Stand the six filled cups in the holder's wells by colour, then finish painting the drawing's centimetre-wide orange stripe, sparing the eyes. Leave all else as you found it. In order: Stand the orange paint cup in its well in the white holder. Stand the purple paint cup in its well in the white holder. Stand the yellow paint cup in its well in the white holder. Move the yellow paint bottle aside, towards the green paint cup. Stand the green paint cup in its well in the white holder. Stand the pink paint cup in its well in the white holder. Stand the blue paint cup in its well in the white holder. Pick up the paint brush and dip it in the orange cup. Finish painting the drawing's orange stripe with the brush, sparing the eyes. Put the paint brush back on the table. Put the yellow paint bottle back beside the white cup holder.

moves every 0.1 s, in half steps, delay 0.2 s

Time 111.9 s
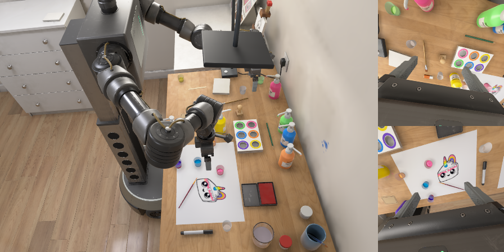C549 R498739414500600500501500400110e471646366 L560743525500600500501500400110e500689553

hold
R503504505499500498500
R506510515498498496500
R513520532498496492500
R522532549497492486500
R527542567495490482500
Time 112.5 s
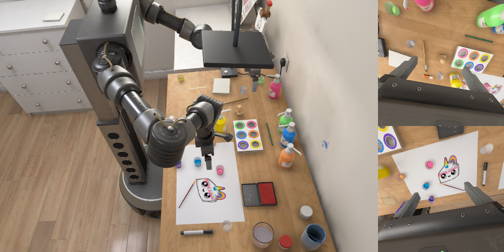C549 R500741417503600499503499400110e474647368 L560743524500600500501500400110e500688553

R526550579496490480500
R523554585498490476500
R520554587500488475460e556556565
R515554587502488474460e548560567
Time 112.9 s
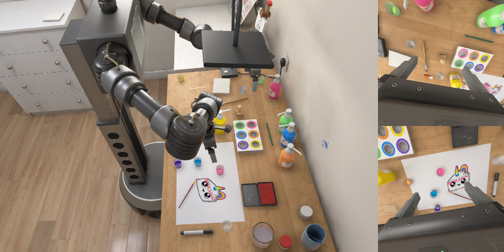C549 R505751433517598497509495401110e487656380 L560743525500600500501500400110e500688553

R511554587505488475460e536564562
R504554588507486476465
R501554590507486476500
R496550586510488476500
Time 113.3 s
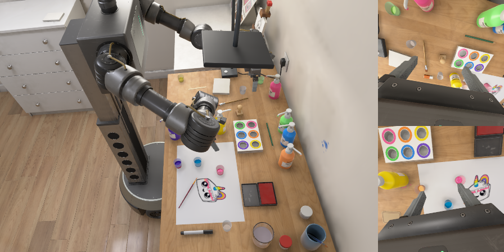C549 R508762451534594502518496402064e495669394 L560743525500600500501500400110e500688553

R492544579510488481500e483570518
R493534558509490484500e479550507
R494522540506494490500e484534500
R497510520503496494500e488516495
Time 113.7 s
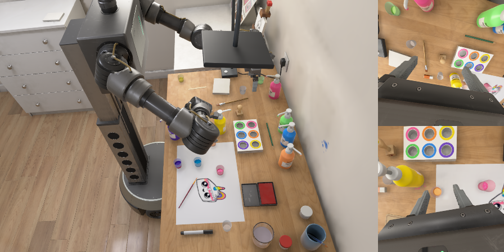C549 R507772467546588511525499403058e493684400 L560743525500600500501500400110e500689553

hold
hold
R500500500
R500500500
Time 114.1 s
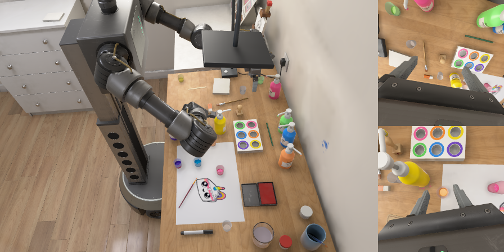C549 R506773470548587513527500404058e492686399 L560743525500600500501500400110e500688553

hold
hold
Re493506495
Re472528481
R498500501e448548471
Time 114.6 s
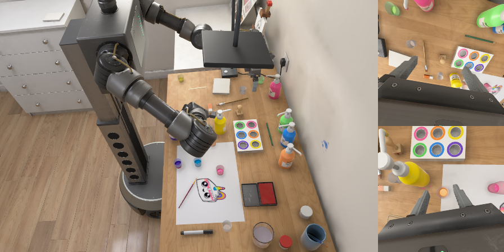C549 R506773470548587513527500404058e491686399 L560743525500600500501500400110e500688554

Re434558470
Re431558473
Re431558481
Re432556487
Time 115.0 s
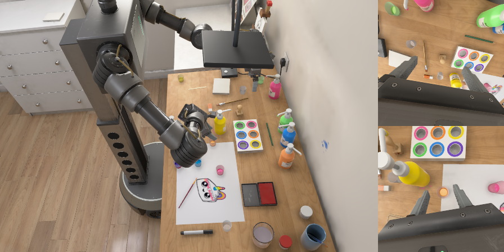C549 R506773470548587513527500404058e479697393 L560743524500600500501500400110e500688554

Re430554492
Re428554498
Re428552505
Re429552511
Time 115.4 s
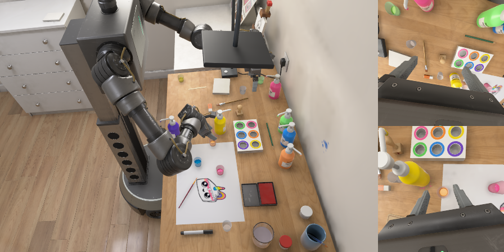C549 R506773470548587513527500404058e465709392 L560743525500600500501500400110e500688553

Re427550516
Re426550524
Re427548528
Re428546534
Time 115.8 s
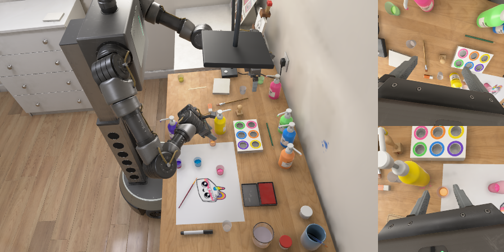C549 R506773470548587513527500404058e450719395 L560743525500600500501500400110e500688553

Re429542541
Re427540546
Re432536550
Re435532553
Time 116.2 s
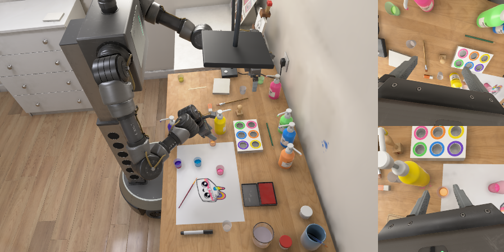C549 R506773470548587513527500404058e434729404 L560743524500600500501500400110e500688553

Re439526555
Re443522555
Re457514543
R502498499
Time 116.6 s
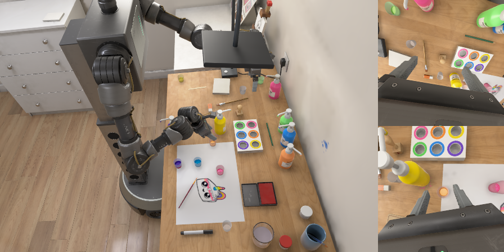C549 R506773470548587513526500404058e421735416 L560743524500600500501500400110e500688553

hold
hold
hold
hold
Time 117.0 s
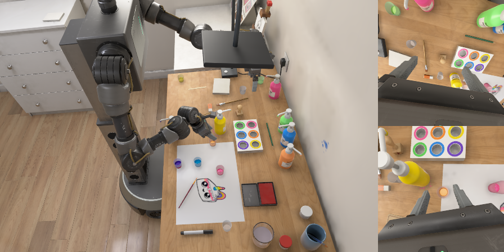C549 R506773470548587513526500404058e418736418 L560743525500600500501500400110e500688553

R496510502
R496526502
R497544499
R496554497
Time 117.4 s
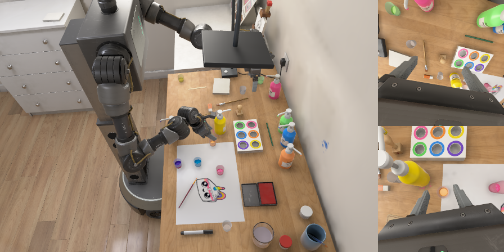C549 R506775470548587513526500404058e421734414 L560743525500600500501500400110e500688553

R497548499
R498534501
R500518500
hold
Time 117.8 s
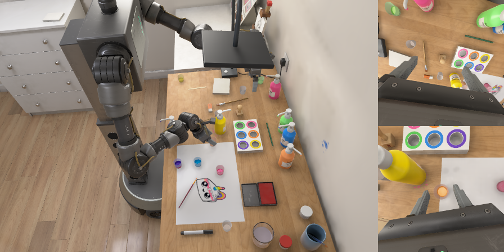C549 R505785470548587513526500404058e423732409 L560743524500600500501500400110e500688553

hold
R500500500500500500478
hold
hold
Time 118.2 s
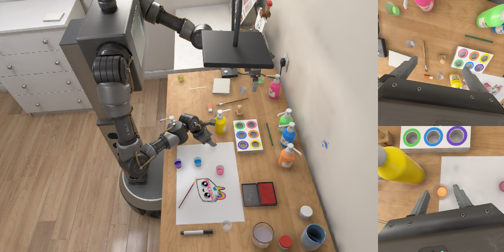C549 R506786470548587513526500404058e423732409 L560743524500600500501500400110e500688553

hold
hold
hold
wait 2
R500488500
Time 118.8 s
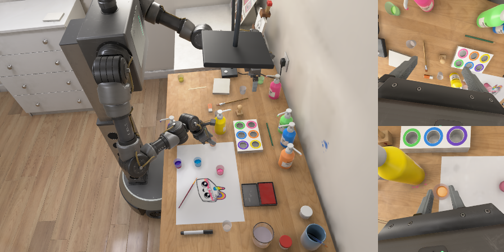C549 R506786470548587513526500404038e423732409 L560743524500600500501500400110e500688553

R503472501
R514448504
R527428508
R553420510500502500500
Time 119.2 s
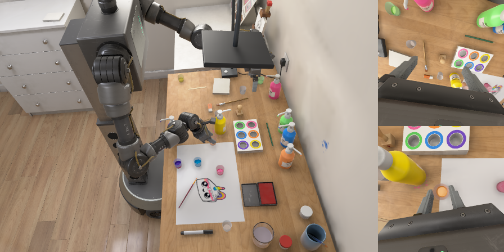C549 R507780470548587513527500404038e423733410 L560743524500600500501500400110e500688553

R574426510
R589446513
R601460518501502502500
R611472516500504500500
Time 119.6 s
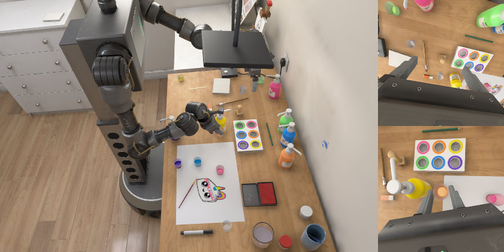C549 R520766472549586513526500403038e427740444 L560743525500600500501500400110e500688553

R610484514
R610496514e618468457
R610506518500502500500e613460457
R595524517e594458456
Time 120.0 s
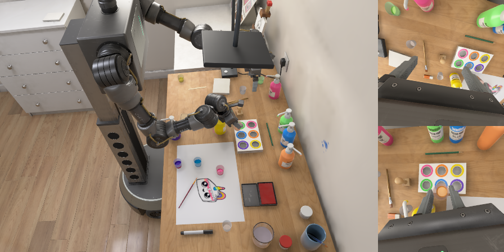C549 R543762476548587512524500403038e450735444 L560743524500600500501500400110e500689553

R573542513500502500500
R540544503
R515534499
R502518499
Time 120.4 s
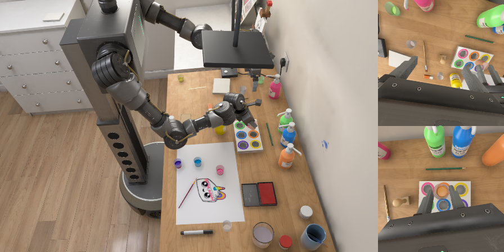C549 R559769478548587511523500403038e466728437 L560743525500600500501500400110e500688554

R500506500
hold
hold
hold
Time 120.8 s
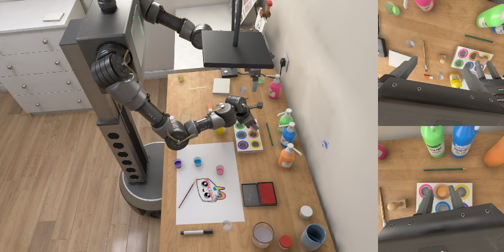C549 R559771478548587511523500403038e466728436 L560743525500600500501500400110e500688553

hold
R496508500
R494520501
R494534501
R496542502
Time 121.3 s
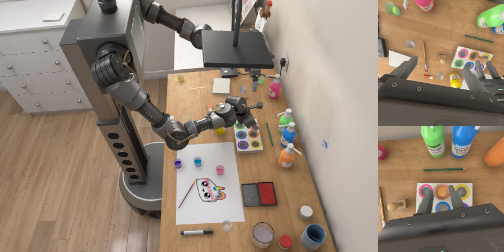C549 R559773478548587511523500403038e465728436 L560743525500600500501500400110e500688553

R498540501
R498532501
R500524500
R499520498
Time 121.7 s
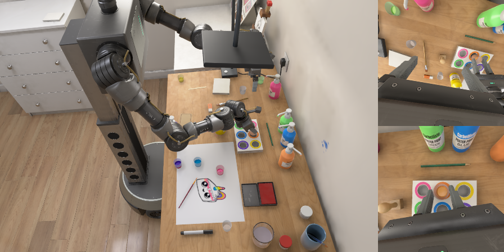C549 R558781478548587512523500403038e465728434 L560743524500600500501500400110e500688553

R499510498
hold
hold
hold
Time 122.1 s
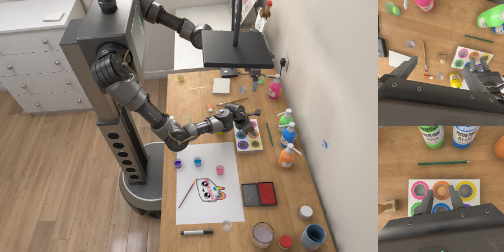C549 R558784478548587511523500403038e465728434 L560743525500600500501500400110e500688553

hold
R500500500500502500513
hold
R500500500500500500500
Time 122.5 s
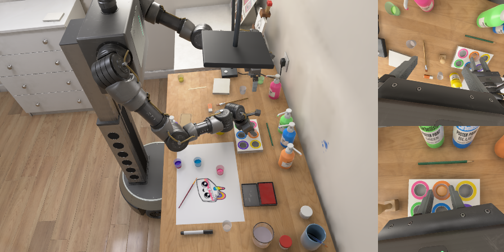C549 R558784478549587511522500403038e465728434 L560743525500600500501500400110e500688553

hold
hold
hold
R500492500 L500500500498504496500
R500480500 L502502499496510488500
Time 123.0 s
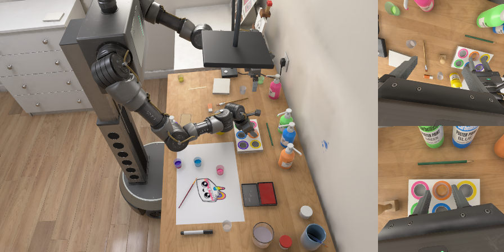C549 R558784478549587511522500403051e465728434 L560743525500600500501500400110e500688553

R500456500 L504504498494516480500e470548496
R501428497 L505506497493520474500e457566496
R503408494500502500507 L506506499493522470500
R504402486500506500500 L506506499494522467500e456566519
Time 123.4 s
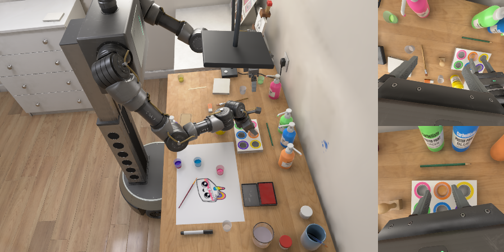C549 R558775478549587511522500403051e465728435 L561744524512599496491497400110e495697553

R501420477500508500500 L507506501495522469500e455564531
R494454463500512500500 L508506498495522469500e457560543
R475490450498514501500 L508504498496520471500e469548556
R449516439498516501500 L504504495497516474500
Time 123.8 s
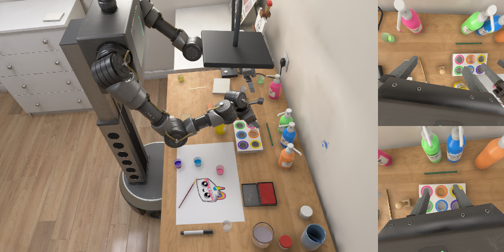C549 R558759473549586509517500401058e464729441 L562745524533594488474497403110e486710559

R425528436500516500500 L503502496499512480500
R411530439500514500500
R402528444500514500500
R398524450500512500500
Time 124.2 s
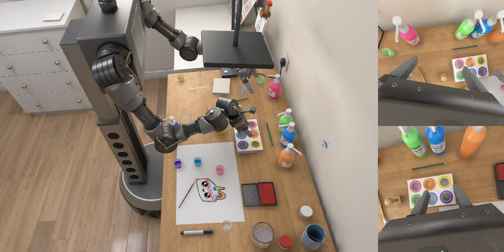C549 R544764460550587503506500400058e449735436 L563746523544588484465500406110e483715568

R395522452500510500500
R394520455500510500500e395502452
R392518456500510500500
R391518458500508500500
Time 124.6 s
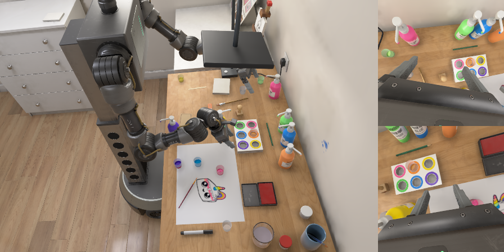C549 R523768450550587499498500400058e426738428 L563746523544588484466500406110e483715568

R399516464498506501500
R409514470500506500500e446436354
R425512474500506500500e479424355
R441512479e494434392 L500500500
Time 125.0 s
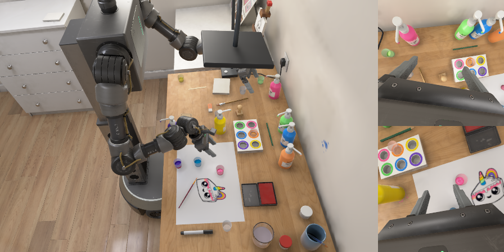C549 R502771443550586496493500400058e410730405 L563745523544588484466500406110e483715568

R461506487e501458438
R481502494500502500500e500482475
Re502494495
hold
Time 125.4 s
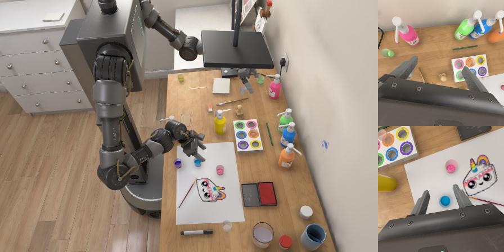C549 R493773439550587495491500400058e409720389 L563745523544588484466500406110e483715568

hold
hold
B494500500
B481500500
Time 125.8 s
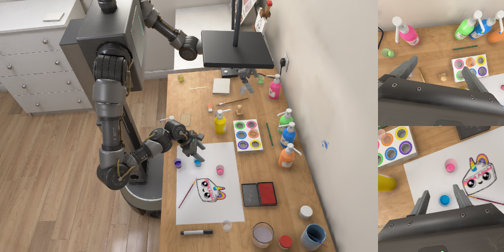C549 R493773439550587495491500400058e409720389 L563745523544588484466500406110e483714568

B465500499
B453500499
B446500499
B447500499
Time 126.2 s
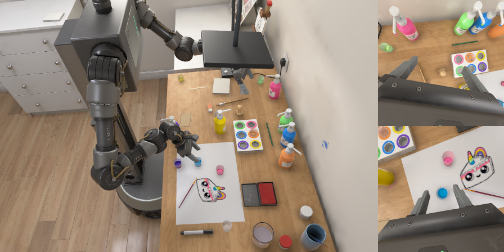C549 R481773439549587495490500400058e396720389 L551746523544588484465500406110e470714568

B456500499
B471500499
B487500499
hold
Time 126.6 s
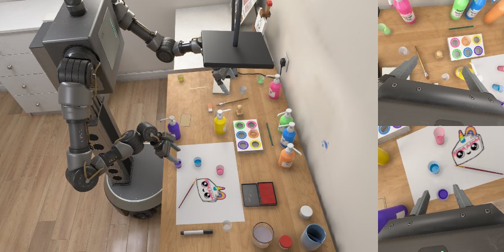C549 R460772439550586495490500400058e377720389 L530745522545588483465500406110e452715568

hold
hold
hold
hold
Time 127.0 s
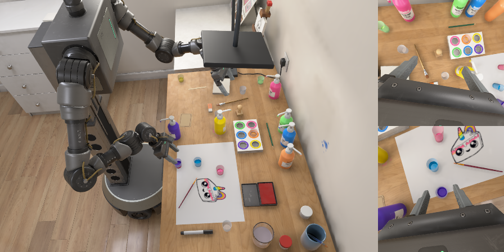C549 R461773439550587495490500401058e376720389 L532746522544588483465500406110e451714568

hold
hold
hold
hold
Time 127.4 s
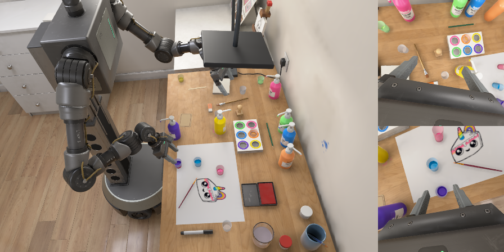C549 R461773439550587495490500401058e376720389 L531745522544588483465500406110e451714568

hold
hold
hold
hold
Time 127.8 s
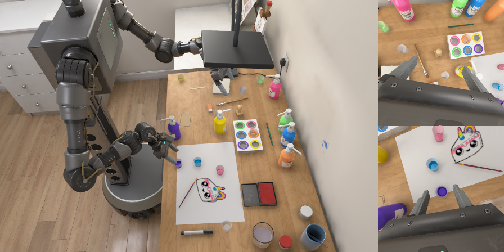C549 R461773439550587495490500401058e376720389 L531745522544588483465500406110e451714568

R502508504
R503518505
R505534504
R504548503
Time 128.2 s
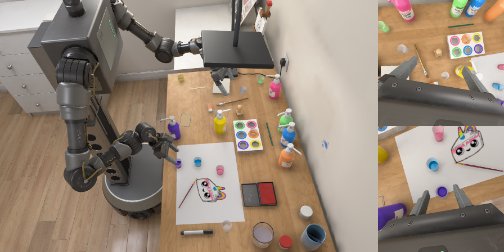C549 R461775439550587495490500401058e377720390 L531745522544588483465500406110e451714568

R502550504
R501544502
R500534500
R497524499
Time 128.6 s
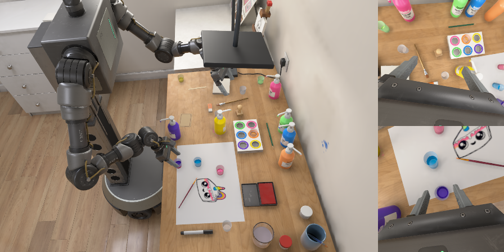C549 R462784440550587495490500401058e377722392 L531745522544588483465500406110e451714568

R498512501
R500504500
hold
R500498500500500500478
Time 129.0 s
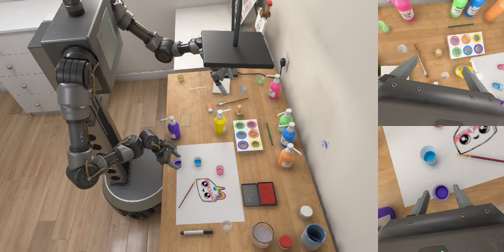C549 R462788440550587495490500401058e377723393 L531745522544588483465500406110e451714568

R500500500
hold
hold
hold
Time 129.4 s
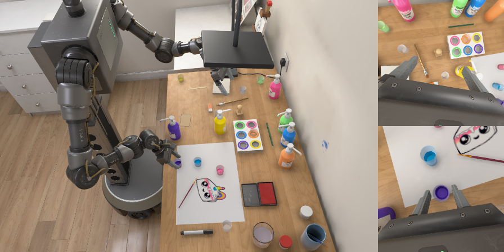C549 R462788440550587495490500401038e377723393 L531745522544588483465500406110e451714568

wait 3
R500488500
R504474503
R519452506
R540436510
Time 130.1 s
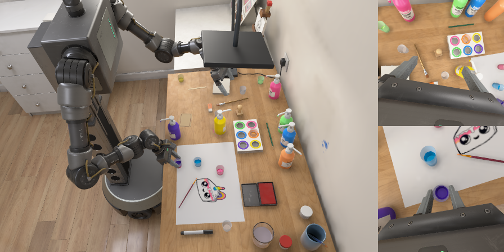C549 R462786440550587495490500401038e377723393 L531745522544588483465500406110e451714568

R567436519e519542565
R587448523e524570625
R597466525500498500500e548566640
R602478529e578544610
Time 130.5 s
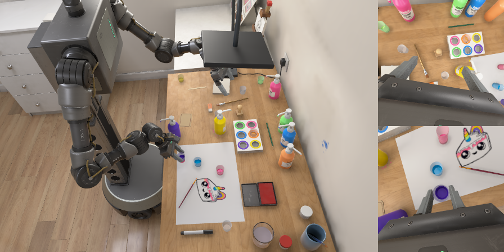C549 R472774442550586495490500401038e381731405 L531745522544588484465500406110e451715568

R604490528e598516561
R607496526e608498533
R607502526500498500500e608488519
R606504529e607482517
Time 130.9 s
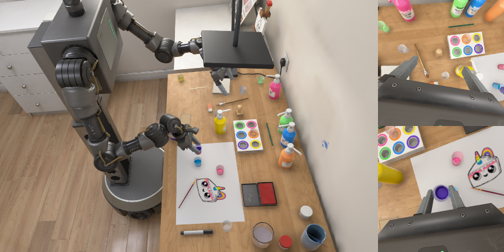C549 R493770448550587495491500400038e400736422 L531745522544588483465500406110e451715567

R605504530e604476517
R606504529
R606506529
R604508528500498500500
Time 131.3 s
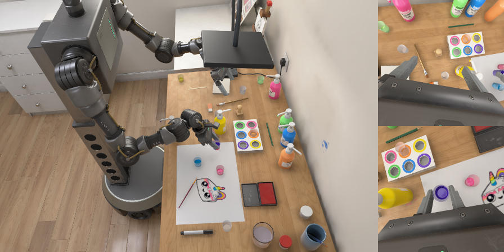C549 R516771454550587496492500400038e422731426 L531745522544588483465500406110e451714568

R598506527
R586504524
R564502518
R540502510
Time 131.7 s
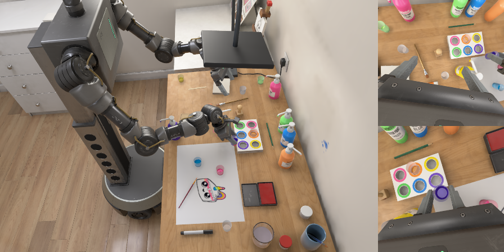C549 R537773460549587496493500400038e441723433 L531745522544588483465500406110e451715568

R517502502
R505502502
R500500500
R500500500
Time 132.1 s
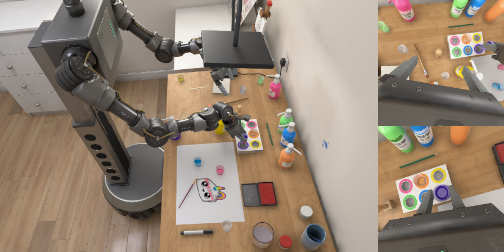C549 R545773462549587496493500400038e446719435 L531746522544588483465500406110e451715568

hold
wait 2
R500508500
R500520500
R500536500
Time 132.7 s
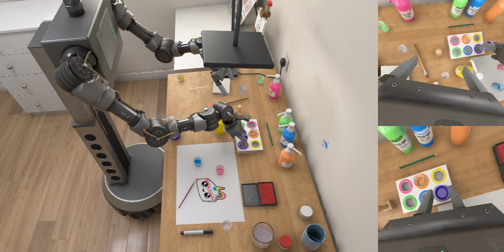C549 R545773462550587496493500400038e446719435 L531745522544588483465500406110e451714568

R500544500
R499542498
R499534498
R500526500
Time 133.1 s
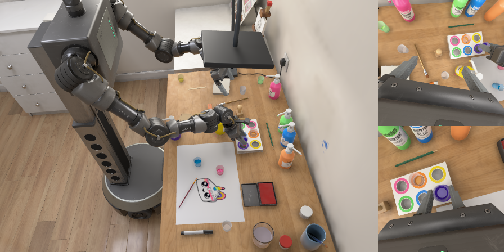C549 R545781462550587496493500400038e447719437 L531745522544588483465500406110e451714568

R498518501
R498512501
hold
R500502500
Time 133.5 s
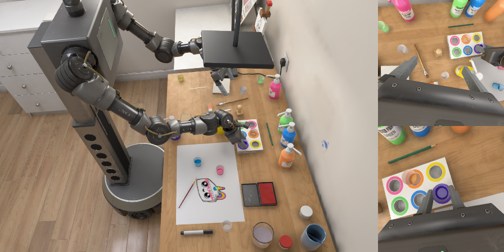C549 R545786462550587496493500400038e447719438 L531745522544588483465500406110e451714568

hold
hold
R500502500500500500513
hold
hold
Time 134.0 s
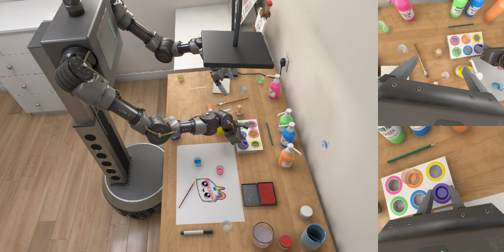C549 R545786462550587496493500400038e447719438 L531745522544588483465500406110e451714568

hold
R500492500 L501502506500498500500
R500482500 L508508519500494500500
R495464496 L510520540500488500500
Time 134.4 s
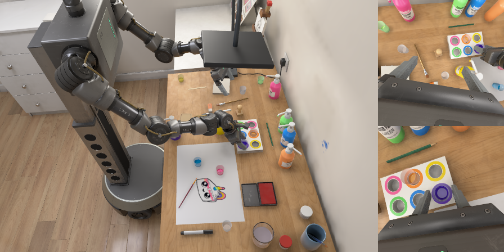C549 R545786462550587496493500400051e447719438 L531746523544588484466500406110e451715568

R489442492 L511530567499482498500
R479424482501500497500 L499540587499476498500
R466416471499502494500 L481542599499474498500
R452418458498502492500e448526458 L458542600499474498460
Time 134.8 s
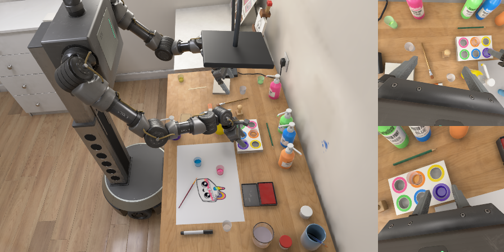C549 R543775460550586496493500400051e443721434 L533751535546588489477500403110e449717577

R443426449500502491500e442528463 L444538594501476497460
R438436440500504491500 L434536588501478497460
R435446438500504491500 L426532583502480499462
R432450437500504491500 L420530579500482500500
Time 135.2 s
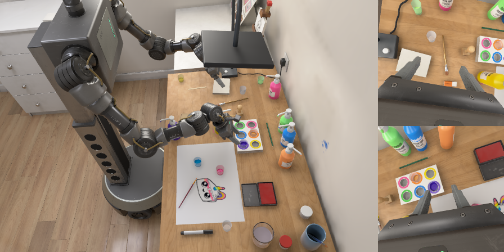C549 R532760450555583495491500400051e431727426 L522760555549587497494500400082e434726590

R429452436500504491500 L414530576500482500500
R431456439498504492500 L410528573500484500500e407524547
R437460446498504492500 L410524569502484499500e408514552
R450468454498502492500 L409524567502486499500e403508557
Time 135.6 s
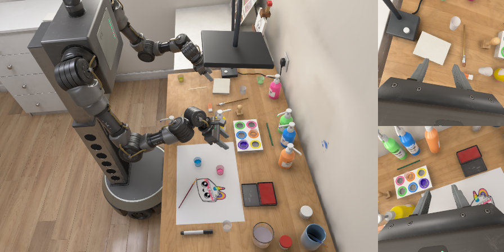C549 R517750437561579493489500401051e416734430 L505766570549587503507500400058e415733598

R465478469499502494500 L405524565500486500500e402498566
R481488481 L404522563500486500500e404482583
L404522558500488500500e410462603
R498500496 L405520556500488500500e419442620
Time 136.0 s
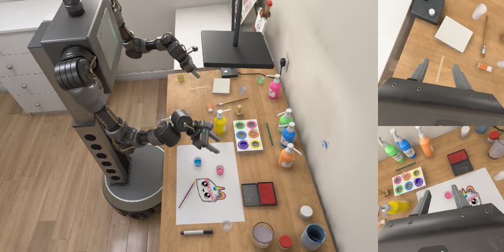C549 R510745430564576492487500401051e410737443 L485770584549587509518500402058e395732612

L410518553500490500500e435424624
L425514542500492500500e455426602
L450510529500494500500e474448566
L474506514e487472534
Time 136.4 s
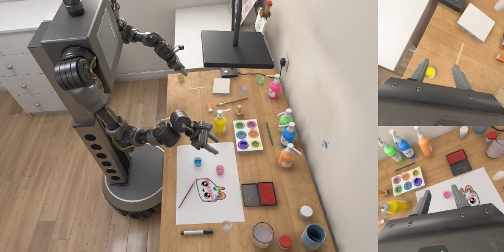C549 R509744430564576492487500401051e410737443 L467774595548587512525500403058e381718635

L489504506e494488514
L498500501e497496504
hold
hold
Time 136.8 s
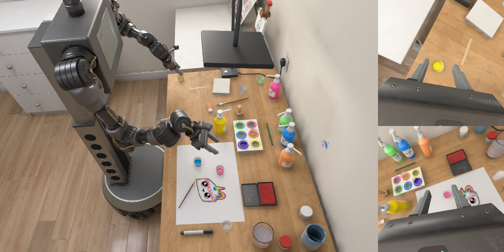C549 R509745430564577492487500401051e410737443 L463775597548587513526500403058e379715640

hold
L500512504
L501526506
L501544506
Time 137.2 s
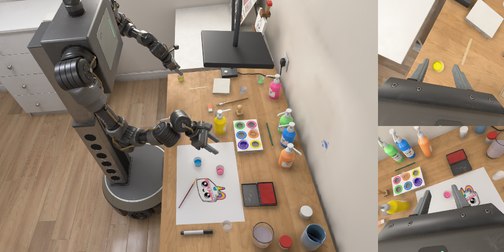C549 R509745430564577492487500401051e410737443 L463776597548587513526500403058e379714640

L500552504
L498548501
L500534500
L500518500
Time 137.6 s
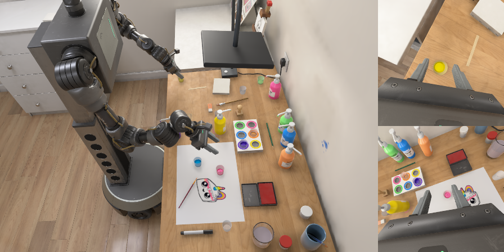C549 R509745430564577492487500401051e410737443 L463785598548587513526500403058e380715639

hold
hold
L500500500500500500478
hold
hold
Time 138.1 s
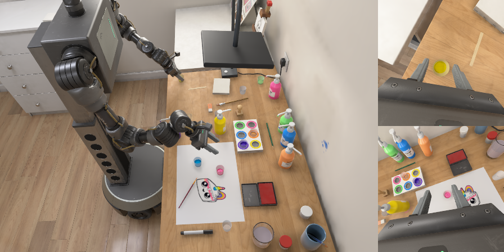C549 R509745430564577492487500401051e410737443 L463788598548587513526500403058e380716638

L499500498
hold
hold
hold
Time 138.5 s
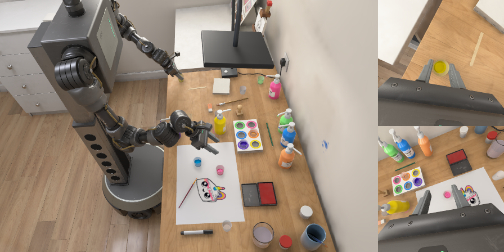C549 R509745430564577492487500401051e410737443 L463788598548587513526500403038e380716638

hold
L503488501
L510472501
L532454505500498500500
L558444507
L585444514500496500500e549542451
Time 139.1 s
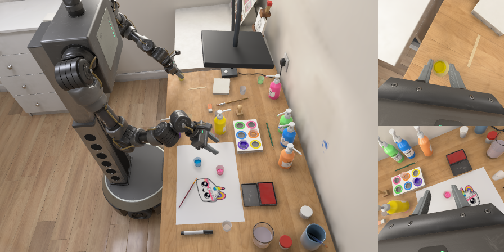C549 R509745430564576492487500401051e410737443 L466783598548587513526500404038e381716638

L598452518500494500500
L608462519500494500500
L611472516501496502500
L612478515501494502500
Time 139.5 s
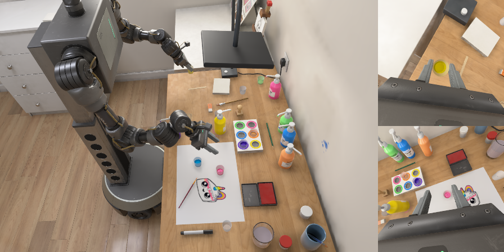C549 R509745430564577492487500401051e410737443 L485772601548586515530499405038e394725626

L612478515501494502500
L614476514500492500500e606478482
L611474513500490500500
L603470506502488499500
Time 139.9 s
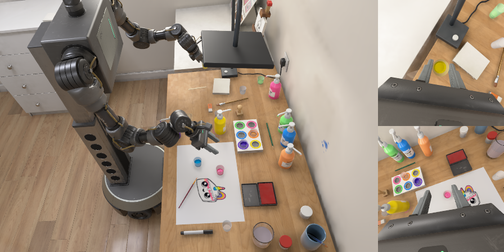C549 R509745430564577492487500401051e410737443 L509768605547587517534500406038e416725618

L589464500502488499500
L554464494500488500500
L517470489500490500500
L500484491
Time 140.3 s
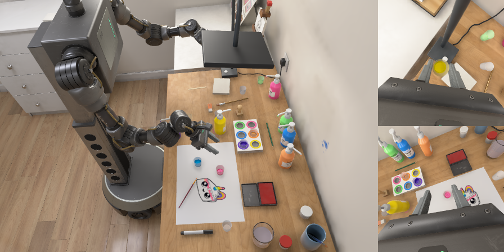C549 R510745430564577492487500401051e410737443 L527761605545587521542500409038e433719613

L496494497501496497500
L498500501
L498500501500500500500
hold
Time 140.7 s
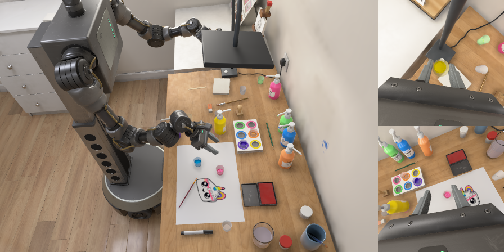C549 R509745430564576492487500401051e410737443 L527759604545586523546500411038e434720611

hold
L500500500
B500500497
B500500489
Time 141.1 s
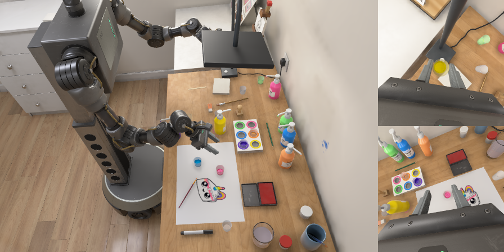C549 R509745430564577492487500401051e410737443 L527759604545587523545500411038e434720611

B500500477
L501498497 B500500465
R498500496 L502498495 B500500454
R498500496 B500500445
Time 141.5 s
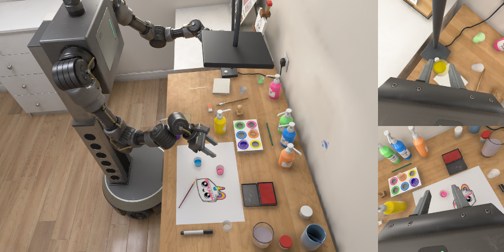C549 R504745422563577488481500402051e406737441 L532759595546587520540500408038e440720607

L501500497 B500500436
R499500498500502500500 B500500430
B500500425
L499498498 B500500422
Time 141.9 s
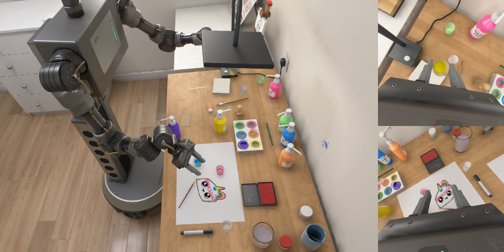C549 R486745399560577476463500407051e393737435 L545759563549587511522500403038e456720593

L498498496 B500500421
B500500421
R498500501 B500500423
B499500428
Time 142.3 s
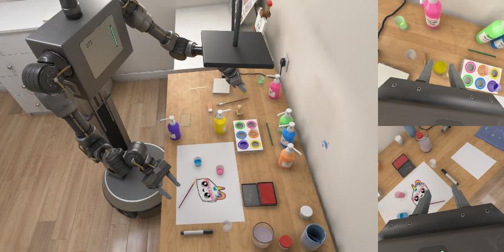C549 R456745375553577463442500418051e374737432 L552759521550587500499500400038e473720570

B499500435
L499500503 B500500441
R501498502 B501500451
B500500463
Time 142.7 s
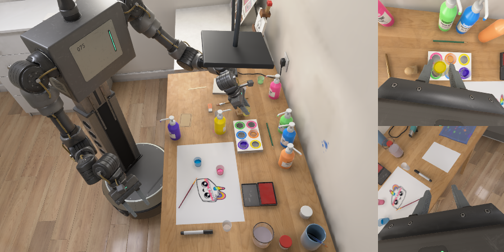C549 R427745360544577453427500432051e358737433 L550759484549587490479500402038e483720549

L502500504 B500500473
R501498502 B500500485
R503498501500498500500 L501500506
hold
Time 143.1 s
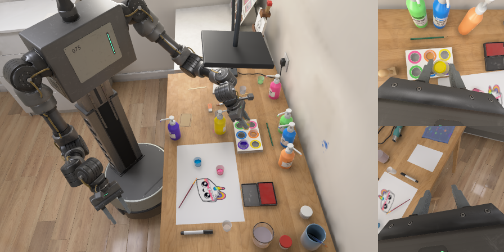C549 R414745356540577450422500438051e351737434 L548759469548587486471500404038e485720539

hold
hold
R498500501 L499498498
hold
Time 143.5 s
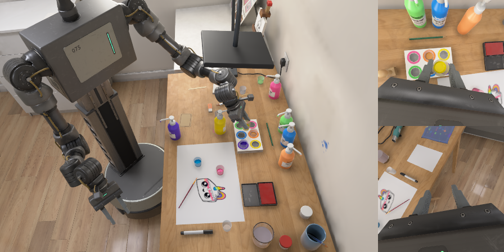C549 R415745356540577450422500437051e353737434 L548759470548587485471500404038e485720540

hold
hold
L507508496500502500500
L513516491500504500500
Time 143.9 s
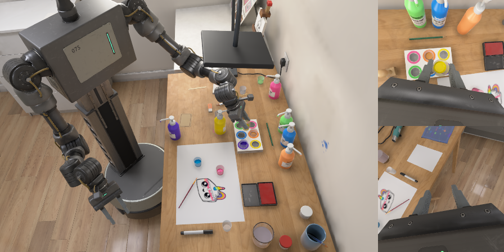C549 R415745356540577450422500437051e353737434 L548759470548587485471500404038e485720539

L525530482500506500500
L536544474500508500500
L544550472500510500500
L542548473500510500500
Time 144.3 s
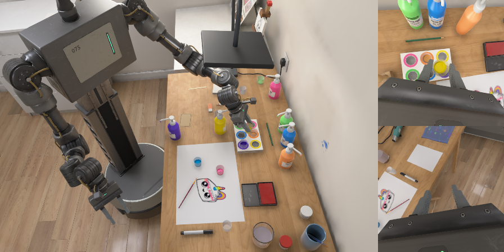C549 R415745356540577450422500437051e353737434 L553765466547587484467500406038e491715539

L531534481500508500500
L518520488
L508510494497502499500
hold
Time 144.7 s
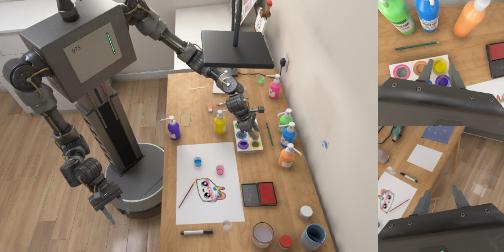C549 R415745356540577450422500437051e353737434 L560773462546587482462501407038e494711535

L500502500500502500500
hold
hold
hold
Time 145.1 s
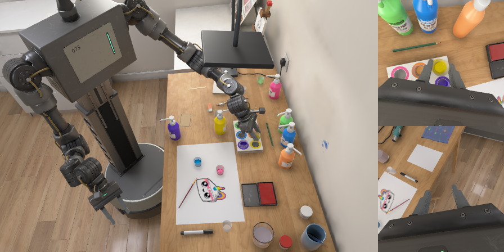C549 R415745356540577450422500437051e353737434 L560773462546587481461500408038e495711535

L500508500
L500520500
L500534500
L500542500
L497542499
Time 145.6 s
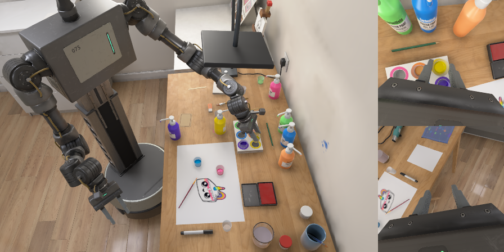C549 R415745356540577450422500437051e353737434 L560776462546587481461500408038e494711534

L500532500
L500524500
L500518500
L498512501
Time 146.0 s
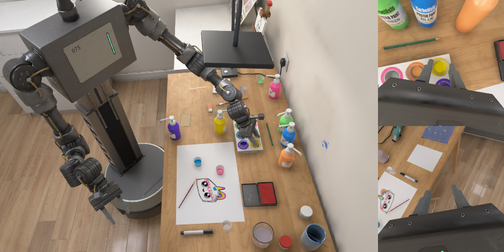C549 R415745356540577450422500437051e353737434 L560784462546587481461500408038e493712531

hold
hold
L500500500
hold
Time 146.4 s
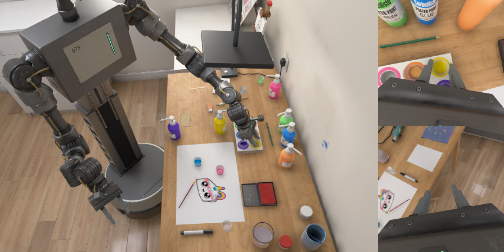C549 R415745356540577450422500437051e353737434 L560786462546587481461500408038e493712531

hold
hold
L500500500500500500513
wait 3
L499492498
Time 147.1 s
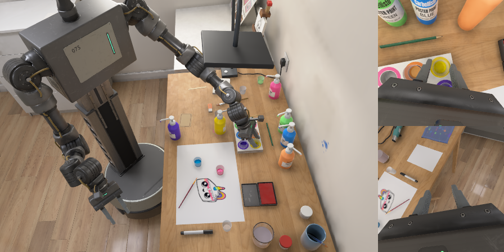C549 R415745356540577450422500437051e353737434 L560786462546587481461500408051e493712531

L499482498
L498462501
L496438505
L490416510497502499540e510498540
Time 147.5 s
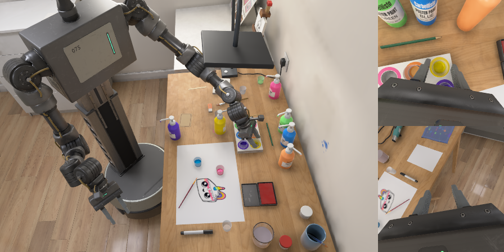C549 R415745356540577450422500437051e353737434 L560784461546587481461500408051e493712532

L481404515496506497540
L469404523494508497540
L454412534493512495534
L443430546491516491500
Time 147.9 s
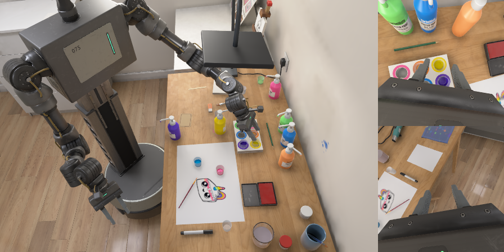C549 R415745356540577450422500437051e353737435 L557766464547586478459499409069e493713541

L433450557489518488500e465524591
L424470561486520487500
L419480564486522487500
L416484563485522485500
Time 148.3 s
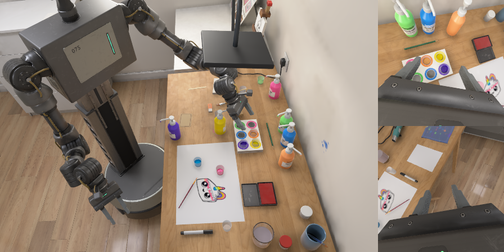C549 R415745356540577450422500437051e352737434 L545753473550580466449496414096e486718559

L415484562487520484500
L413488563486520483500
L415494562485520481500
L418506562487518480500
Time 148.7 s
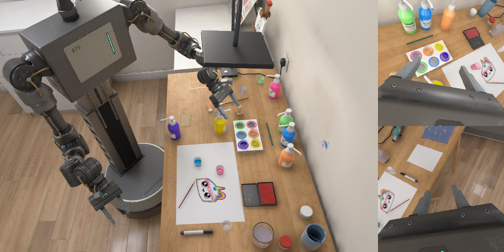C549 R415745356540577450422500437051e352737434 L527749487552571452436494423096e473717587

L420520563488516477500
L435536556489512479500
L452554542491508484500
L470558525494504489500
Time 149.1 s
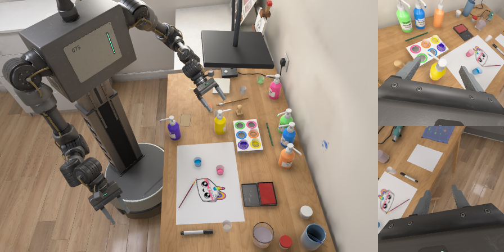C549 R415745356540577450422500437051e352737434 L510752499553558439426497433096e446717604

L488546511
L497528504
hold
L498504501
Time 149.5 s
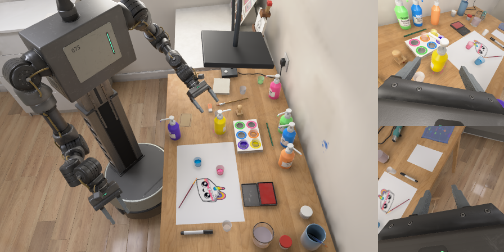C549 R415745356540577450422500437051e352737434 L505761504555553435424500435096e436719605

hold
hold
hold
L505506493
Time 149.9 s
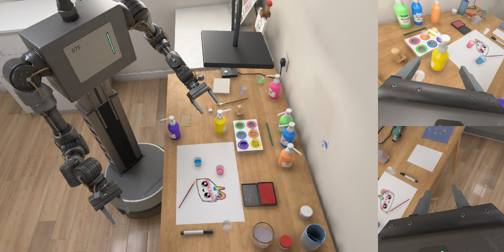C549 R415745356540577450422500437051e352737434 L505763504555553436424500435096e435719605

L512512484
L522520473
L531528465
L537534460
L535534459
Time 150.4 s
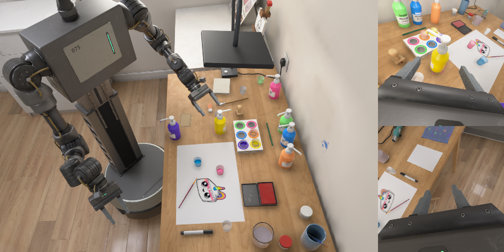C549 R415745356540577450422500437051e352737434 L508766500555553435424500435096e438723599

L528528464
L523522472
L516516480
L513512486500500500460
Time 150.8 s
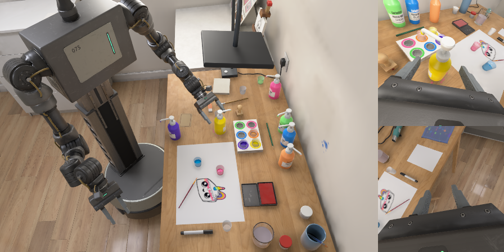C549 R415745356540577450422500437051e352737434 L515772492555553435424500435096e443727590

L507506492
L504502495
hold
hold
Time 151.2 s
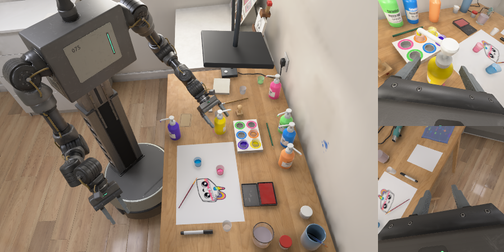C549 R415745356540577450422500437051e352737434 L517774489555553435424500435088e444729587

hold
hold
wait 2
L498488501
L501472502
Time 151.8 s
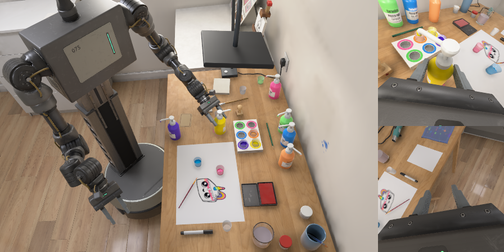C549 R415745356540577450422500437051e352737434 L518775489555553435424500435059e444729587

L510446506
L517426511
L534420520
L547428529
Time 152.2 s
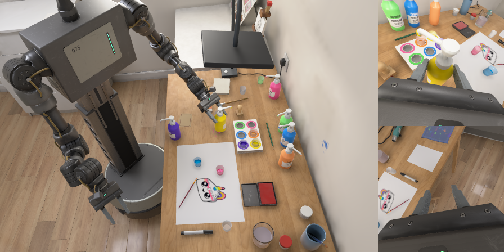C549 R415745356540577450422500437051e352737434 L519765490555553436424500435059e447726591

L562444535
L569456540
L574470544
L576480548
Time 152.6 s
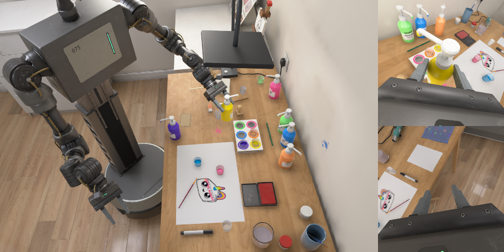C549 R415745356540577450422500437051e352737434 L531753497555553436424500435059e459718598

L577488550
L576494548
L577502547
L577510547
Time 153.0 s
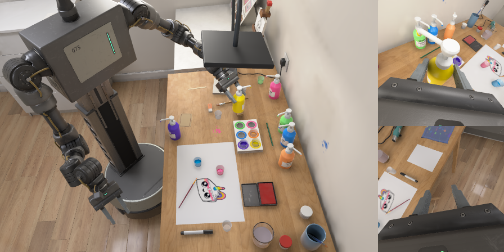C549 R415745356540577450422500437051e352737434 L547751507555553435424499435059e469710602

L576516548
L573526547
L566540542
L556552536
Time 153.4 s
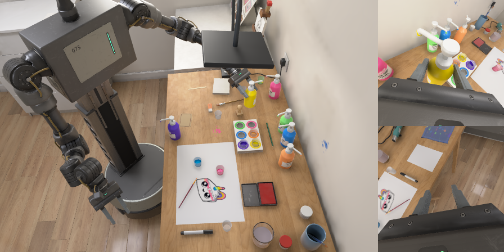C549 R415745356540577450422500437051e352737434 L563755517555553435424499435059e476706600

L539566527
L526570518
L511556508
L504536503
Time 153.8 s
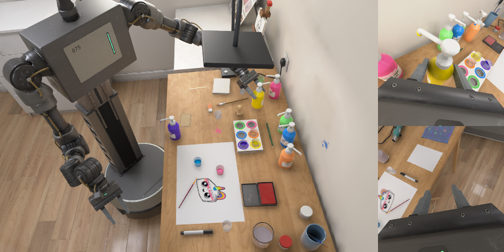C549 R415745356540577450422500437051e352737434 L572768523555553435424499435059e480709592

L500520500
L498512501
L498506501
L498504501
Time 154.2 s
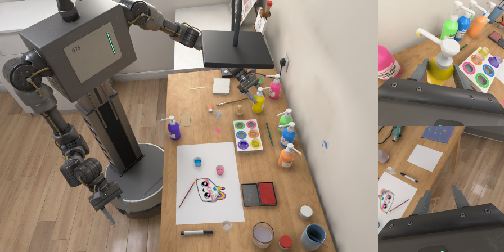C549 R415745356540577450422500437051e352737434 L573774523555553435424500435059e481711589

hold
L498500501
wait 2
L497502499502500499537
hold
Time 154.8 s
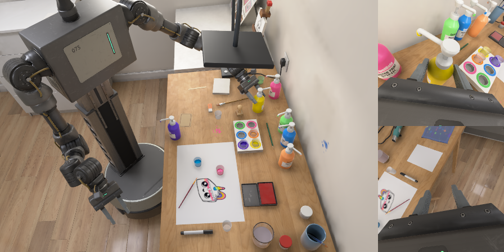C549 R415745356540577450422500437051e352737434 L573775523555553435424500435059e481711588

hold
hold
hold
hold
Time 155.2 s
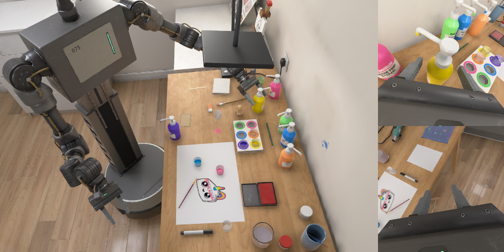C549 R415745356540577450422500437051e352737434 L573775523555553436424500435096e481711588

L497496504
L492488511
L481478524
L466466539
L456458549
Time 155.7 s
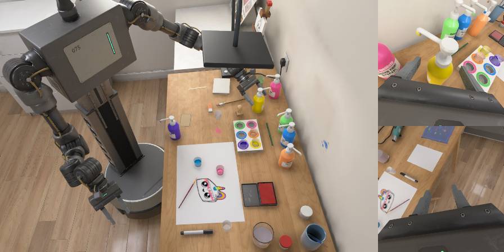C549 R415745356540577450422500437051e352737434 L572773524555553436424500435096e479710592

L455456551
L463462545
L475474529
L486486517
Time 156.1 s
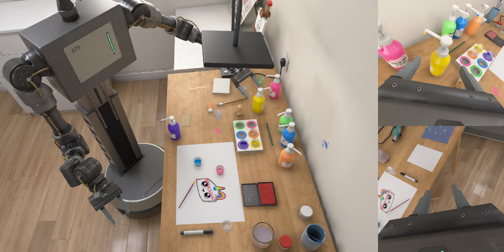C549 R415745356540577450422500437051e352737434 L563765534556553436424501435096e471704606

hold
hold
hold
L506504511502498504500
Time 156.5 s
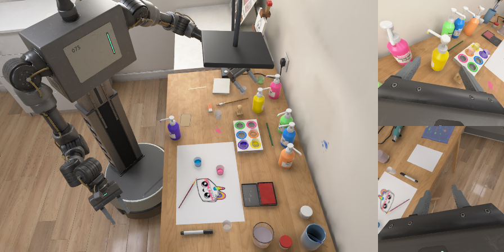C549 R415745356540577450422500437051e352737434 L561763538556553436424501435096e469703609

L514508526506494508500
L531514549511488512500
L543520568516482517500
L550524580519480522500
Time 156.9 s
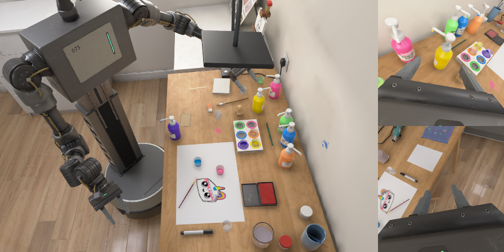C549 R415745356540577450422500437051e352737434 L564764543555558441427500432096e472701609

L553526585519478524500
L551526586519478524500
L551528586520476525462
L549524583519478524500
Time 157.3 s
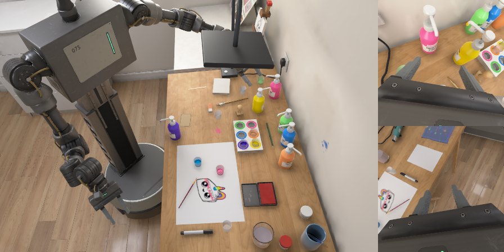C549 R415745356540577450422500437051e352737434 L574770560553574457438498421096e482695606

L546520577517480523500
L531514558513484516500
L519508535508488511500
L508506519
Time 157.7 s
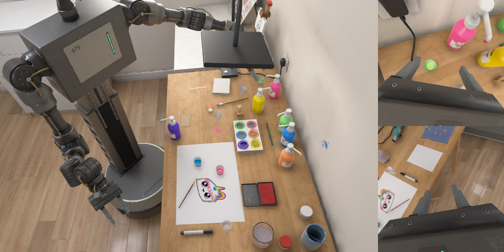C549 R415745356540577450422500437051e352737434 L583774575545585473450499413096e494691595

hold
hold
hold
hold
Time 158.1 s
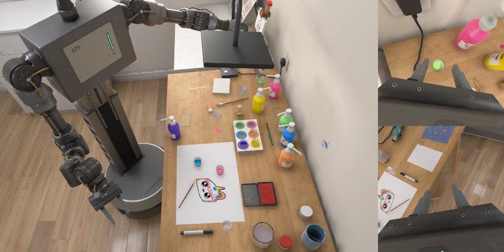C549 R415745356540577450422500437051e352737434 L584775578544586476452499412058e497690592

L502512504
L504526507
L503534505
L502538504
L498542501
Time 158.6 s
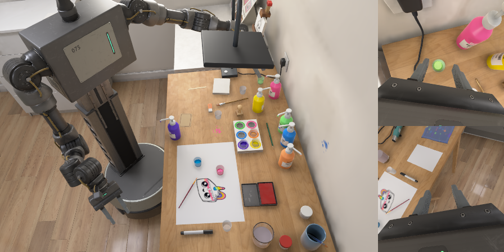C549 R415745356540577450422500437051e352737434 L585778579544586476452499412058e500691587

L500534500
Re503500501 L504522503502498499500e514506458
L503518505503500501500e502506478
L500510500e498502488
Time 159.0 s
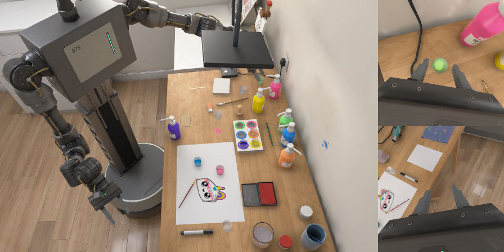C549 R415745356541577450422500437051e355738436 L585786579544586476453500412058e505692576

hold
hold
L500502500500500500479
L500502500
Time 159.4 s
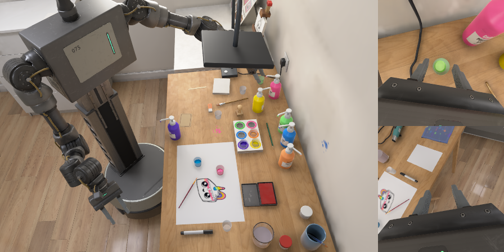C549 R414745356540577450422500437051e353737434 L585787579544587476452500412058e504693575

L498502501
Le497500506
hold
hold
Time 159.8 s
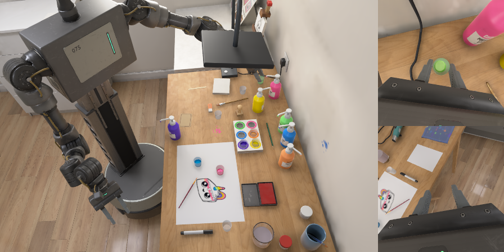C549 R415745356540577450422500437051e352737434 L585788579544587476452500412038e504693575

hold
hold
L500488500e491488539
L499470498e483474575
L498438496
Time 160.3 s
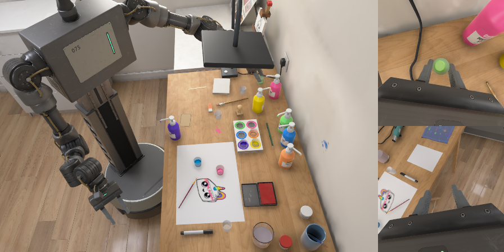C549 R415745356540577450422500437051e352737434 L585788579544587476452500412038e503692578

L493414488
L488396473
L476398451500500500500
L468408431498498501500
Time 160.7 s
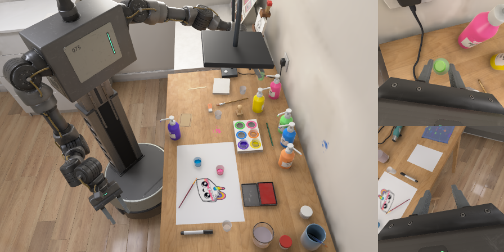C549 R415744356540577450422500437051e352737434 L584774578544587477453500412038e499680598

L461426419498498501500
L457444407
L453462400
L450476395498498501500
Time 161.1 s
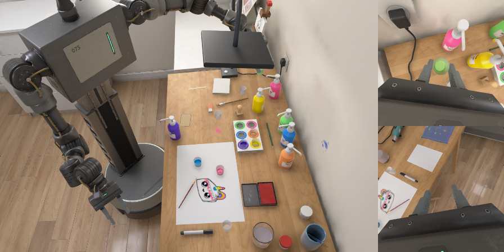C549 R415745356540577450422500437051e352737434 L577756563545587478454501411038e497668606

L449486393
L448496391500498500500
L449504393500498500500
L450510395
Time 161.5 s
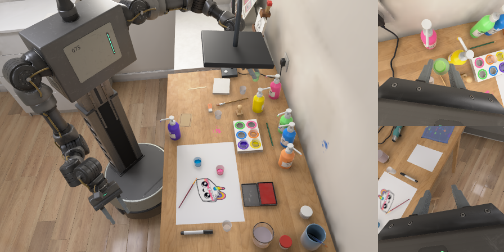C549 R415745356540577450422500437051e352737434 L567752542545586478455500411038e499673602

L450514395500498500500e513558441
L451520392
L452526394498498501500
L453536400499498503500
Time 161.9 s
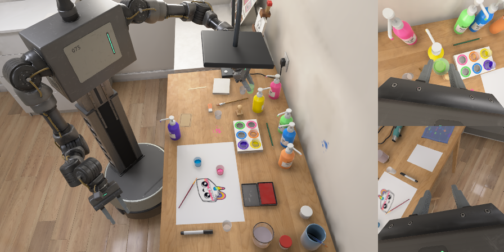C549 R415745356540577450422500437051e353737434 L557754520546586479457500410038e501686590

L454546407501498502500
L460560422500498500500
L471568443
L484560470
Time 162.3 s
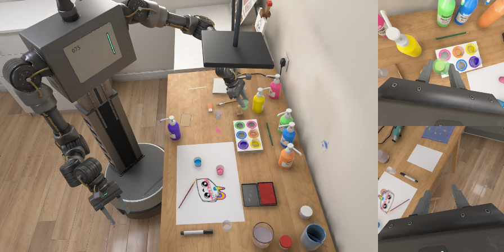C549 R415745356540577450422500437051e353737434 L547762499545587479458500409038e500699575

L493540490
L498520501
L500508500
hold
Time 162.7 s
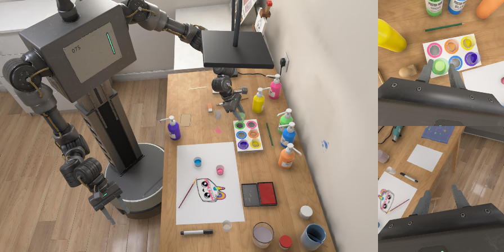C549 R415745356540577450422500437051e353737434 L544773494545587479458500409038e497704571

hold
hold
hold
L498508501
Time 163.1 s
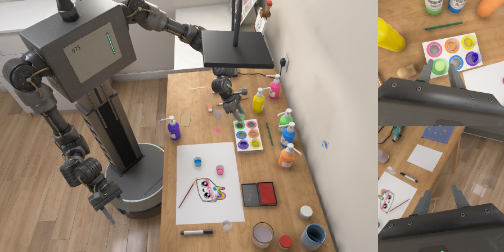C549 R415745356540577450422500437051e353737434 L545773493545587479458500409038e497704571

L497520499
L496536497
L497546499
L498544501e494508494
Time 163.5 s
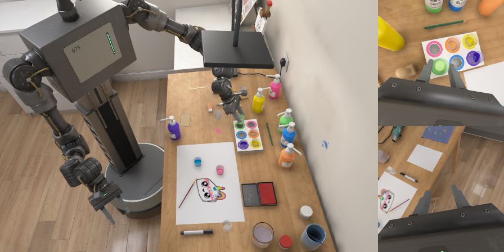C549 R415745356540577450422500437051e353737434 L544777493545587479458500409038e496705571

L498534501
L500522500
L498520501
L501514502
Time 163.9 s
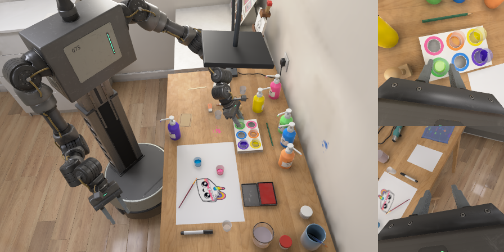C549 R415745356540577450422500437051e352737434 L544785493545587479458500409038e495707570

L503512501
L503506501
hold
hold
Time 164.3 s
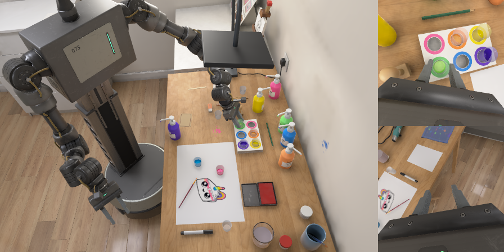C549 R415745356540577450422500437051e352737434 L544787493545587479458500409038e495708569

hold
hold
L500502500502500508500
L500502500502500517500
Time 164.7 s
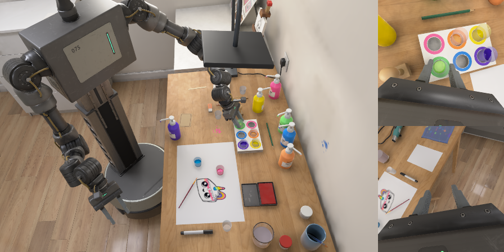C549 R415745356540577450422500437051e352737434 L544787493545587479459500409038e495708569

L499500498501498520500
L499502498503500519500
L499502498502500517500
L499502498502500512500
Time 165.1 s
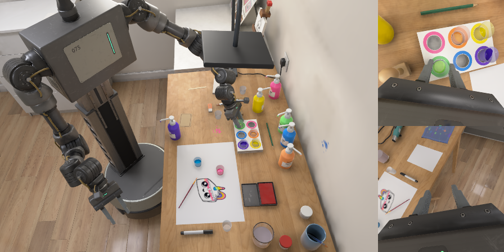C549 R415745356540577450422500437051e352737434 L544787493535592481459496409038e496707565

L500500500501500506500
hold
hold
hold
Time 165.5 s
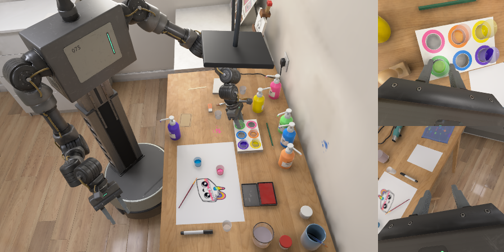C549 R415745356540577450422500437051e352737434 L544787493529594481459494409038e497707562

L500498500500500500513
hold
L500500500
hold
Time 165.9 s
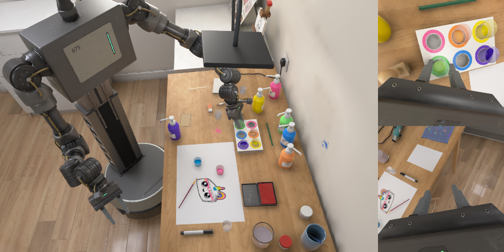C549 R415745356540577450422500437051e352737434 L544787493529594481459494409050e497707562

L500494500
L499482498
L498460492499502498500
L491436482499506498500
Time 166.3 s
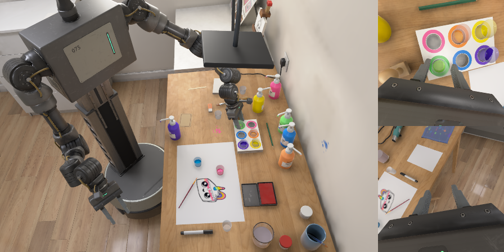C549 R415745356540577450422500437051e352737434 L544786493529594481459494409051e498706563

L482426462501512497507
L470432436500518496500
L460450413499526494500
L454470402499530494500
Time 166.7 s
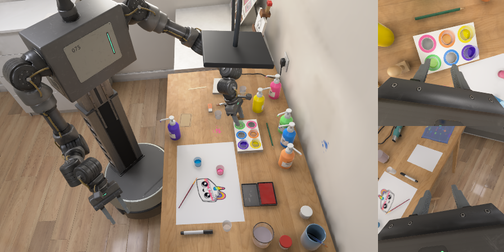C549 R415744356540577450422500437051e352737434 L540772485530593478452495412058e500704560

L451488397499530494500e500508436
L449502396496532493500e495510437
L450510398496532493500e490512439
L450514398496532493500e487514439
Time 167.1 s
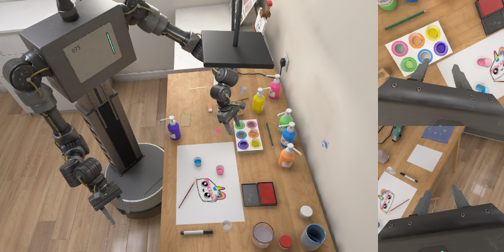C549 R415745356540577450422500437051e352737434 L530769464529591471434497425058e500706547

L451516397496530493500e486510435
L450518399494530494500
L452514403494530494500
L453514407494528494500
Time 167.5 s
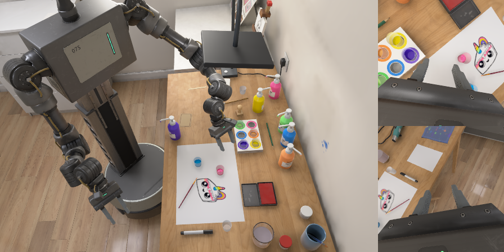C549 R415745356540577450422500437051e353737434 L520772443526589462419499442058e497708534

L463510427495522496500
L475508450496516497500
L489504474497510499500
L494502489
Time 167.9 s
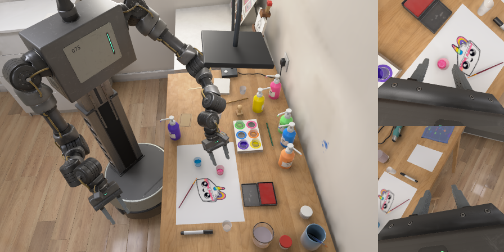C549 R415745356540577450422500437051e353737434 L513775427522587456410500456058e494708523

L499500498
hold
hold
hold
L500512500
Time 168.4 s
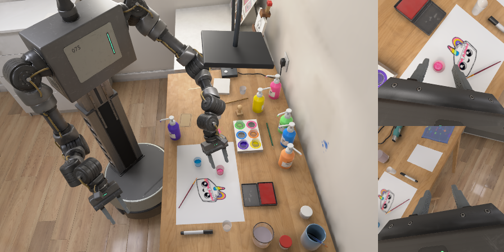C549 R415745356540577450422500437051e353737434 L512775426521587455409500458058e494708522

L501528502
L500544500
L500552500
L498548501
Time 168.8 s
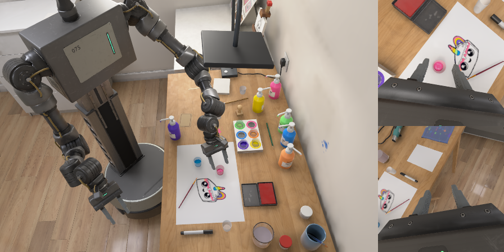C549 R415745356540577450422500437051e353737434 L512780426521587455409500458058e492709521

L499536503
L501518502499500498500
L500506500
hold
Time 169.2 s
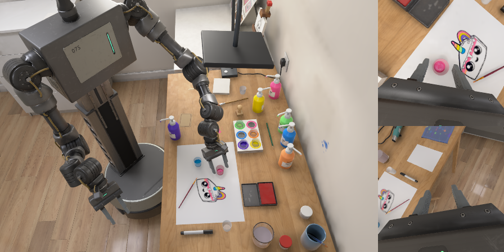C549 R415745356540577450422500437051e353737434 L512788426521587455409500458058e490711520

L500498500500500500478
L500500500
hold
hold
L499500498
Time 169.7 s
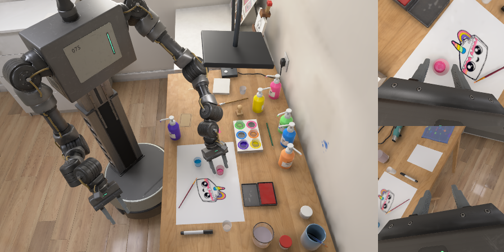C549 R415745356540577450422500437051e353737434 L512788426521587455409500458040e490711520

hold
hold
hold
L501486502
L503470505500498500500e515490510
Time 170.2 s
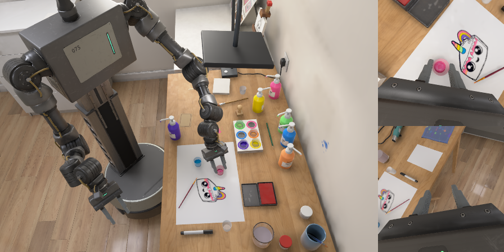C549 R415745356540577450422500437051e353737434 L512788426521587455409500458038e490711520

L515446519500494500500e528484526
L528432539500490500500
L545436562500486500500
L558450582500480500500
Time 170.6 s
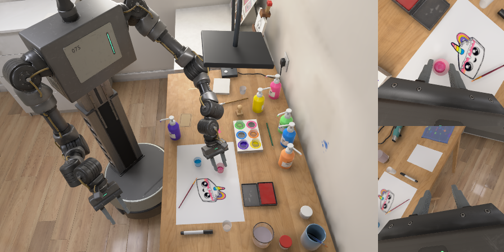C549 R415745356540577450422500437051e353737435 L514780428523586455411500455038e494709525

L567470596501476502500
L570484596501476502500
L571494598500476500500e517484575
L571500598500476500500e515482574
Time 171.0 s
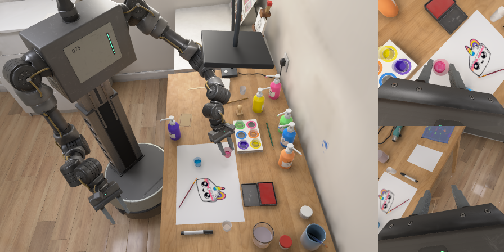C549 R415745356540577450422500437051e353737435 L526771445528587459418500443038e499707540

L570506601500476500500e511484571
L569508599500476500500e506486567
L569508599500474500500e505484563
L568508597500476500500
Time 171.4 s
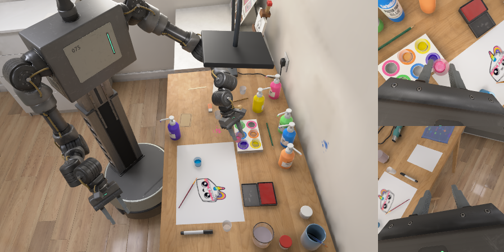C549 R415745356540577450422500437051e353737434 L540771466535587464429500430038e502703555

L565508595502478499500
L559506584502480499500
L543506563500484500500
L528502539499490498500
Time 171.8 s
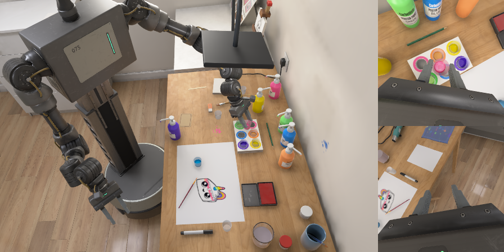C549 R415745356540577450422500437051e352737434 L554773486540587471442500419038e502700565

L512500518500494500500
L504500507
hold
hold
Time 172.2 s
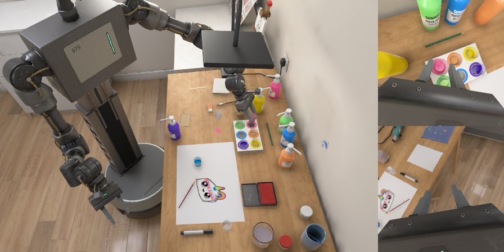C549 R415745356540577450422500437051e352737434 L559773493542587474447500415038e502699568

hold
L500508500
L500520500
L498536501
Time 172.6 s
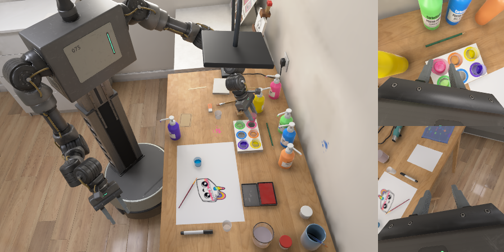C549 R415745356540577450422500437051e352737434 L560774493542587474447500415038e502700568

L501546502
L500544500
L500534500
L498524501
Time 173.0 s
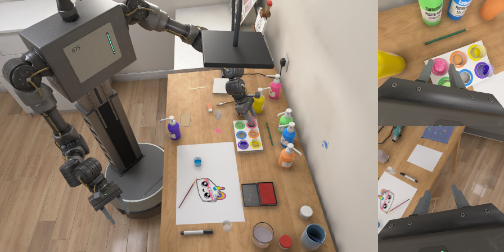C549 R415745356540577450422500437051e352737434 L560782493542587474447500415038e500703565

L498520501
L500512500
hold
hold
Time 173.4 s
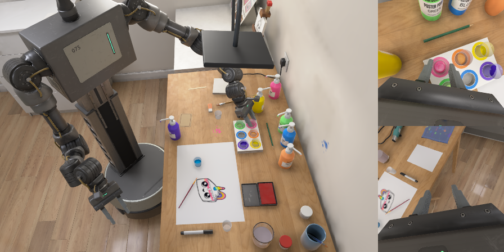C549 R415745356540577450422500437051e352737434 L559786493542587474447500415038e499704564

L500502500500500500513
hold
hold
hold
L500496500
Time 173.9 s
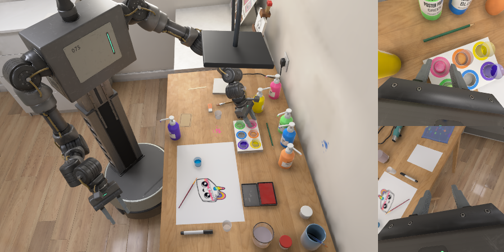C549 R415745356540577450422500437051e352737434 L559787493542587474447500415051e499705564

L500484500
L497470499
L485446490500504500500e514478517
L470430478500506500507e515476519
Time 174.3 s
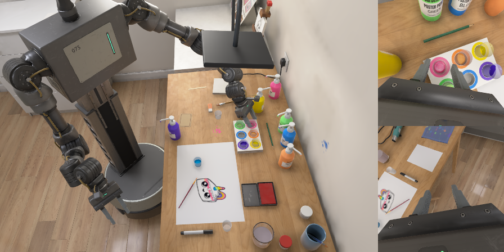C549 R415745356540577450422500437051e352737434 L559784493542587474447500415051e499704565

L446434459500510500500e509484509
L424454443500516500500
L410476430500520500500
L405496429500520500500
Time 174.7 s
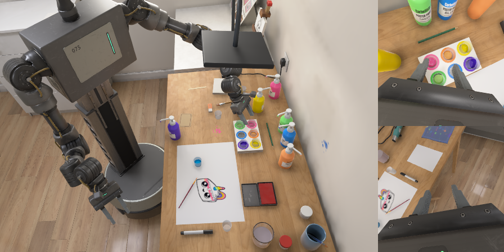C549 R415744356540577450422500437051e352737434 L549771486541587470441500419058e501701567

L405506429500518500500
L405508429500518500500
L405508429500520500500e485528456
L403508429501520502500e486526453
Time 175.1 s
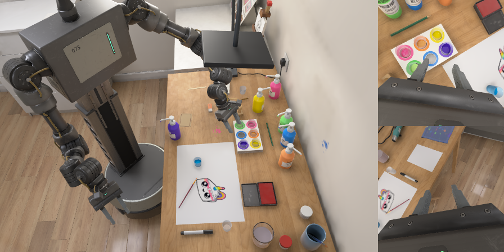C549 R415745356540577450422500437051e352737434 L529771471536586465431500428058e498707560

L402506428500520500500e481526449
L405508429500520500500e478528446
L403508429500520500500e474526443
L404508431501520502500e473526442
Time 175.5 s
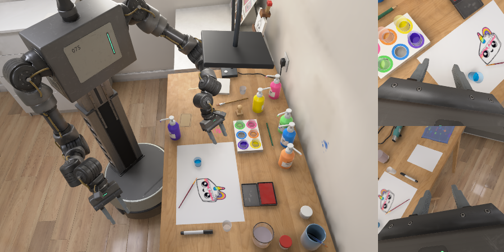C549 R415745356540577450422500437051e353737434 L510773456531586461421501438058e494712550

L410506435500518500500e474520443
L420506441500516500500
L441504457498512501500
L462502472498508501500
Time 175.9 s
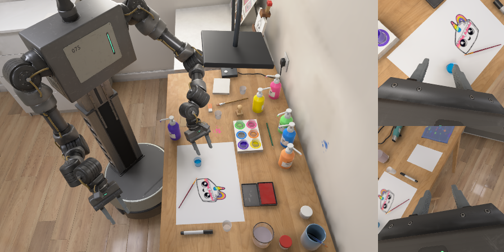C549 R415745356540577450422500437051e353737434 L491774442526587457414501449058e489717538

L483502489
L494500497
hold
hold
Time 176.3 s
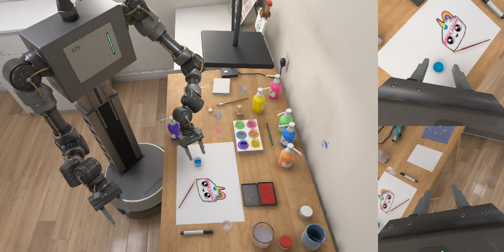C549 R415745356540577450422500437051e352737434 L486775439524586456412500452058e487718535

hold
L500512500
L499528503
L499546503
L499552503
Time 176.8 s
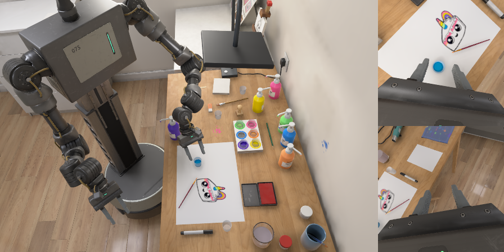C549 R415745356540577450422500437051e352737434 L486777439524586456412500452058e487718535

L498546501
L500534500500500500500
L500518500
hold
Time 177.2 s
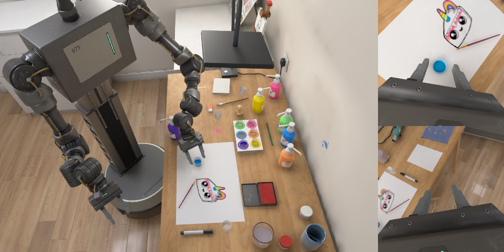C549 R415745356540577450422500437051e353737434 L485786439524587456412500452058e485719535

hold
L500498500500500500478
L500500500
hold
hold
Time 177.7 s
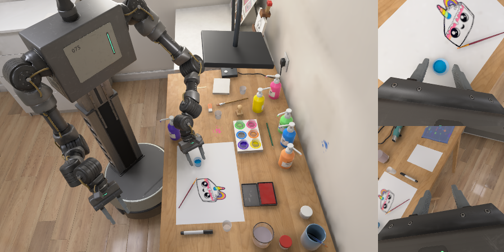C549 R415745356540577450422500437051e352737434 L485788439524587456412500452058e485719535

hold
hold
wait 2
L501486502e509494500
L505470504
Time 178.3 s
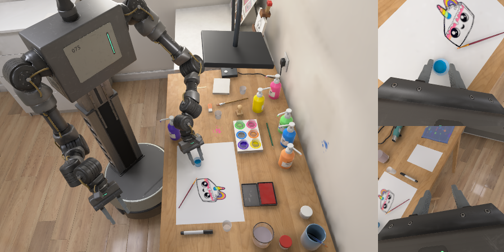C549 R415745356540577450422500437051e352737434 L485788439524587456412500452038e485719535

L523450513500496500500
L542440527500492500500
L568446543500488500500
L587464556500484500500
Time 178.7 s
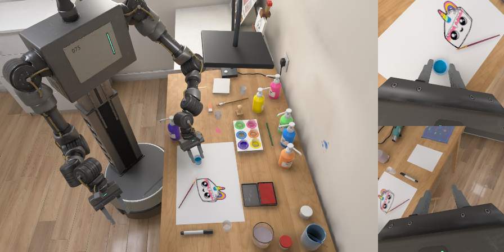C549 R415745356540577450422500437051e353737434 L488780441525587456413500451038e488717538

L598482563500482500500e532472551
L599494565500482500500
L600498564500482500500
L601498566500482500500
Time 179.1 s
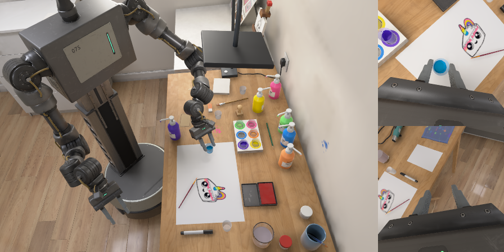C549 R415745356540577450422500437051e353737434 L506774452529586459419500441038e494712548

L600498564502482499500
L598500563502482499500
L594500561500484500500e520470533
L584498555500486500500e520472528
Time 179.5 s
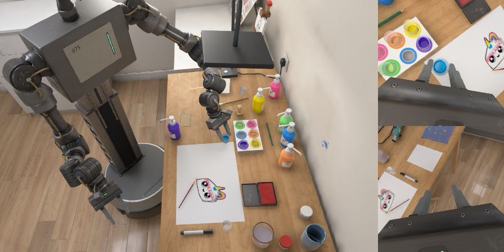C549 R415745356540577450422500437051e353737434 L527774466534587464427500431038e498707557

L563496541500488500500
L537498526500492500500
L517498511
L506500503
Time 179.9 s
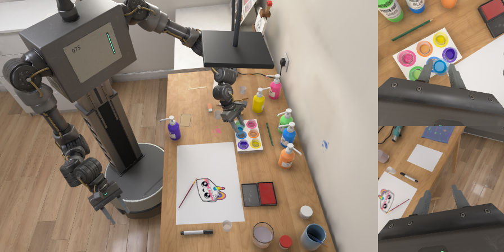C549 R415745356540577450422500437051e353737435 L542773476537587467434500425038e501703561

hold
hold
hold
L500508500
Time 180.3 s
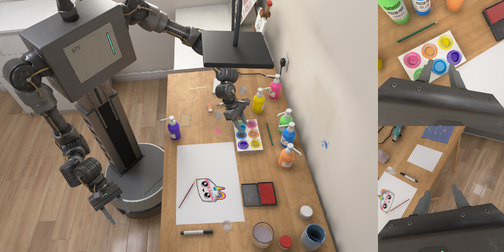C549 R415745356540577450422500437051e353737434 L544773477538587467435500424038e501703561

L500520500
L500536500
L500544500
L500544500
L501534502
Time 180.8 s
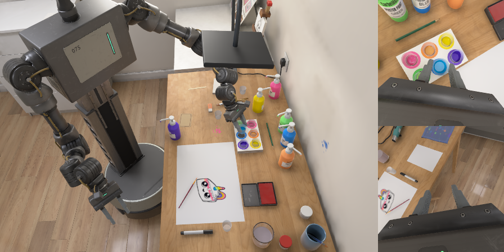C549 R415745356540577450422500437051e353737434 L544779477538587467435500424038e499705560

L500526500
L500520500
L501518502
L504512503
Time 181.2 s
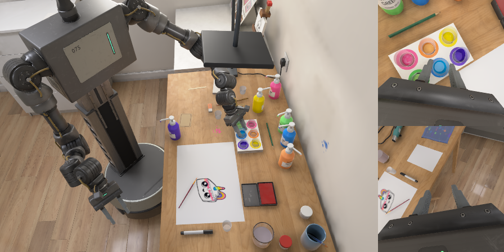C549 R414744356541577450422500437051e353737434 L544785477538587467435500424039e498707559

hold
hold
hold
L503500501501498506500
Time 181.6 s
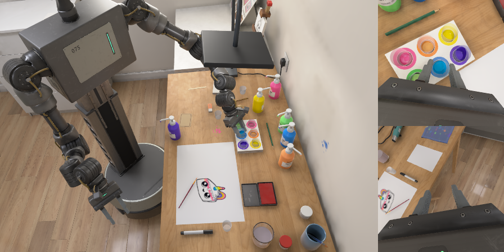C549 R414745356540577450422500437051e353737434 L544786477538587467434500424038e498708559

L502498499503500514500
L503498496503500519500
L502502495504500520500
L501506497
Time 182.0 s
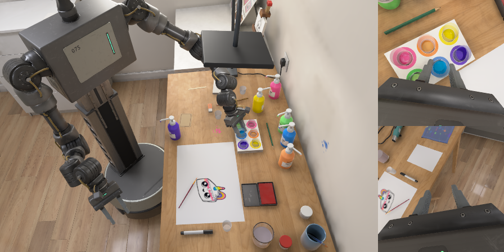C549 R415745356540577450422500437051e353737434 L544786477532589468435496424038e499707556

L499510498
L500508500
L500506500
L500504500
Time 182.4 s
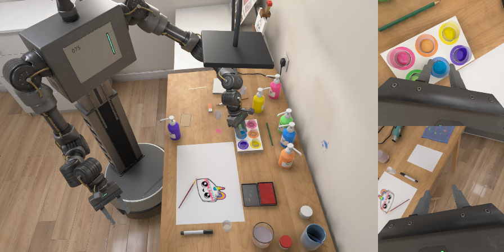C549 R415745356540577450422500437051e353737434 L544788476526592469435493424038e500706552

hold
hold
hold
L500500500500500500513
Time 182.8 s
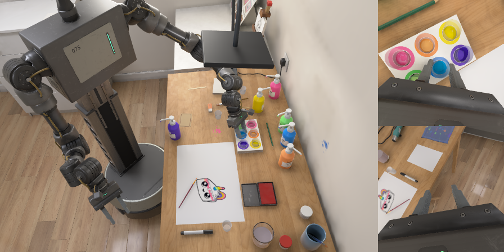C549 R415745356540577450422500437051e353737434 L544788476526592469435493424038e499707552

hold
hold
hold
R502498495497500499500 L500494500
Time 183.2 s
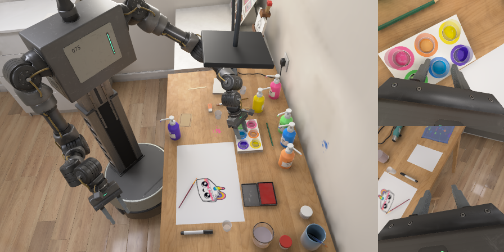C549 R415745356540577450422500437051e353737434 L544788476526592469435493424051e499707552

R502498487495502496500 L500484500
R506498477492502493500 L496464502
R511496465488502491500 L492442502
R510498463487502489473 L482424505502498499500e516474525
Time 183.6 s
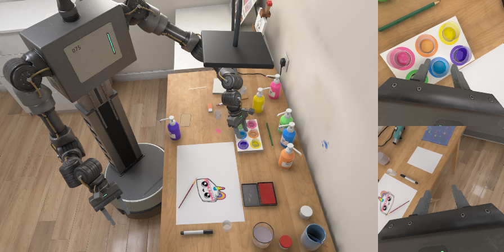C549 R416744354542574447421500438051e343737427 L544785476526592469435493424051e500706553

R505500472489502492500e417464426 L472412506501496497500
R503500485493502495500e451476456 L458410511500496496500
Re481490481 L447416515500496496500
L437422518501494493500
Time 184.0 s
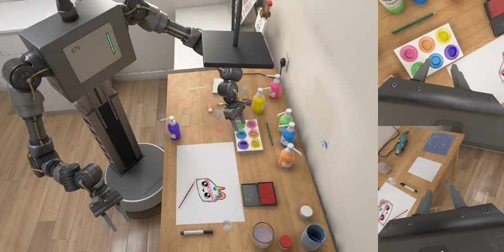C549 R417744348544568441420500440028e326730412 L538768477528591470437494423051e503701559

L430430517501492493500e520468507
L427440516501494493500e532452496
L437448514502494495500e540444485
L448458512502496495500e543430475
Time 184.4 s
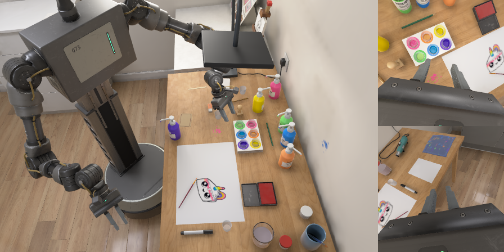C549 R417744348545567441420500440024e326730411 L524753481535589471440498420051e507695562

L465468510501496497500e540426474
L478484510502498499500e528446480
R500500500 L489494506e514472488
hold
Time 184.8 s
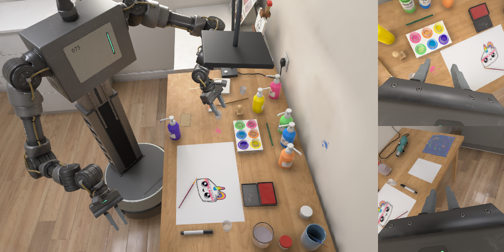C549 R417744348545567441420500440024e326730411 L516746483538588472442500419051e514682557

hold
hold
B501500505
B502500516
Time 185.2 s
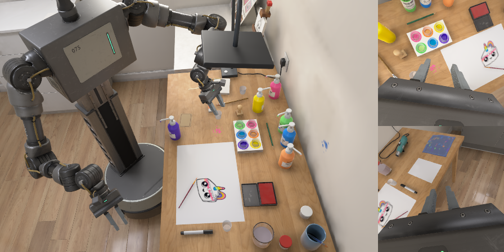C549 R417744348545567441420500440024e326730411 L516746483538588473442500419051e515681557

B504500530
R504500503 L502500504 B506500543
L503502505500498500500 B507500554
B508500563
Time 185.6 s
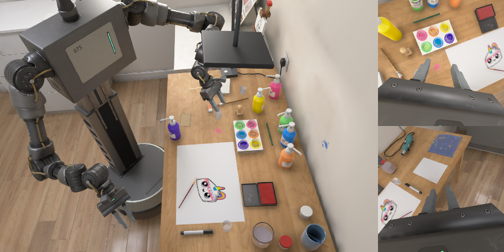C549 R431744351549567445425500433024e335730407 L519745494540588476448500414051e512681567

R503498501 L499500503 B509501570
B510501575
B511501576
B511501575
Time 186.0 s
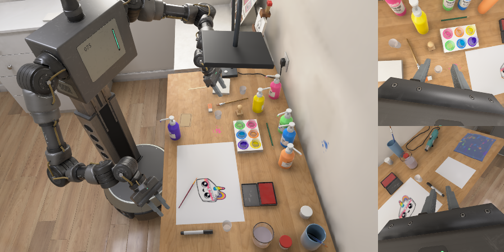C549 R466744364559567456440500420024e360730400 L522746523544588485468500405051e501681592

B510501572
B509501568
B508501560
B506500549
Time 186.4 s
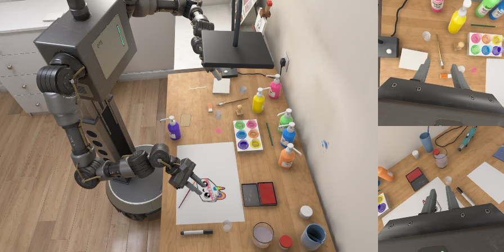C549 R499744386567567469459500409024e388730398 L520746553547588495489500401051e483681616

R497500499 B505500538
R496500497 L501498497 B503500525
B502500512
R497500495 L502500495
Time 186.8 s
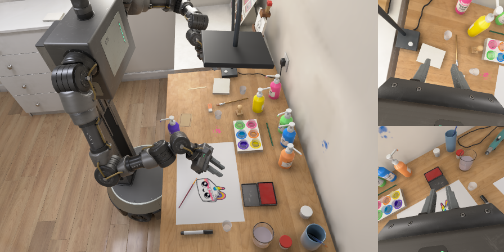C549 R514744400571567477470500405024e403730399 L515746569547588500501500400051e472681627

R498500496 L500500496
hold
hold
hold
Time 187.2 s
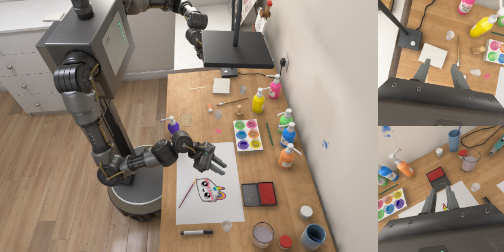C549 R514744401571567478471500404024e403730399 L515746568547588501501500400051e472681627

R509510495511510503500
R517522489523520506500
R522536486540534510500
R519546485548544513500
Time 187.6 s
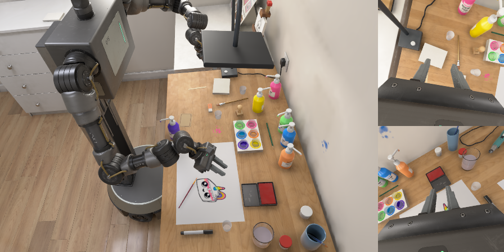C549 R516746399568570479464507407024e407732405 L515746568547588501501500400051e472681627

R510552490551550515500
R498552492551554518500
R482552496549556519500
R469550501544558519500
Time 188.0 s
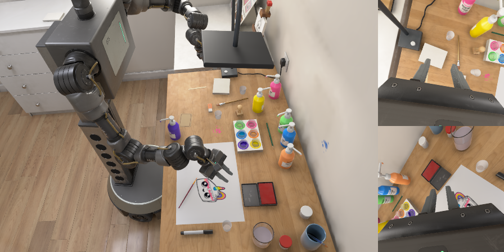C549 R518756397553583486434531432024e420734425 L516746569547588501501500400051e472681627

R455550506541560521500
R442548511539562522500
R426550515537562526500
R417548519534562525500
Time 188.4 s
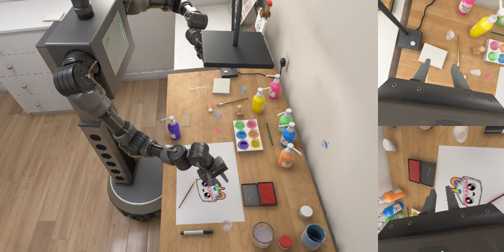C549 R510767398536593494409534477024e423734434 L515746569547588501501500400051e472681627

R406548523530562527500
R398544525526560527500
R396540526520554525500
R405534526517546523500
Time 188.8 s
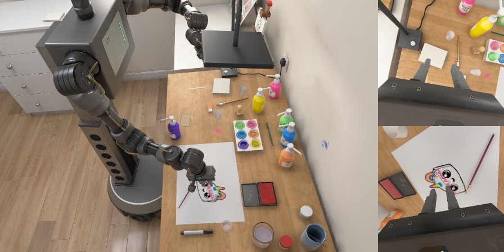C549 R491777403517598504404516525024e415736439 L515746569547588501501500400051e472681627

R431524519511532517500e465508519
R457514512506520511500e480504513
R480508506503510505500
hold
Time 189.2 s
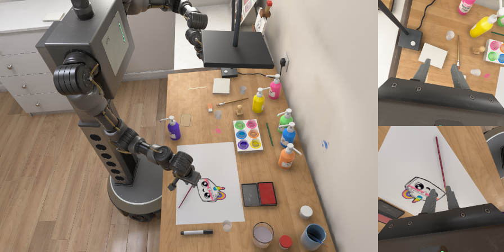C549 R476782407507599510413501549024e407738443 L515746569547588501501500400051e472681627

hold
hold
hold
R498512501500500500490
R499526503
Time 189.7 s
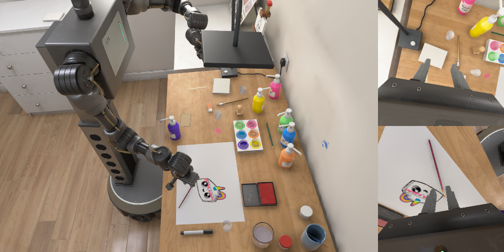C549 R475782407506599510414500551024e407738443 L515746569547588501501500400051e472681627

R501540502
R501544502
R500540500
R500530500
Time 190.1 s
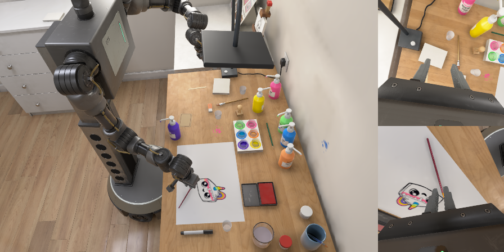C549 R475790407506599511414500551014e406738443 L515746569547588501501500400051e472681627

R500520500
R500514500
R500508500
hold
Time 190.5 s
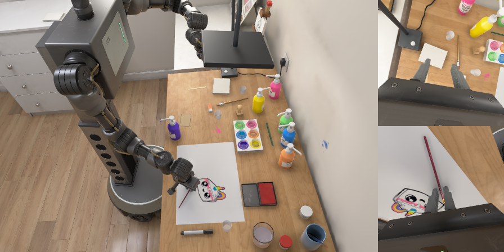C549 R475795408506599511414500551014e405738443 L515746569547588501501500400051e472681627

R500502500500500500493
R500502500500500500493
R500502500500500500493
hold
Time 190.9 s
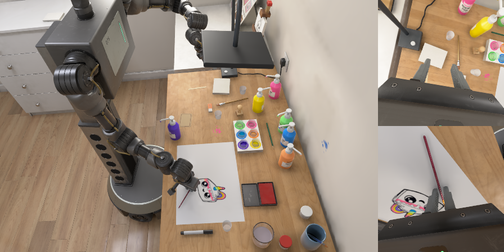C549 R475795407506599510414500551013e405738443 L515746569547588501501500400051e472681627

R500502500500498500495
hold
hold
hold
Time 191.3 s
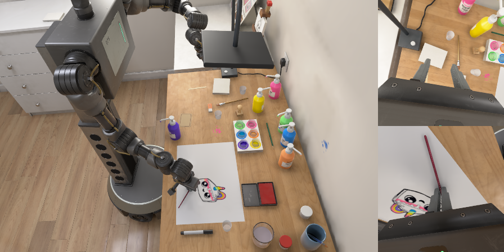C549 R475795408506599510413500550004e405738443 L515746569547588501501500400051e472681627

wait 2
R503490501
R506474503499498498500
R522450515496486493500
R538434529493472488500
R561432547488458482500
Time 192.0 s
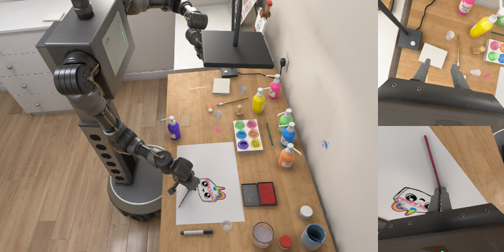C549 R476791408507599510413501549004e406738443 L515746568547588501501500400051e472681627

R579440558485448476500
R587456565481442474500
R592466566480438472500
R593474568478438471500
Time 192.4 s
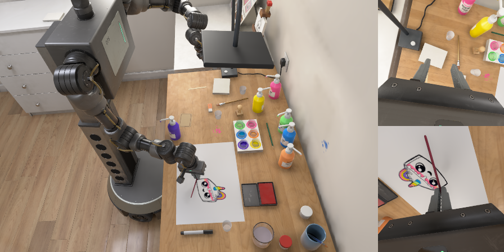C549 R489778418519598505403518518004e409738444 L515746569547588501501500400051e472681627

R598476572477438469500
R599482574475436470500
R598484572475438470500
R599486574472440470500e549480435
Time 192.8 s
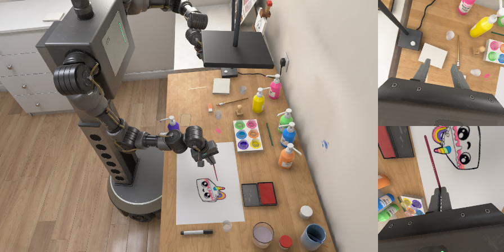C549 R509773433537593501411536471004e414737438 L515746569547588501501500400051e472681627

R597486575471440468500e560472429
R596488573470440469500
R594488574470442469500
R598486577467444468500
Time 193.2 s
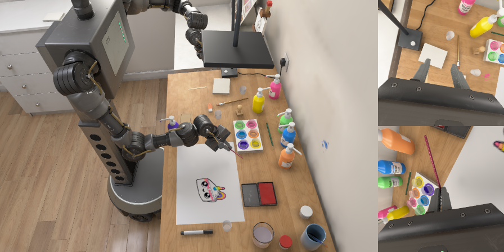C549 R529770448555583502441541430004e426731425 L515746569547588501501500400051e472681627

R597484575466446466500
R597484575465448464500
R593484572465452464500
R590484570465456464500
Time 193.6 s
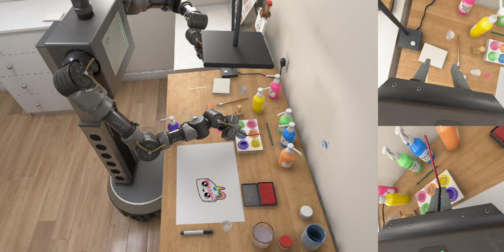C549 R549767464571570509483530406004e443722424 L515746569547588501501500400051e472681627

R582484565467460468500
R561486547475472475500
R538490528484484483500
R518496513494492492500
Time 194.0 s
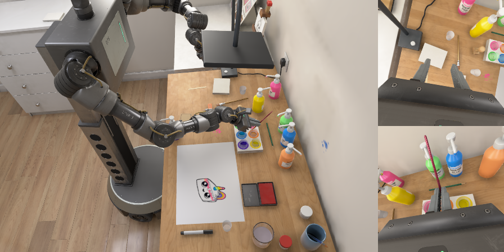C549 R566764478582555518517506402004e456712434 L515746569547588501501500400051e472681627

R508496502498498496500
R500500500
hold
hold
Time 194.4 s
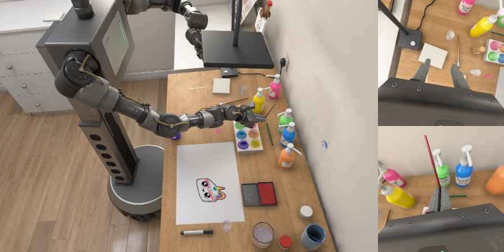C549 R570763481584551519522500402004e458710437 L515746568547588501501500400051e472681627

hold
R496508497
R491520496
R482536496
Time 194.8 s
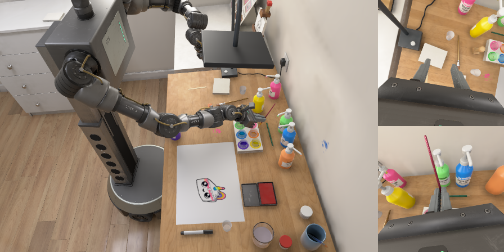C549 R570764481584551519522500402004e458711437 L515746569547588501501500400051e472681627

R479546495
R479548495
R482542496
R486532496
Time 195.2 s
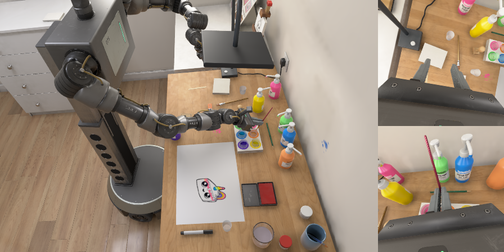C549 R566771480584551519522500402004e455713439 L515746569547588501501500400051e472681627

R492520498
R495510498
hold
hold
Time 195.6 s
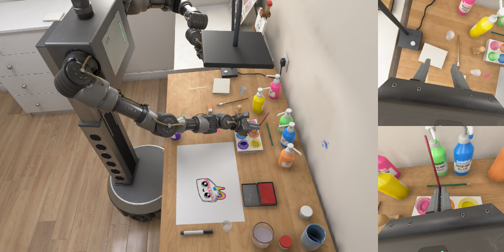C549 R564778479584551519522500402004e454714441 L515746569547588501501500400051e472681627

hold
hold
hold
hold
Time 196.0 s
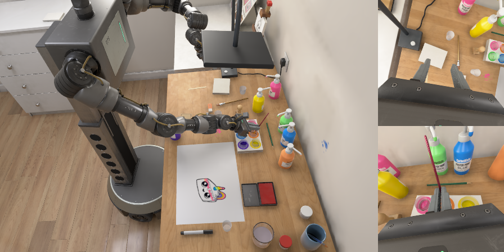C549 R564778479584551519522500402004e454714441 L515746569547588501501500400051e472681627

R500498500 L499500498
R504488503 L499504485500504500500e508498494
R511476503 L498512467499510498500e514494488
R520454503 L497522440500518496500e527492474
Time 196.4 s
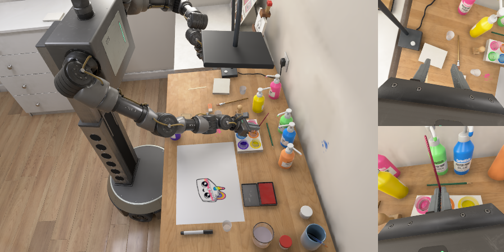C549 R564777479584551519522500402004e454714440 L515746568547588501501500400051e472681626

R524438503e517482473 L496530416499524494505e535498459
R514438497499502503500 L496536395499528494500e531518447
R494458485500504504500 L495538389499532494500e517538448
R469474464500510509500 L491540387498534492500e508548448
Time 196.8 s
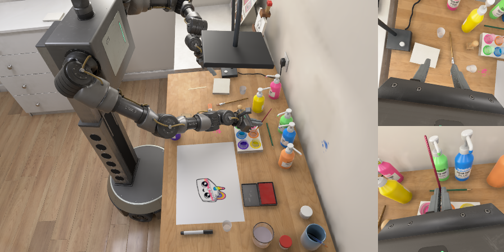C549 R568767480584551519522500402004e457712435 L515751554549587494487500401056e478681618

R448488442500516513500 L491540387498534492500e503548451
R432502423501522518500 L492540384496534493500e502546449
R423514416501526520500 L494538383496532493500e504540448
R421524413501528520500 L492542384496534493500e505536443
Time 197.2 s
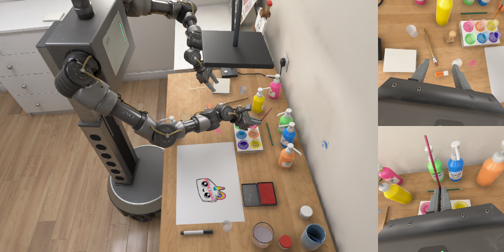C549 R560763471581558512513502401004e450716423 L514759531550584481464501407056e480690607

R422526415501526520500 L493540386494534492500e505530441
R420530414501526520500 L490542385494534492500e507528433
R421532416503528519500 L490540388494532494500e508524426
R420534414503530519500 L491542387494532494500e505522420
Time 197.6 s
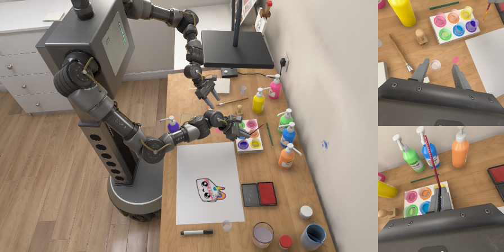C549 R544767454573569498494503400004e437722411 L513768507548581467443500418056e482697594

R420534414501530520500 L490546385493534495500e502522415
R421532416501528520500 L490548389493532495500e498522412
R420532418503528519500 L491550391494532497500e493522406
R426530422502526517500 L491552403494528497500e486522410
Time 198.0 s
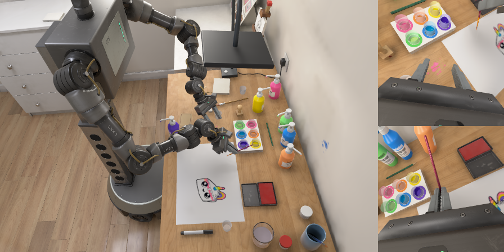C549 R527773436561578486474503404004e425726405 L511778484542578454426500433056e482702576

R434528431501524515500 L490554414494524497500
R449520448501518511500 L492546443496518497500
R468512470501512506500 L496534471497510499500
R486504487500506504500 L498524492
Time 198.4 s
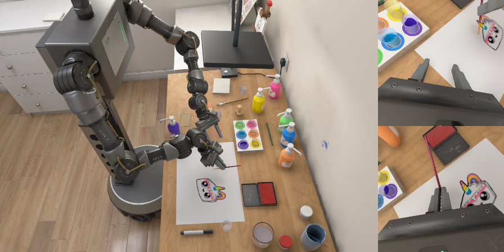C549 R513779421548585478457501410004e414729402 L509788464535575443414500448056e479706559

R495502496 L498520501
L500514500
L500512500
hold
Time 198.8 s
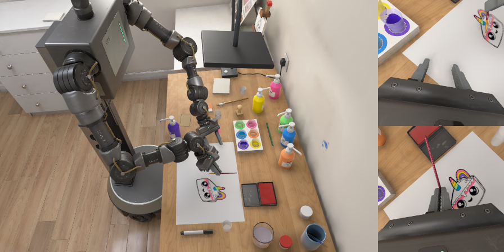C549 R510780418545586476453500411004e412730403 L509793462533574442413500450056e477708556

hold
hold
hold
hold
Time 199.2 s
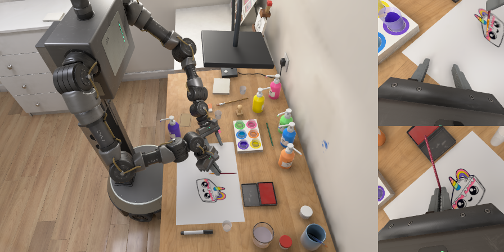C549 R510780418546586476454500411004e412729403 L509793462534574441413500450056e476708556

R498502492
R496504480
R490508460502500504500
R484512445503500505500
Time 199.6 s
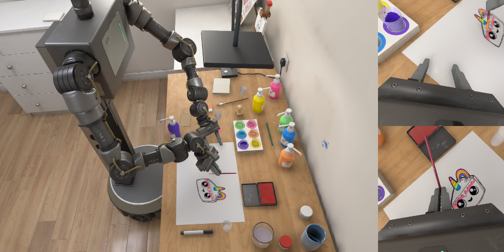C549 R509781417546586476454500411004e411730402 L509793462534574441413500450056e476708556

R482514441503500505500
R486512444502502504500
R492514464
R497514481
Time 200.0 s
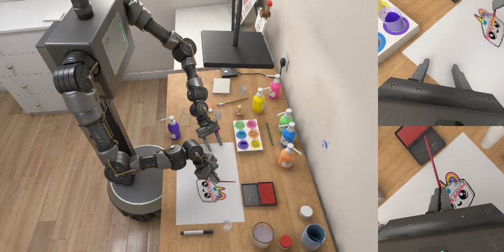C549 R506783406543588478454500411004e407731403 L509793462534574441413500450056e476708556

R499510494494500492500
R501504497491500484500
R500502496492500486500
R502500495496500493500
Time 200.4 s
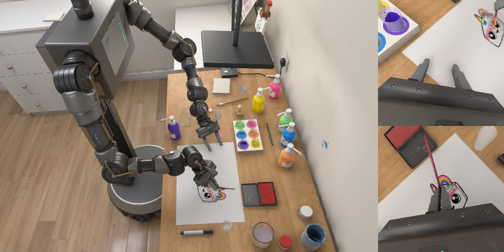C549 R506785402545586475453499412004e405729398 L509793462533574441413500450056e476708556

R502500495
hold
hold
hold
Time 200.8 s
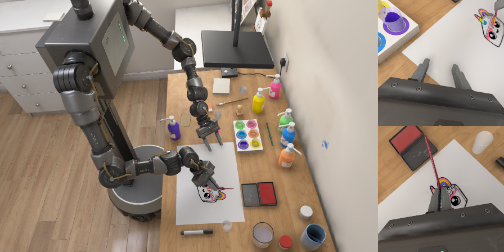C549 R506785401549583473453500412004e404728396 L509793462533574441413500450056e476708556

hold
R503502501499500498500
R505502502
R505500504499498498500
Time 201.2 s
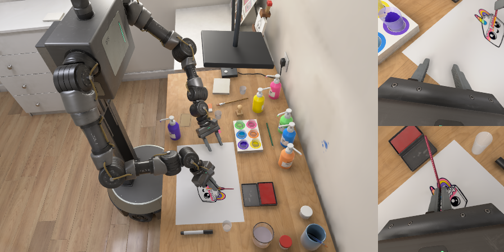C549 R506785401550583473453500412004e404728396 L509793462533574441413500450056e476708556

R501500506
R499500507498500496500
R499502507
R497502504
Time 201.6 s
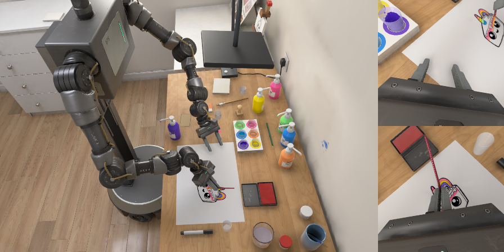C549 R506785402551582473453500412004e404728395 L509793462533574441413500450056e476708556

R495502498501500497500
R493502495
R493502495499500498500
R497500495
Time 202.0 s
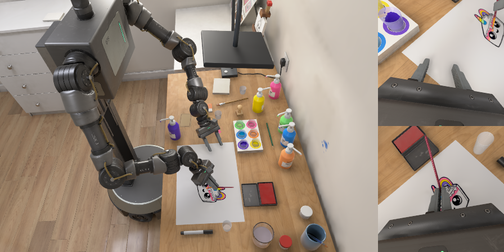C549 R505785402552581472453500412004e403727394 L509793462533574441413500450056e476708556

R501500493499500498500
R503500489499500498500
R504500491498500496500
R504500491
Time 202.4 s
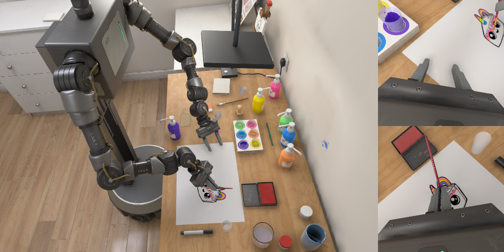C549 R505785401553580472453500412004e402727393 L509793462533574441413500450056e476708556

R502500492
R502502492499500498500
R502502492
R502502492497500499500
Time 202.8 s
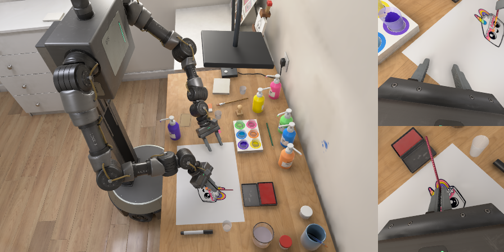C549 R505785399554579471453500412004e402726392 L509793462533574441413500450056e476708556

R502500492497500499500
R502500492498500496500
R501500490
R505502493499500498500
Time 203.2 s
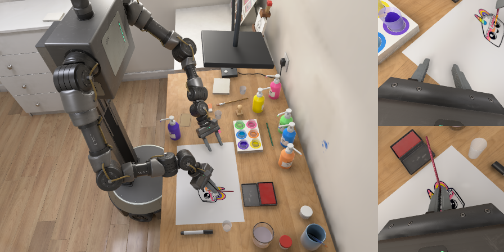C549 R505785398555578470453500412004e402726391 L509793462533574441413500450056e476708556

R509502495499500498500
R512500498
R511500499498500496500
R505500502
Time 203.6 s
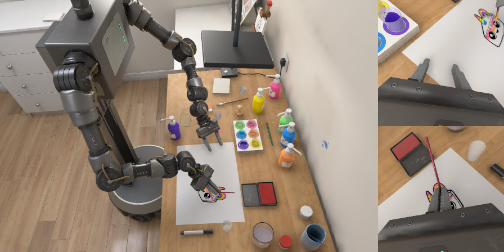C549 R506785397557577470453500412004e403726391 L509793462534574441413500450056e476708556

R500502504499500498500
R498500508499500498500
R496502509499500498500
R496502505499500498500
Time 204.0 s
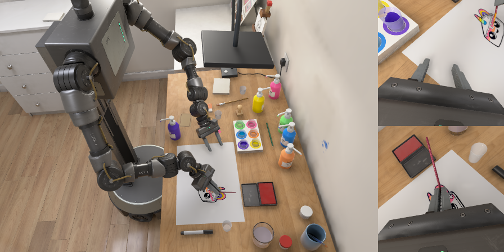C549 R507785397558575469453500412004e403726391 L509793462534574441413500450056e476708556

R495502503499500498500
R496502497499500498500
R499502494499500498500
R501502493499500498500
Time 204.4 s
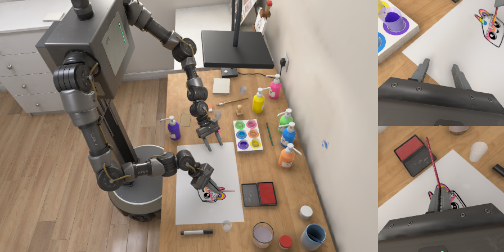C549 R506785398559574469453500412004e403726391 L509793462533574441413500451056e476708556

R503500496499500498500
hold
hold
hold
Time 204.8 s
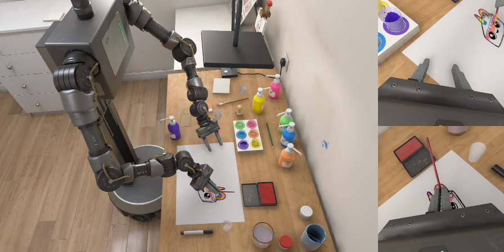C549 R506785397560574468453500412004e402726391 L509793462533574441413500450056e476708556

R501488502e501494490
R506474508500498500500
R520454525499492498500
R538442545500486496500
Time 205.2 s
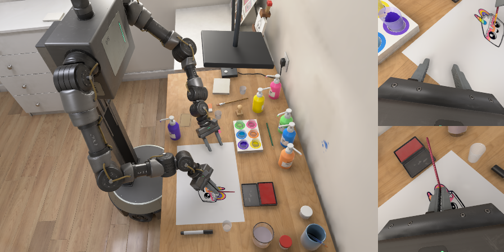C549 R507783398560573468453500412004e403725389 L509793462533574441413500450056e476708556

R554446566499478494500
R567458582500474491500
R573468594500470491500
R574476596500470491500e558500532
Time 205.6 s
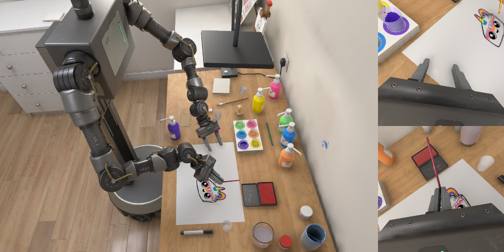C549 R515773408566571475464501407004e409725392 L509793462534574441413500450056e476708556

R574486596500470491500e562498535
R574490596501470488500
R573494597501470488500
R574494599499470489500
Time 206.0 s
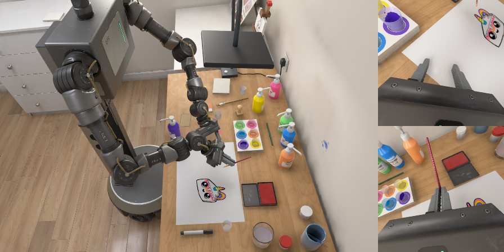C549 R530768428574566490484502401004e422725400 L509793462534574441413500450056e476708556

R574496596500470491500
R573496597501470490500
R572498595501470490500
R573498597501470488500e571472557
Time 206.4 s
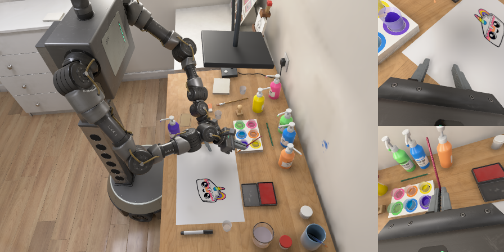C549 R546767448580560506506502400004e435723411 L509793462533574441413500450056e476708556

R569498595501472488500e573466563
R569496595501472488500e573460572
R566496589501474490500
R560498581502476492500
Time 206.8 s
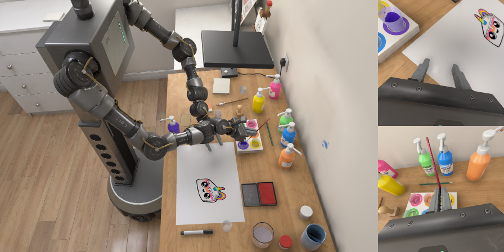C549 R560767468581553523527501404004e450717424 L509793462533574441413500450056e476708556

R543498559502482495500
R527500538500490496500
R513500516501496497500
hold
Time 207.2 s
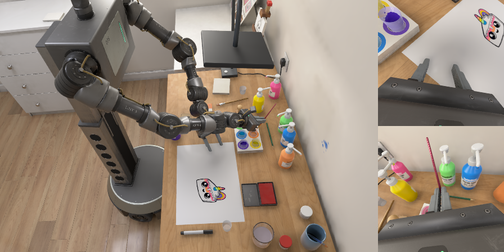C549 R571766483580548536541500409004e462707440 L509793462533574441413500451056e476708556

hold
hold
hold
R496510497
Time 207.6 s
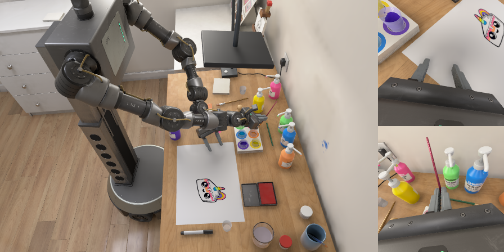C549 R572766485580548537542500409004e462706441 L509793462534574441413500450056e476708556

R490520494
R481534490
R475544488
R475546486
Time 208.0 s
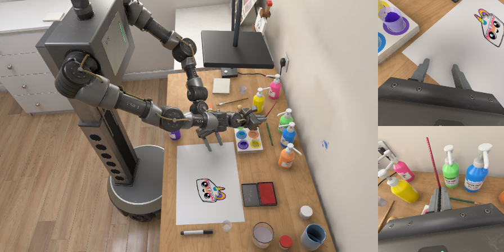C549 R571768484580548537542500409004e461707441 L509793462533574441413500450056e476708556

R476540490
R485528492
R488520495
R494512497
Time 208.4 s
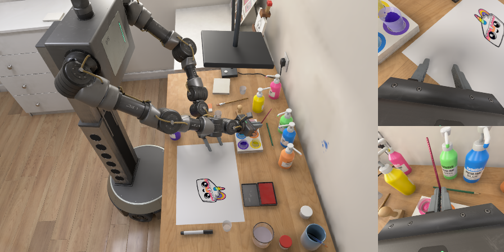C549 R566777482580548537542500409004e459710442 L509793462533574441413500450056e476708556

hold
hold
hold
hold
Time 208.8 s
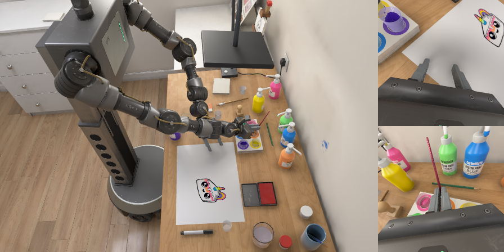C549 R564779481580547537542500409004e458710442 L509793462534574441413500450056e476708556

hold
R503502501
hold
hold
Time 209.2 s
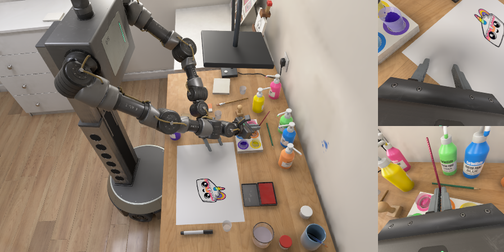C549 R564779481580548537542500409004e458710443 L509793462534574441413500450056e476708556

hold
R508490502
R514476506
R526454511
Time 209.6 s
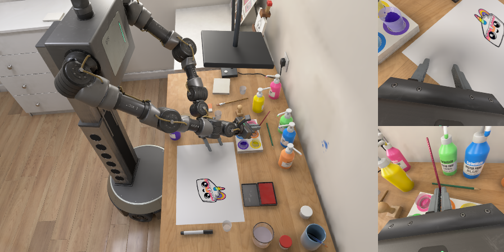C549 R565779481580548537542500409004e459710443 L509793462534574441413500450056e476708556

R532440512
R520436503500502500500
R494448485499506503500
R459470454499514507500e451542413
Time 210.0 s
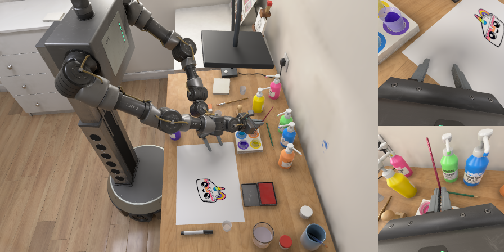C549 R570769484580548537542500409004e460708439 L509793462533574441413500450056e476708556

R435486430499520512500e434548406
R421506417498524513500e424550414
R421520416498526513500e422544431
R420528414499526512500e422536440
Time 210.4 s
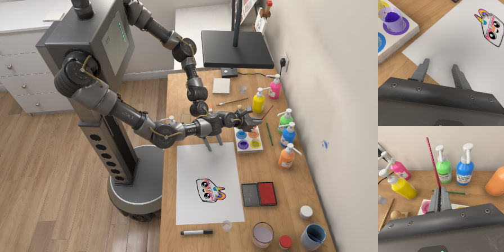C549 R561763473580553527531501405004e448718421 L509793462534574441413500450056e476708556

R420530414500528513500e425528445
R416532411499528514500
R417530413498528513500
R419530412499528512500
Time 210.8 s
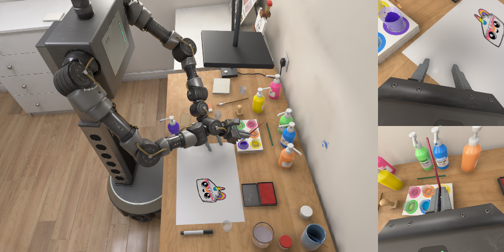C549 R544768455579561511512503401004e432724409 L509793462534574441413500450056e476708556

R417530413499530512500
R416530411499530512500
R417530413499530512500e438502461
R422528419499528512500e445496461
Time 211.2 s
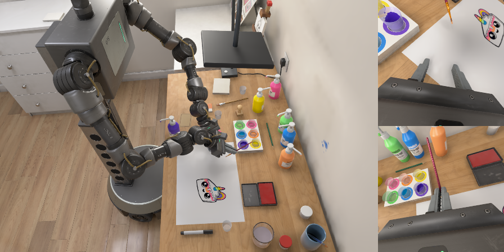C549 R526774437574567496492502400004e417727400 L509793462533574441413500450056e476708556

R429524427499526510500
R448518446499518507500
R468512465498512505500
R486506483499506503500
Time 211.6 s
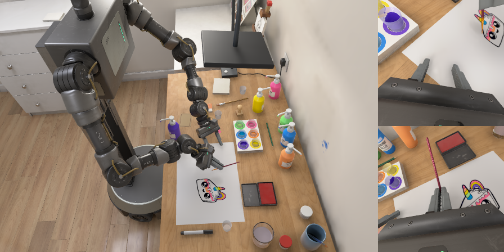C549 R510779421566573482473501404004e406726393 L509793462533574441413500450056e476708556

R494504494
hold
hold
hold
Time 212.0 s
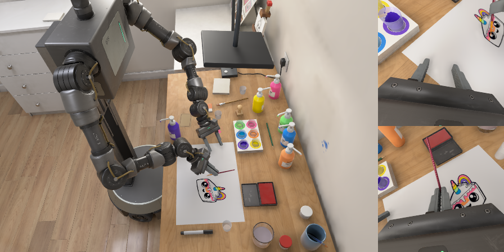C549 R507780418565574479470500405004e405726393 L509793462533574441413500450056e476708556

R492508493502500504500
R484516488501500506500
R483524484501500506500
R487524489
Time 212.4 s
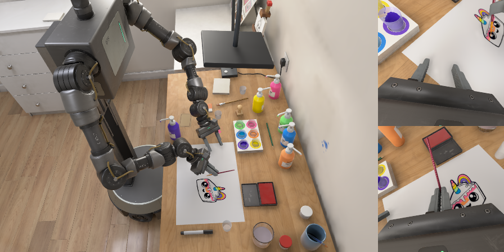C549 R506781417563575480470500405004e403726392 L509793462533574441413500450056e476708556

R494516494499500494500
R499506498496500484500
R502502495494500485500
R501502493
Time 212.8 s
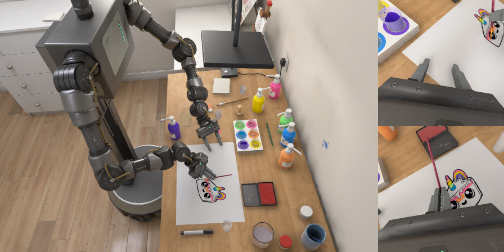C549 R504785415564574480470500405004e402726392 L509793462533574441413500450056e476708556

R502502492499500498500
R502502492499500498500
R502500495
R496500497499500498500
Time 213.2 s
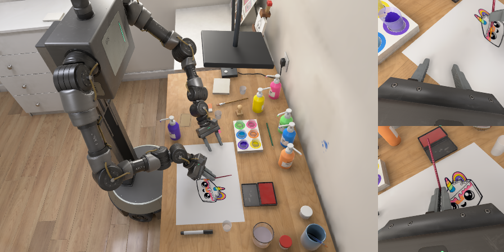C549 R504785414568570478469500405004e401726391 L509793462534574441413500450056e476708556

R496500502
R498500508498500496500
R499502510
R499502510501500497500
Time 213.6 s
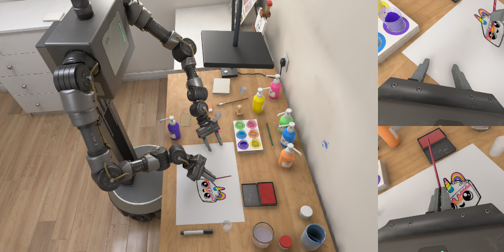C549 R503785413569569478469500405004e401726391 L509793462534574441413500450056e476708556

hold
R501500502
R503496496
R506490486
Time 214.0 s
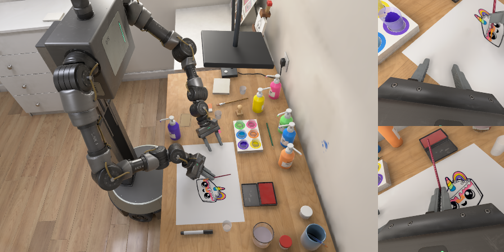C549 R503785415570568478469500405004e400727392 L509793462534574441413500450056e476708556

R512492464
R517496443e506480469
R520500432501500502500
R520500437502500504500
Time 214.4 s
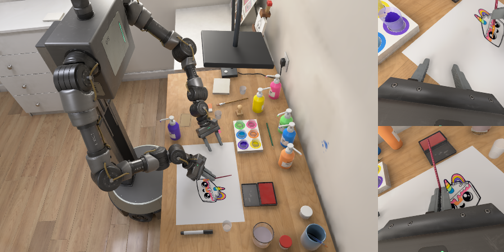C549 R505784410570567478469500405004e400724388 L509793462534574441413500450056e476708556

R512506455
R507510476
R502510492497500495500
R504504498495500491500
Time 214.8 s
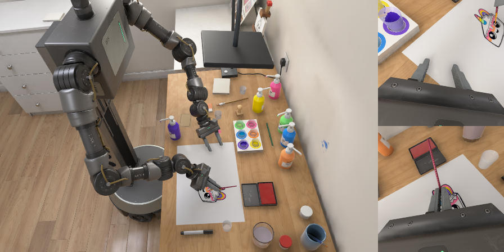C549 R508785399569569478469501405004e401722385 L509793462533574441413500450056e476708556

R502502499496500493500
R501502497
R501502497499500498500
R503500496
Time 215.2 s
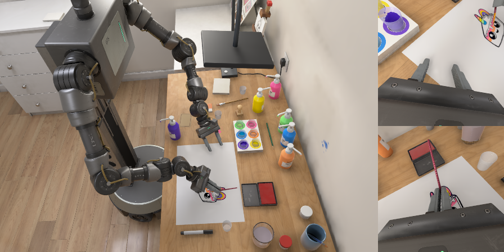C549 R508785398572565477469500405004e401722385 L509793462534574441413500450056e476708556

R503496494
R504492486
R506492469501500502500
R509498454502500504500
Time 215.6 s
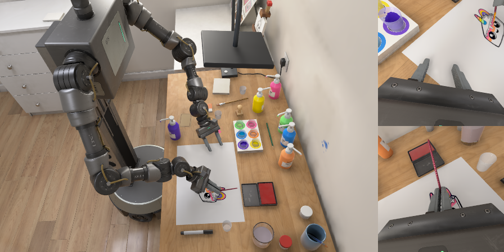C549 R509785397572565476469500405004e401722385 L509793462534574441413500450056e476708556

R510504459
R506510477
R504508491500500496500
R502504499497500490500
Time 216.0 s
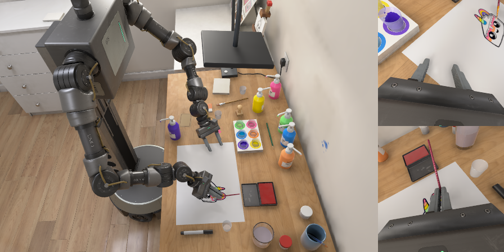C549 R510785390571566477469500405004e402720382 L509793462534574441413500450056e476708556

R499502503
R497502506498500496500
R498504508499500498500
R497504511499500498500
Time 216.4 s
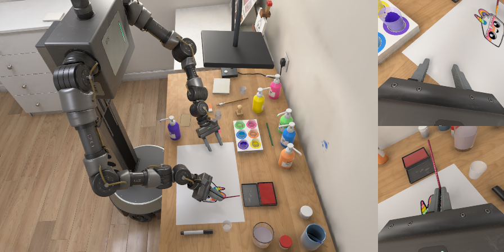C549 R510785389574562476469500405004e401721383 L509793462534574441413500450056e476708556

R494504506499500498500
R493502499
R496502493499500498500
R501502493
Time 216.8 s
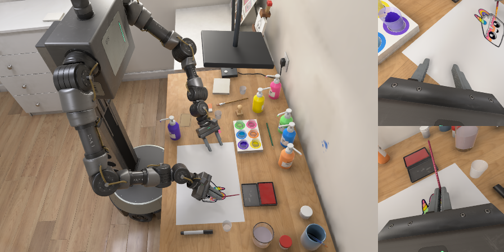C549 R510785390575561476469500405004e400721384 L509793462533574441413500450056e476708556

R502502492499500498500
R504502491498500496500
R507502492
R509502495
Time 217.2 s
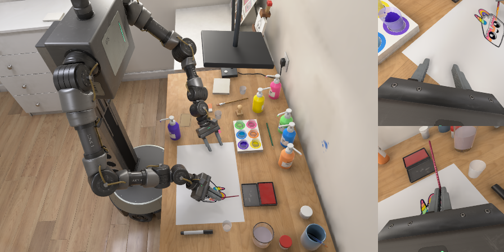C549 R510785389576560475469500405004e400721383 L509793462533574441413500450056e476708556

R511500499501500497500
R509500500500500496500e508500498
R505500504e504500500
R499502507499500498500
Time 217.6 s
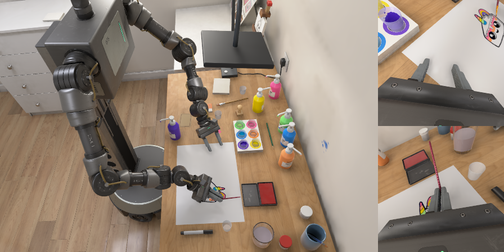C549 R511785388577558475469500405004e401721384 L509793462533574441413500450056e476708556

R499502510499500498500
R497502511499500498500
R497502511499500498500
R496502509499500498500
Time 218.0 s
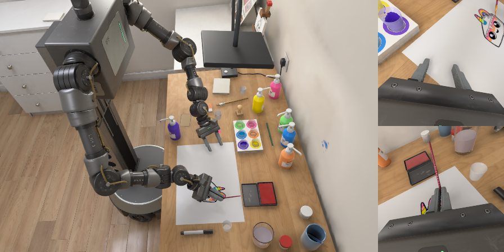C549 R511785390578557475469500405004e401722385 L509793462533574441413500450056e476708556

R498502505501500497500
R500500504
R500490504
R497480511500500500500
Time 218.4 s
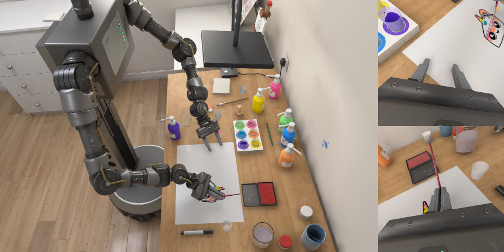C549 R511785391579555474469500405004e400722385 L509793462533574441413500451056e476708556

R488478529
R478484553
R471492572
R468496581
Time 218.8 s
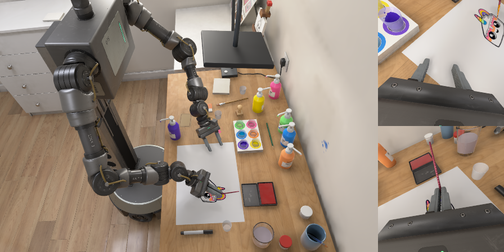C549 R509782396579556475469500405004e398723386 L509793462533574441413500450056e476708556

R476498565
R485500540e499512519
R494500519
R499500507
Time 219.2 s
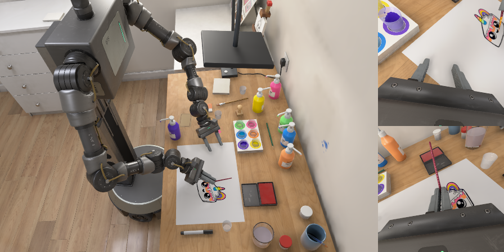C549 R503780410579555474469500405004e395727392 L509793462533574441413500450056e476708556

hold
hold
hold
R504502486
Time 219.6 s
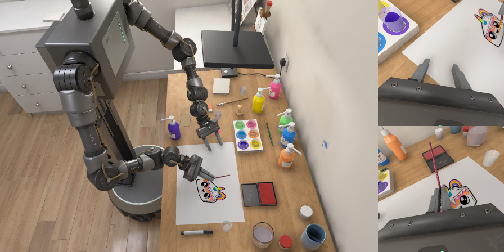C549 R502780411579555474469500405004e396727393 L509793462533574441413500450056e476708556

R510504472501500502500
R518508449502500504500
R524512430501500506500
R525514421501500506500
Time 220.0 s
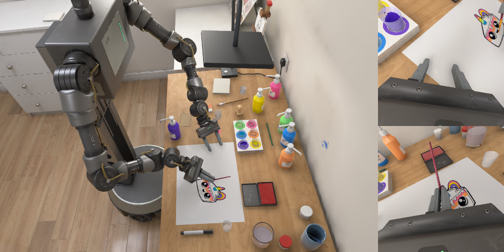C549 R504781408579556475469500405004e396726390 L509793462533574441413500450056e476708556

R524512426503500505500
R516514450
R508514473
R504510491498500492500
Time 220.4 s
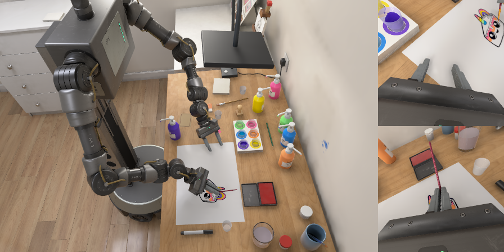C549 R509784392577559475469500405004e399722384 L509793462533574441413500450056e476708556

R503504496493500483500
R503502505493500483500
R504502507
R505502509499500498500
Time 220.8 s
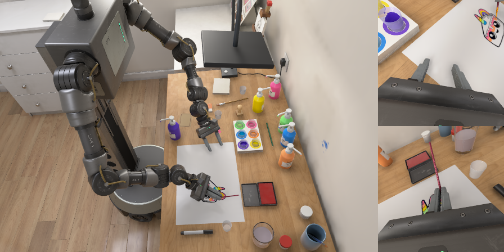C549 R510785390581553474469500405004e399724387 L509793462533574441413500450056e476708556

R504502507499500498500
R503502505
R502500504
R500490504e500494491
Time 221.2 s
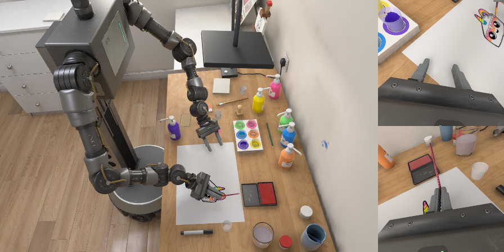C549 R510785392582550473469500405004e399724388 L509793462533574441413500450056e476708556

R498480508e496492488
R489478526e490498499
R480484552e484510513
R471492572e481520528
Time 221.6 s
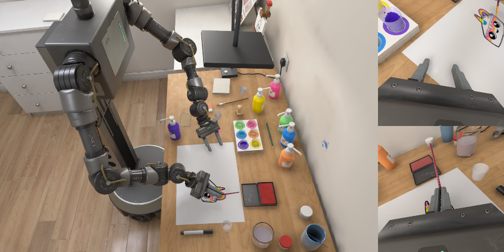C549 R510782393582550473469500405004e398724387 L509793462533574441413500450056e476708556

R467496579499500498500e481524537
R475498563
R485500540
R496500518
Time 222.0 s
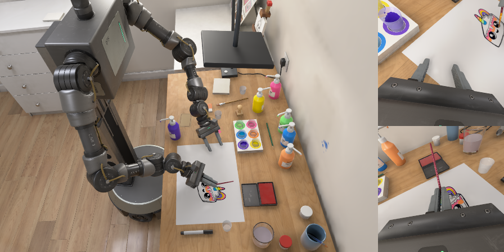C549 R504781408582550473469500405004e395728393 L509793462533574441413500450056e476708556

hold
R500500500
R500500500
hold
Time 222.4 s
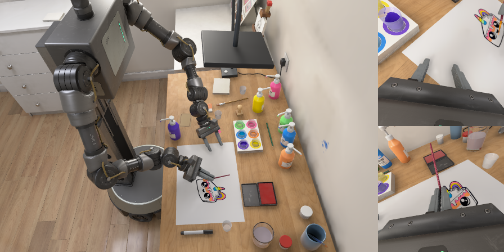C549 R503780411583550473469500405004e395729395 L509793462533574441413500450056e476708556

hold
R492504498515512508500 L499494503
R480508497531526515500 L499478503
R472510495543540520500 L503446501504496503500e527470517
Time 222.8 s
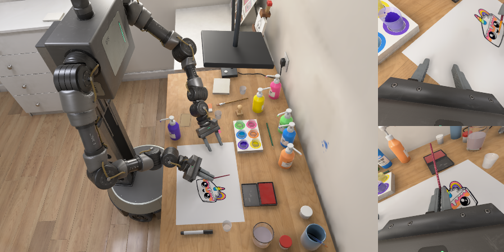C549 R502781411582550473469500405004e394729395 L509793462533574441413500450056e477708556

R467512493545550524500 L500420500505494504500e537458519
R464512492545558524500 L501400502508490507500e540450515
R463512495542560523500 L500394504512486509500e537450505
R463510495537564523500 L502388504515482510500e534448486
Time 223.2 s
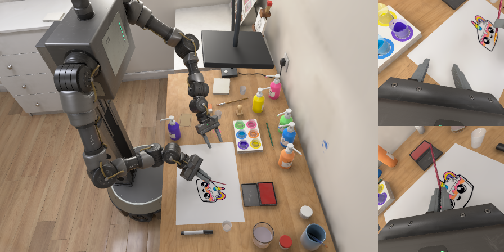C549 R496783410564570469440520423004e393731400 L509781462534576444415500448056e483701560

R463510495533566523500 L500390504516480512500e529448469
R461510496527568522500 L502394504516478512500e525446455
R460510494521570523500 L502406504516480512500
R461510491517572523500 L500432504514486509500
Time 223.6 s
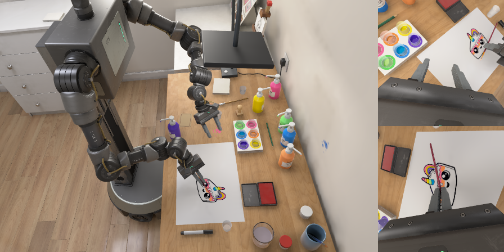C549 R489785409536587466410524464004e399734408 L509759463534583456422499437056e489690556

R462510493512574523500 L499454503510490506500
R461514496505574522500 L499480503
R463516495501572522500
R472520495498556517500
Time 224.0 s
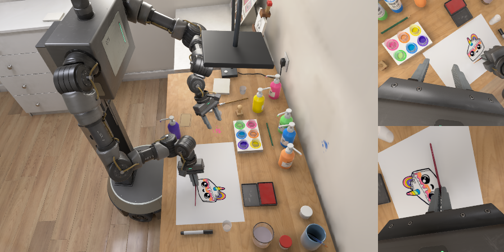C549 R480787408504594466402510516004e413730404 L509746464533588466428500430056e491684549

R480524497498536513500
R489524497498518505500
R496518497
R500512500
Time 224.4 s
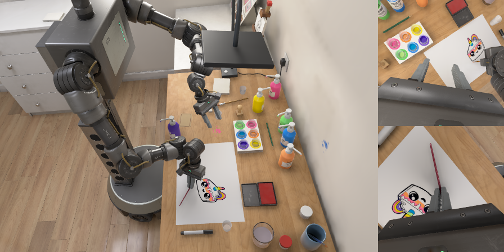C549 R475792408482593468413500550004e418730408 L509746464533588467429500430056e491684549

hold
R500502500 L500500500
hold
hold
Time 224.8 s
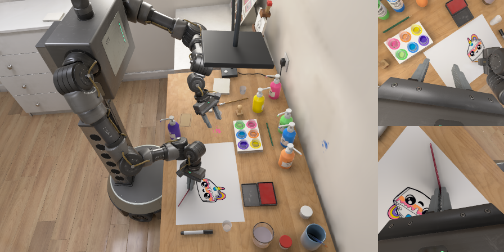C549 R475794408482593468414500550004e418731410 L509746464533588467429500430056e491684549

hold
hold
hold
hold
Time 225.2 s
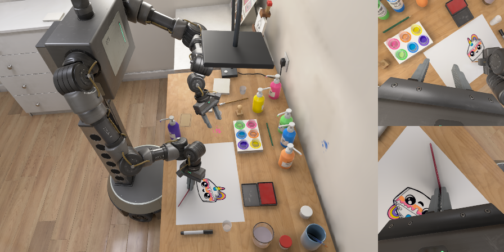C549 R475794407482593468414500550004e418731410 L509746464533588467429500430056e491684549

hold
R500498500500500500510
R500498500500500500509
hold
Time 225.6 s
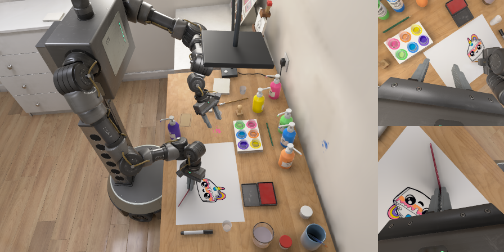C549 R475794407482593468414500550004e418731409 L509746464533588467429500430056e491684549

hold
R500494500
R500484500
R500468500
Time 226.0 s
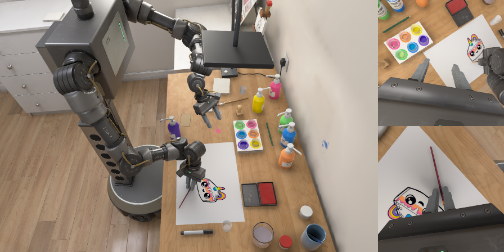C549 R475794407482593468414500550013e418730409 L509746464533588467429500430056e491684549

R500450500
R498446501501500502540e501482459
R498458501501500502540e483496482
R498474501500502500540e478506498
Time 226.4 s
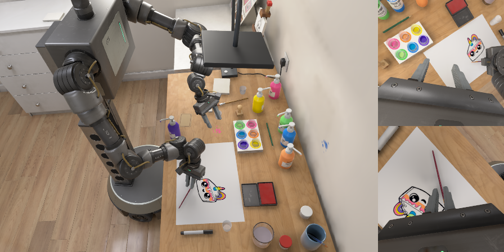C549 R475786407482593468413500550013e419727401 L509746464533588467429500430056e491684549

R500488500500500500529e488506502
R500498500
hold
hold
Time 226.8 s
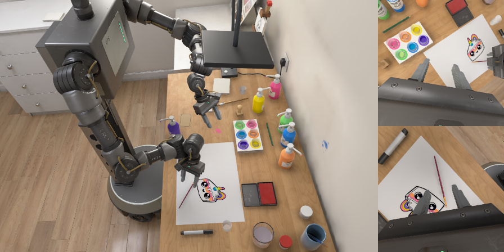C549 R475781407481593468413500550060e416728401 L509746464533588467429500430056e491684549

hold
hold
L507502512497500499500
L518506525495500498500
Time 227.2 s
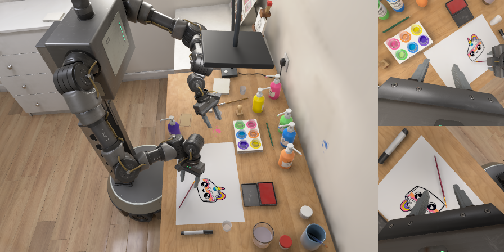C549 R475782407481593468413500550060e416728401 L509746464533588467429500430056e491684549

L534514550492498498500
L547518570488498495538
L557520585485498492500
L560522590484498491500e489518627
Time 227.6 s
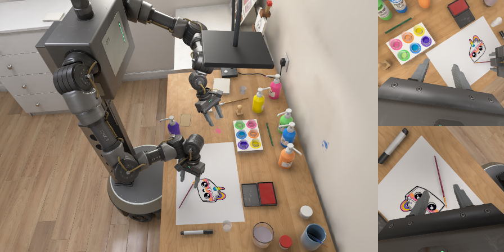C549 R475782407481593468413500550060e416728401 L514747471534586463429498429056e492687562

L564522593483496489500e480512624
L564522593483496489500
L564522593484496488500
L564524593485496485500
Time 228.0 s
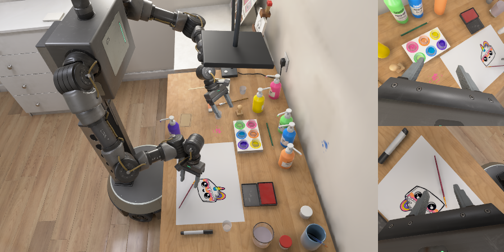C549 R475781407481593468413500550060e416727401 L526752490541579455430495428093e488690587

L566522594486496483500
L566520594486494483500e465508571
L564520593488494482500e469506557
L564522593490492481500e468510547
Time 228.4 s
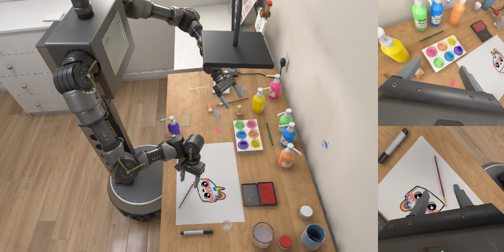C549 R475781407481593468413500550060e416728401 L540757509550570448432495427094e480693604

L561520588490492481500e471514534
L554518580492494481500
L541512560494494485500
L523506535495496491500
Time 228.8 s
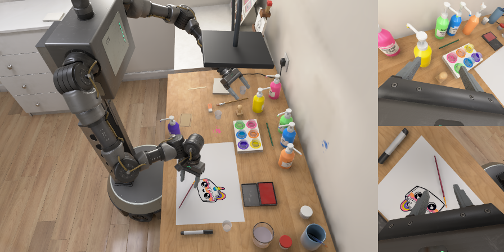C549 R475782407481593468413500550060e416728401 L553761528561558446435498424094e475695612

L511502517
L504502507
hold
hold
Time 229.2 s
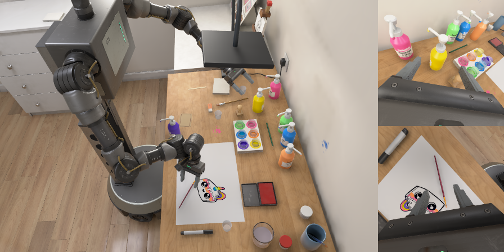C549 R475781407481593468413500550060e416728401 L558762535565553446436499423094e473696613

hold
L506504494
L515510490
L528520480
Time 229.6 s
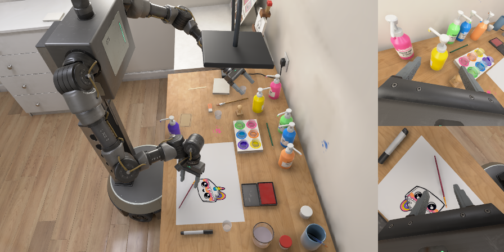C549 R475781407481593468413500550060e416728401 L558763535565553446437499423094e473696612

L538530473
L543534466
L543534466
L536528469
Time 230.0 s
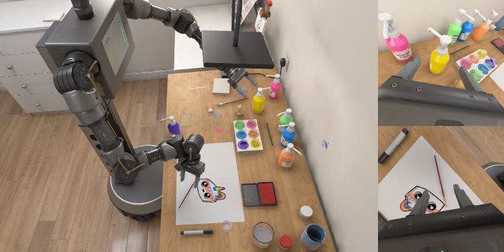C549 R475781407481593468413500550060e416728401 L564767531565553446436499423094e477700601

L528522476
L521516484
L516512487502500499460
L510506493
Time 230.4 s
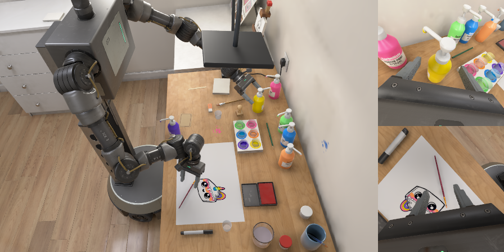C549 R475782407481593468413500550060e416728401 L571773525565553446436499423094e480702588

hold
L500502500
hold
hold
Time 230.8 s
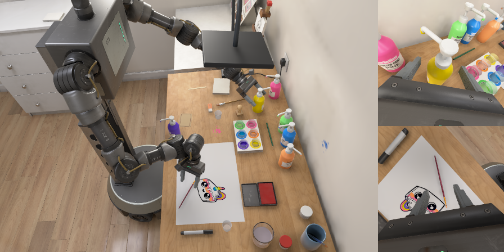C549 R475782407481593468413500550060e416728401 L573774523565553446436500423094e481702585

hold
hold
hold
hold
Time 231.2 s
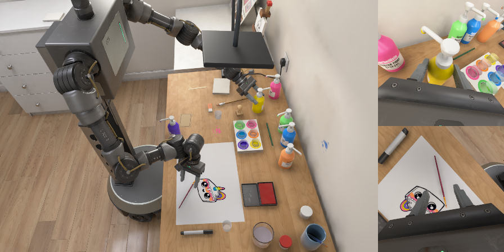C549 R475782407481593468413500550060e416728401 L573775523565553446436500423058e481702585

L500488500
L497472499
L493444495e507472546
L483424489e506466558
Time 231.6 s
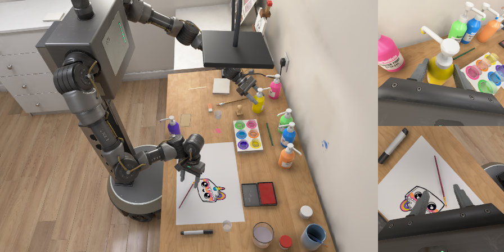C549 R475782407481593468413500550060e416728401 L573774523565554447436500423058e481701587

L466420480497500499500e501468561
L453428471
L439444462
L433454456
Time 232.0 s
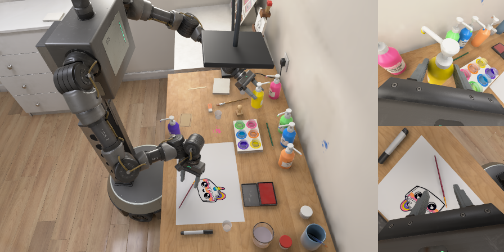C549 R475782407481593468413500550060e416728401 L568760520565554447437500423058e481695599

L424470452
L424480452
L422490451e490516499
L423496450e489518492
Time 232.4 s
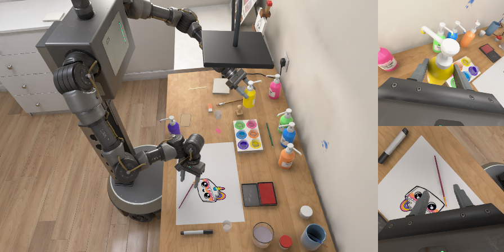C549 R475782407481593468413500550060e416728401 L554752512565553446437500423058e478696603

L422504451e486526487
L422508451e483532482
L423518455e483536477
L425526454e479540470
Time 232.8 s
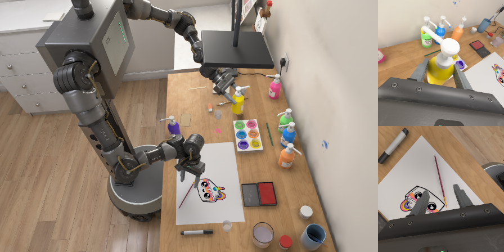C549 R475782407481593468413500550060e416728401 L538751502565553446437500423058e476701601

L430542458e475544466
L442554463e471544463
L455568475e471542463
L471570484e474536469
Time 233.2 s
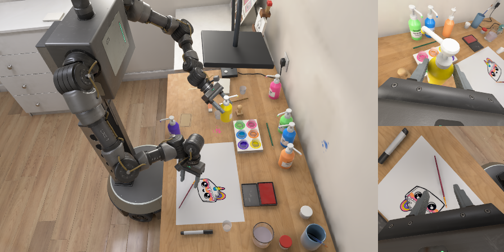C549 R475781407481593468413500550060e416728401 L523759493565553446437500423058e471710594

L485558492e481526476
L494538497
L497520499
L498512501
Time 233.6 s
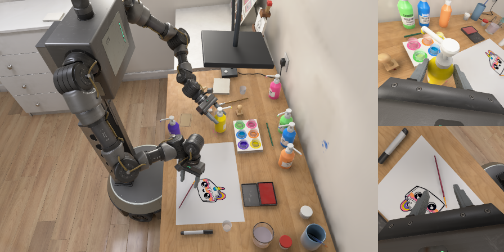C549 R475782407481593468413500550060e416728401 L518772489565553446437500423058e466716589

L498506501
L498506501
hold
hold
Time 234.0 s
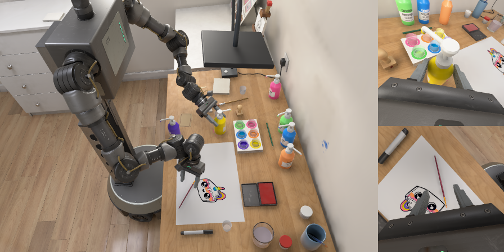C549 R475782407481593468413500550060e416728401 L518774489565553446437500423058e466716588

L500502500500500500536
hold
hold
hold
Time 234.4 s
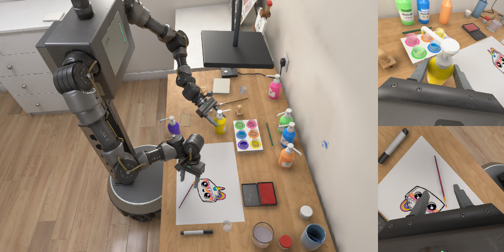C549 R475781407481593468413500550060e416728401 L518775489566553446436500423061e465717588

hold
hold
R500498500 L498498501
R504492500500490500500 L492492506
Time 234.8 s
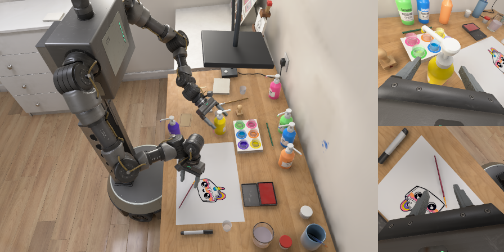C549 R475782407481593468413500550060e416728401 L518775489565553446436500423094e465717588

R511484499500478500500 L483484516
R516476500500470500500 L467472527
R519470501500464500500 L455464538
R521470500502460499500 L448458542e487490552
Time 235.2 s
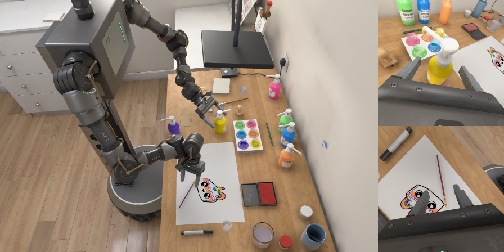C549 R476779407485593467409500541060e416727399 L515773491565553446437500423094e464716593

R520470499502460499500 L450458543e488488550
R520470499502460499500 L462468532
R521470500502460499500 L476482519
R521472500500460500500 L489492508
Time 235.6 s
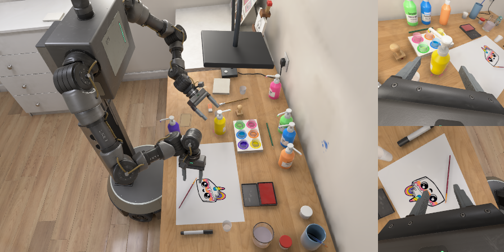C549 R480773407495593464401500514060e415726396 L505764500565553446437500423094e462714603

R520472499500462500500
R521472500500462500500
R519470501503460501500
R519470501503462501500
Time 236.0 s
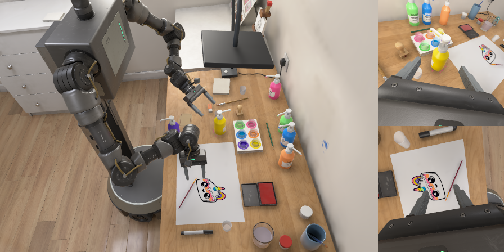C549 R485767407505593465401500486060e414725395 L503763502565553446436500423094e461714604

R519472501500462500500
R517476502500466500500
R513480502500474500500
R507488501500486500500
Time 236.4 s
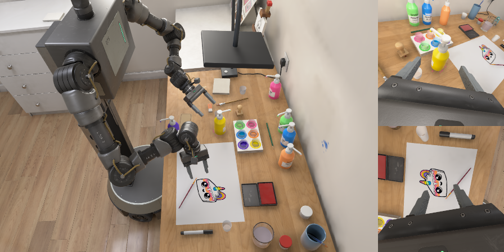C549 R489761407514594468409500459060e413726396 L503763502565553446436500423094e461714604

R503496501500494500500
hold
hold
hold
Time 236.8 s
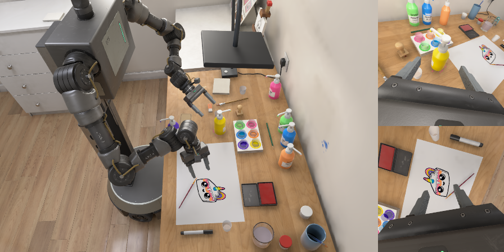C549 R490759408517594470413500450060e413727397 L503763502565553446437500423094e461714604

hold
hold
hold
hold
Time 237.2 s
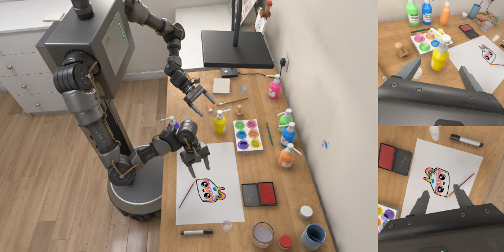C549 R490759408517594470413500450060e413727397 L503763502565553446436500423094e461714604

hold
hold
hold
hold
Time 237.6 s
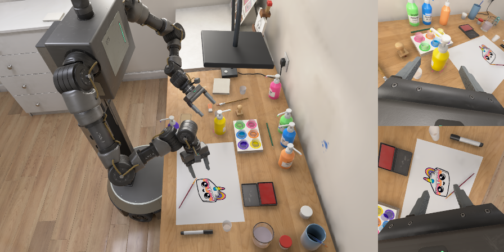C549 R490759408517594470413500450060e413727397 L503763502565553446436500423094e461714604

hold
hold
hold
hold
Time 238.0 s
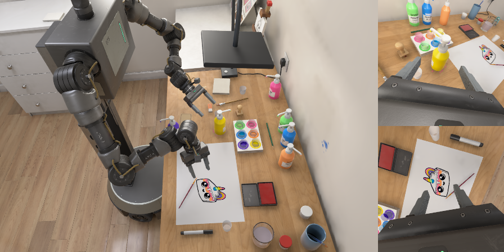C549 R490759408517594470413500450060e413727397 L503763502565553446436500423094e461714604

hold
hold
hold
hold
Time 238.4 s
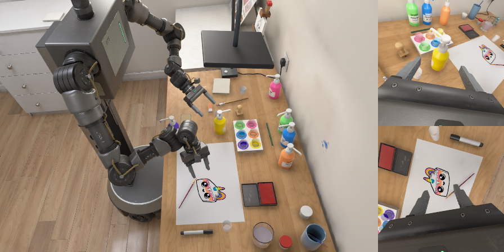C549 R490759408517594470413500450060e413727397 L503763502565553446436500423094e461714604

done
